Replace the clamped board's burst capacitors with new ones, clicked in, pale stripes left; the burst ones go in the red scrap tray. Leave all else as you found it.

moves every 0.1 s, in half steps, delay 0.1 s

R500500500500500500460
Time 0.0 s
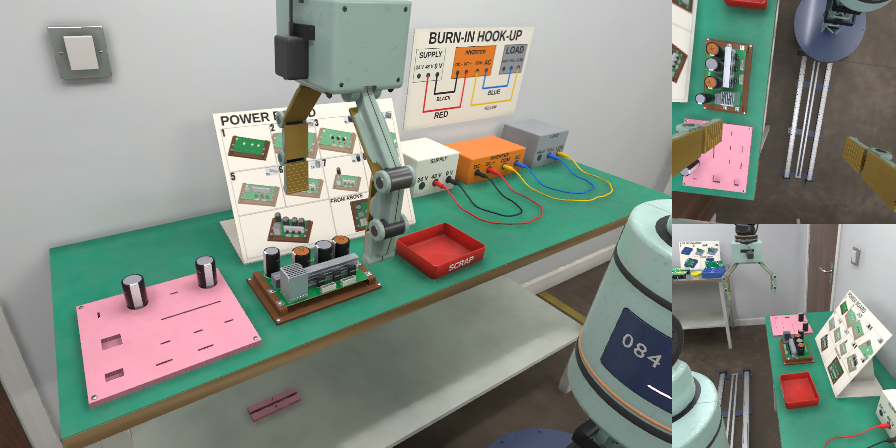C529 R501563365500600500551500414176e574386374

R493502511500500500460
R484506527500500500460
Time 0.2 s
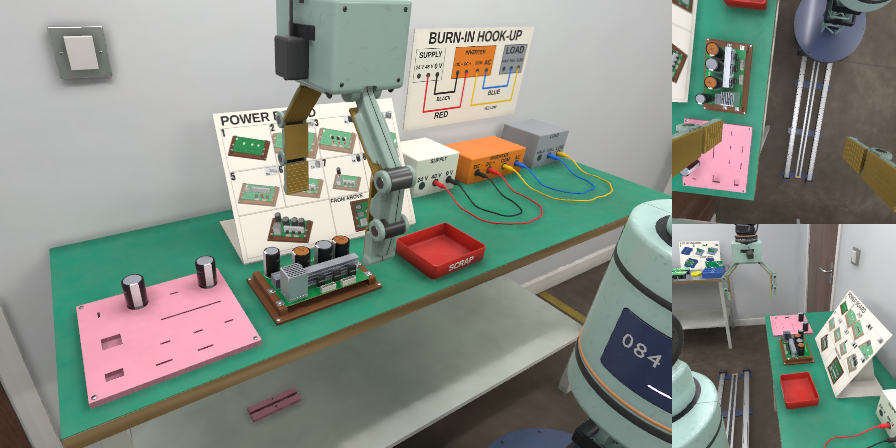C529 R500564366500600500551500414174e573387374

R471512550500500500460
R459518571500500500460
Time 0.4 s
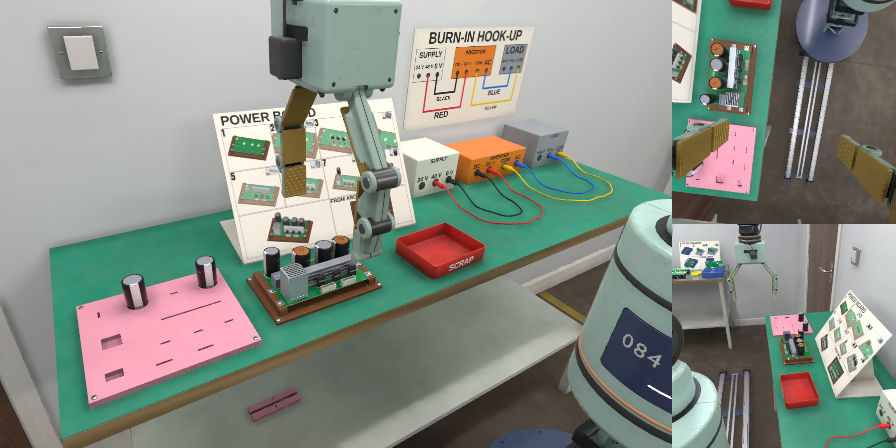C529 R497565371500600500551500414148e571388376

R449524586500500500460
R447528591501500502467
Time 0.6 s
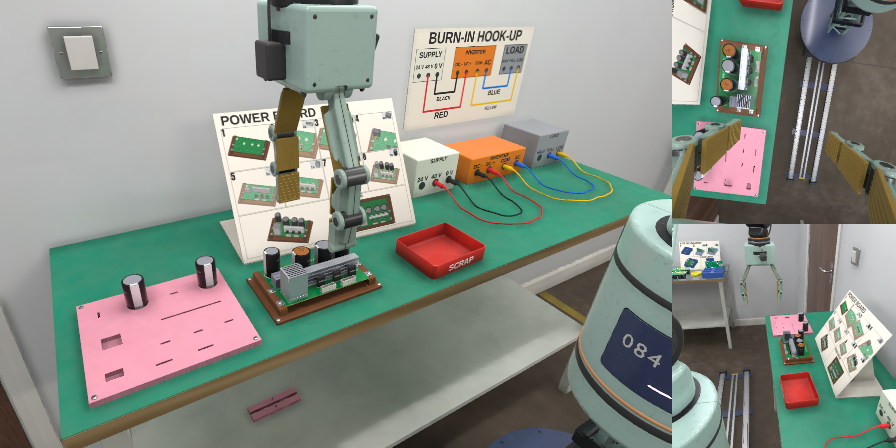C529 R492567381501600499551499414119e565391381

R447530591
R449534590
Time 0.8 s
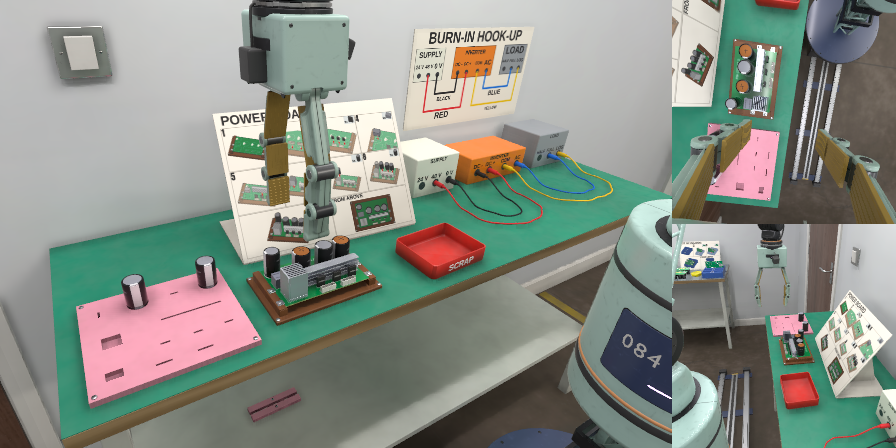C529 R486571390501600498551498414100e559394387

R451540585
R455544577505502502500
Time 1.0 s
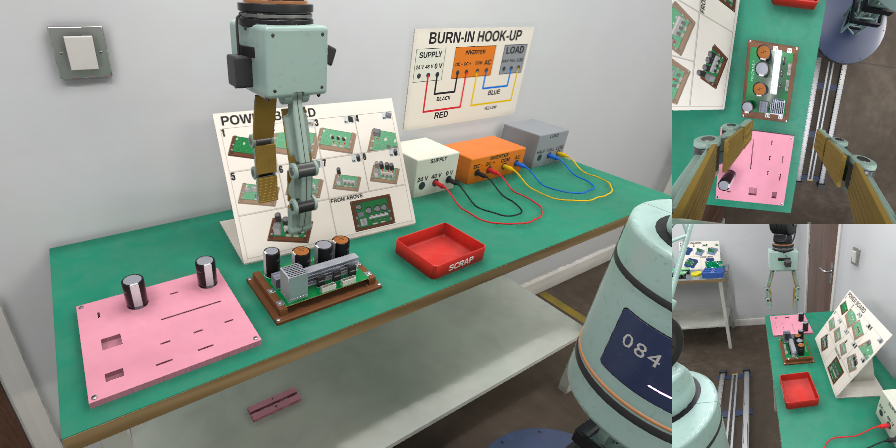C529 R479576402501600498551498414100e553399393

R466540561
R479532537
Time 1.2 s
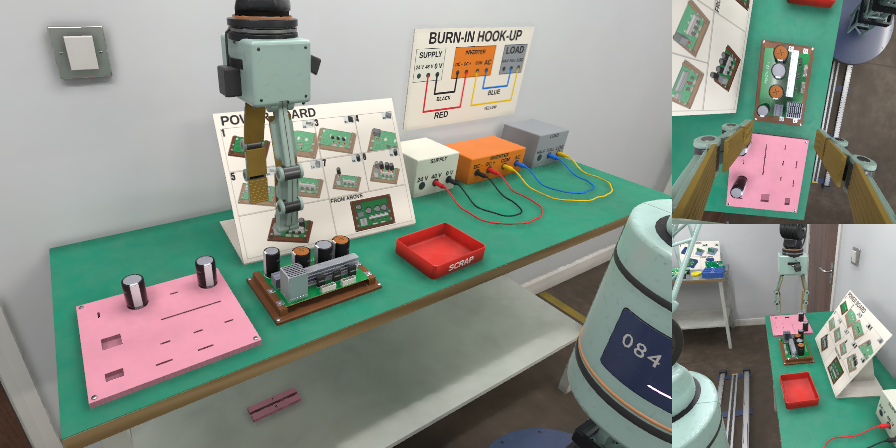C529 R476580407502600498551498414100e548403397

R490518519
hold
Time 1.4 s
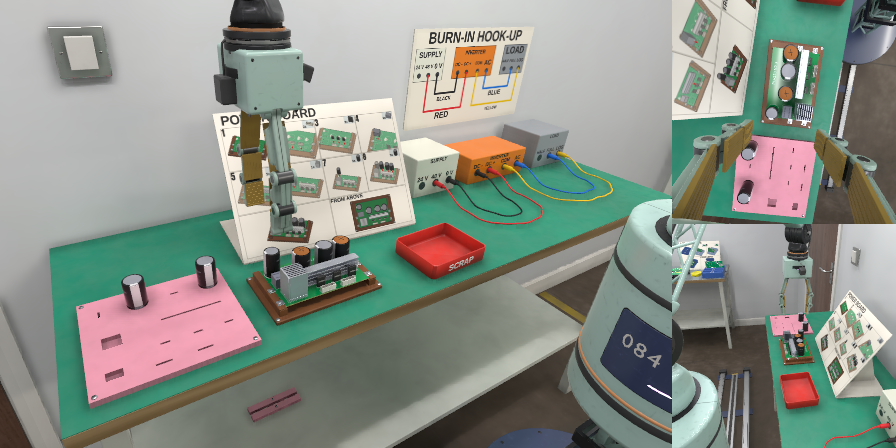C529 R475582409501600499551498414100e546405398

R500500500
hold
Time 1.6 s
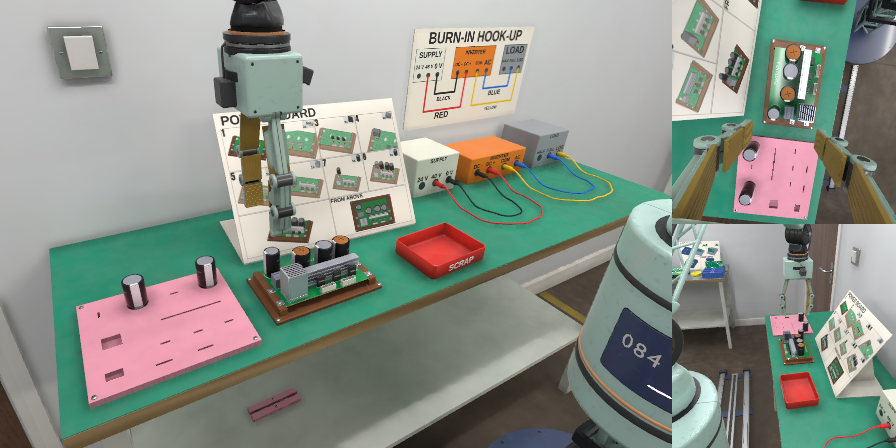C529 R475582409500600500551500414100e546404398

hold
B496500500
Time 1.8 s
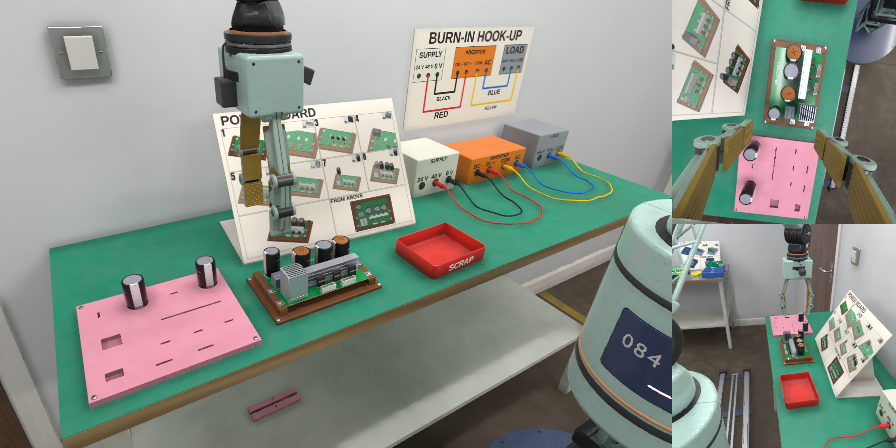C529 R475582410500600500551500414100e546404398

B485500500
B470500500
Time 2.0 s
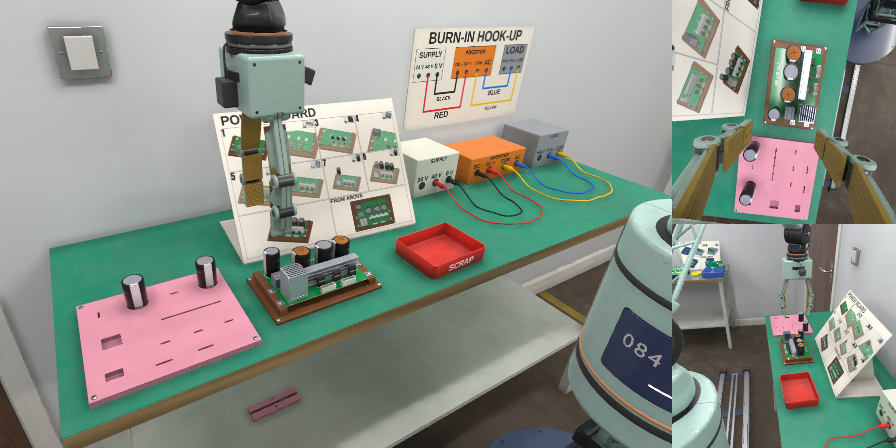C529 R478582411501600500551500414100e548404399

B458500500
B450500500
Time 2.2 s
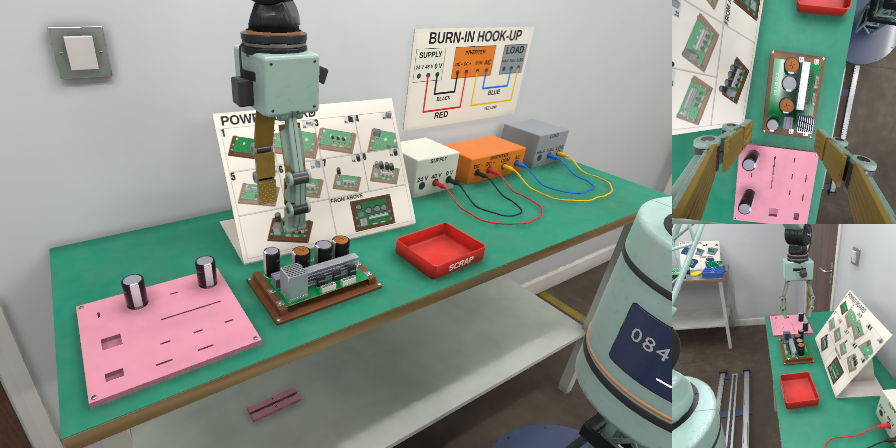C529 R484582415501600500551500414100e556404403

B448500500
B450500501
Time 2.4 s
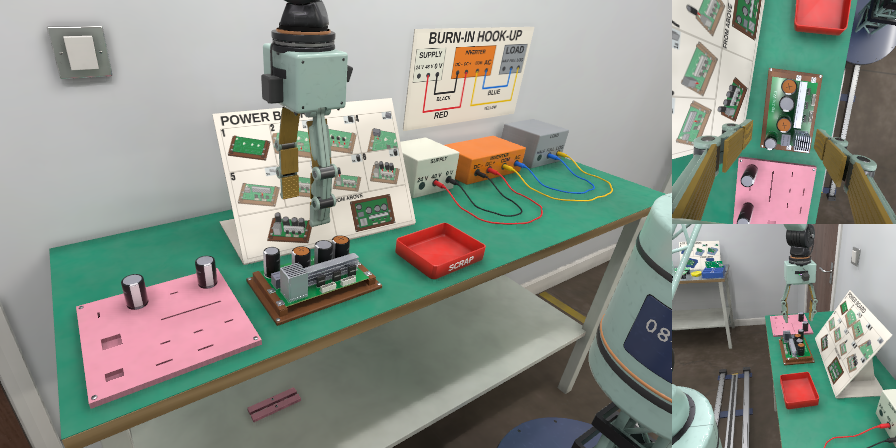C529 R497582423500600500551500414100e566404409

B457499501
B468499500
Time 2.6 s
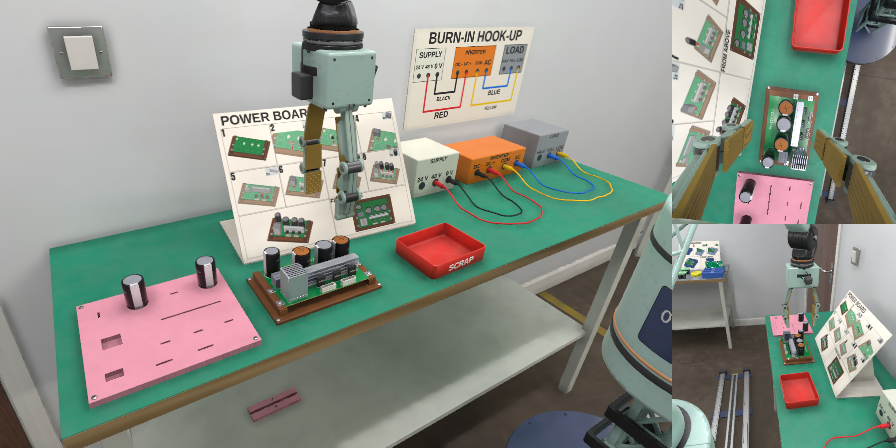C529 R505582428500600500551500414100e575404415

B482501500
hold
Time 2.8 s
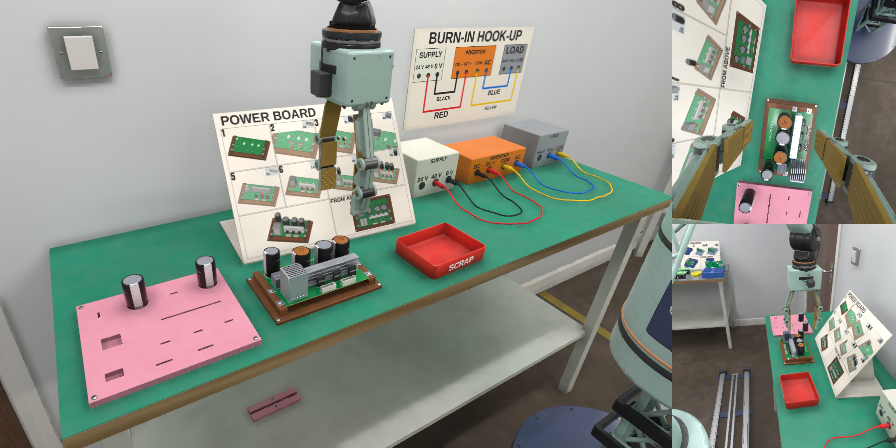C529 R508582429499600500551500414100e579404417

R497502499
hold
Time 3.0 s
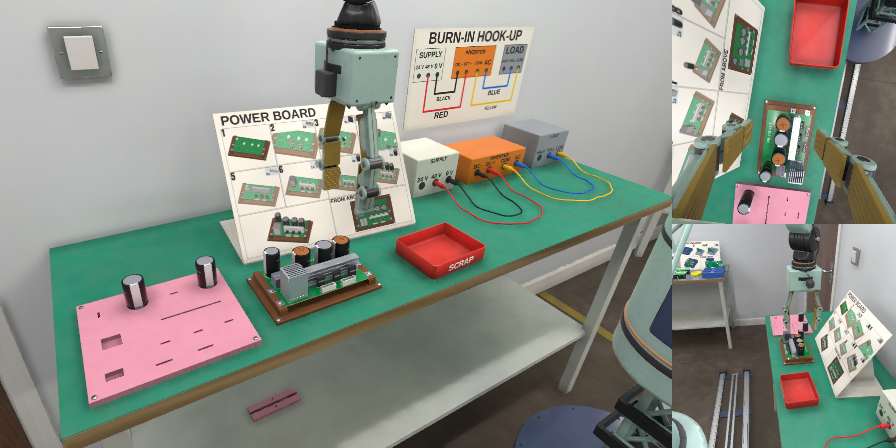C529 R507582429500600500551500414100e579404417

hold
hold
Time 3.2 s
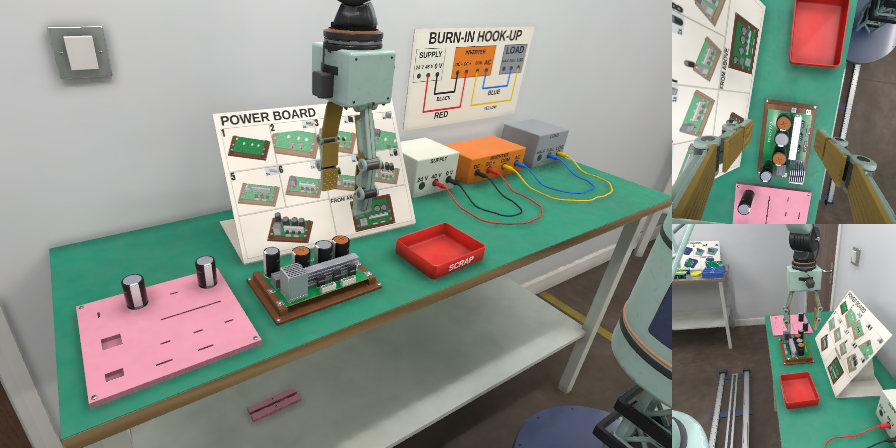C529 R507582428500600500551500414100e578404417

hold
hold
R500524500500500500460
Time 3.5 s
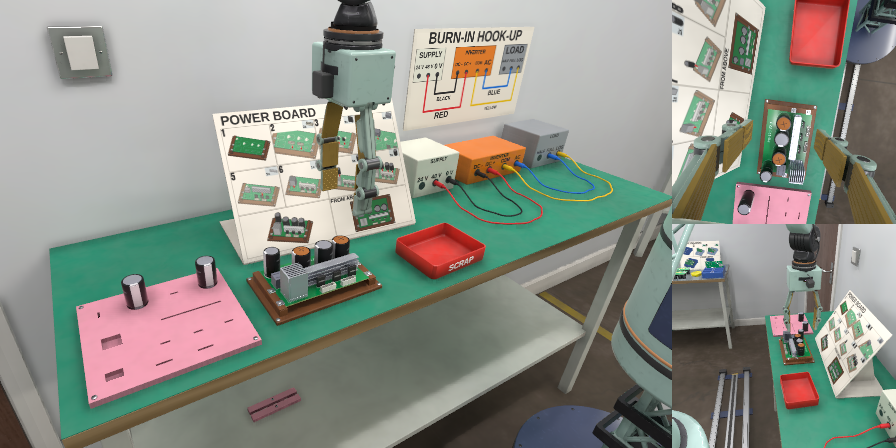C529 R507583429500600500551500414100e578404417

R497550499500500500460
R495578498500500500460
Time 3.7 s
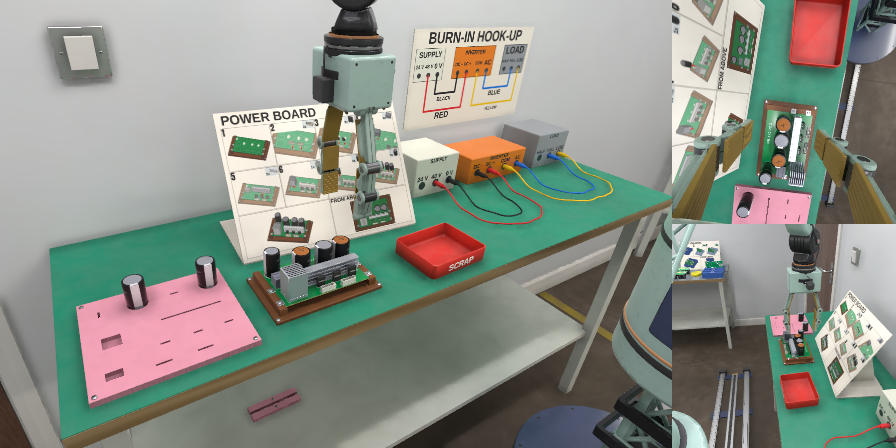C529 R507588428500600500551500414100e575407417

R497588497
R497574499501498502460
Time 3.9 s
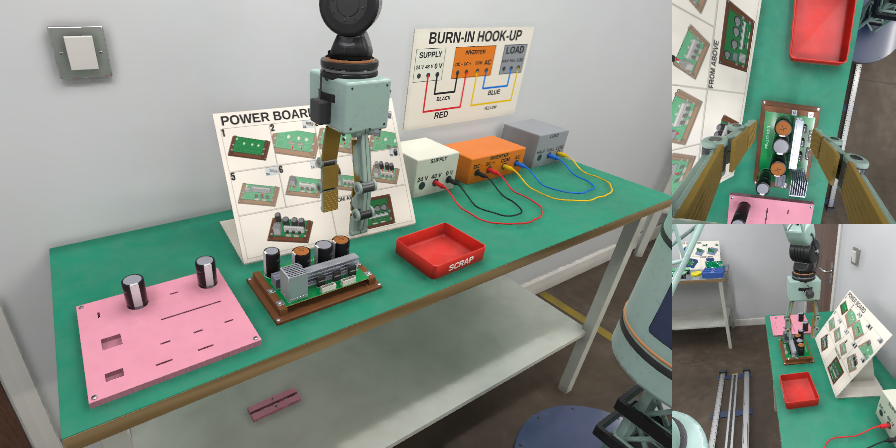C529 R506600428501600500551499414067e568413418

R500546500501498502472
R500524500
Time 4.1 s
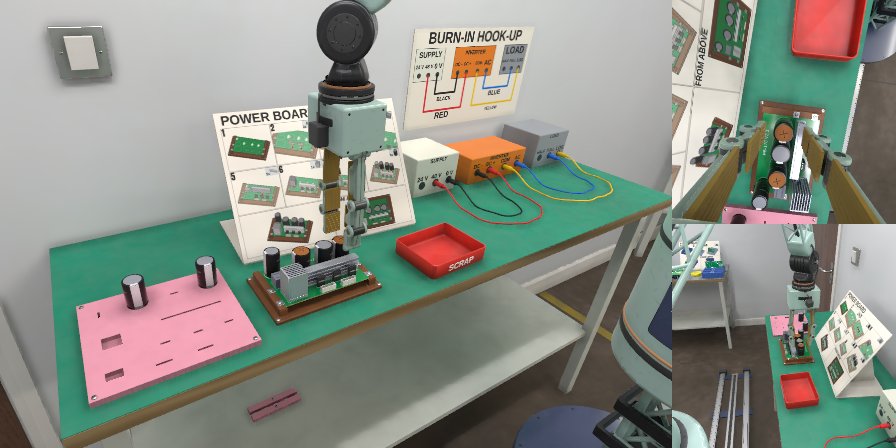C529 R506604428501600500552500414047e564417419

R498518501
R500510500
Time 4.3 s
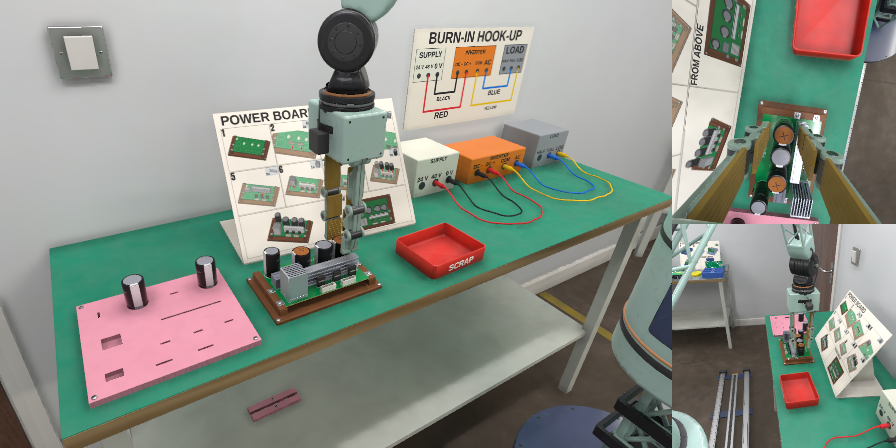C529 R506606428501600500552500414047e563418419

hold
hold
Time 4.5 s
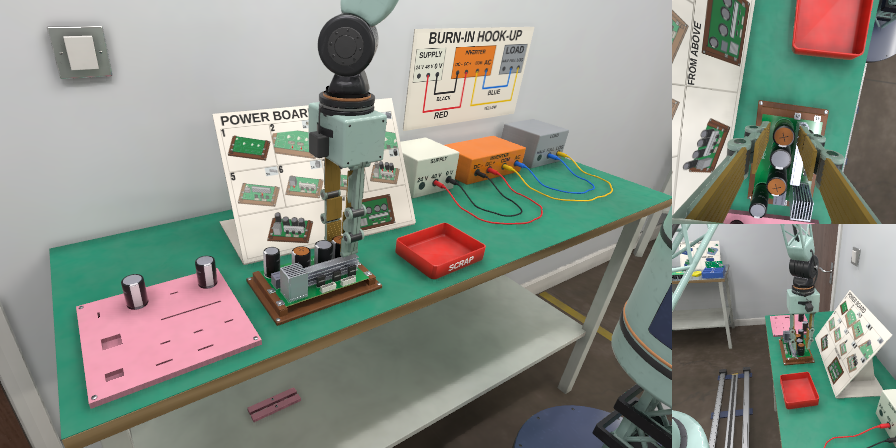C529 R506606428501600500552500414047e563418419

R500500500501500502460
R500500500501500502460
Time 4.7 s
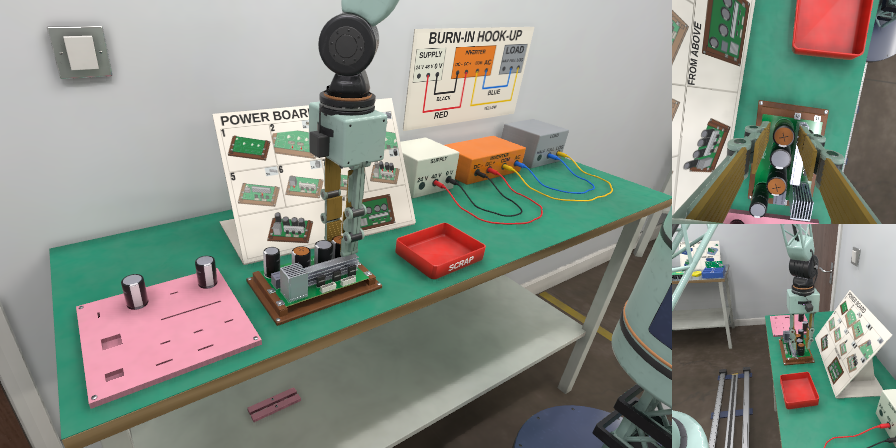C529 R506606428500600500552500414041e563418419

R502500499500500500460
R500500500500500500465
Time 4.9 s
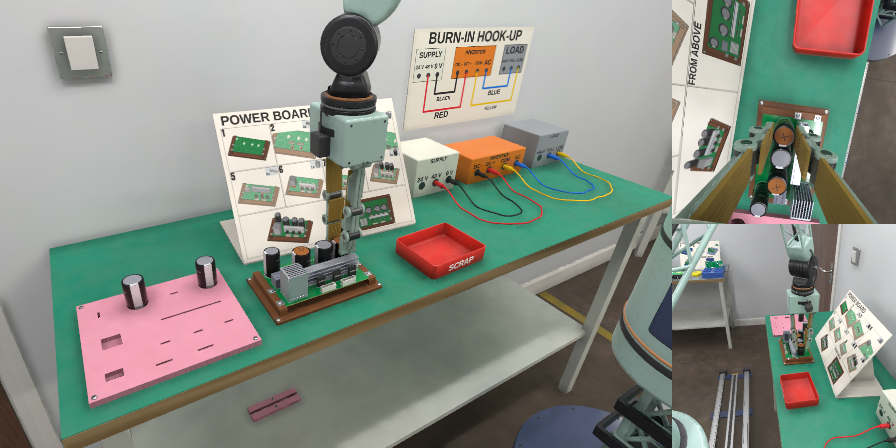C529 R506606428500600501552501414034e563418419

hold
hold
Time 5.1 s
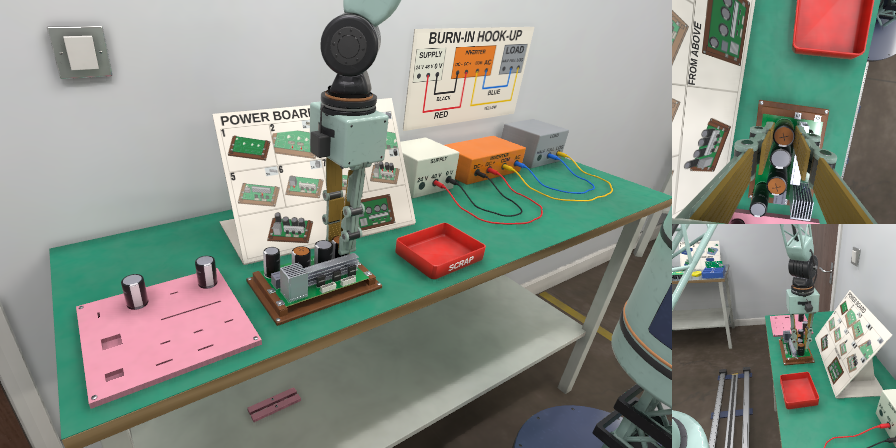C529 R506606428500600501552501414033e563418419

R500482500
R500462500
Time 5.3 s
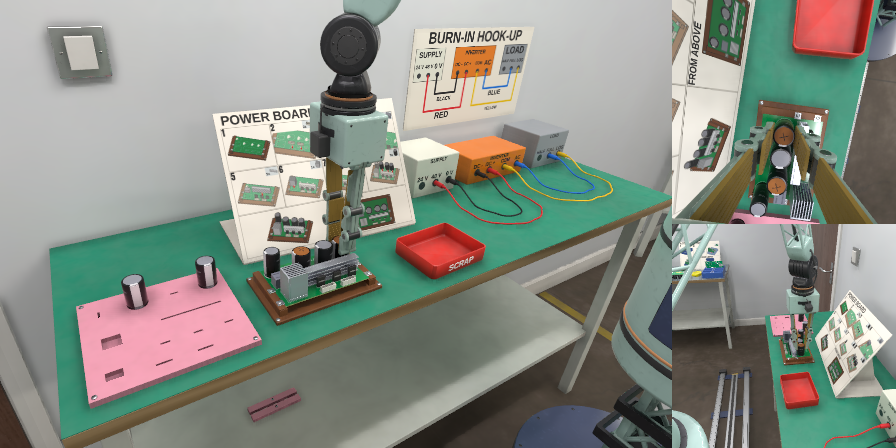C529 R506604428499600501552501414033e564417419

R502436499
R503422501
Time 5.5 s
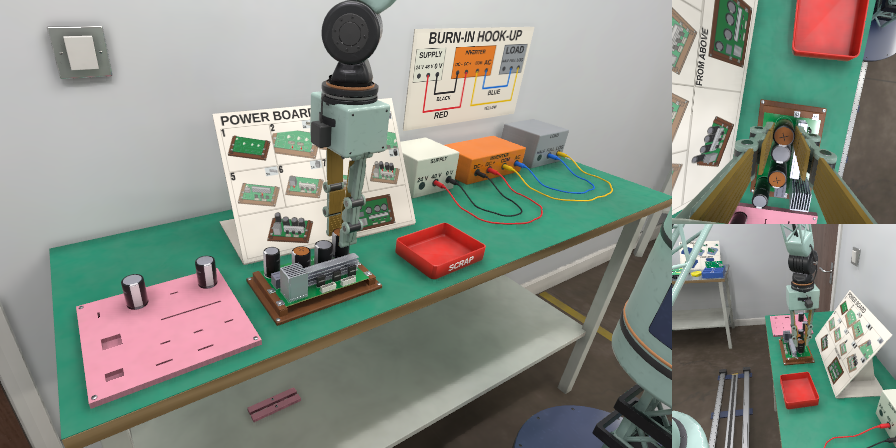C529 R506598428499600501552501414033e569412418

R518428502
R535448505
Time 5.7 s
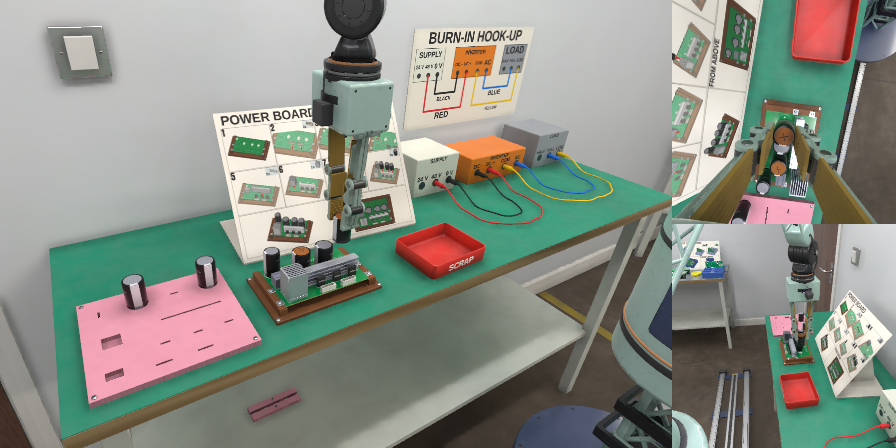C529 R508589428499600501552501414033e575407417

R564470507
R588484510
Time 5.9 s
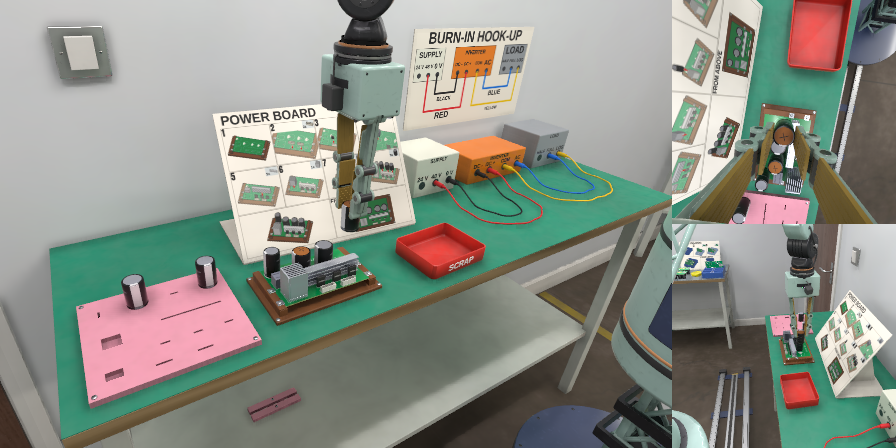C529 R514585429499600501552501414033e581403417

R601496511
R604498513
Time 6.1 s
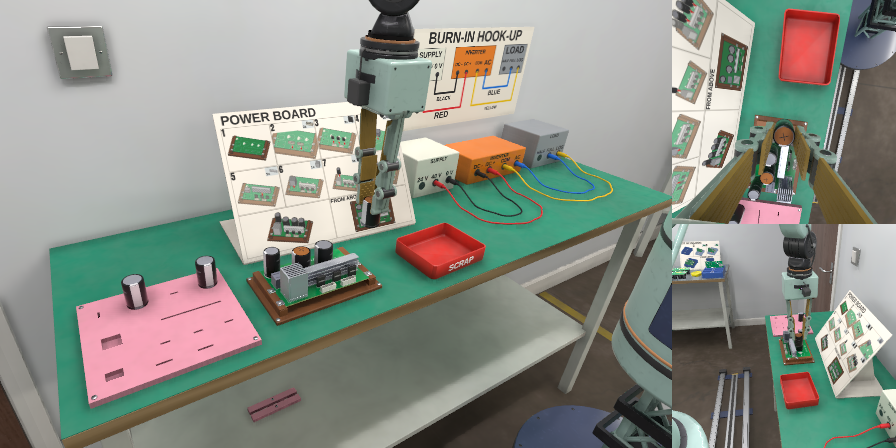C529 R529585431497600500552502414033e587399419

R604498513
R606500512
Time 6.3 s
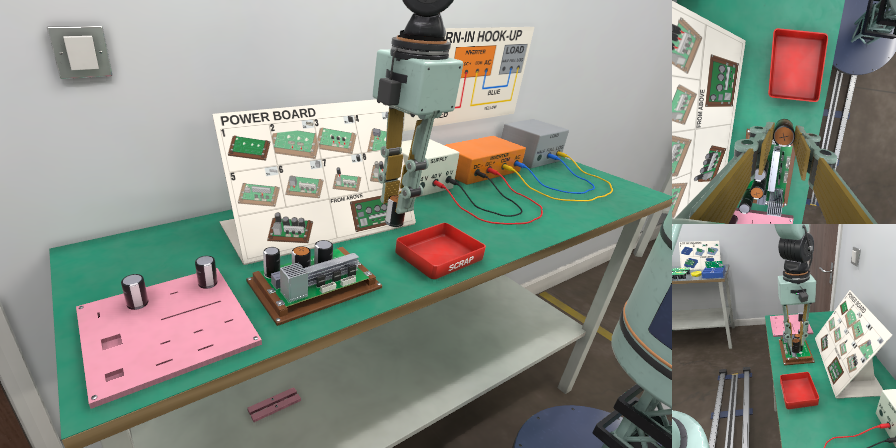C529 R540585432497600500552502414033e592395420

R603506511
R599516510
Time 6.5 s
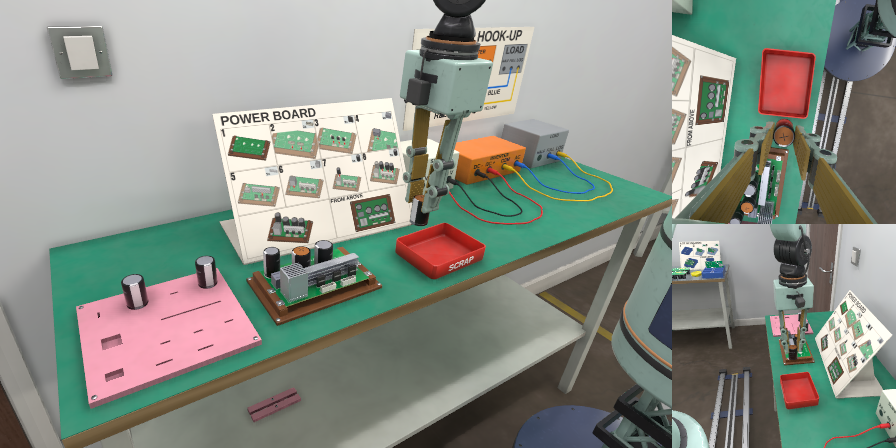C529 R549585433498600500552501414033e597392421

R579534508
R558550507
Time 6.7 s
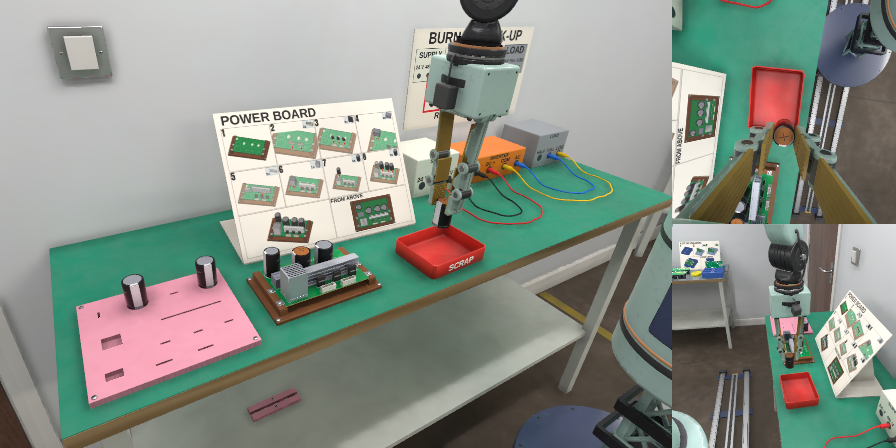C529 R558588434498600500551501414033e598392424

R529550505
R511536500
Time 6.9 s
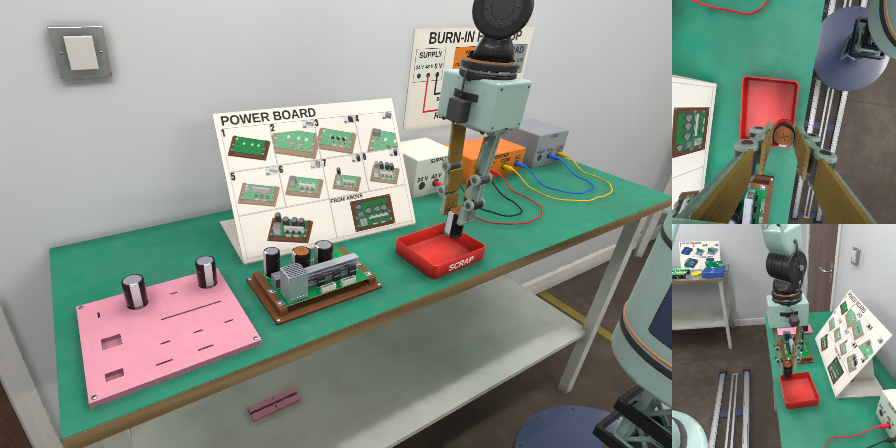C529 R562594435499600500551501414033e593396426

R502518499
R500506500
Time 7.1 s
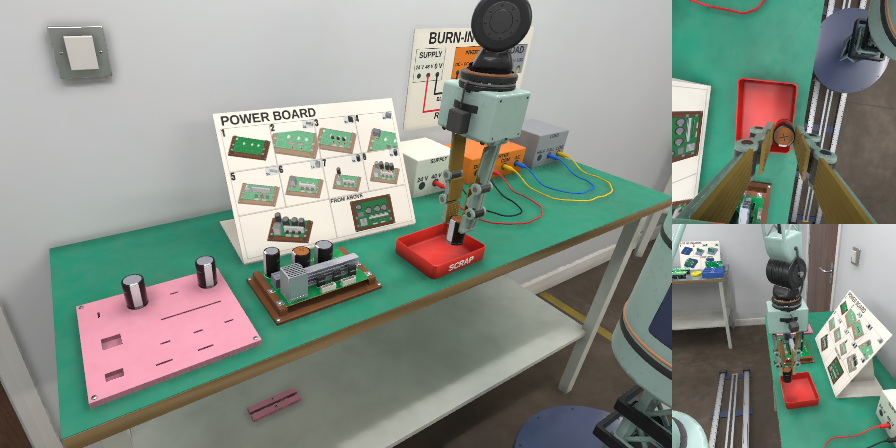C529 R562597435500600500551500414033e590398426

hold
hold
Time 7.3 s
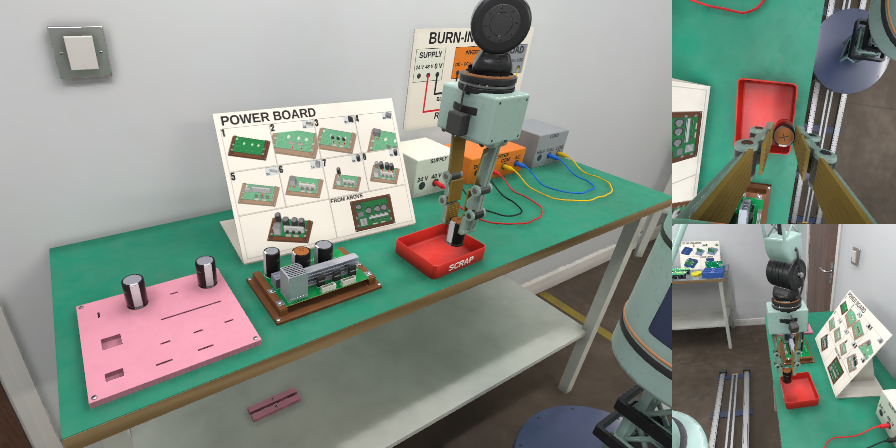C529 R563597435500600501552501414033e590398426

hold
R503500520
R507502544
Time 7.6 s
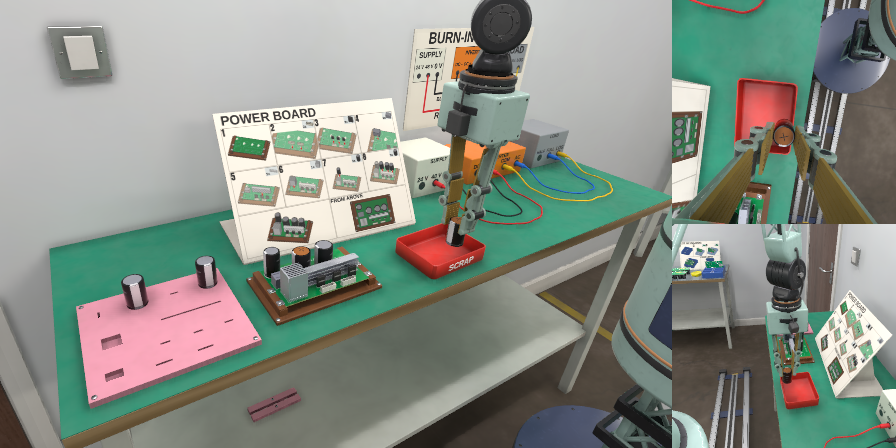C529 R563597435500600501552501414033e590398428

R511508562
R512518564
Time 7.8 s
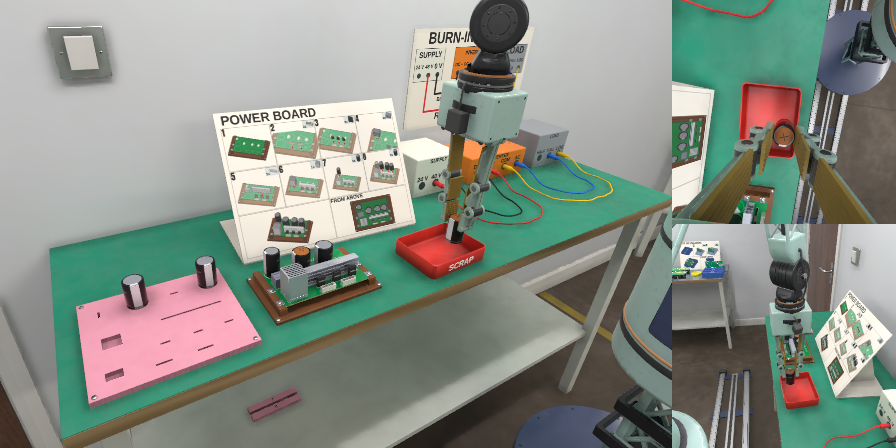C529 R564598443500600499552500414033e591399433

R509534544502502499500
R504548518
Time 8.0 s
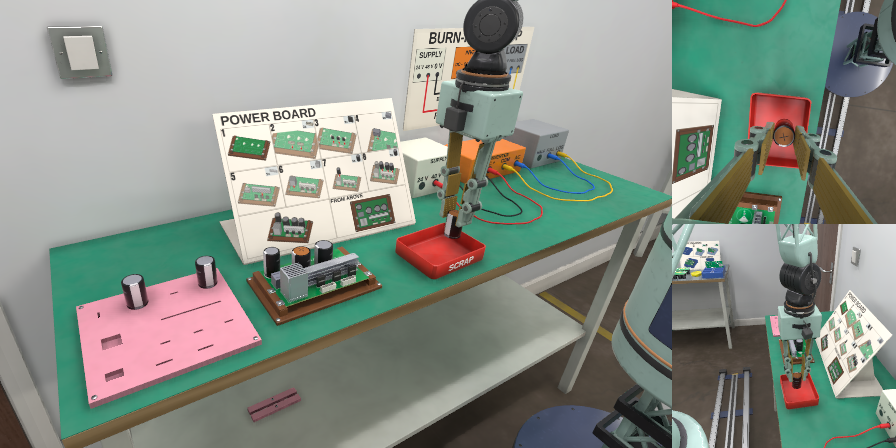C529 R565600448499600499551499414033e589401439

R501548502
R502536499502498499513
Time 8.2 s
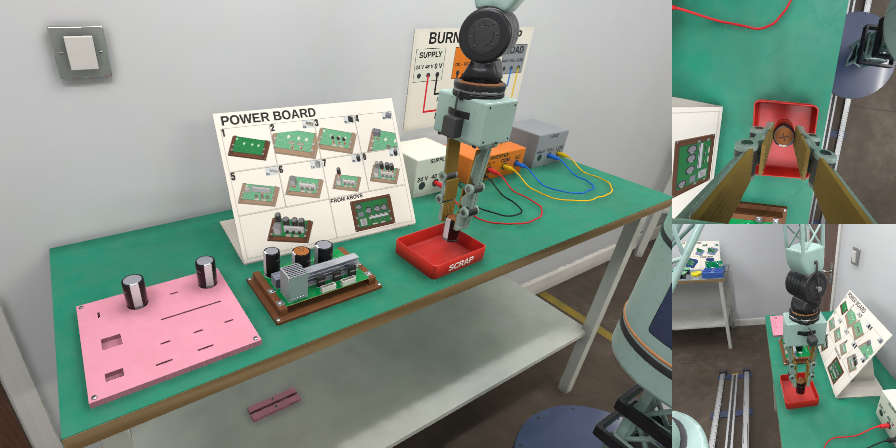C529 R565607449500600500551500414033e583406441

R502518499
hold
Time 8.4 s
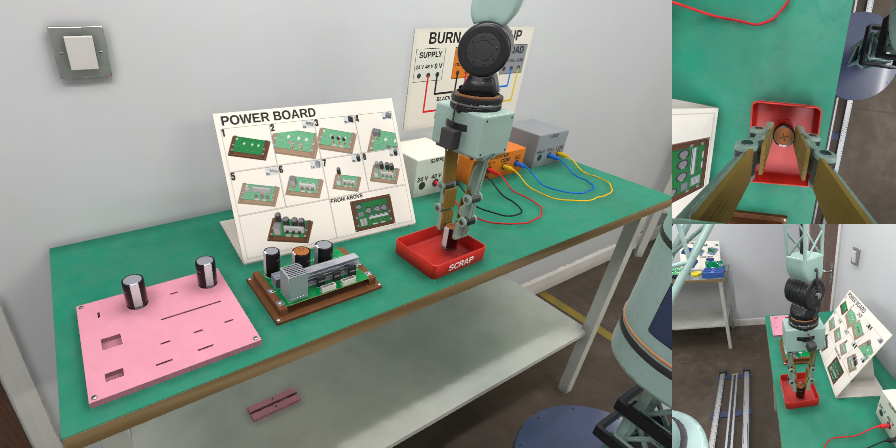C529 R565609449500600500551500414035e581408442

hold
hold
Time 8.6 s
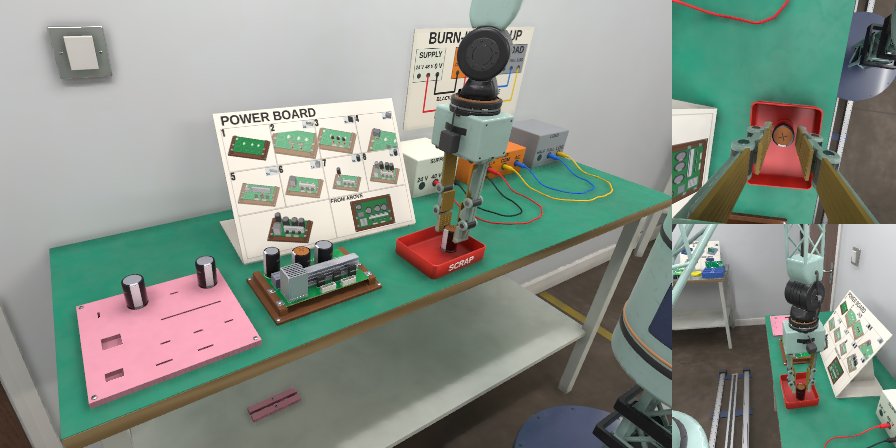C529 R565609449500600500551500414046e581408442

hold
hold
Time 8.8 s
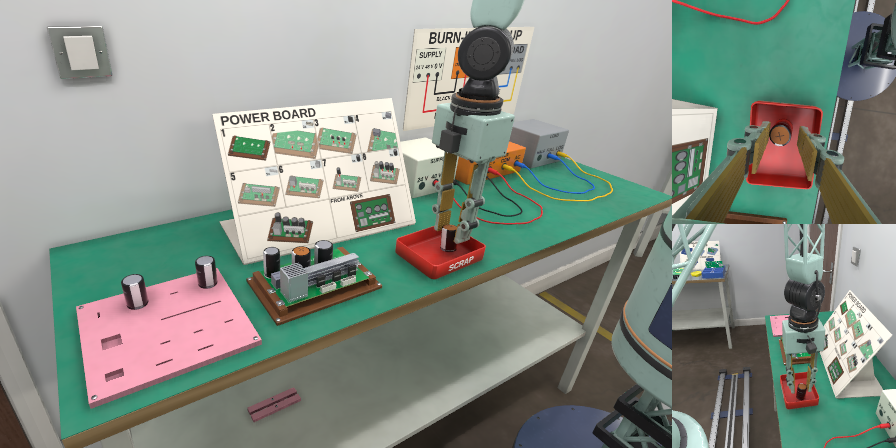C529 R565609449500600500551500414046e581408442

hold
R500478500
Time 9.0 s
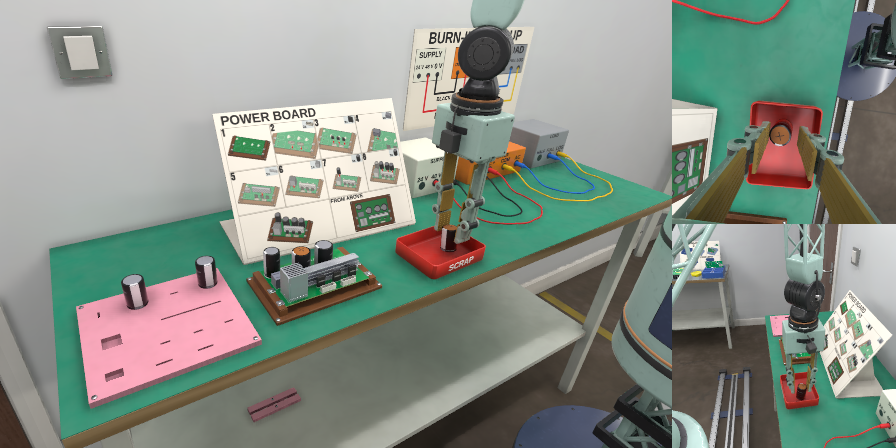C529 R565609449500600500551500414046e581408442

R497456499
R488440496500496500500
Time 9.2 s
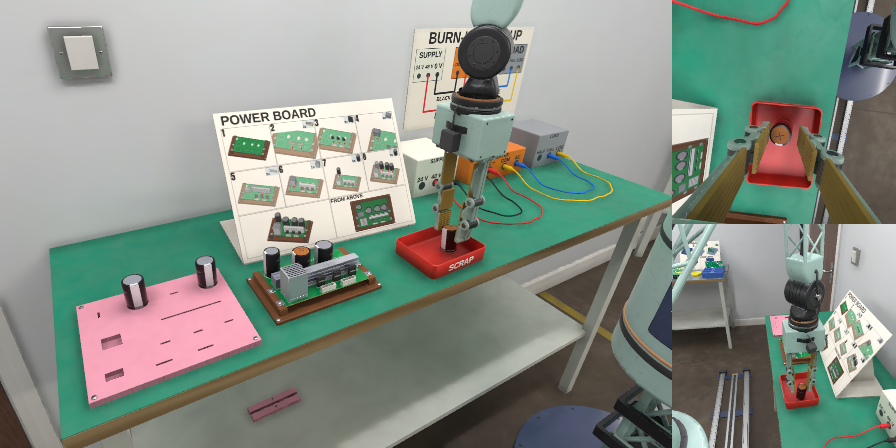C529 R565604449500600500551500414046e586404440

R470438492500492500500
R441454482500484500500
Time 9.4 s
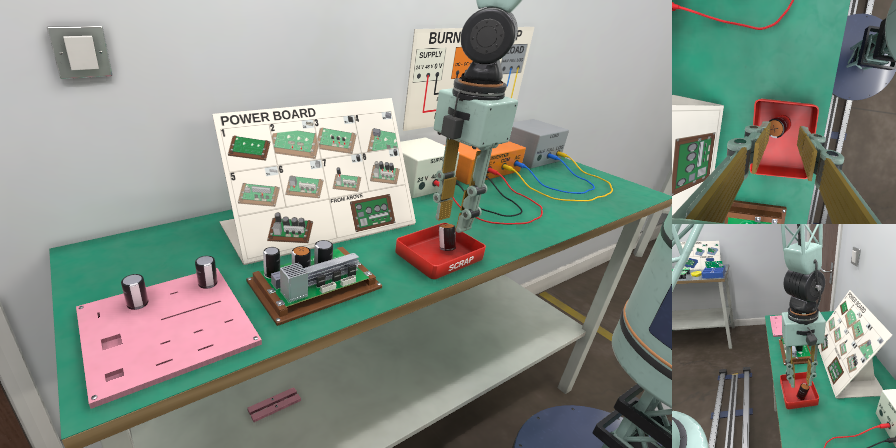C529 R562597448500600500554500416046e591399436

R415476475500476500500
R399494472499468498500
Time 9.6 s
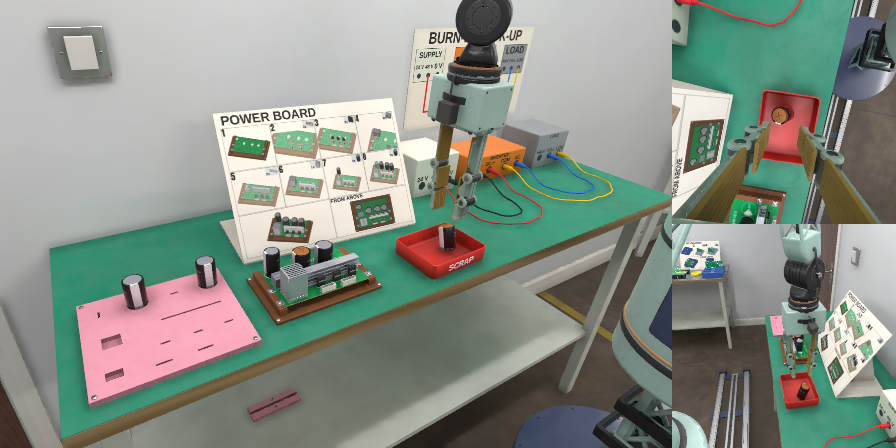C529 R553594445500600501561501421046e590398431

R396498468500462500500
R394500469499460503500
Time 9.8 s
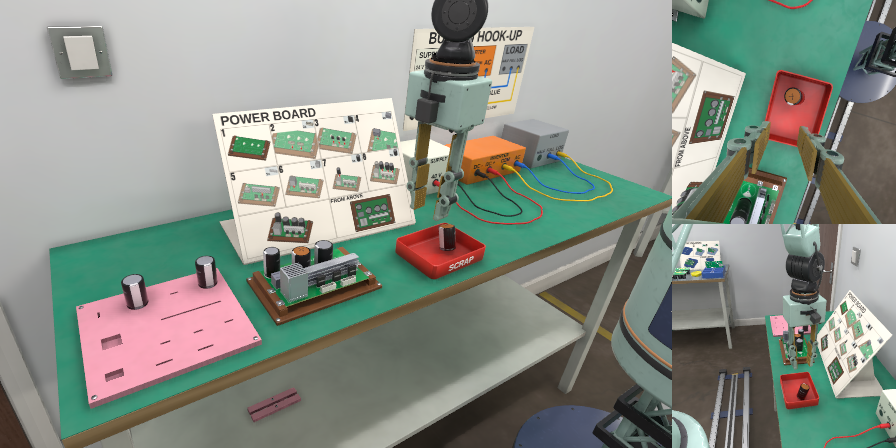C529 R545594443501600501569500428046e586401428

R393502467499458503500
R393502467497458503500
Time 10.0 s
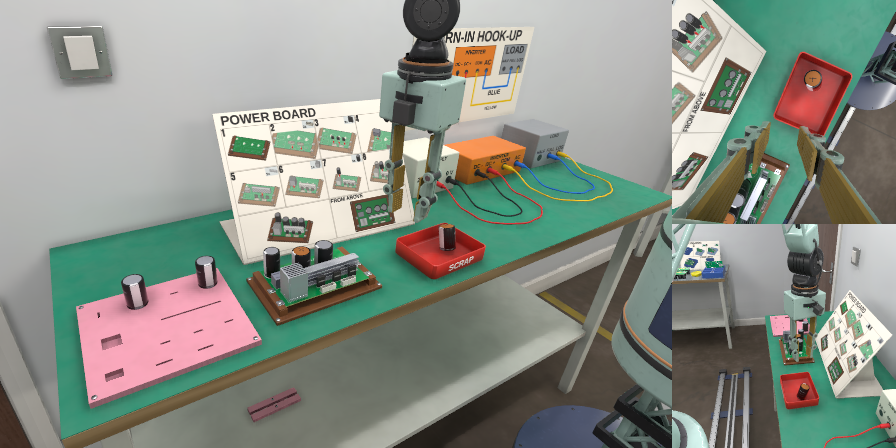C529 R530594438502600501582499443046e581404424

R393502467497458503500
R392502470498458505500
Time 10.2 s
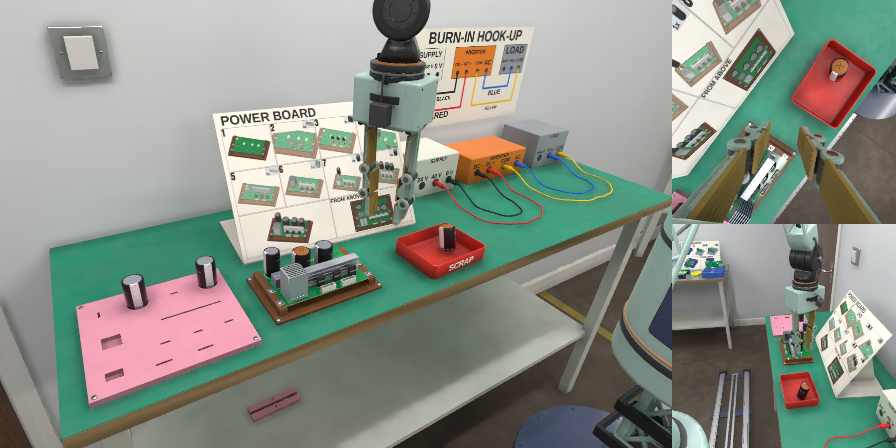C529 R521594435502600501588499453046e575407422

R394502469498458505500
R394502469499458504500
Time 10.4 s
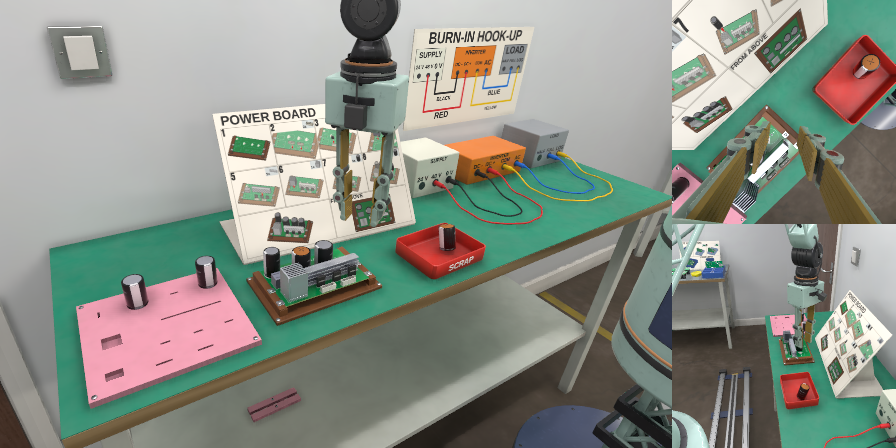C529 R509594432502600500595498469046e570411419

R394502469499458504500
R393502467498458505500
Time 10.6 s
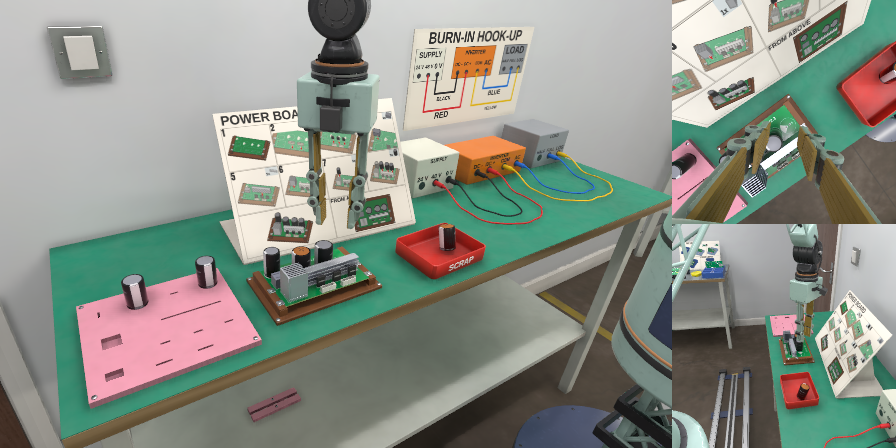C529 R495594427502600501599498488046e565416417

R392502470498458505500
R394502469499458504500
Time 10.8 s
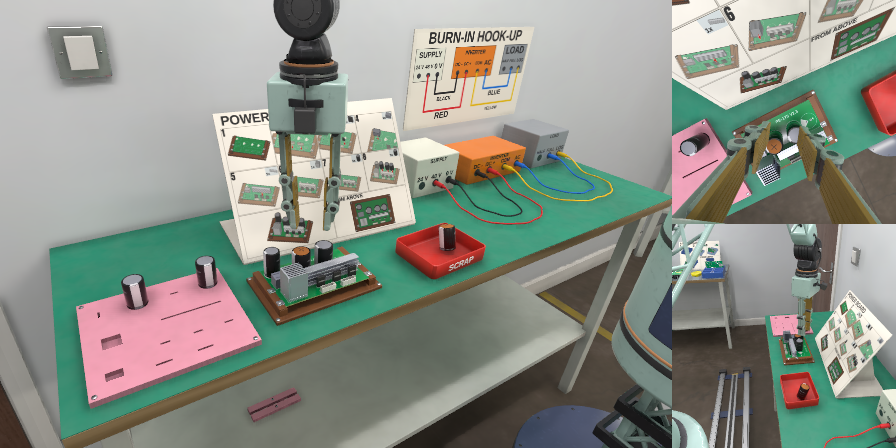C529 R483594424502600500600498505046e560421415

R393502467499460504500
R394504469498460507500
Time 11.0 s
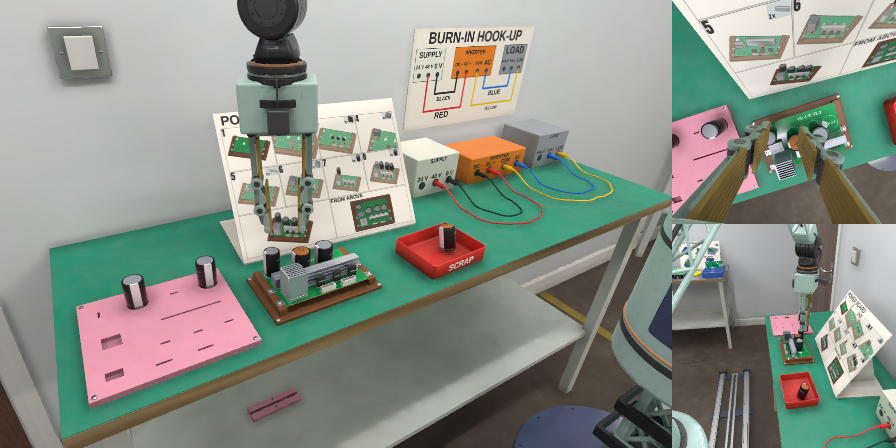C529 R472594420503600501598497520046e554427412

R395504471498460507500
R401508471499466504500
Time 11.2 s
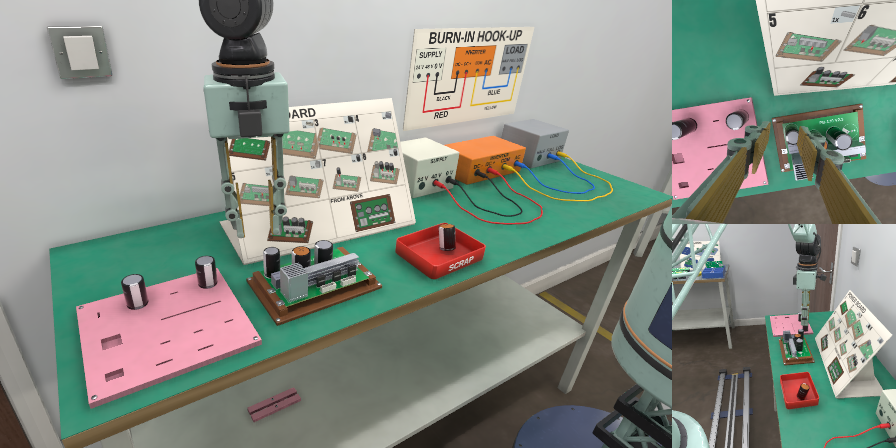C529 R463594418502600500595498532046e549433410

R412516473499474504500
R438524481498482507500
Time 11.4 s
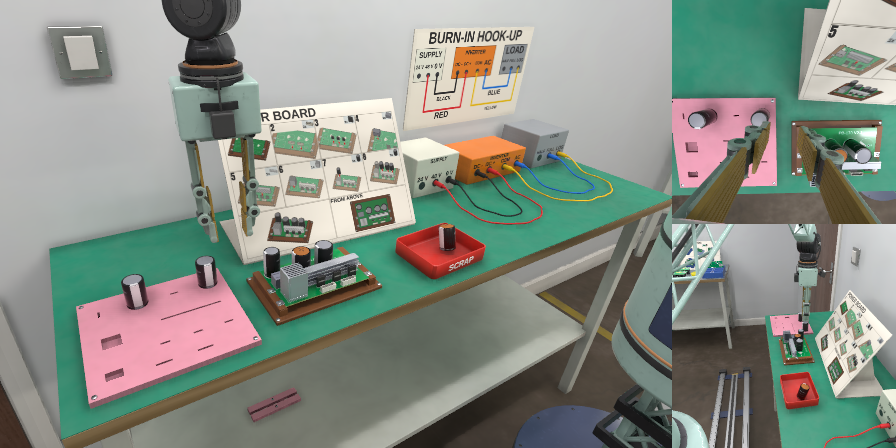C529 R453594414503600501590497543046e543440408

R466526493498488507500
R487516498
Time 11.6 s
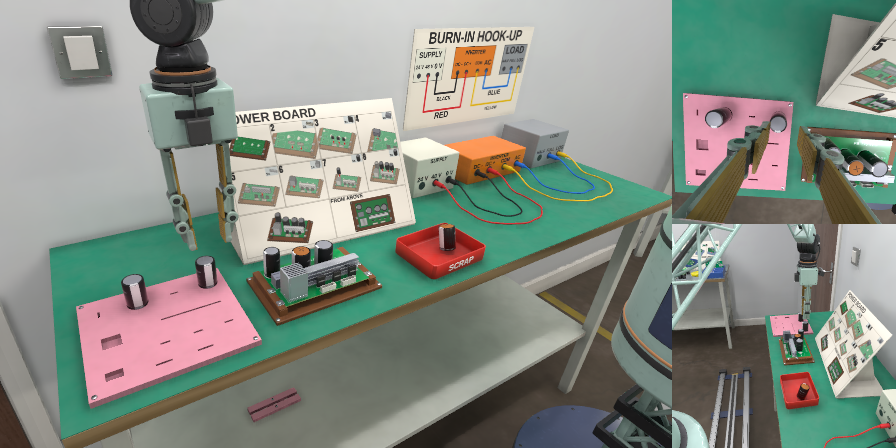C529 R446598412502600500587498550046e541444408

hold
hold
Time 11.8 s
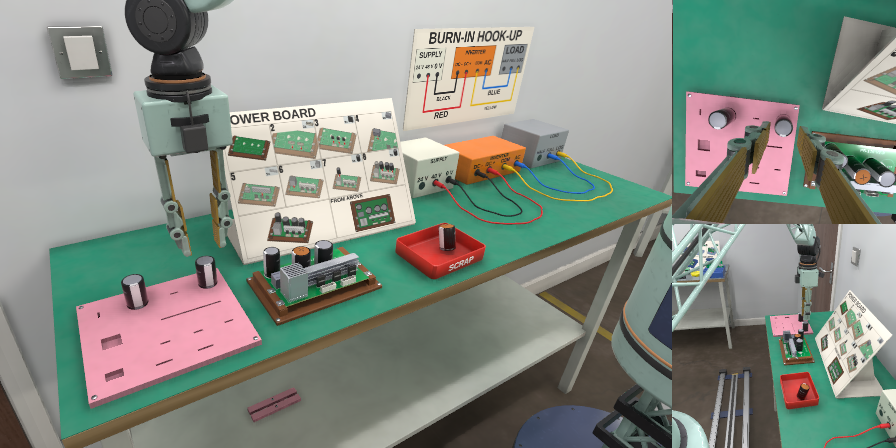C529 R446599412501600500587499550046e541444408

hold
hold
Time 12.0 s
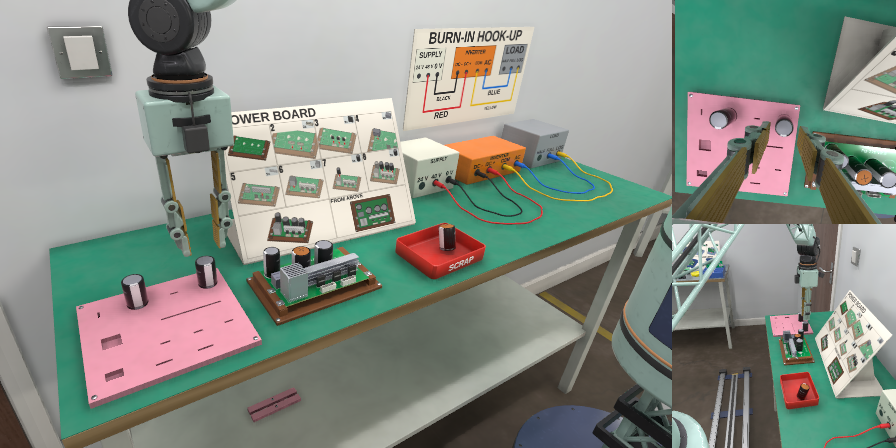C529 R446598412500600500587500550046e541444408

hold
R500514500
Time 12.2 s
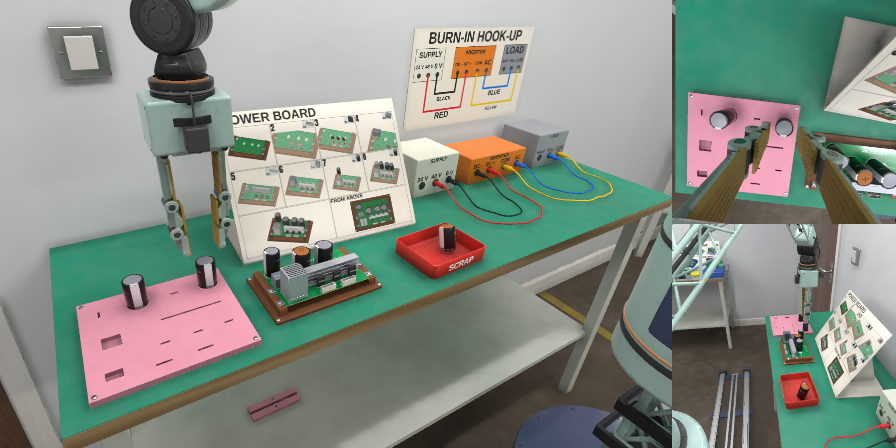C529 R446598412500600500587500550046e541443408

R500528500500498500500
R498540501
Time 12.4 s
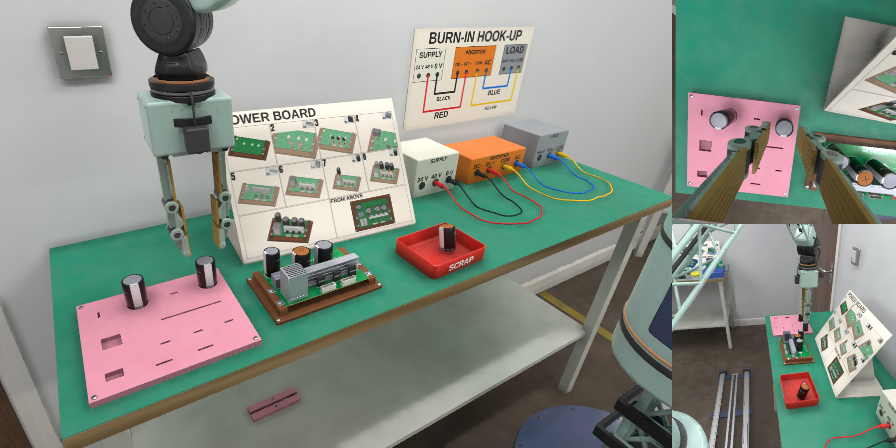C529 R446601412500600500586500550046e540445408

R500540500500498500500
R500532500
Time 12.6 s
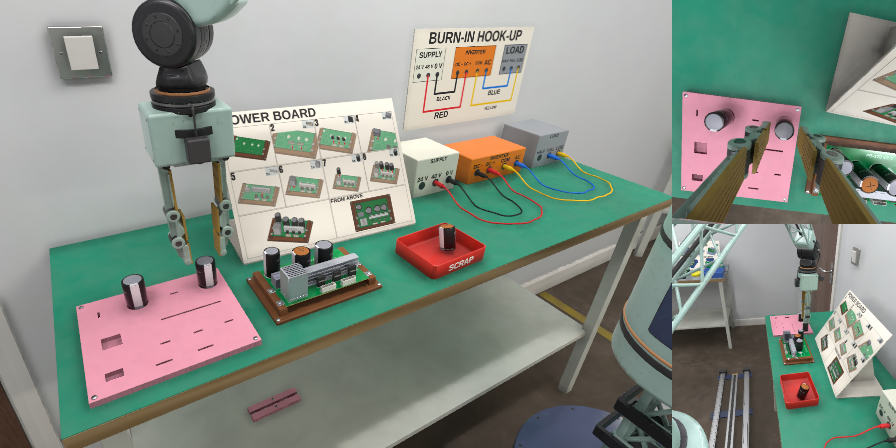C529 R446605412500600500586500551046e538448408

R500522500
R501512502
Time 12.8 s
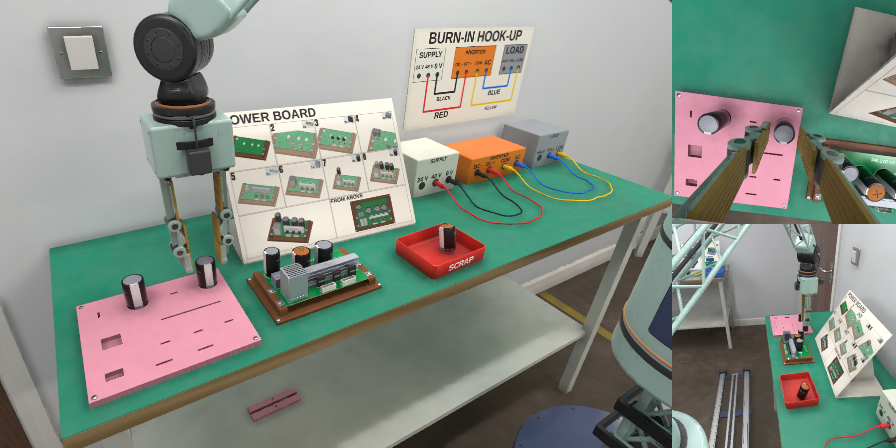C529 R446609412500600500586500551046e537449408

hold
hold
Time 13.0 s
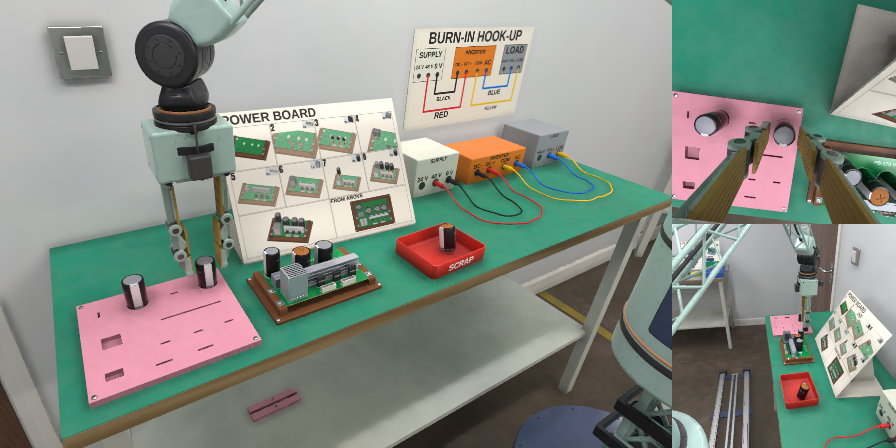C529 R446609413500600500586500551046e537450408

R499498498500500500460
R499500498500500500460
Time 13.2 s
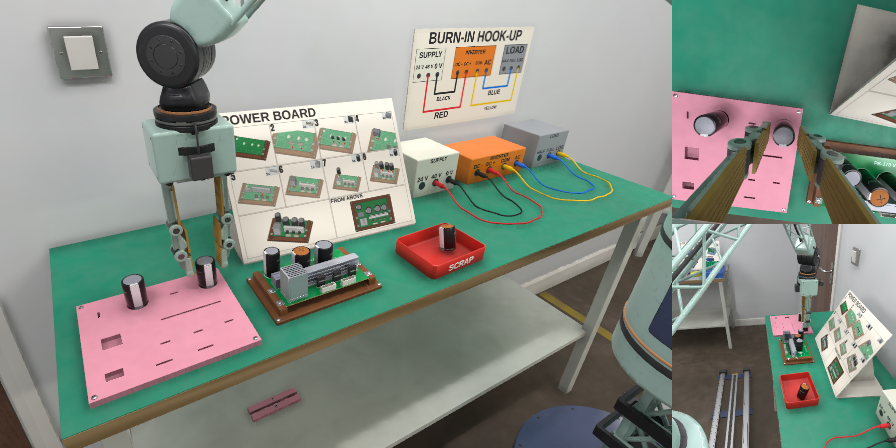C529 R446609413500600500586500551045e537450408

R500500500500500500460
R501500502500500500466
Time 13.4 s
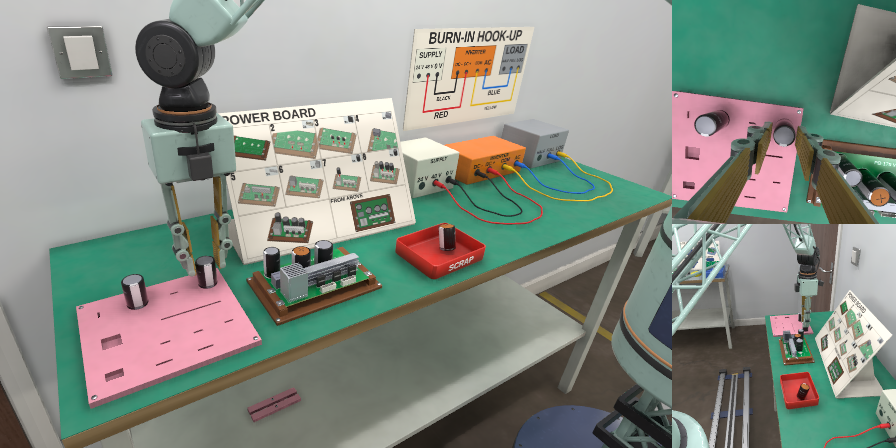C529 R446609412500600500586500551034e537450408

hold
hold
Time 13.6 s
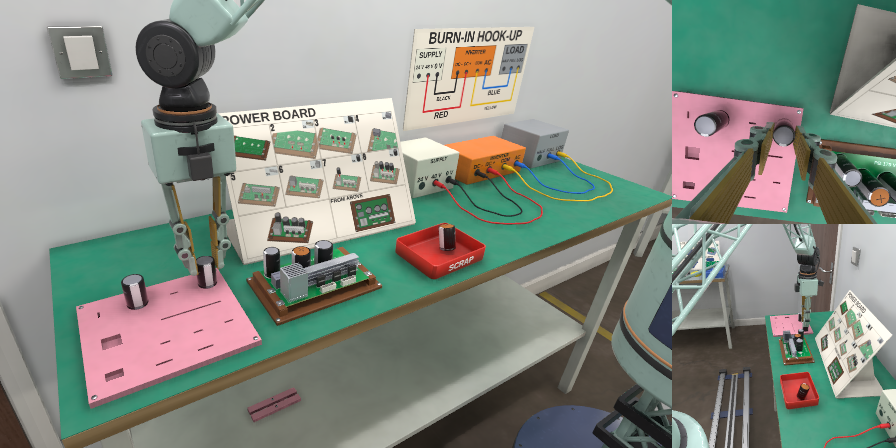C529 R446609413500600500586500551033e537449408

hold
R500484500
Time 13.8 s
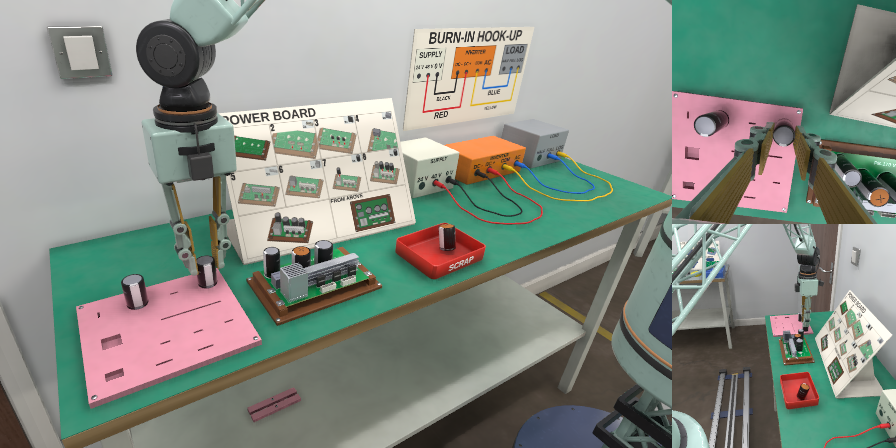C529 R446609413500600500586500551033e537449408

R499464498
R500436500500506500500
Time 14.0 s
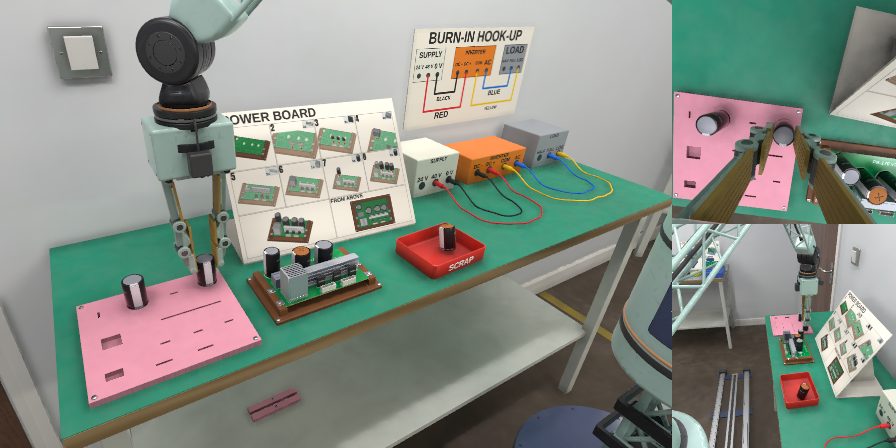C529 R446604412499600500586501551033e539447408

R503418501500516500500
R516414503499534498500
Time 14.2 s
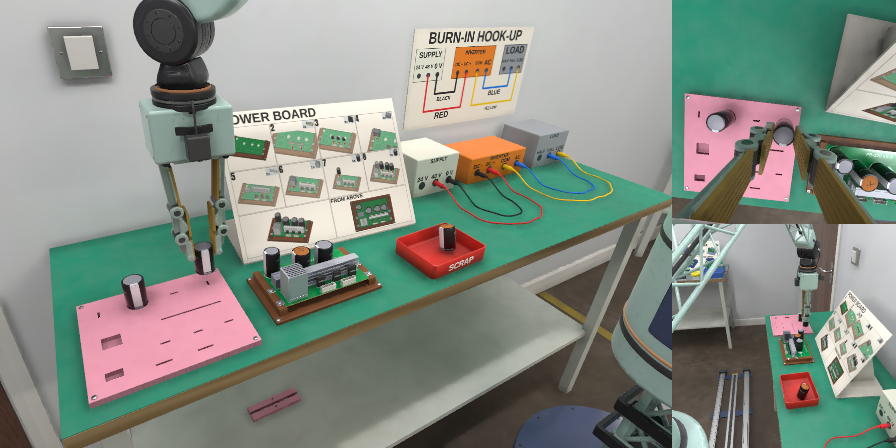C529 R447594413499600500590501543033e542442408

R530428507499552498500
R558454514499564498500
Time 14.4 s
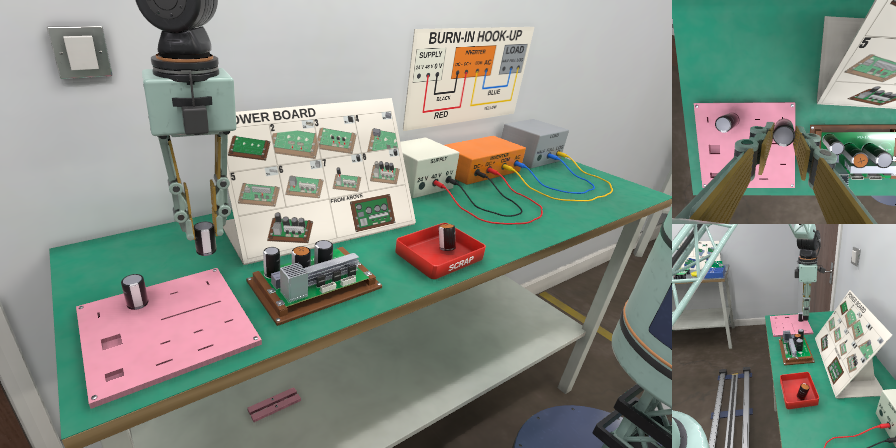C529 R449588413498600500596502527033e547435408

R584476522499568496500
R598490525499570496500
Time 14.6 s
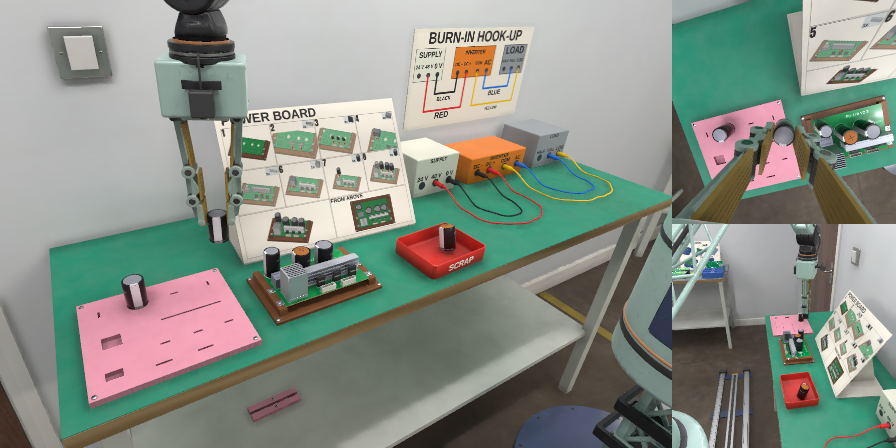C529 R461585416498600500600502494033e553428410

R602496526501570496500
R604498525501570496500
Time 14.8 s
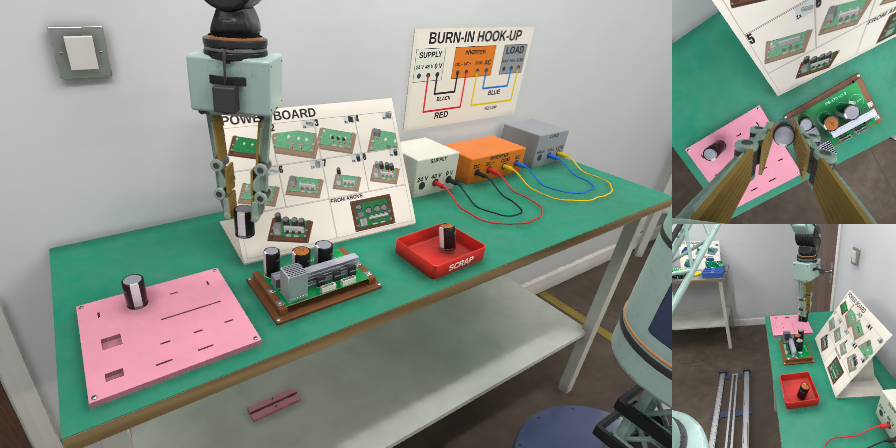C529 R470585419498600500596502474033e559421411

R604500525500570494500
R604500525500570494500
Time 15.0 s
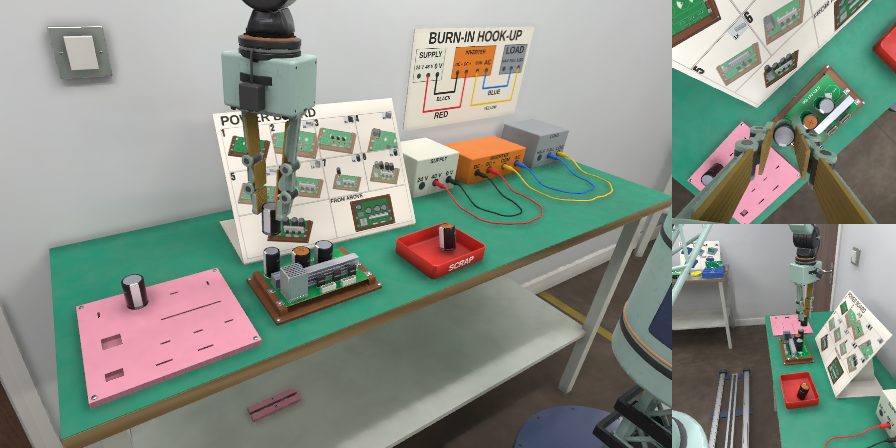C529 R481585422498600500586502448033e565415413

R602502526500568494500
R597506523501558496500
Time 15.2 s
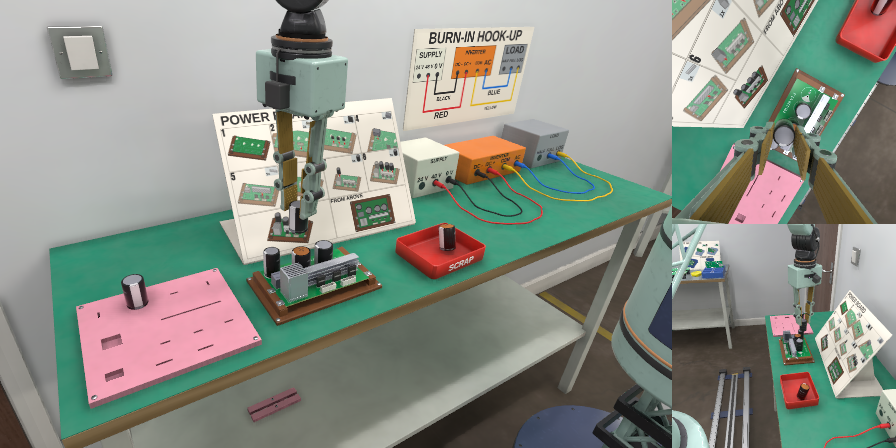C529 R492585425498600500569502427033e570411415

R586514521501544496500
R558520514500524494500
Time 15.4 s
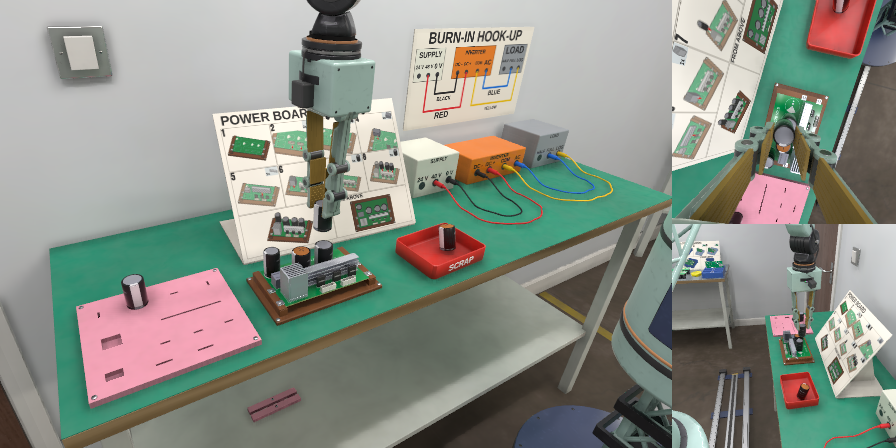C529 R502586427498600500555502416033e574407416

R529524509500508494500
R510518503501502496500
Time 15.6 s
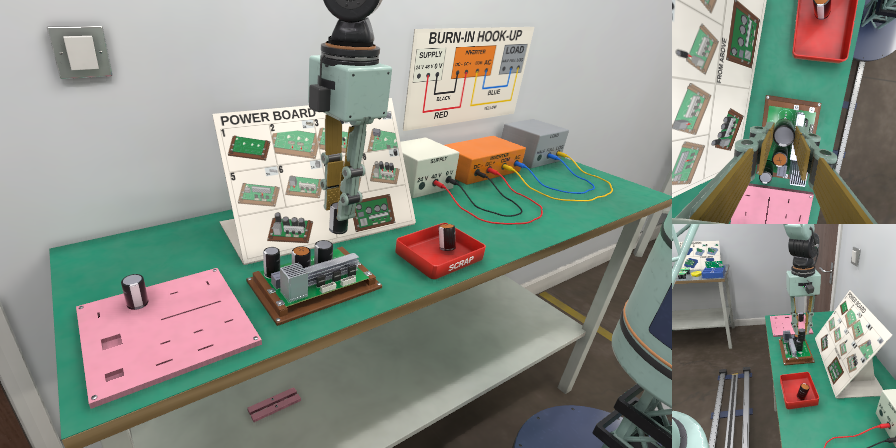C529 R506590428500600500551500414033e574408417

hold
hold
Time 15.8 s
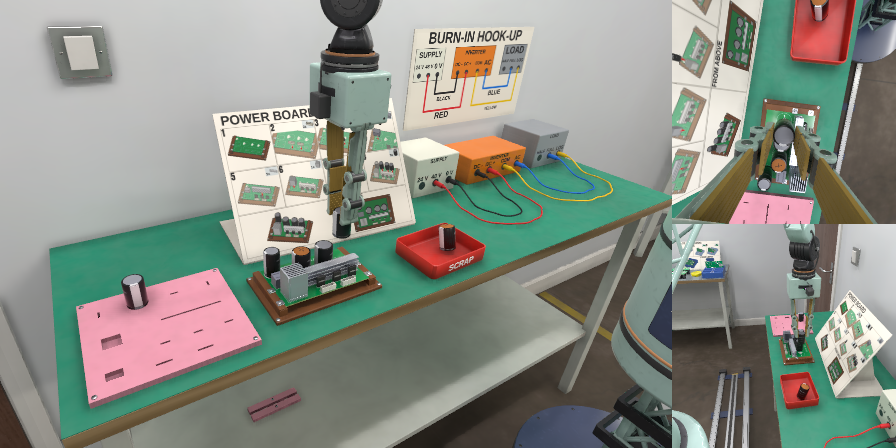C529 R506590428500600500551500414033e573409417

hold
hold
hold
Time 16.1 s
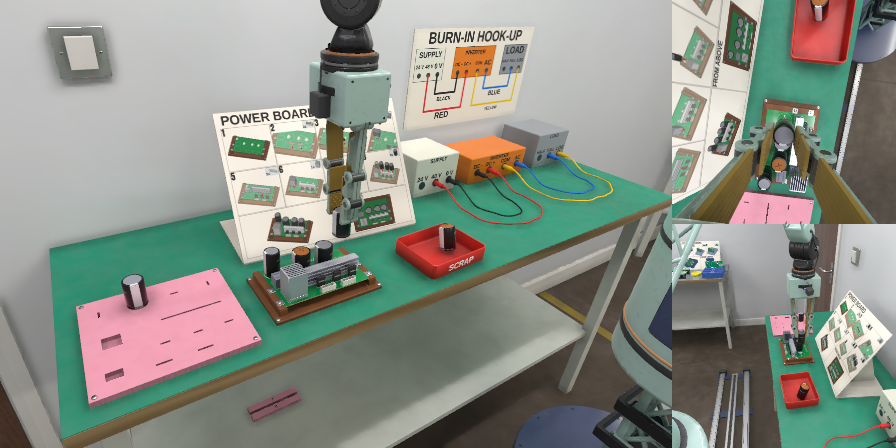C529 R506590428500600500551500414033e573408417

R500516500
R500532500
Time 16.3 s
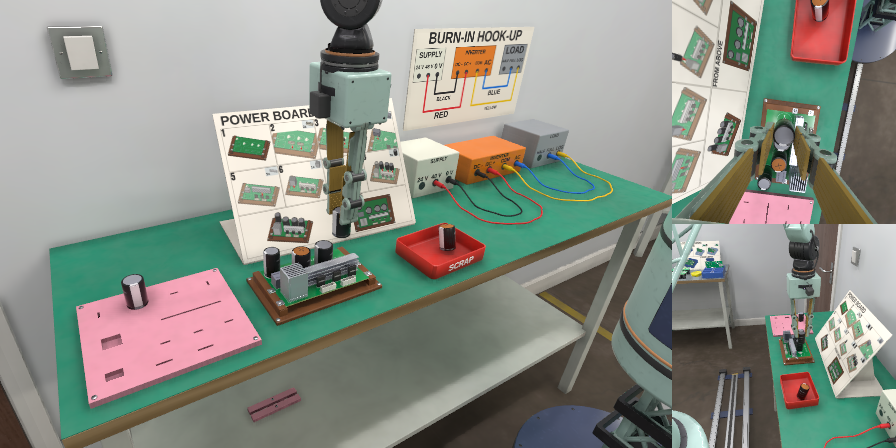C529 R506591428500600500551500414033e572409417

R498548501
R500554500
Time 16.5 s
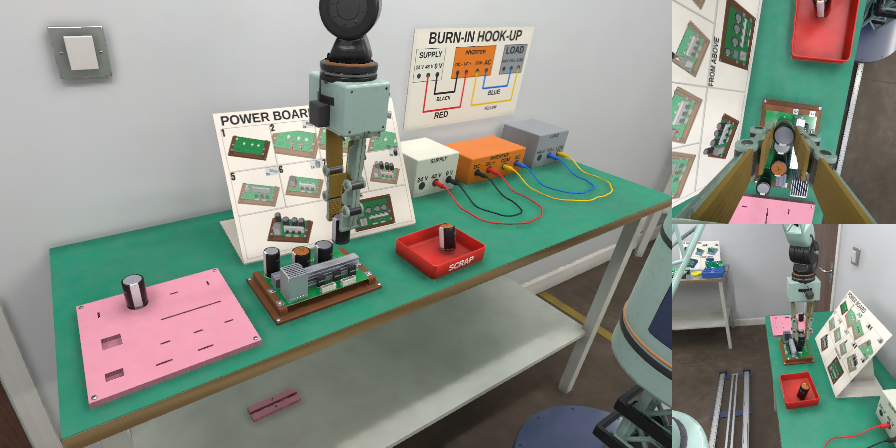C529 R506598428501600500551500414033e569412418

R500546500
R502532499
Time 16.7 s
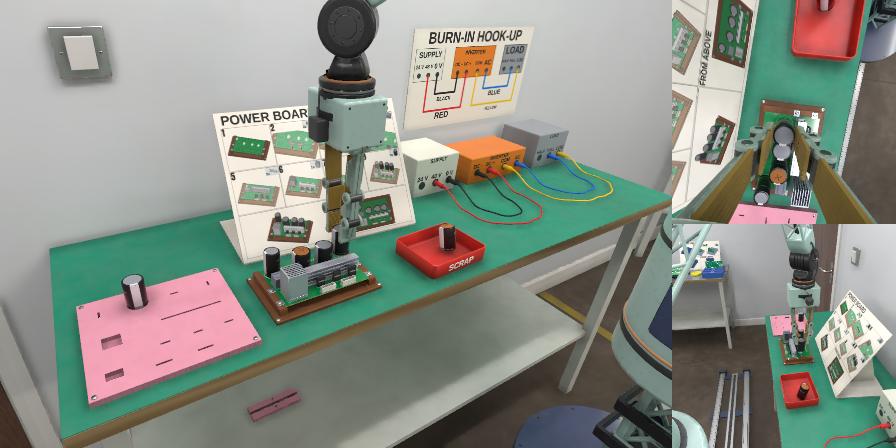C529 R506602428501600500551500414033e565416418

R500518500
R500512500
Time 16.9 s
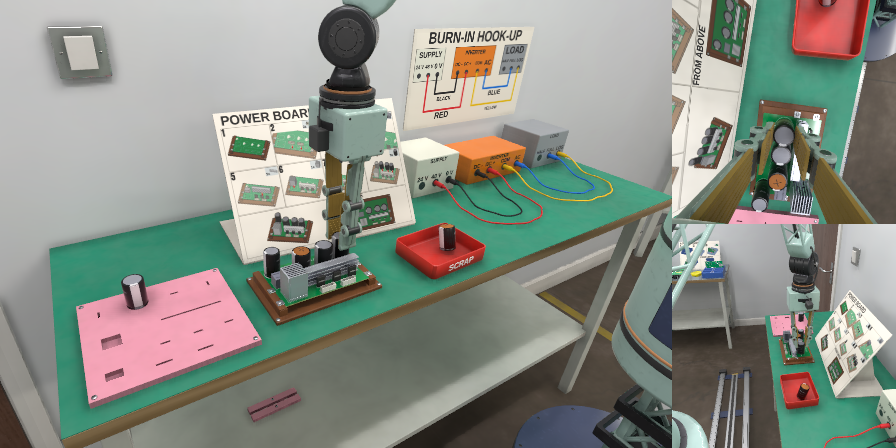C529 R506604428500600500551500414033e564417419

R502510499
R500506500
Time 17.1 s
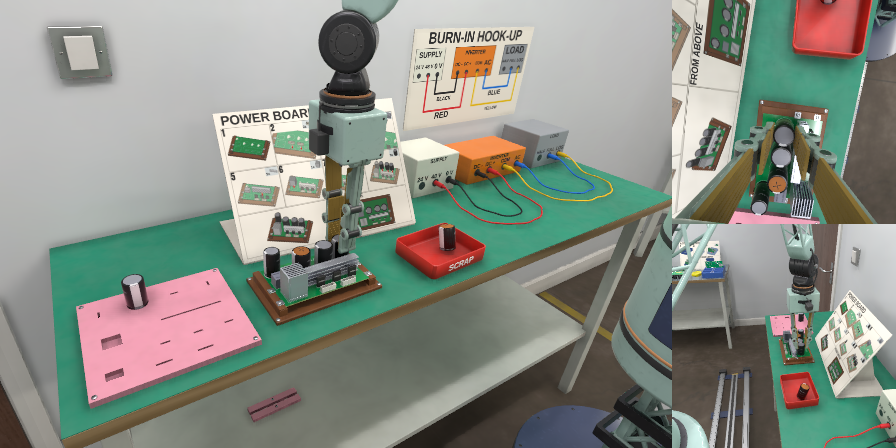C529 R506605428500600500551500414033e563418419

R500504500
hold
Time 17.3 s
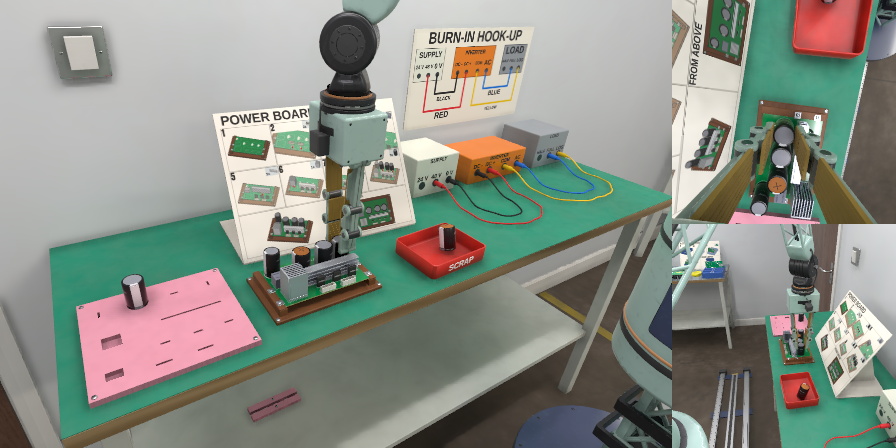C529 R506605428500600500551500414033e563418419

hold
R500510500
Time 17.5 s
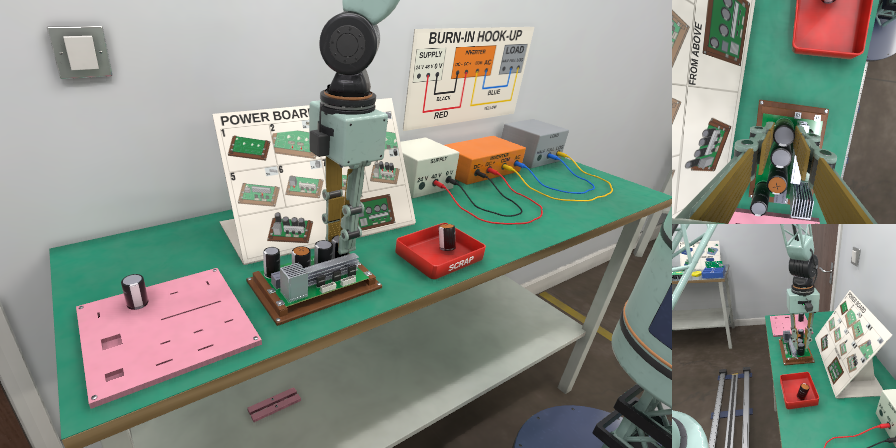C529 R506605428500600500551501414033e563418419

R500516500
R500518500
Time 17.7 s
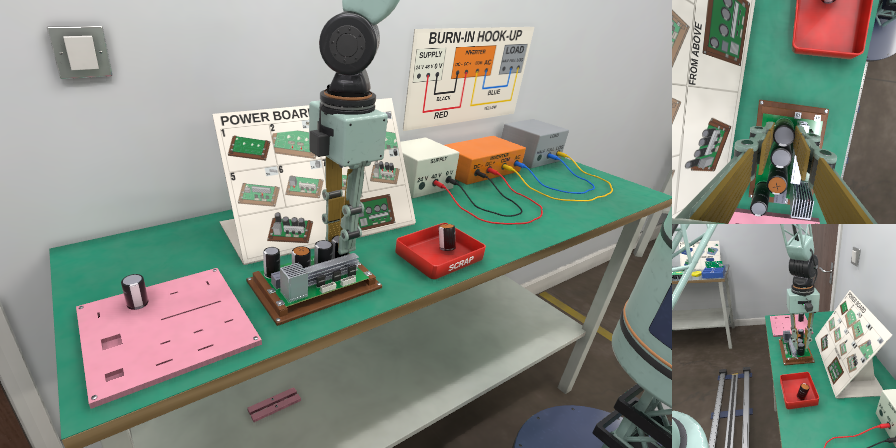C529 R506605428500600500551500414033e563418419

R500520500
hold
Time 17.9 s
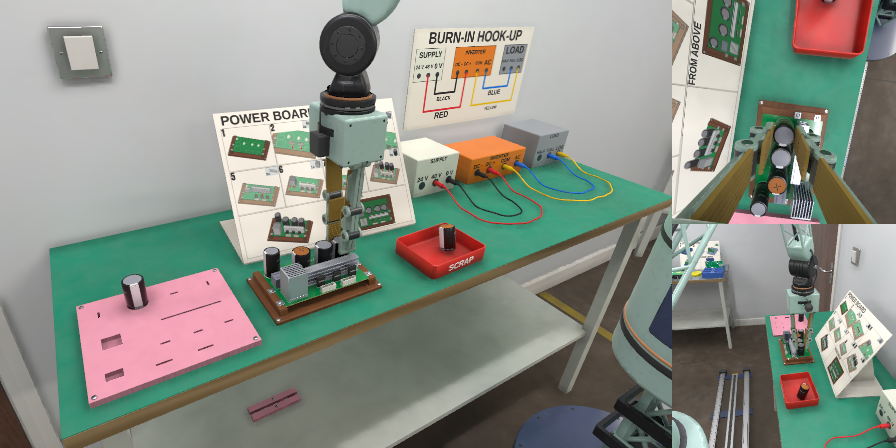C529 R506605428500600500551500414033e563418419

R500518500
R500508500
R500496500
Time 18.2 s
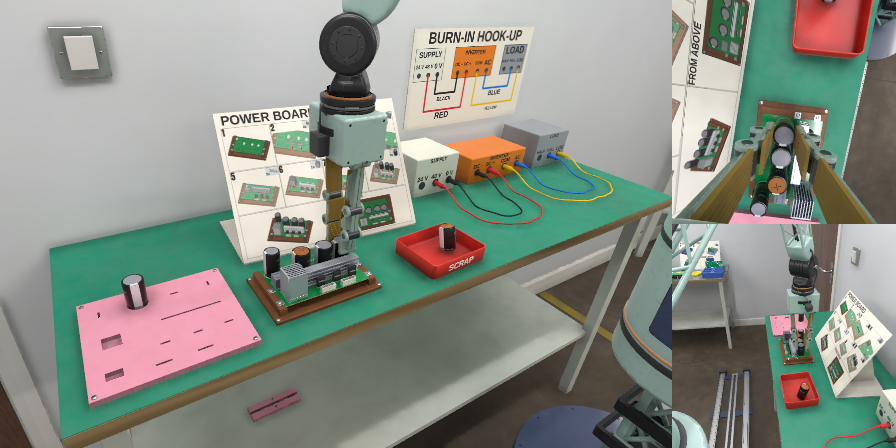C529 R506605428500600500551500414033e563418419

R500494500
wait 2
R500494500500500500513
hold
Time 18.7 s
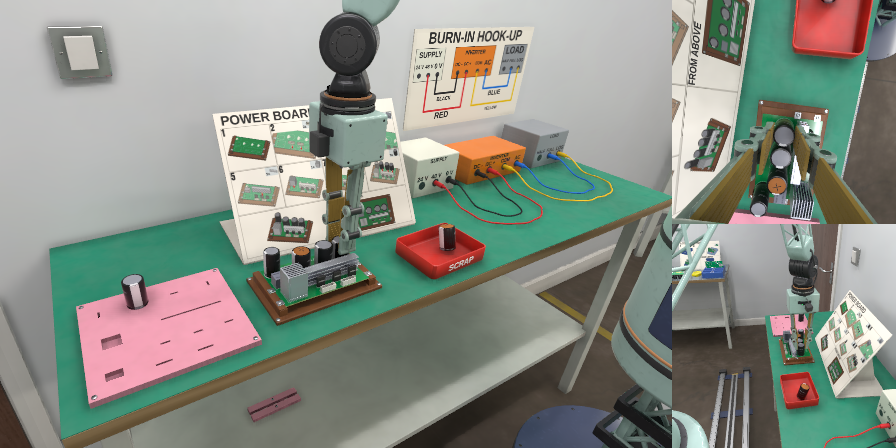C529 R506605428500600500551500414033e563418419

hold
R500496500
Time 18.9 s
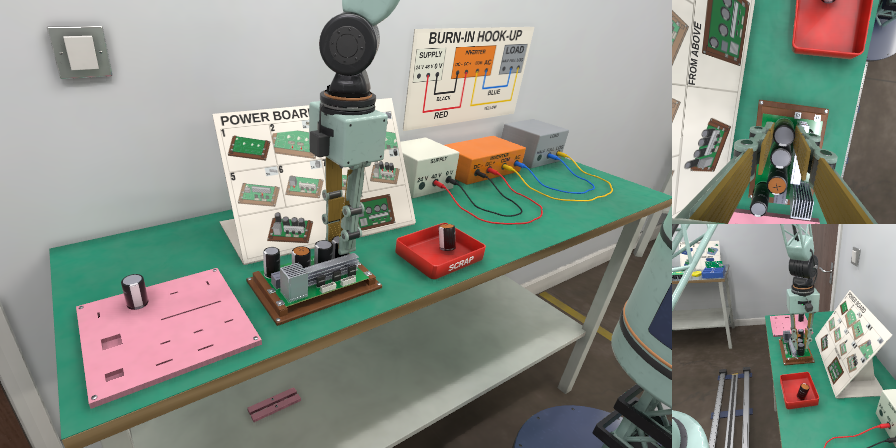C529 R506604428500600500551500414046e564417419

hold
hold
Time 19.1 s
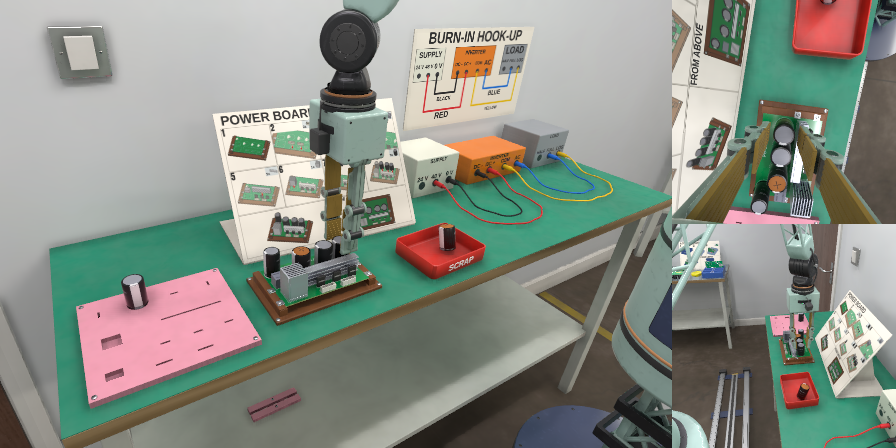C529 R506604428500600500551500414046e564417419

R500488500
R500468500
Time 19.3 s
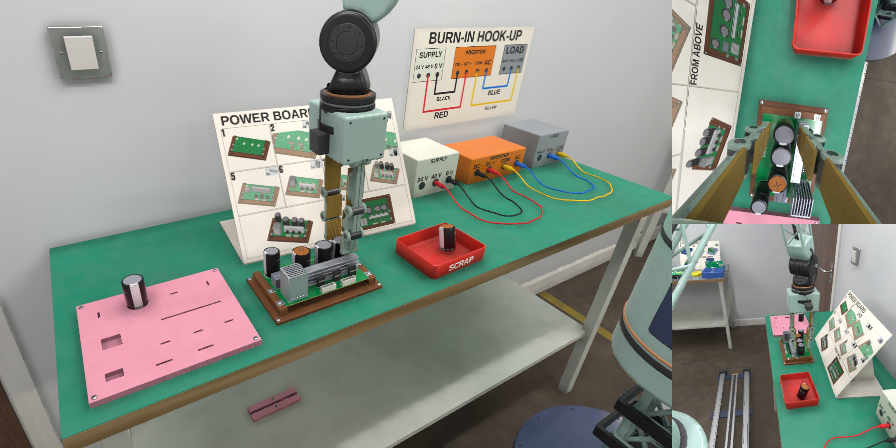C529 R506604428500600500551500414046e564417419

R492458494
R476462485
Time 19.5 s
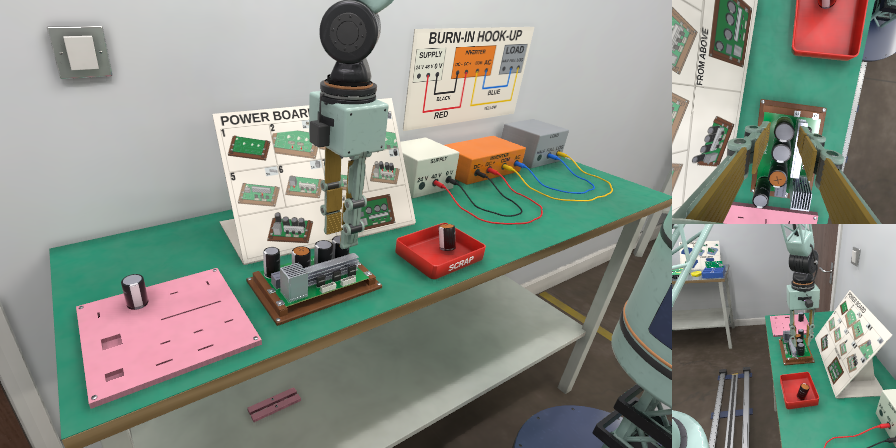C529 R505598427499600500551501414046e567414418

R452476472
R431490459
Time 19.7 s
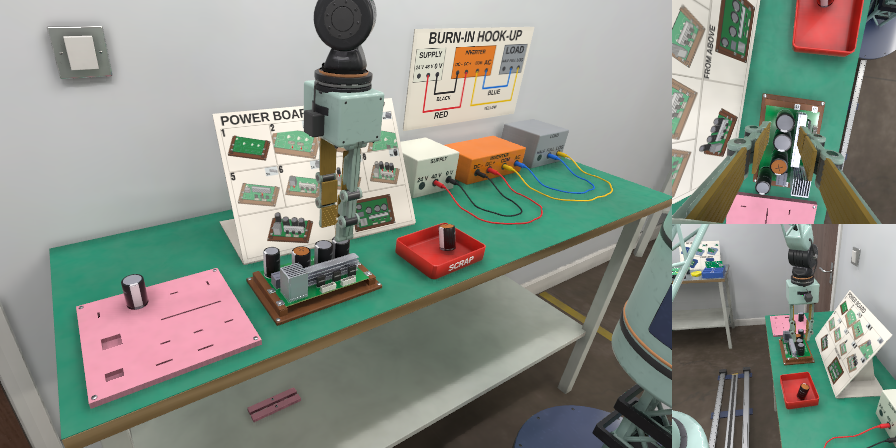C529 R501595425500600500551501414046e567414416

R426510458
R445530468
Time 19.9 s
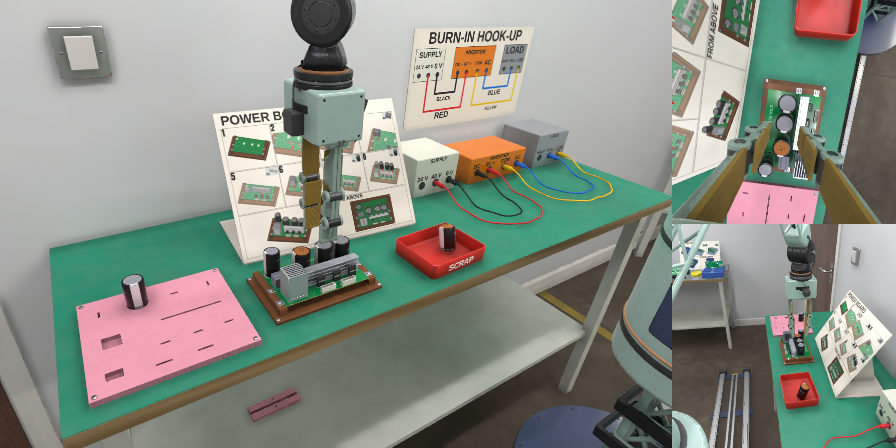C529 R491597419501600501551500414046e563417412

R469538483
R487536492
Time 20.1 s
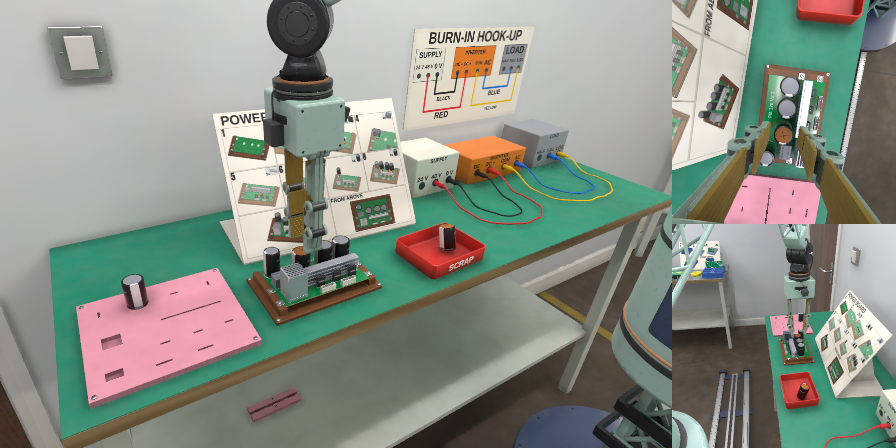C529 R488601417502600501551500414046e558422411

R497530499
R501522502
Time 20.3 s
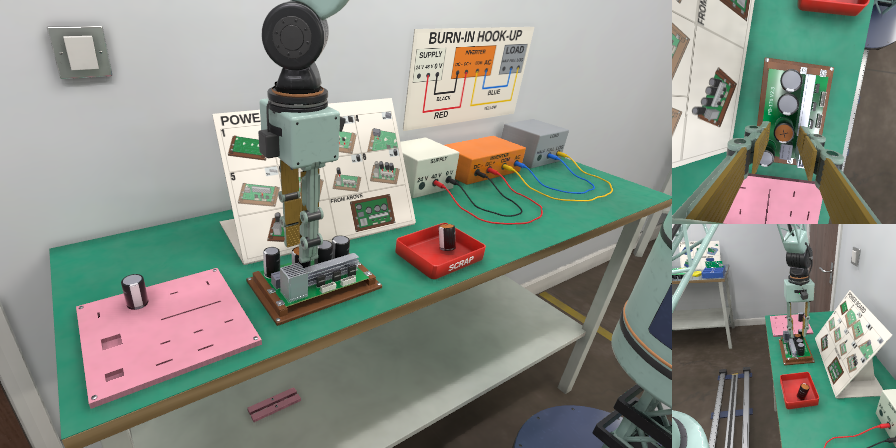C529 R488604417501600501551500414046e557424411

R501514502
hold
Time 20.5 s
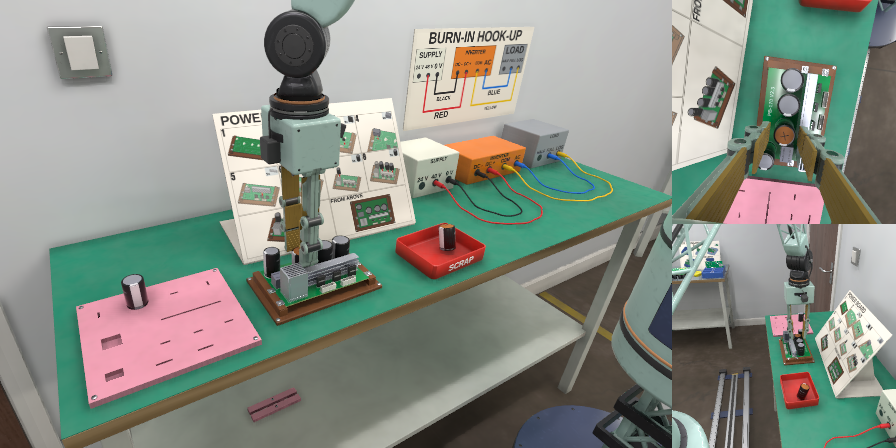C529 R488605417500600500551500414046e556424411

hold
hold
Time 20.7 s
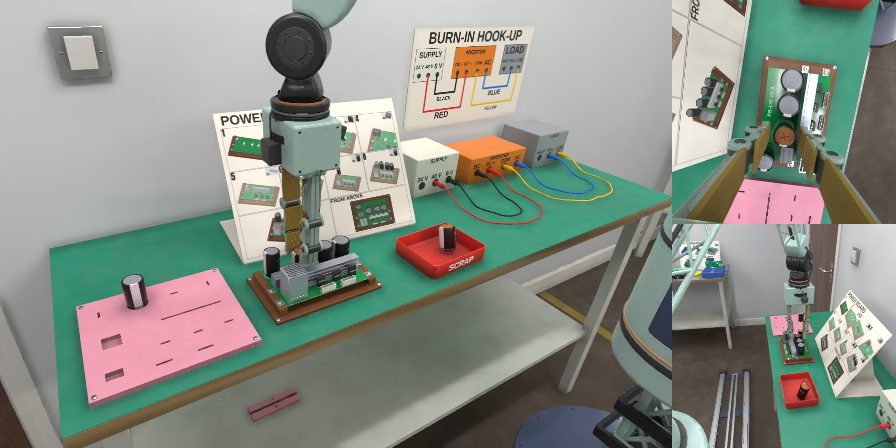C529 R488605417500600500551500414046e556424411

R500502500500500500460
R500502500500500500460
R500500500500500500460
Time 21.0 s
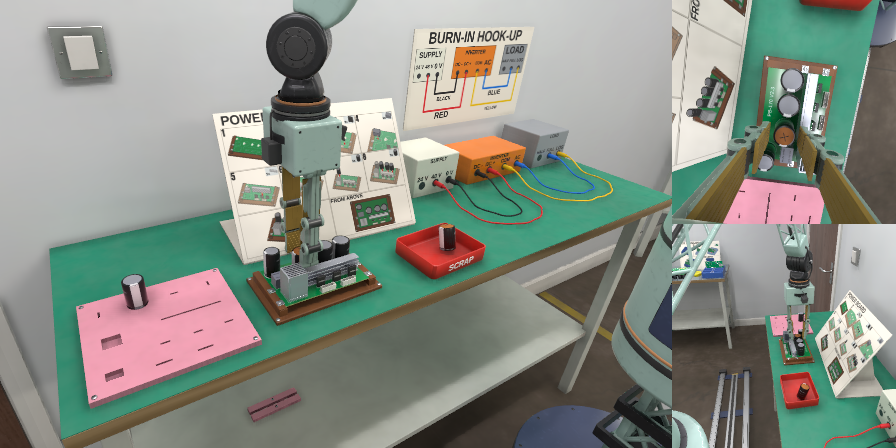C529 R488606417500600500551500414042e556424411

R500500500500500500464
R500500500
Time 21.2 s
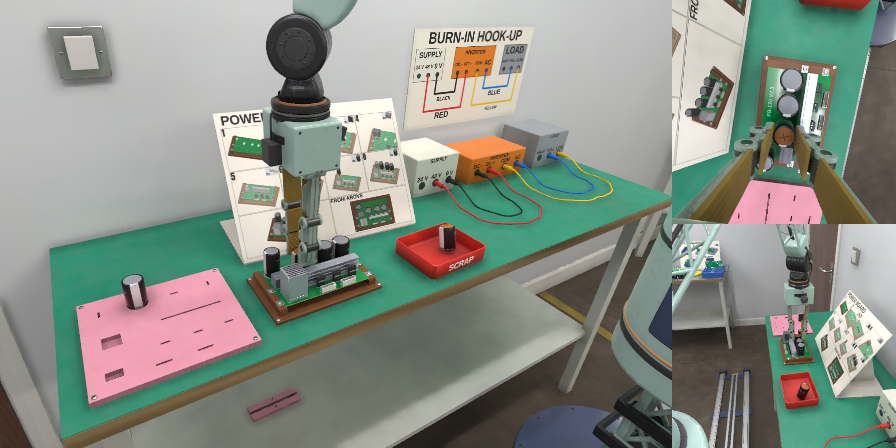C529 R488605417500600500551500414033e556424411

hold
hold
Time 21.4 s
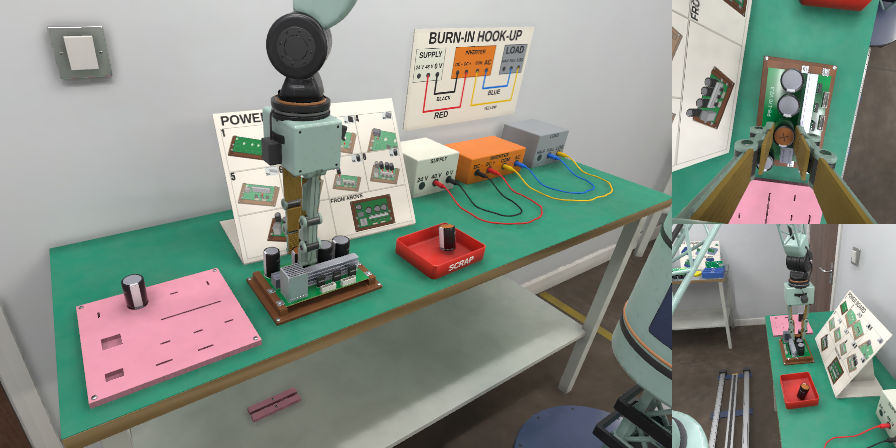C529 R488605417500600500551500414033e556424411

hold
R500484500
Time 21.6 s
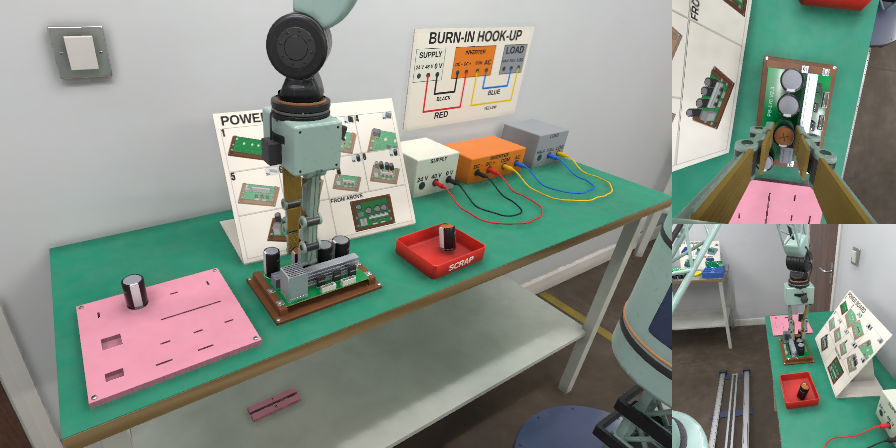C529 R488605417500600501551500414033e556424411

R500462500
R500434500
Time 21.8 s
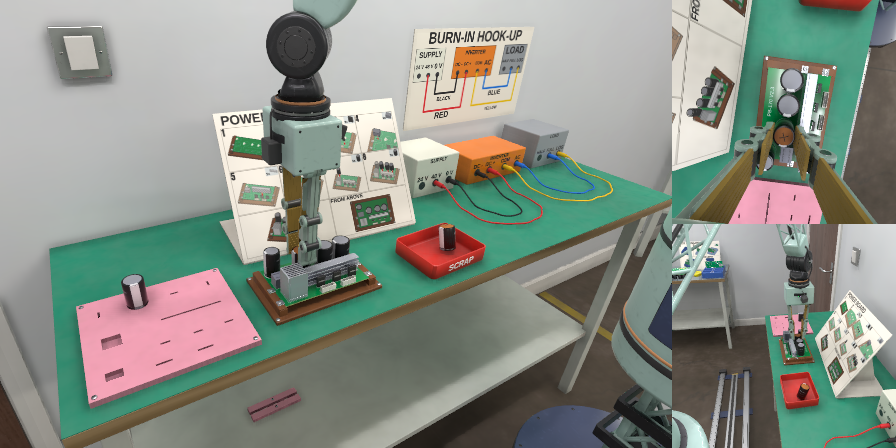C529 R488602417500600500551500414033e558422411

R503420501
R515428505
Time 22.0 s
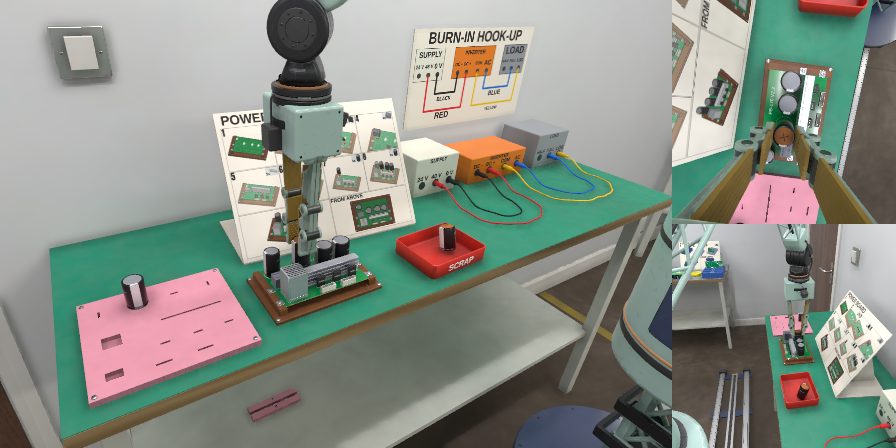C529 R489593417499600500551501414033e563417411

R532448512
R558472522
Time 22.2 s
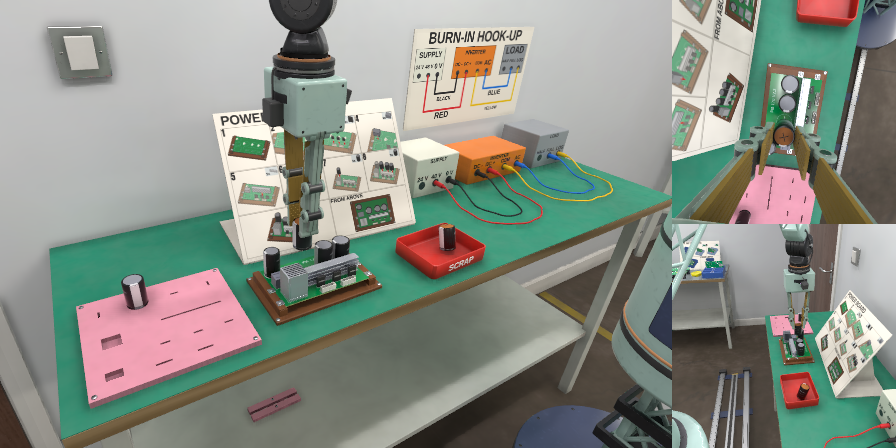C529 R490588418499600501551501414033e568412411

R582486529
R594494533
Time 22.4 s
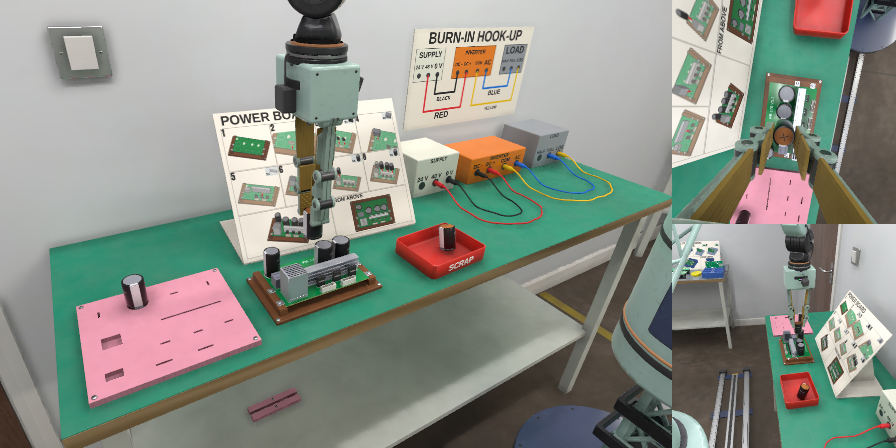C529 R501585422499600500551501414033e574407413

R597496534
R597500536
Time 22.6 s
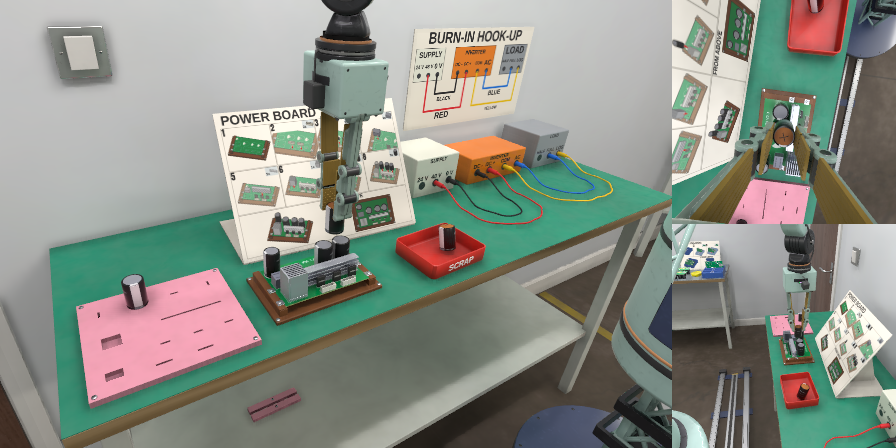C529 R511585426498600500551501414033e580403416

R597500536
R597500534
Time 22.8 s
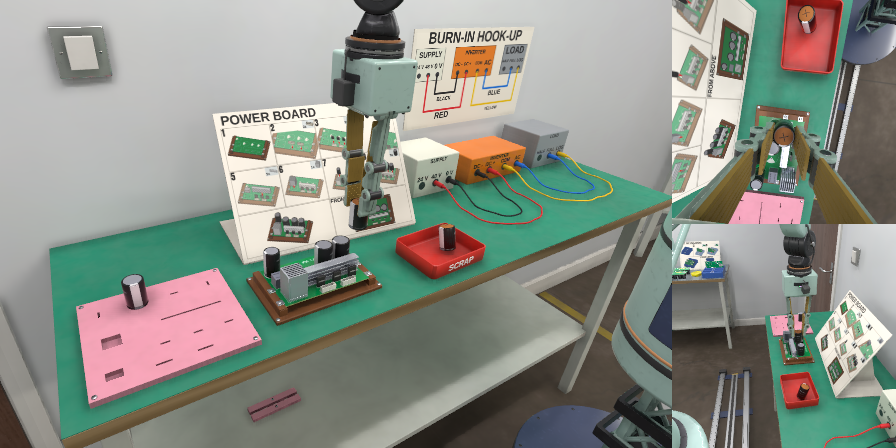C529 R522585430498600500551501414033e585400418

R597500534
R597502536
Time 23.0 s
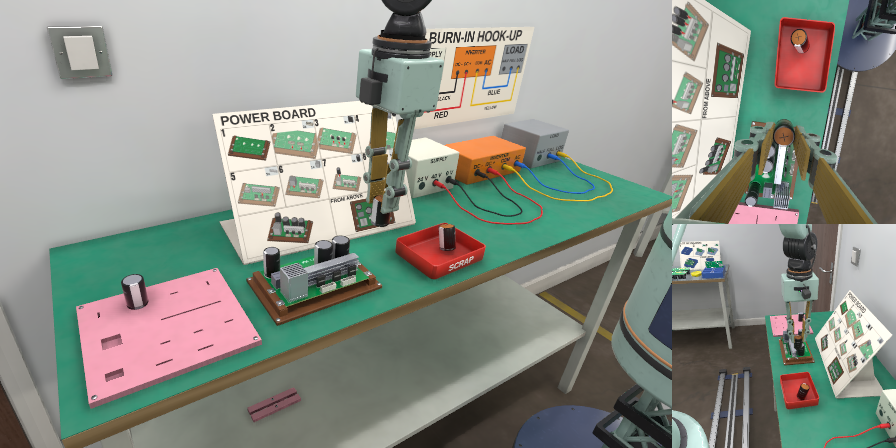C529 R533585434498600500551501414033e590397421

R595506535
R582520529
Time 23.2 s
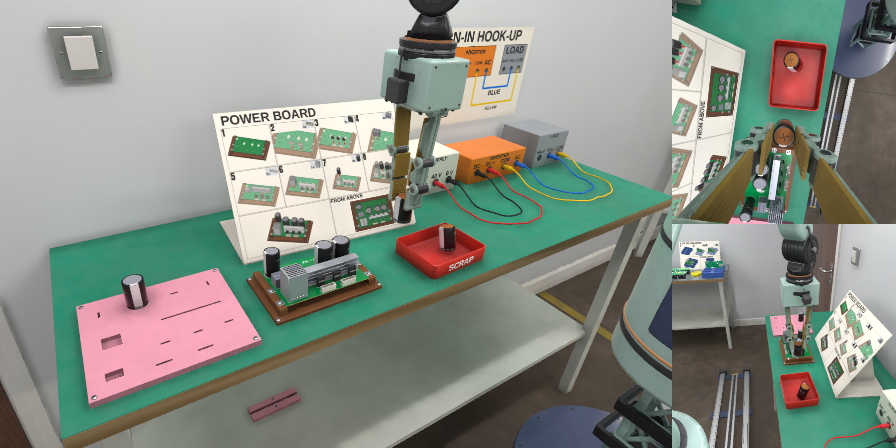C529 R543585438498600500551501414033e594394424

R565536522
R539540514
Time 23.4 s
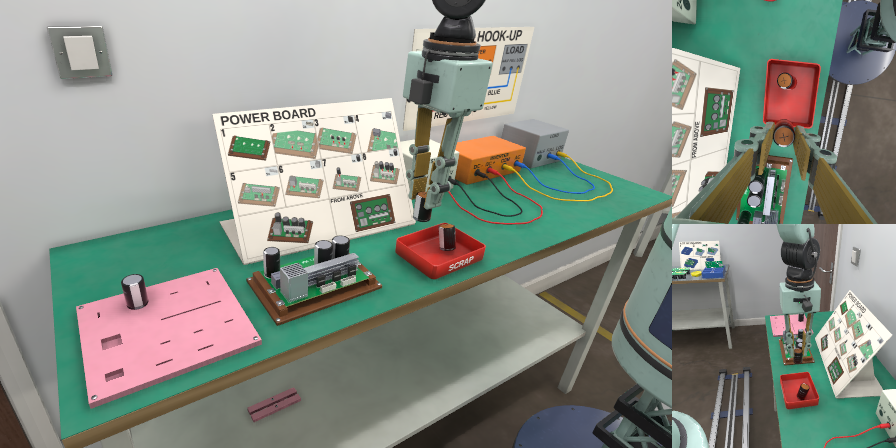C529 R551589441498600500551501414033e594395427

R517534505
R503518501
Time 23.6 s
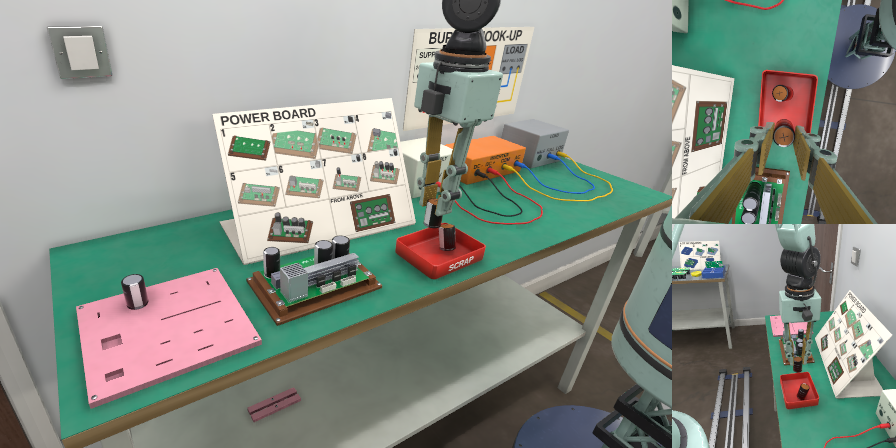C529 R553592441499600500551500414033e591397429

R500506500
hold
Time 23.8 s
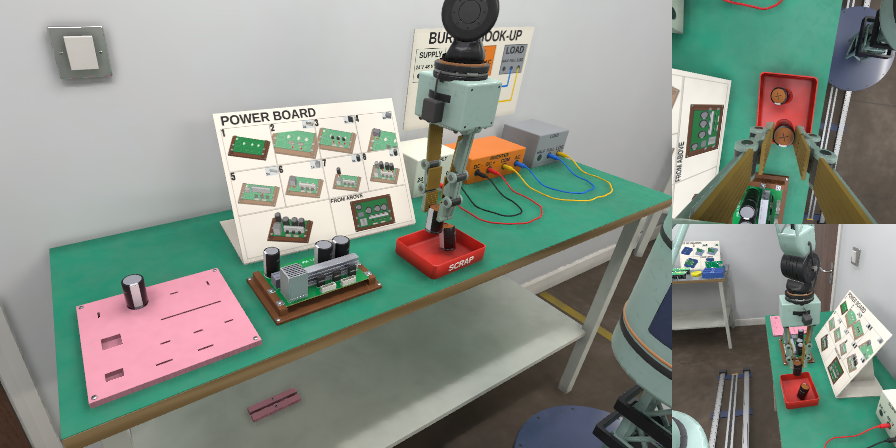C529 R553594441500600500551500414033e590398429

hold
R500518500
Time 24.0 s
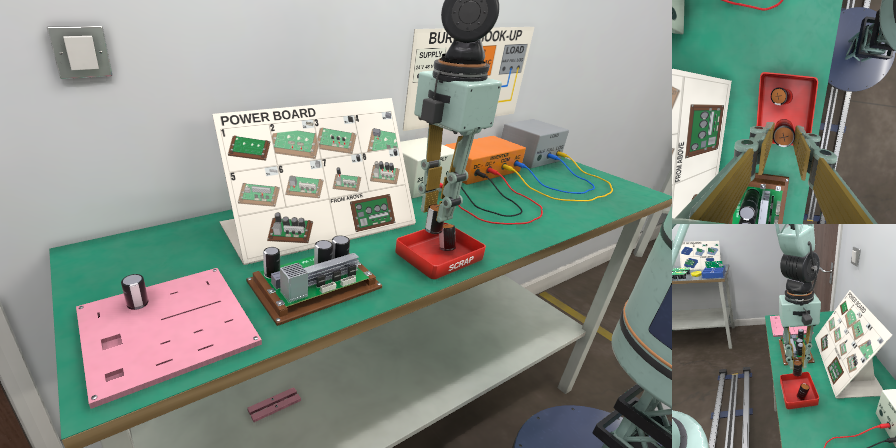C529 R553594441500600500551500414033e590398429

R498536501
R498554501
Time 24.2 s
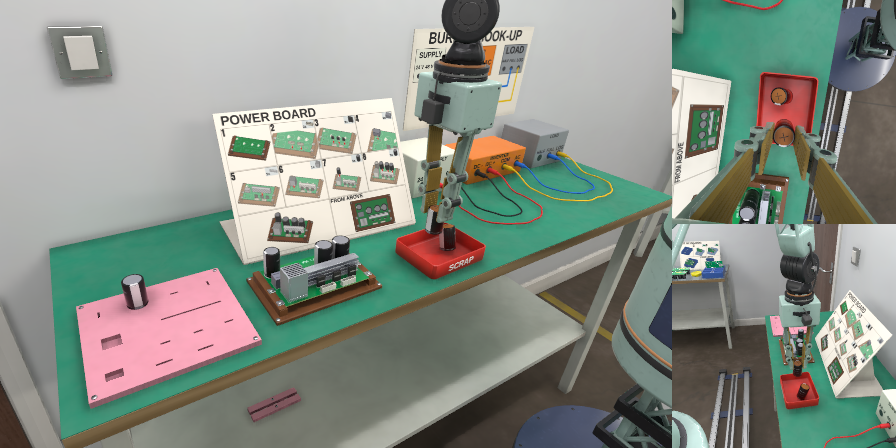C529 R553597441500600500551500414033e587401430

R502560499
R498550501
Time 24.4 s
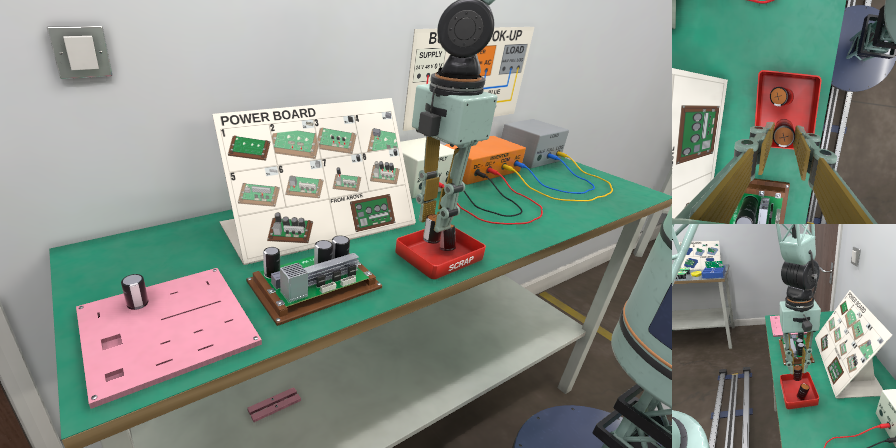C529 R553603441501600500551500414033e580406432

R500532500501500502513
R502514499
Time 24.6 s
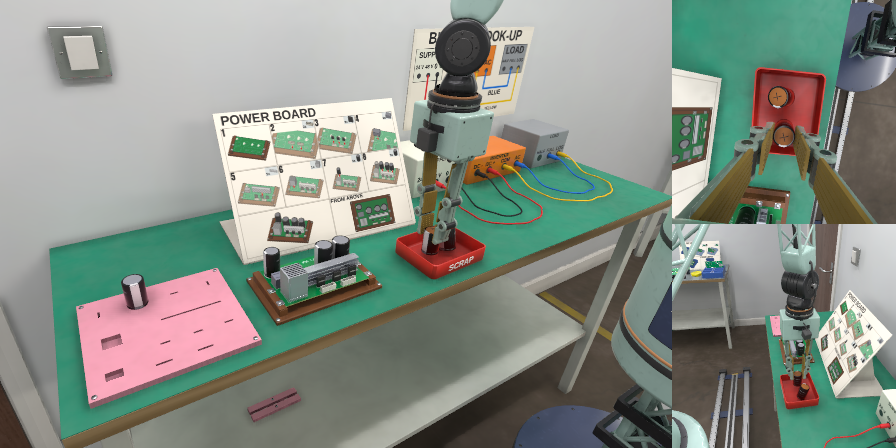C529 R553609441500600500551500414033e577409433

hold
hold
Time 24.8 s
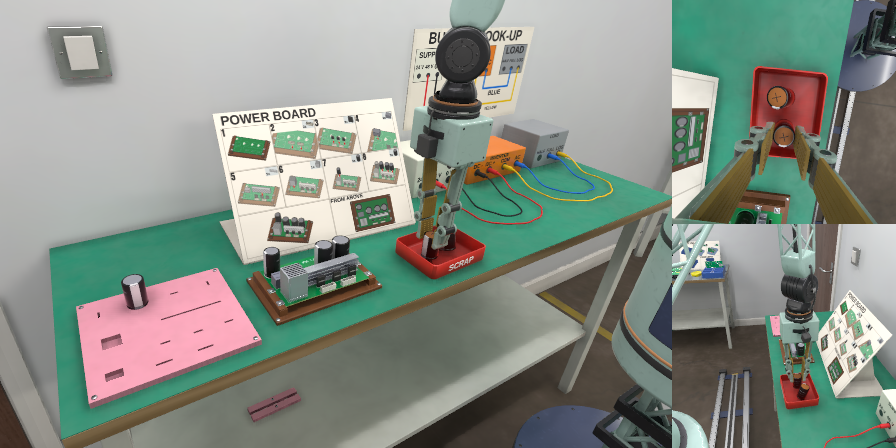C529 R553609441500600500551500414046e576409433

hold
hold
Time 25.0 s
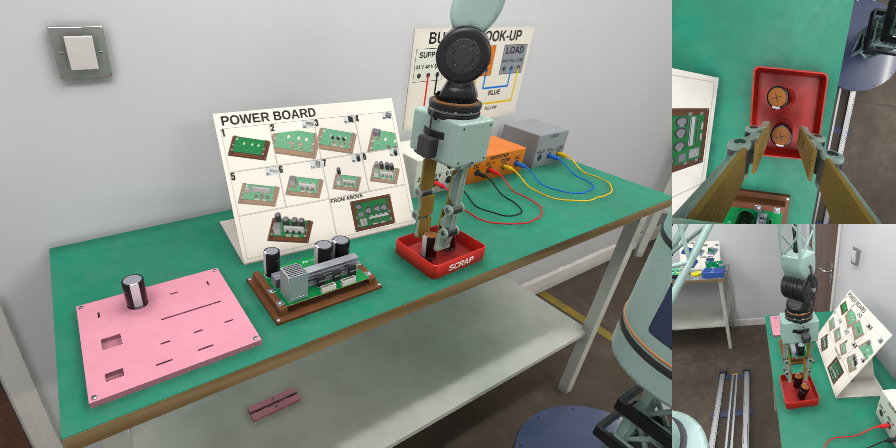C529 R553609441500600500551500414046e576409433

hold
hold
R500480500
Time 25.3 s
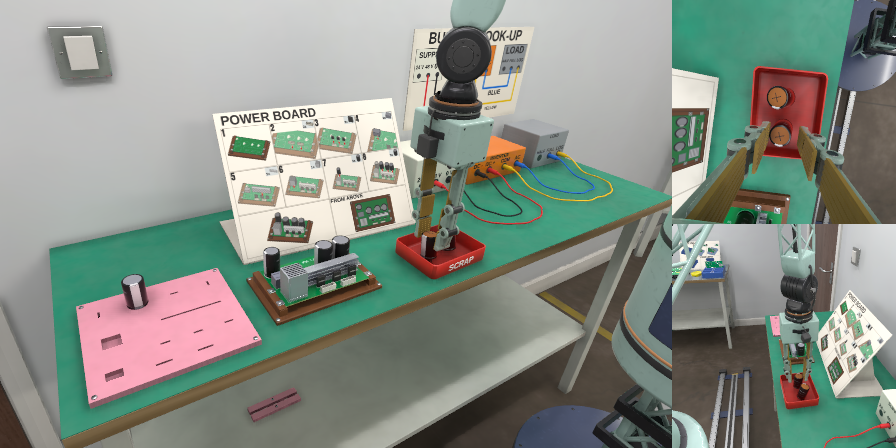C529 R553609441500600500551500414046e576409433

R497456499
R488438496500496500500
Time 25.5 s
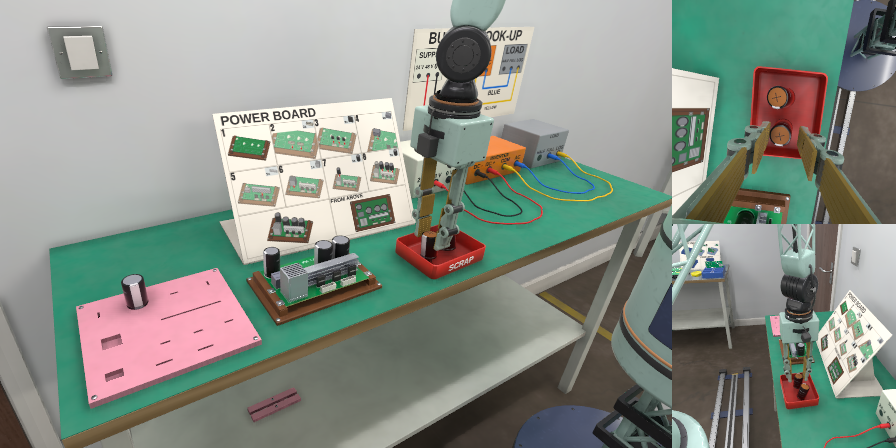C529 R553604441500600501551501414046e581405432

R469438490500492500500
R438454481499486498500
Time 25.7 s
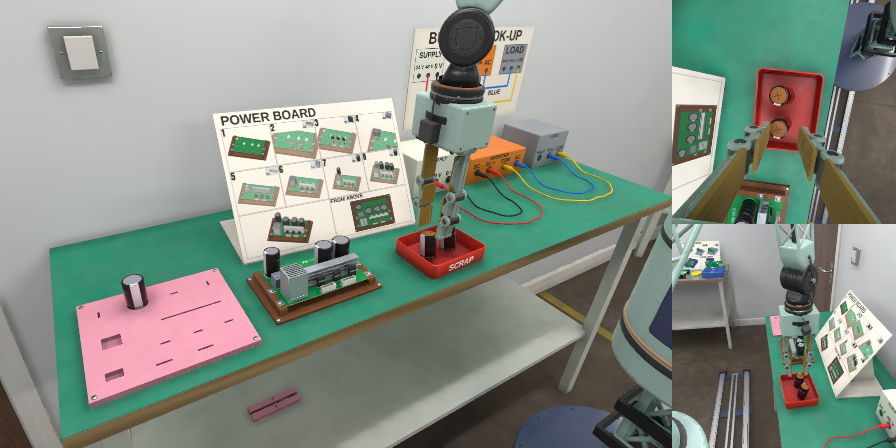C529 R551599441499600501553501415046e586401429

R414476473499480498500
R396494468499472498500
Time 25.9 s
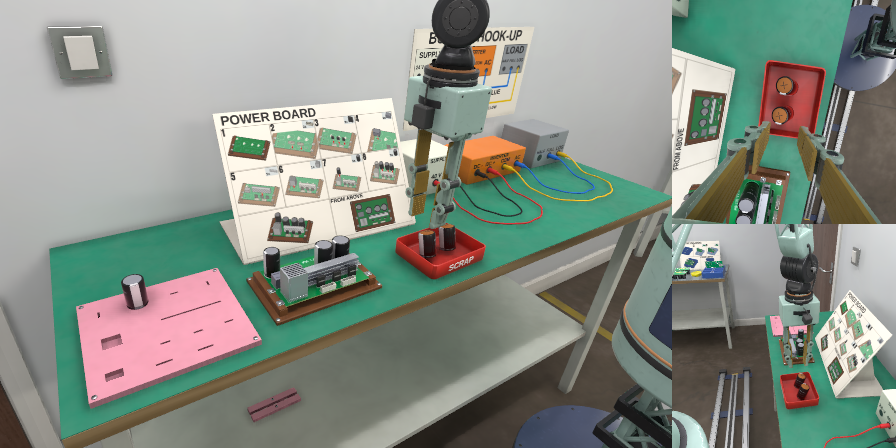C529 R541594437500600501560500420046e585401425

R393498465498466501500
R391500466499464503500
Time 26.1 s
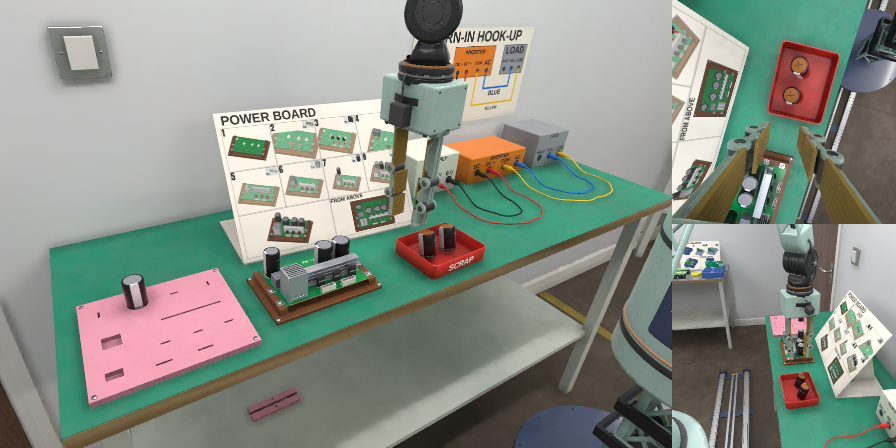C529 R529594433501600501570500428046e580404422

R393502465499462503500
R392502463499460503500
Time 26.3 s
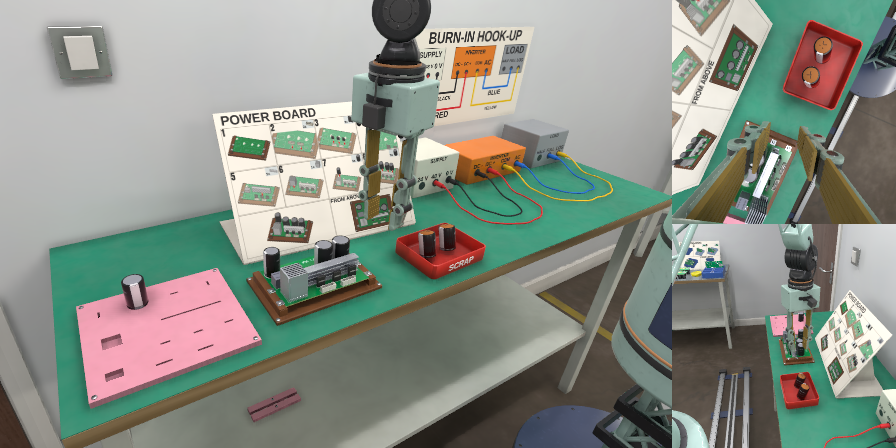C529 R517594429502600501579499439046e575407419

R393502465498462505500
R393502465498462505500
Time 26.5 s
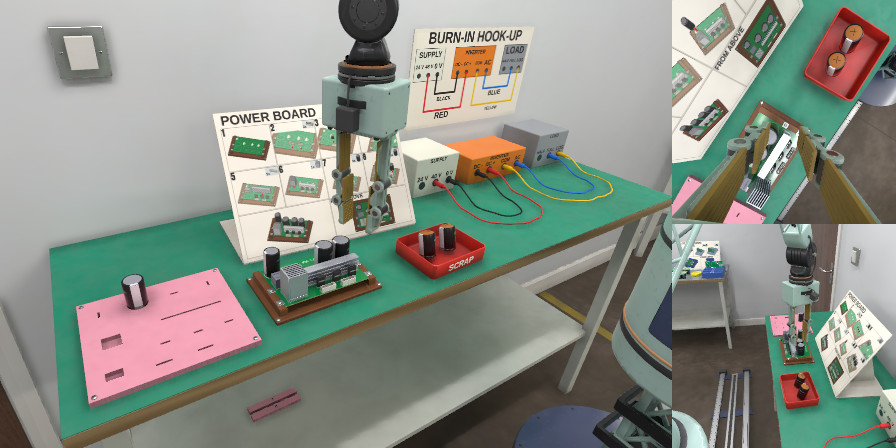C529 R505594425502600501588498452046e570411416

R393502465498462505500
R390504464499462504500
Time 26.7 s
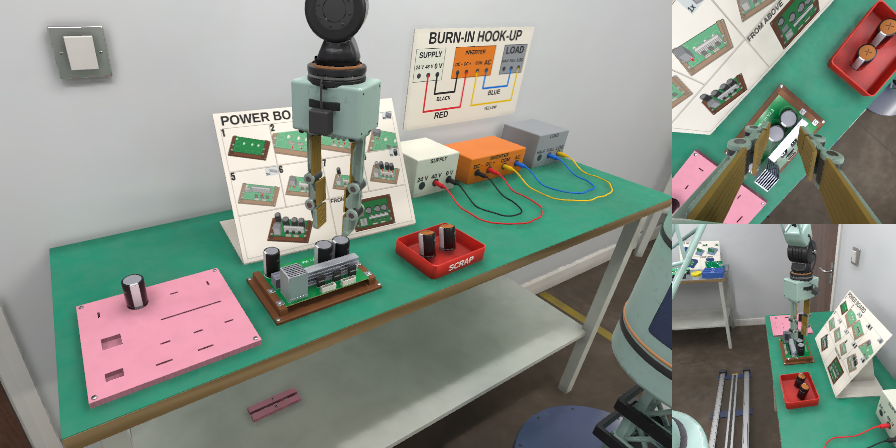C529 R497594423502600500592498462046e564416413

R391502466499462504500
R393502465498460505500
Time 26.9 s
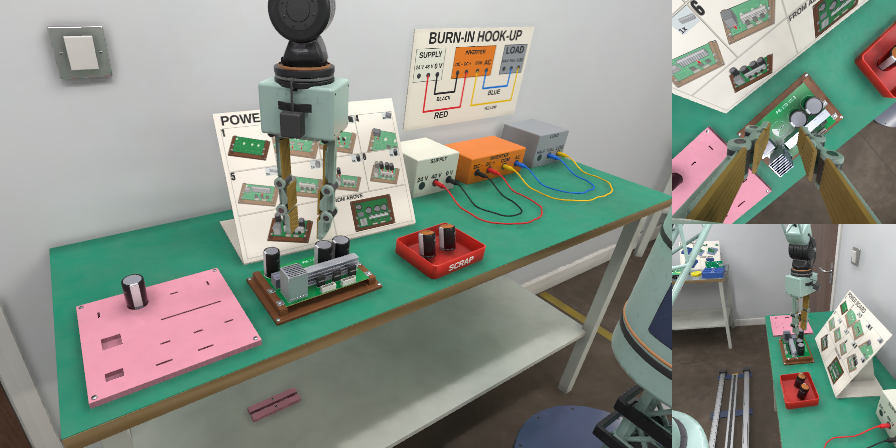C529 R485594419502600501597498476046e559421411

R393502467498460505500
R393502467498462507500
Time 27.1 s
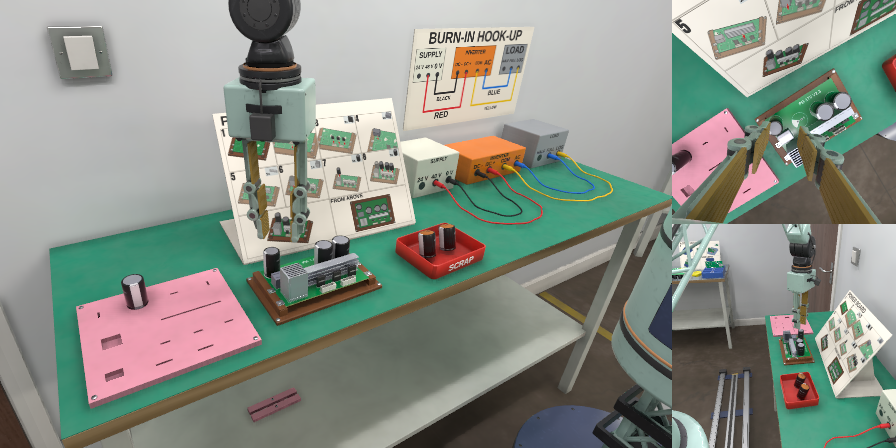C529 R470594414503600500600497495046e553427408

R391502466500462506500
R391502466499462504500
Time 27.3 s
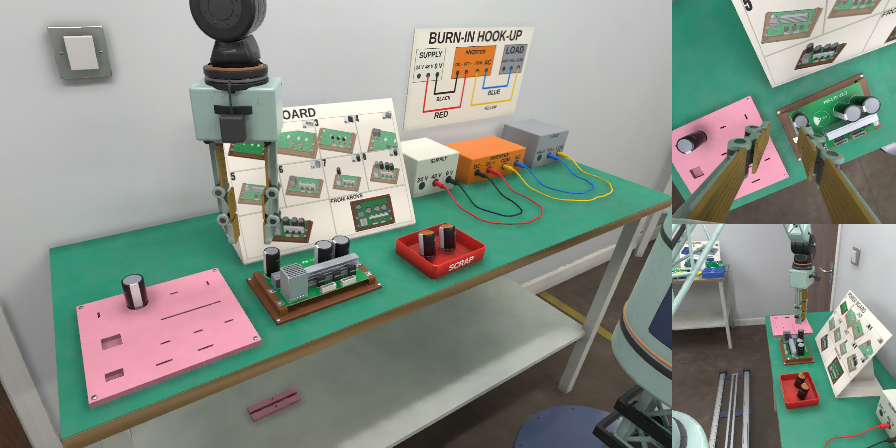C529 R461594411502600500600498506046e548434406

R391504466498462505500
R393504465498462507500
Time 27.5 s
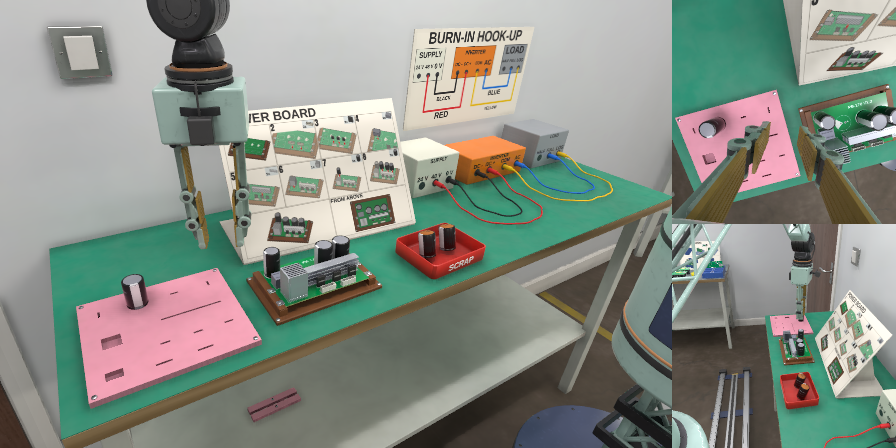C529 R446594406503600500597497524046e542442404

R393504465500464506500
R398510468499470504500
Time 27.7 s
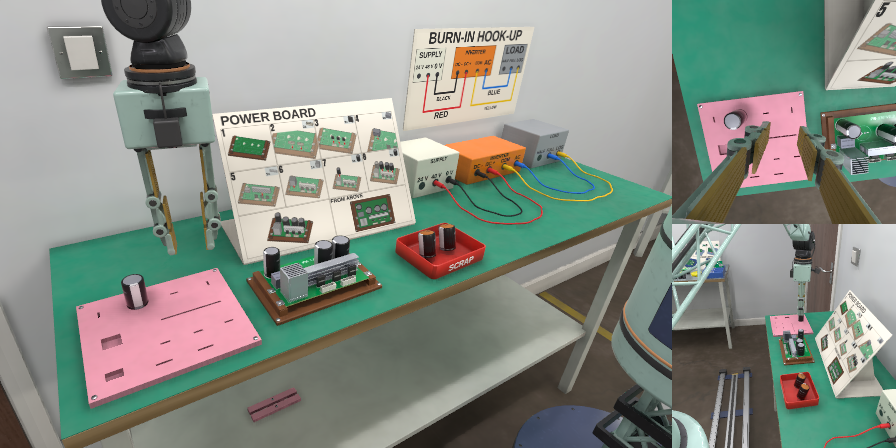C529 R435593402502600501593498538046e536451401

R410518472498478505500
R438524479498484507500
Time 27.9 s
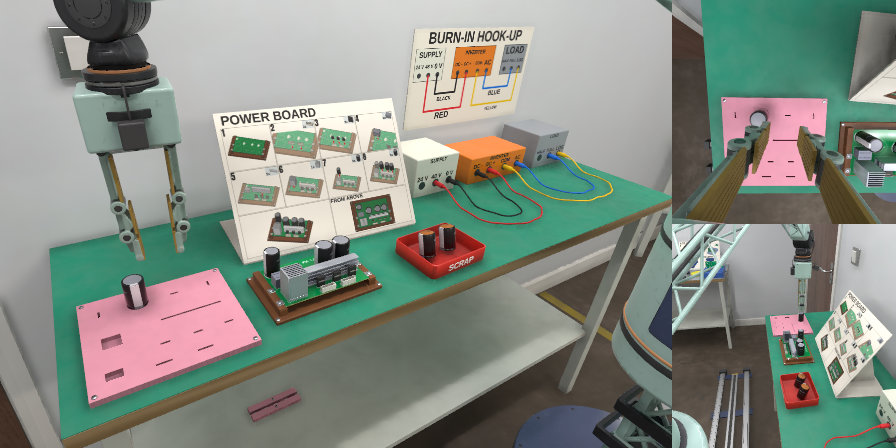C529 R425595399503600500589497546046e530462400

R464526489500490506500
R484518497
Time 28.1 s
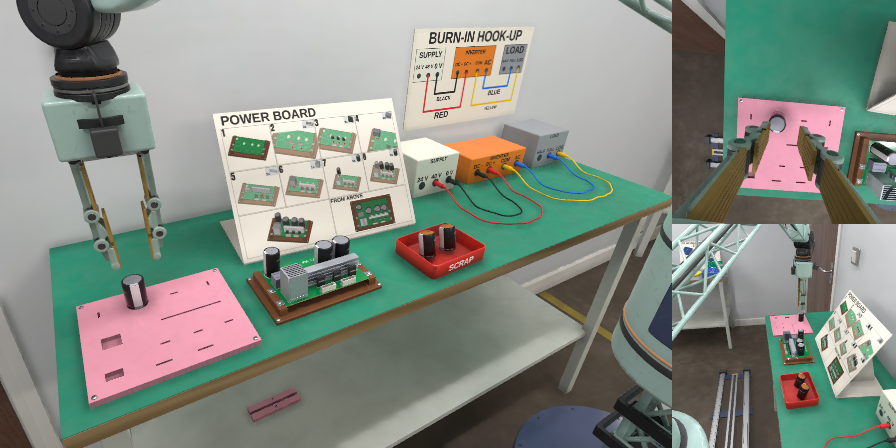C529 R421597397502600500587498549046e528467398

hold
hold
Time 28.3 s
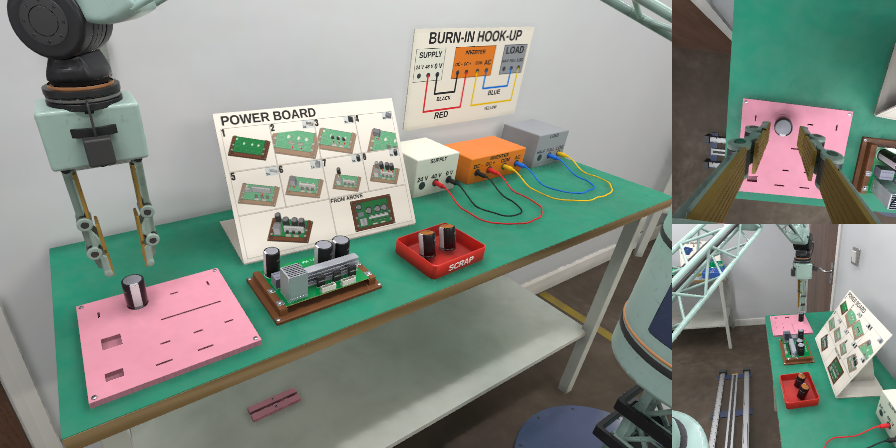C529 R420599397502600501587498550046e528468398

hold
R498502501499500503500
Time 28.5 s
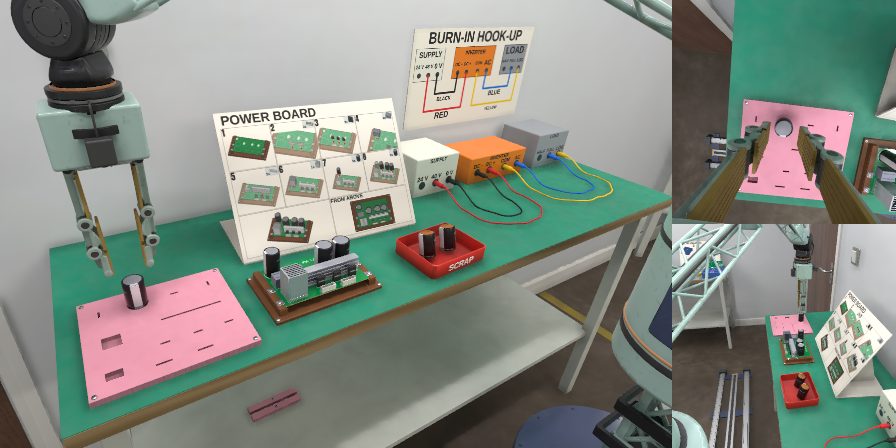C529 R420599397501600500587499550046e528467399

hold
R500506500
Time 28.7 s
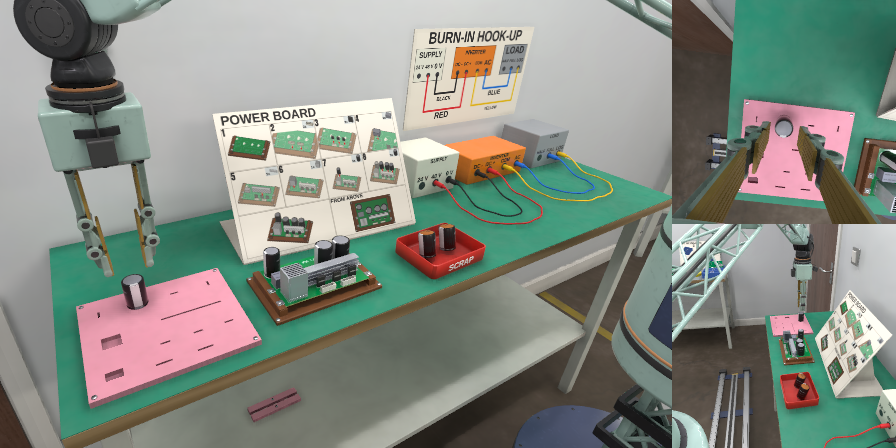C529 R420599397500600500587500550046e528466399

R500520500
R500532500500498500500
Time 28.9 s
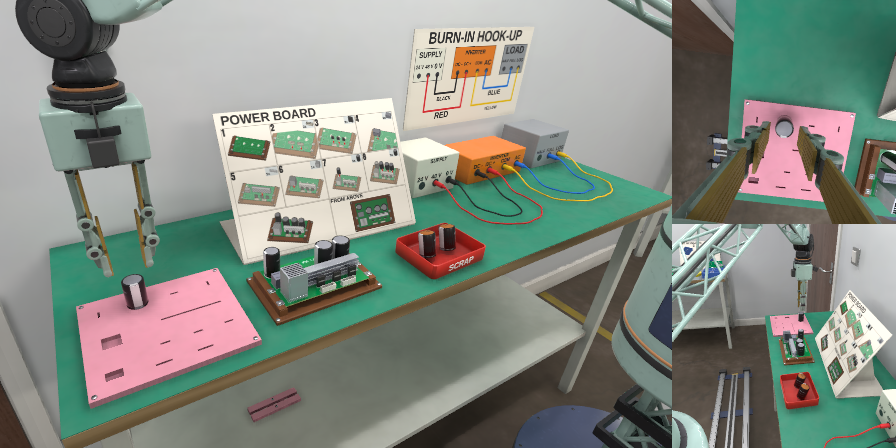C529 R420600397500600500587500550047e528467399

R500540500
R500536500
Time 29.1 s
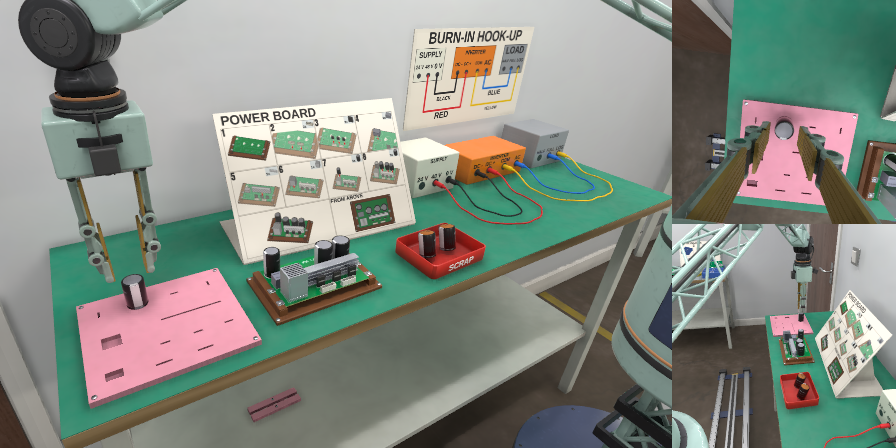C529 R420605397500600500586500551046e527470399

R500528500500498500500
R500516500
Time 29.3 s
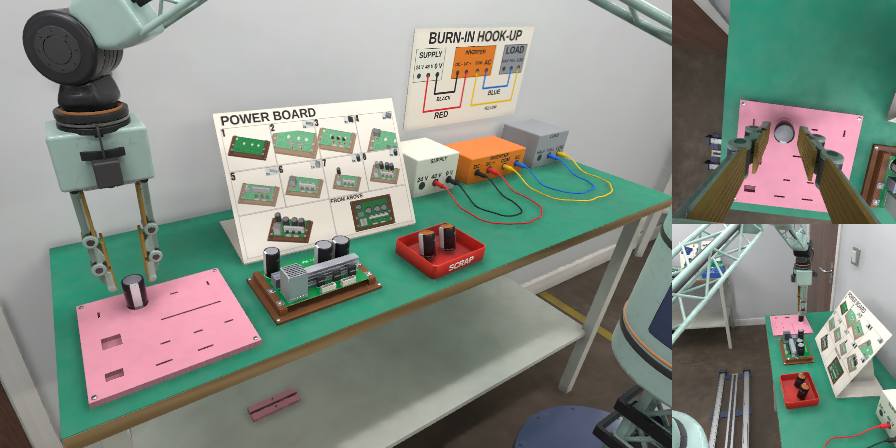C529 R420608397500600500586500551046e526472399

R500508500
hold
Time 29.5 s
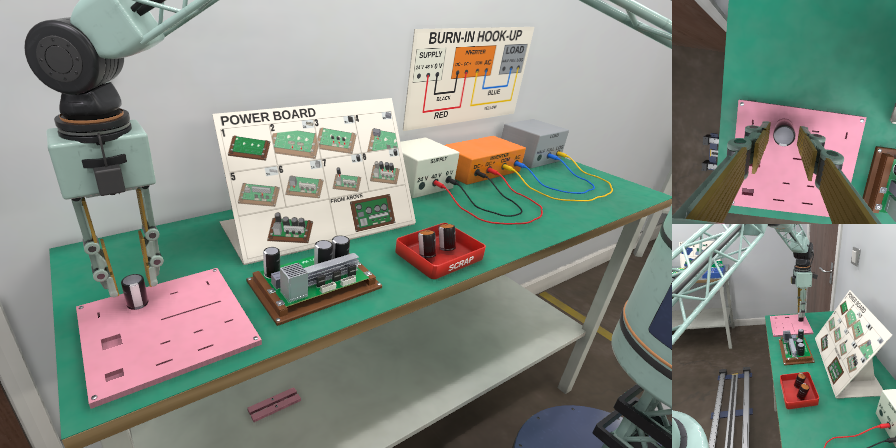C529 R420609397500600500586500552046e526472399

hold
R500500500501500502460
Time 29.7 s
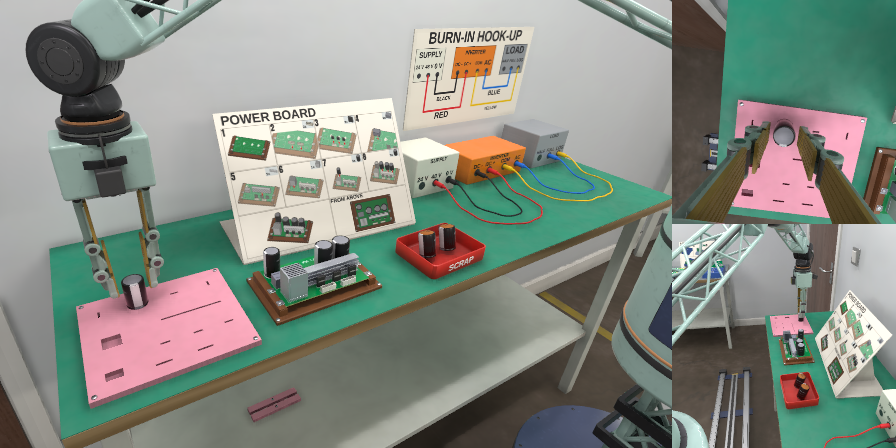C529 R420609397500600500586500552046e526472399

R500500500500500500460
R500500500500500500460
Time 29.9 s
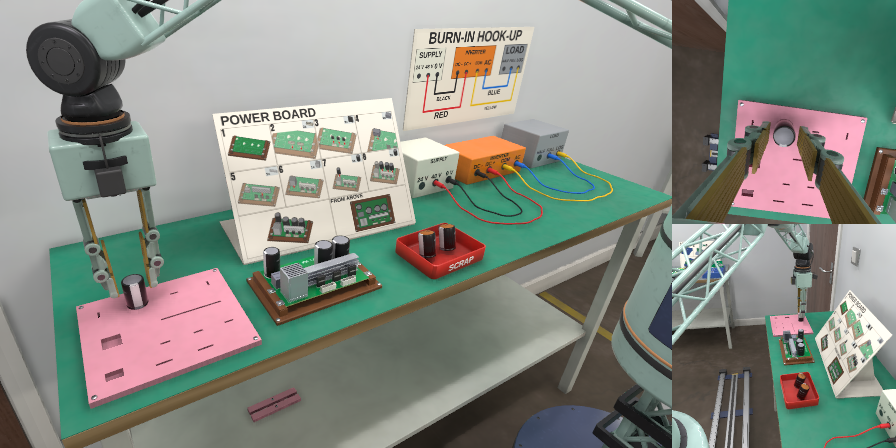C529 R420609397500600500586500552046e526472399

hold
R500500500500500500464
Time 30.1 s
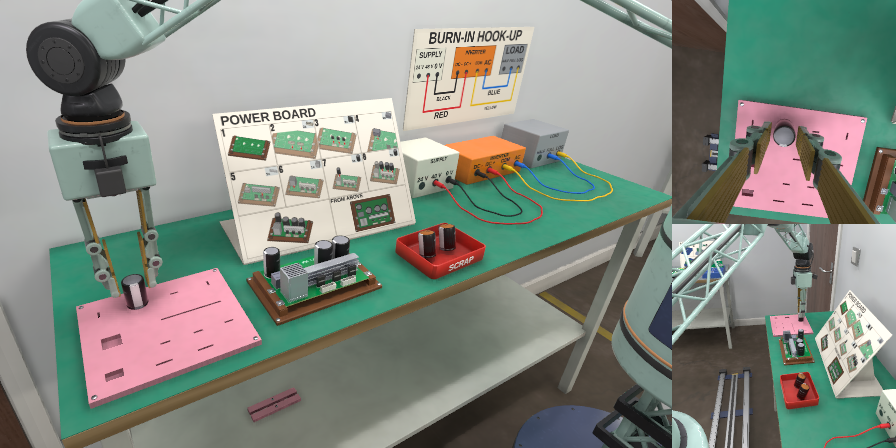C529 R420609397500600500586500552034e526472399

hold
hold
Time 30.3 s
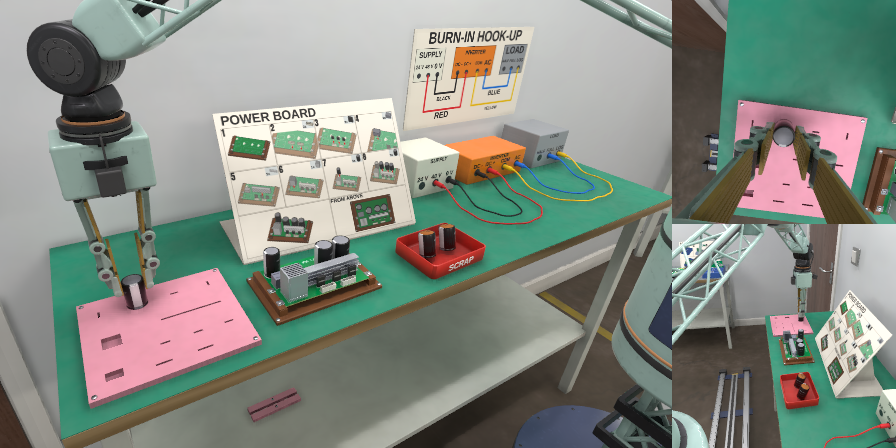C529 R420609397500600500586500552033e526472399

hold
R500482500
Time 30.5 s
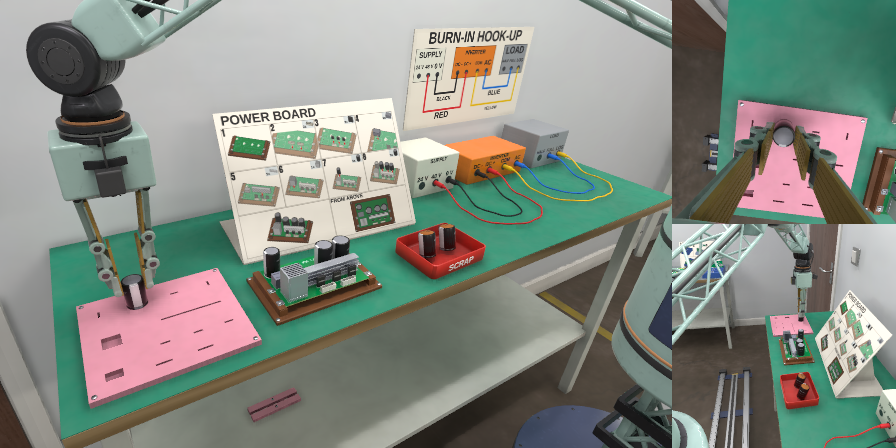C529 R420609397500600500586500552033e526472399

R500462500
R500434500500506500500
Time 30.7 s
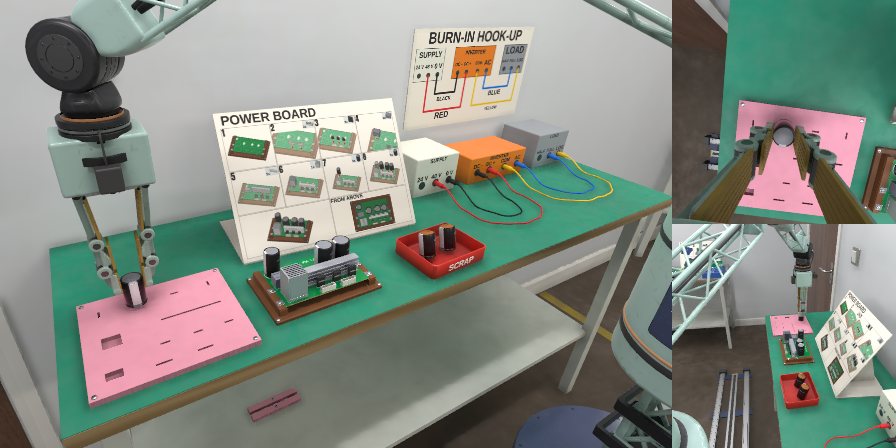C529 R420605397500600500586500552033e527470399

R503418501500512500500
R514416504499528498500
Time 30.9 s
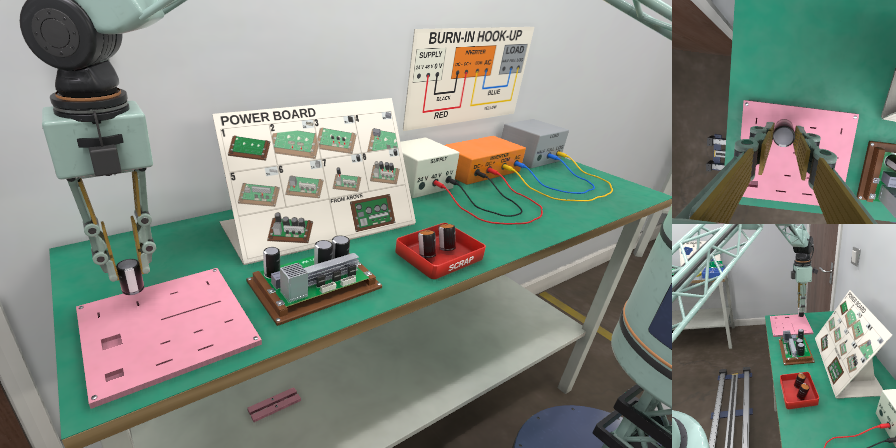C529 R420596397499600500588501548033e529464399

R528428507499544498500
R555454517499552498500
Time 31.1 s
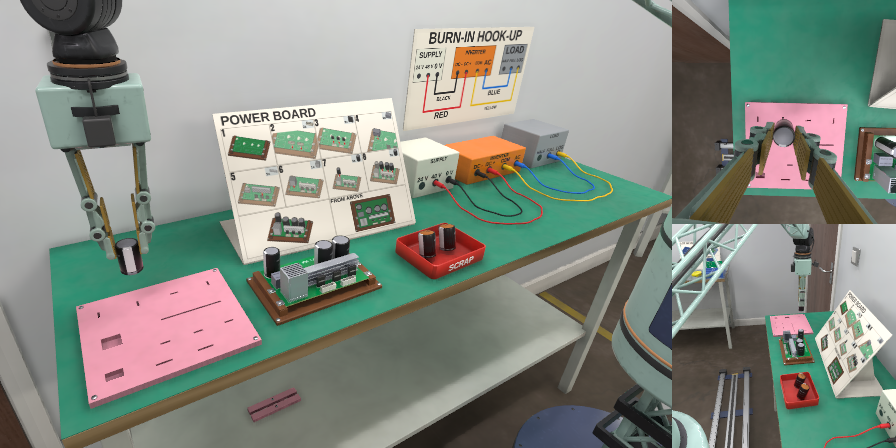C529 R423588398499600500595501532033e533457399

R580472523499558498500
R594488527499562498500
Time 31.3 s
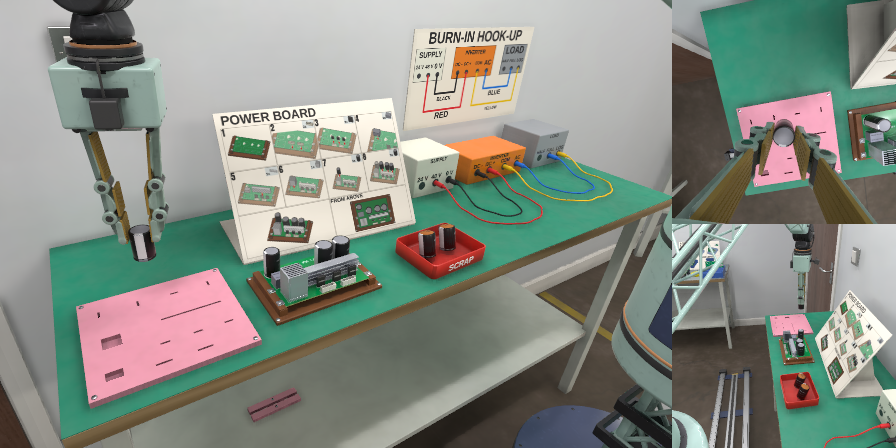C529 R432585401498600500599502510033e539447401

R598494527501562496500
R600498526500560494500
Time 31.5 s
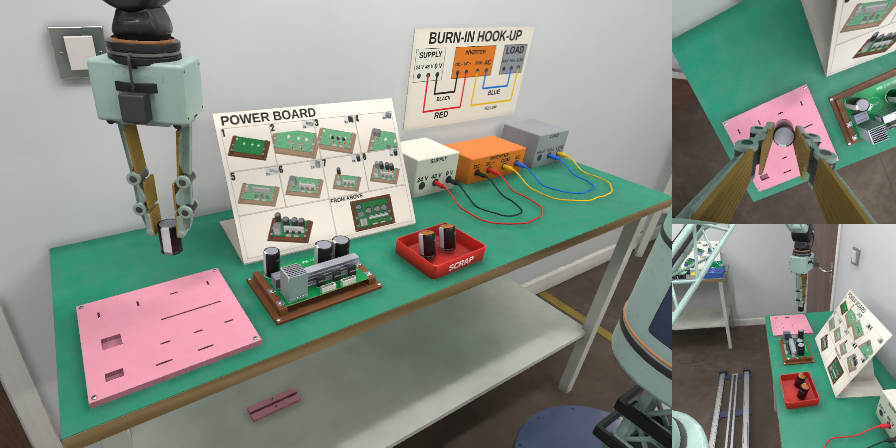C529 R443585404497600500599503485033e545437403

R599500529500560494500
R599500529500560494500
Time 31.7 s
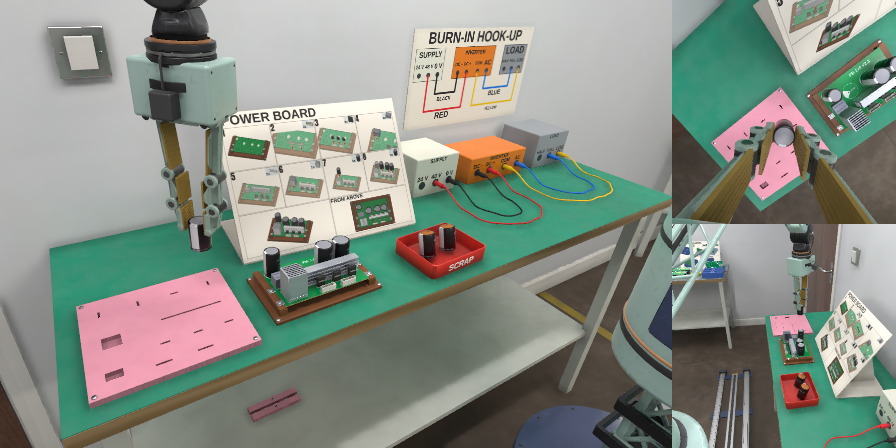C529 R456585408497600500590502457033e551430404

R599500529500560494500
R600500527500560494500
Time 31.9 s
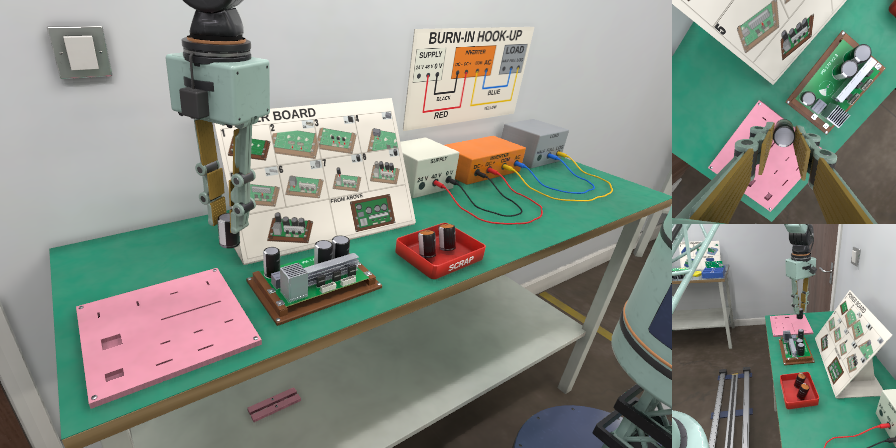C529 R467585411498600500578502437033e556424406

R598500527498558494500
R590506528500548494500
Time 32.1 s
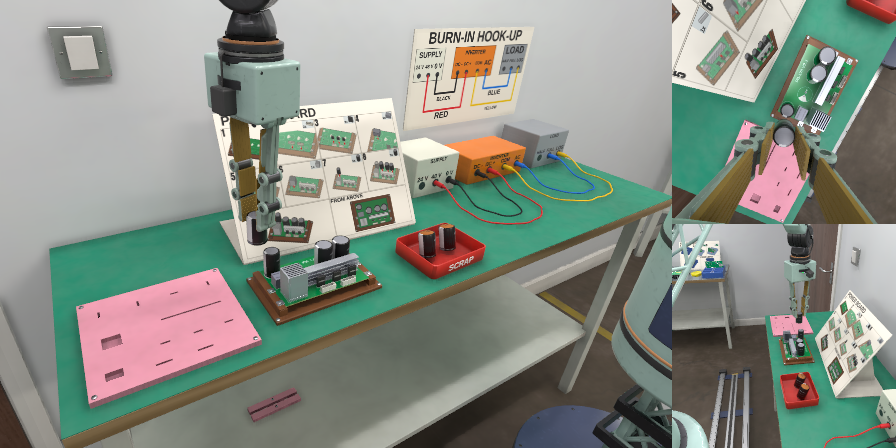C529 R478585414498600500562501422033e562418408

R578514524500534494500
R553524513501518496500
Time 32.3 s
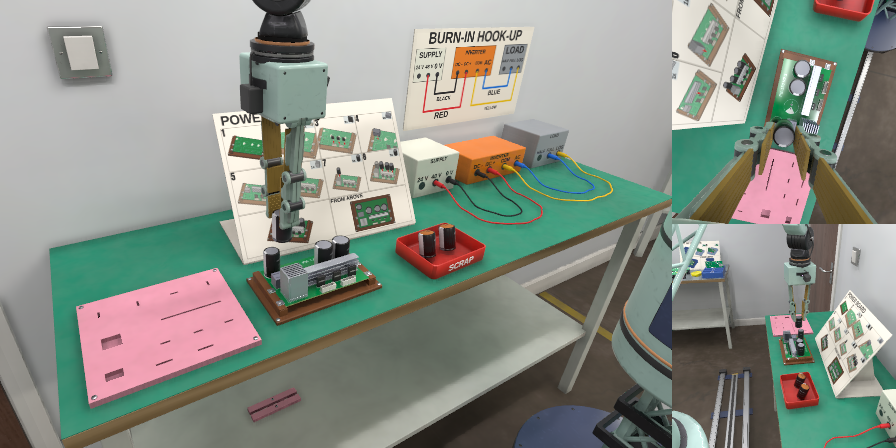C529 R485586416498600500555501416033e565415410

R528524507
R508516504
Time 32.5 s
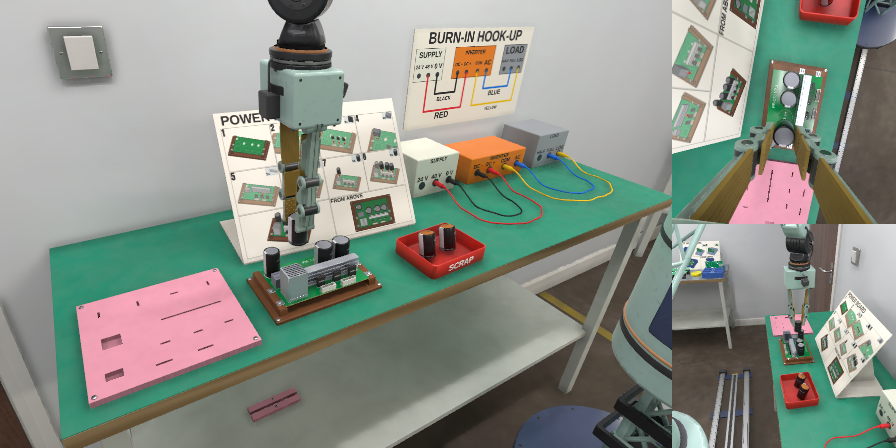C529 R488589417499600500553501415033e565415411

R501504502501500497500
hold
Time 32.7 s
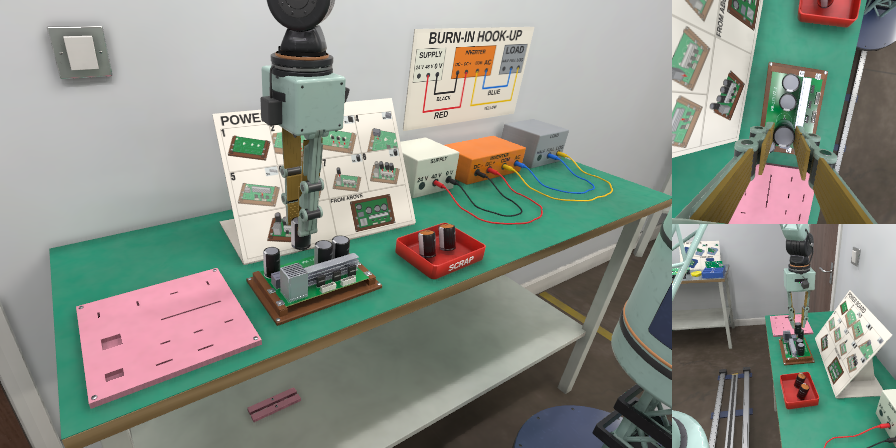C529 R488590417500600500552500415033e565415411

hold
hold
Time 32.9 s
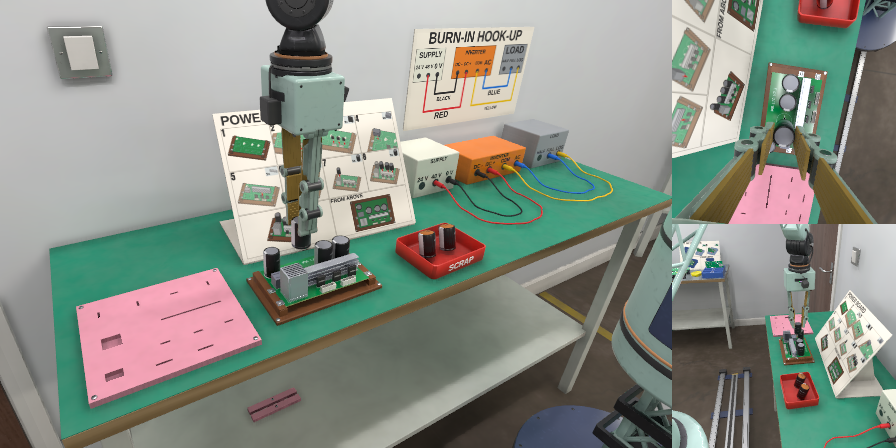C529 R488590417500600500553500415033e565415410

hold
R500516500
R500534500
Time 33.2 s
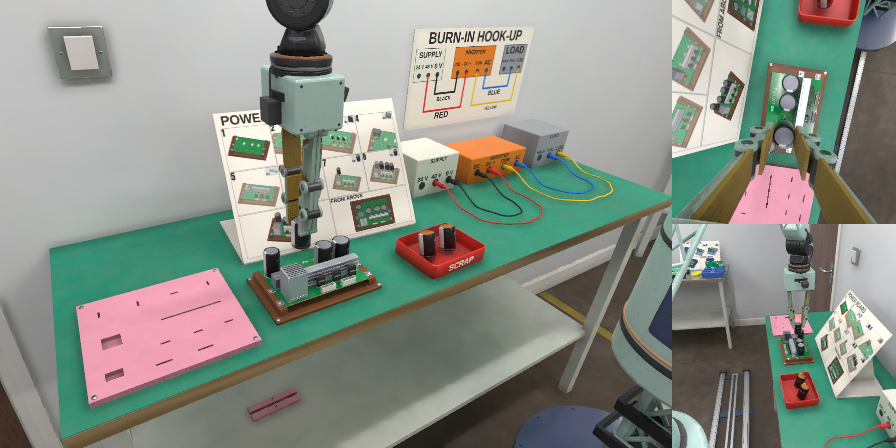C529 R488590417500600500553500415033e564416411

R498550501
R500554500
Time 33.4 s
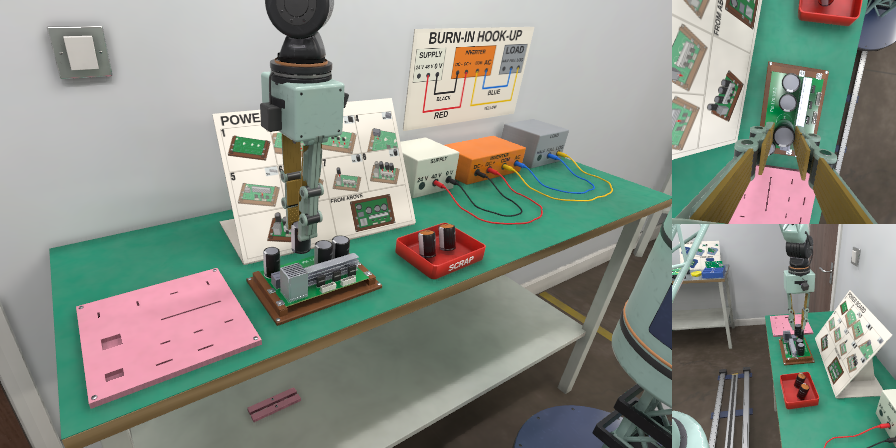C529 R488595417500600500553500415033e561419411

R500546500
R502532499
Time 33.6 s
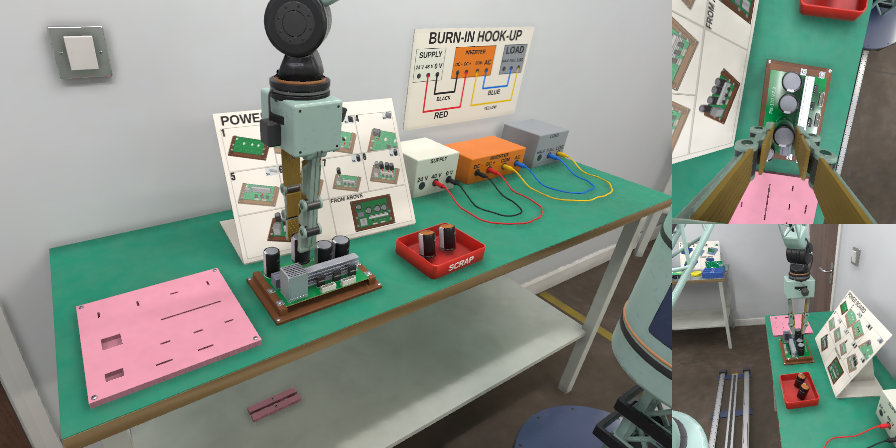C529 R488601417501600500553500415033e558422411

R500518500
R500512500
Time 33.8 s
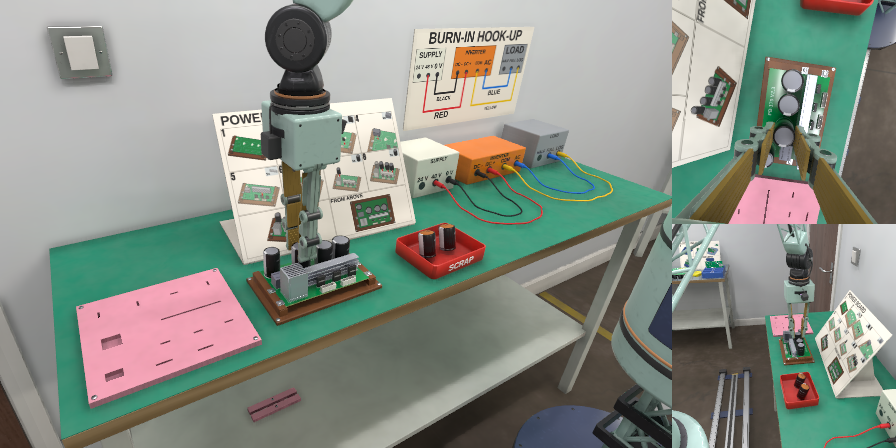C529 R488604417500600500553500415033e557424411

R500508500
R500506500
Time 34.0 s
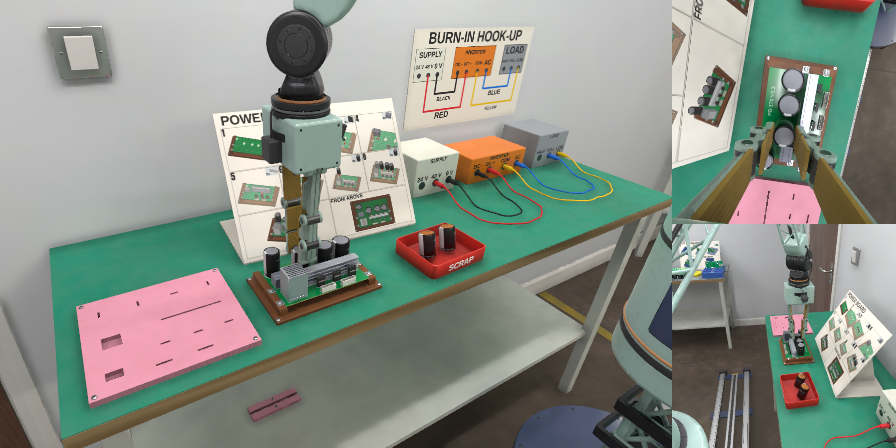C529 R488605417500600500553500415033e556424411

R500504500
hold
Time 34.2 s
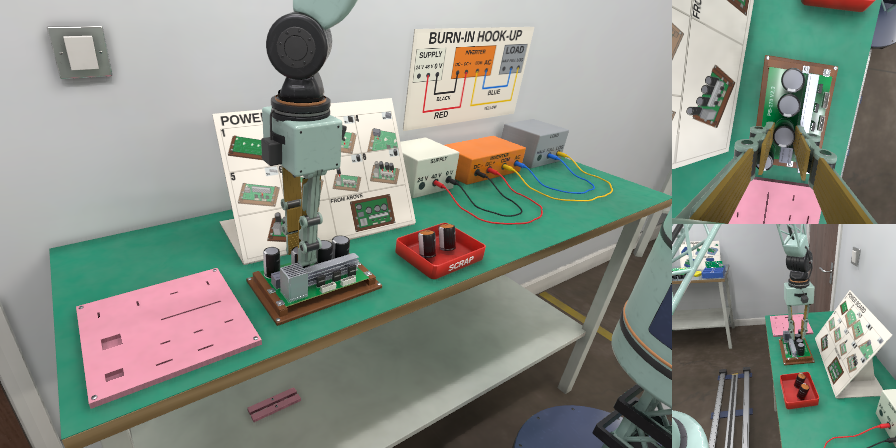C529 R488605417500600500553500415033e556424411

hold
R500510500
R500516500
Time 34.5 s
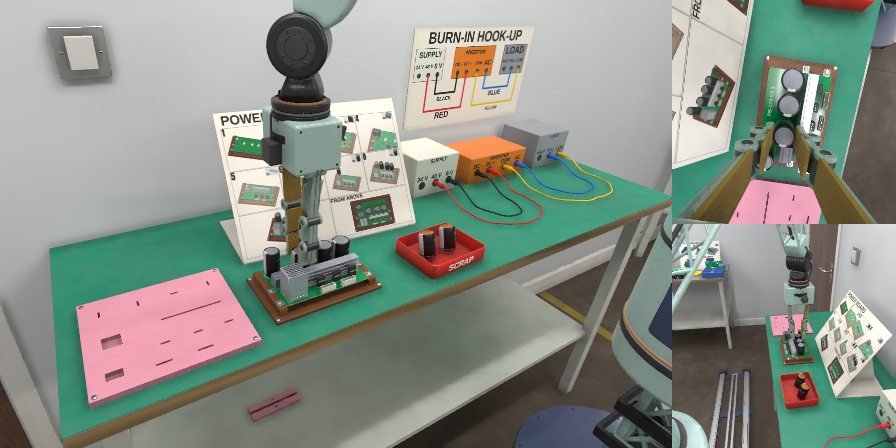C529 R488605417500600500553500415033e556424411

R500518500
R500520500
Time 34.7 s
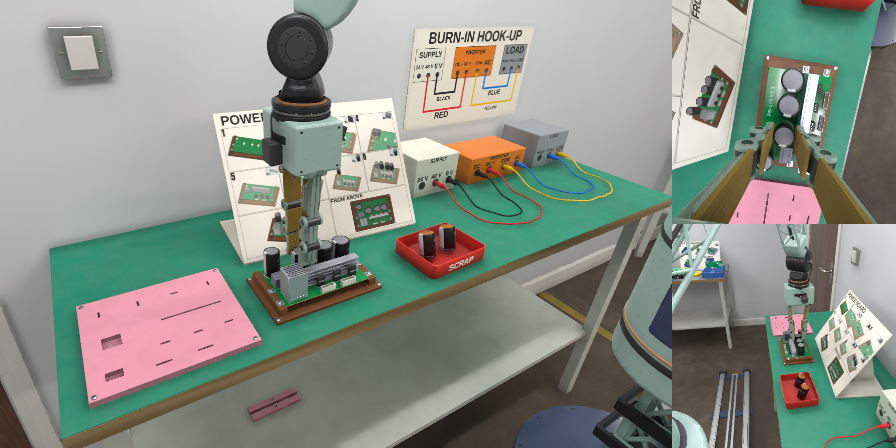C529 R488606417500600500553500415033e556424411

R500520500
R500518500
R500508500
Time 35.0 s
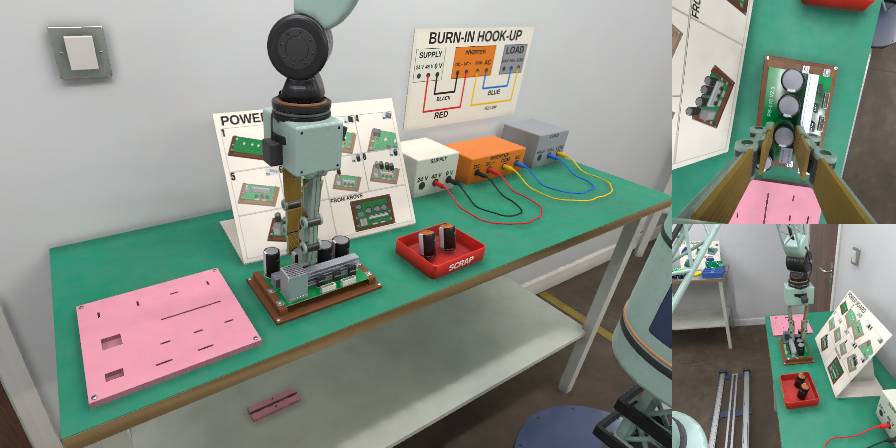C529 R488606417500600500553500415033e556424411

R500496500
R500494500
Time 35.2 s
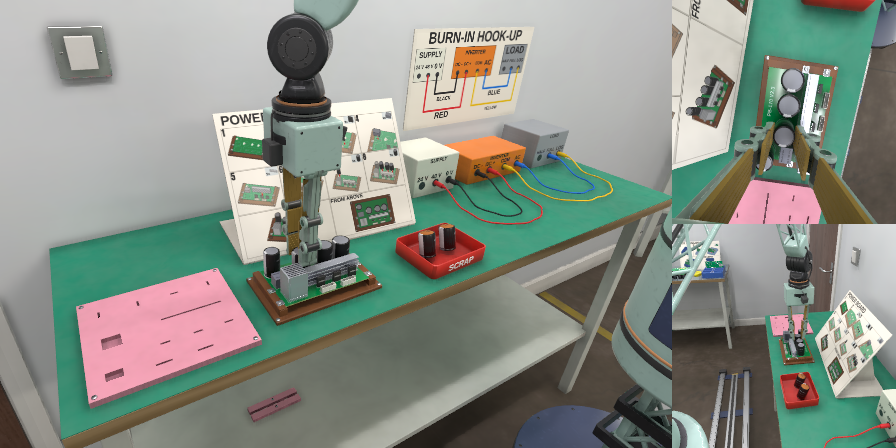C529 R488606417500600500553500415033e556424411

hold
hold
R500492500500500500513
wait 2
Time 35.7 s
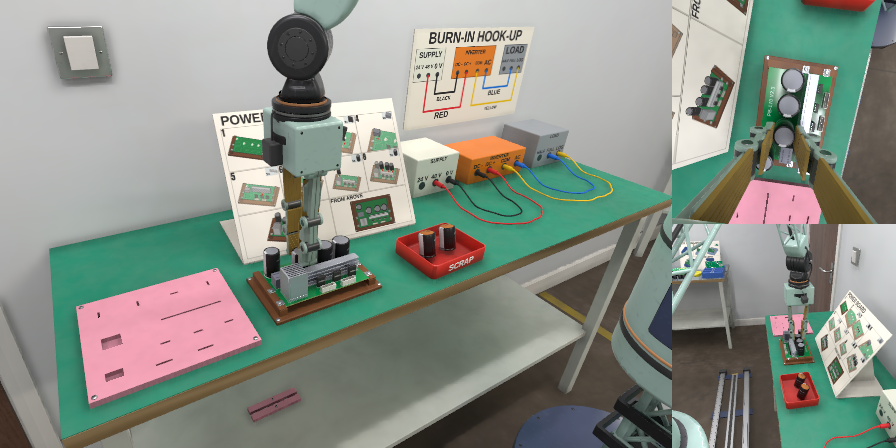C529 R488605417500600500553500415037e556424411

hold
R500502500
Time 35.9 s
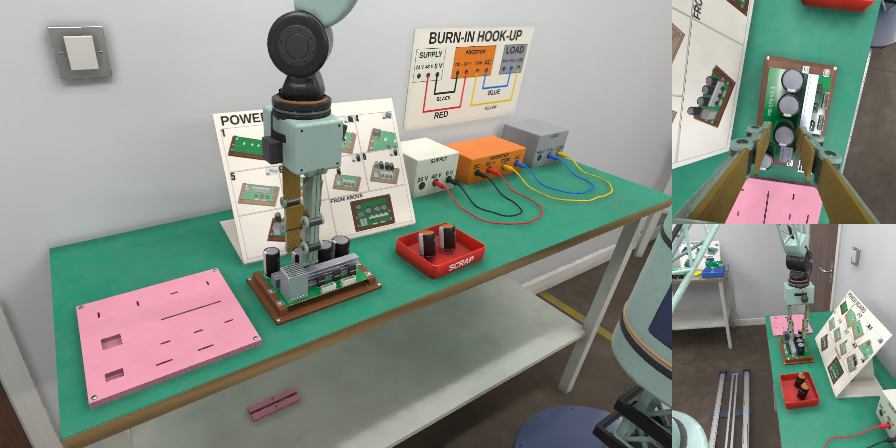C529 R488604417500600500553500415046e557423411

hold
R500488500
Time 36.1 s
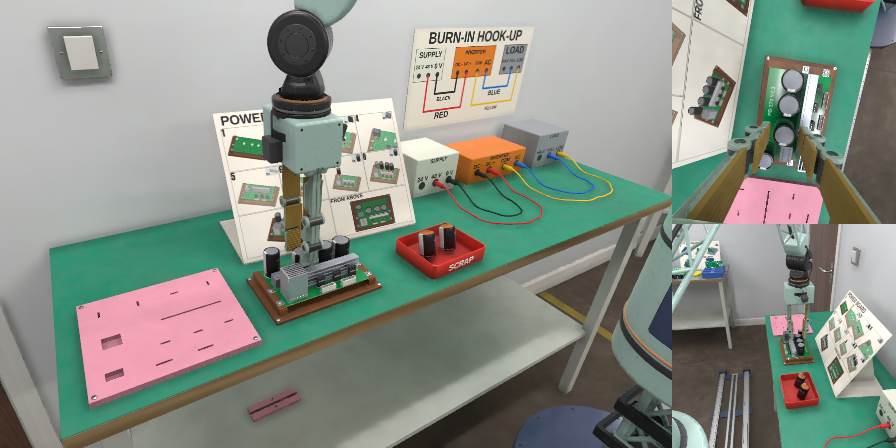C529 R488605417500600500553500415046e557424411

R500464500
R502436495500500500540
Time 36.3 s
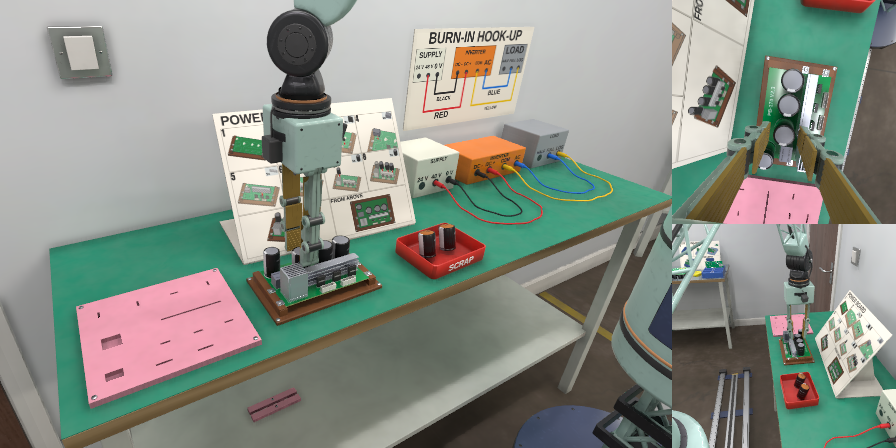C529 R488603417500600500553500415046e559422411

R506414487500500500540
R515410476499500498540
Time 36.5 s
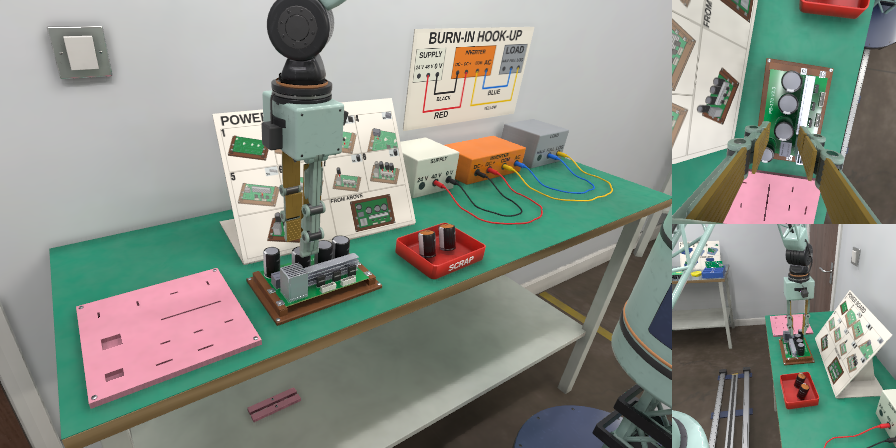C529 R489592416499600500553501415054e564416410

R523418462499500498540
R522436460499500498537
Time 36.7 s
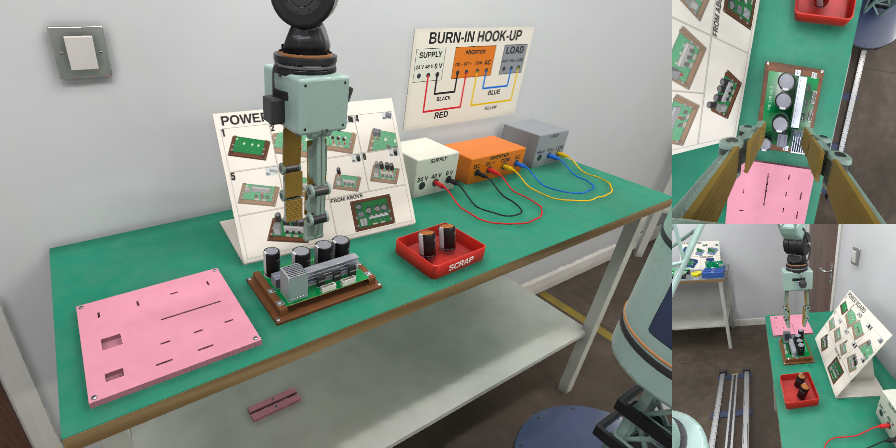C529 R491584414499600500552501415075e571410407

R519456468
R511478482
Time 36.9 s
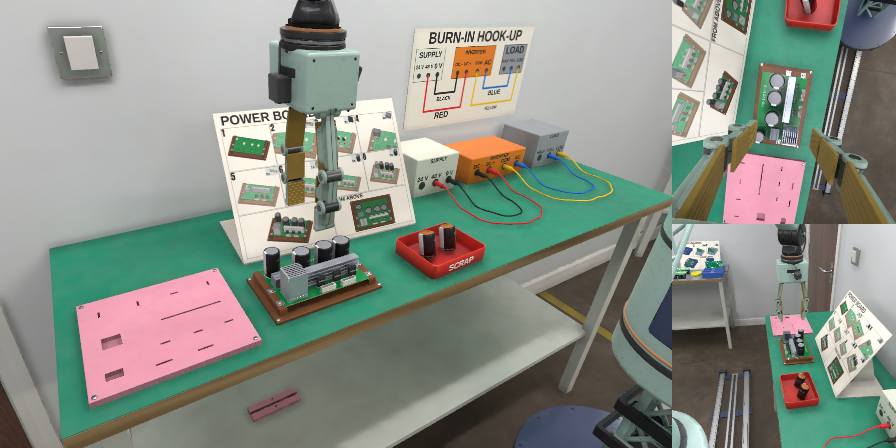C529 R493577409499600501552501415102e575406405

R504494492
hold
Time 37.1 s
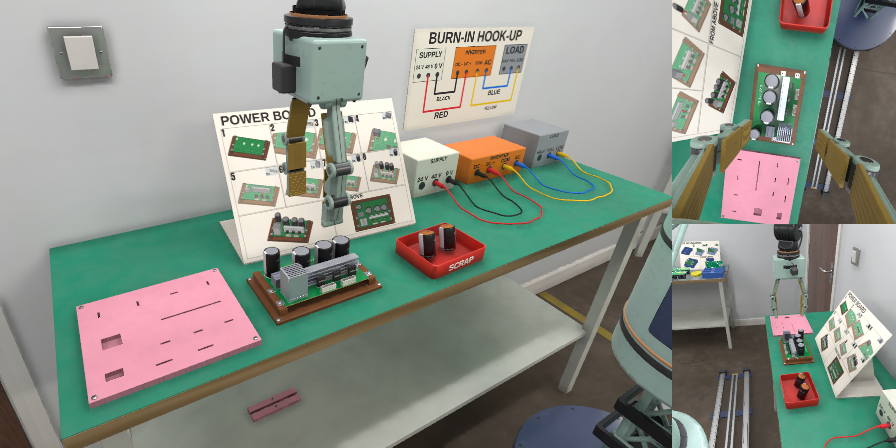C529 R494576408499600500552501415105e576405404

R500500500
hold
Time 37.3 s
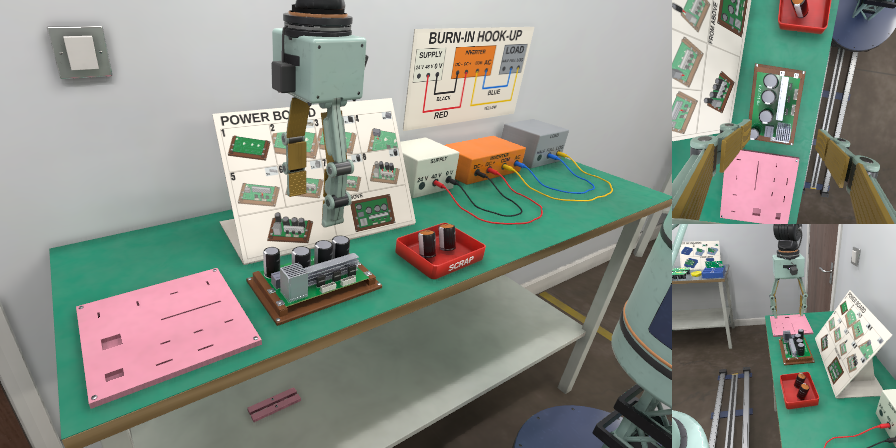C529 R494576408500600500552500415105e575406405

hold
hold
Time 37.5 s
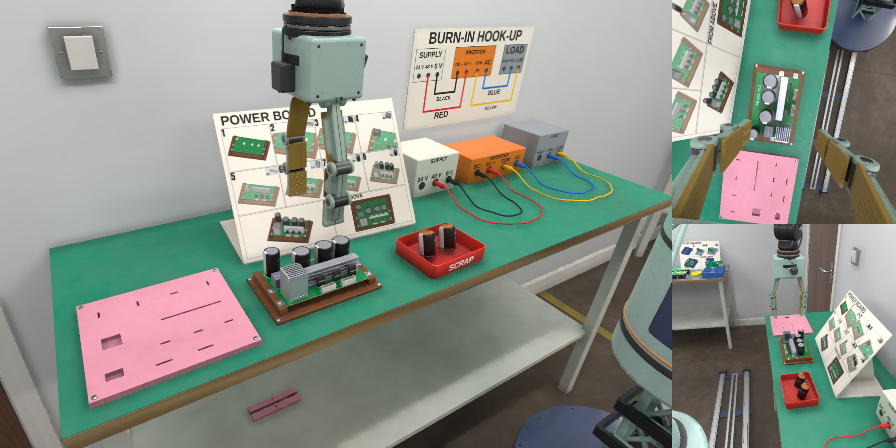C529 R494576408500600500553500415105e575406405

hold
hold
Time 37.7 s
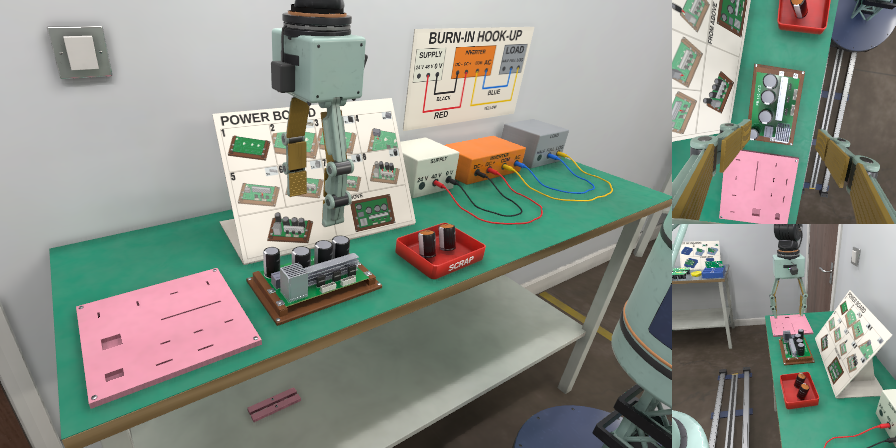C529 R494576408500600500553500415105e575406405

hold
hold
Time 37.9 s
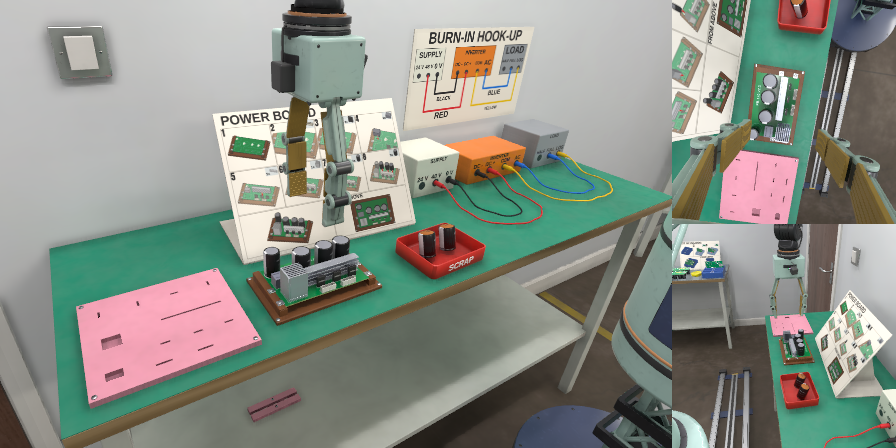C529 R494576408500600500553500415105e575406405

hold
hold
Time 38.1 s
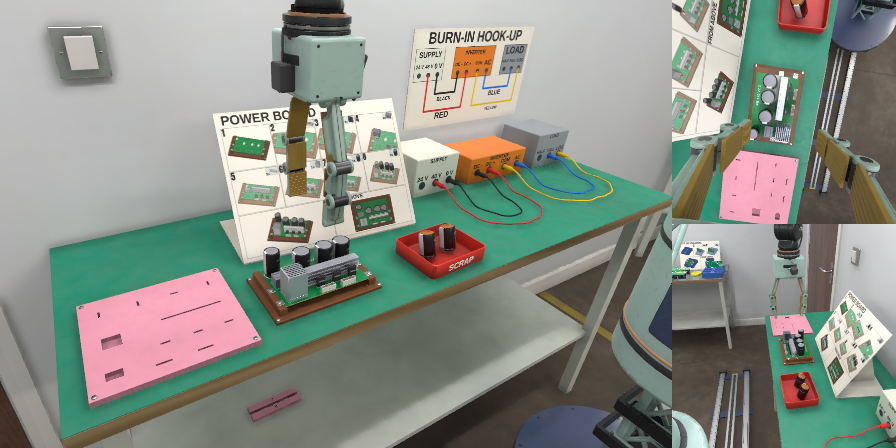C529 R494576408500600500553500415105e575406405

done
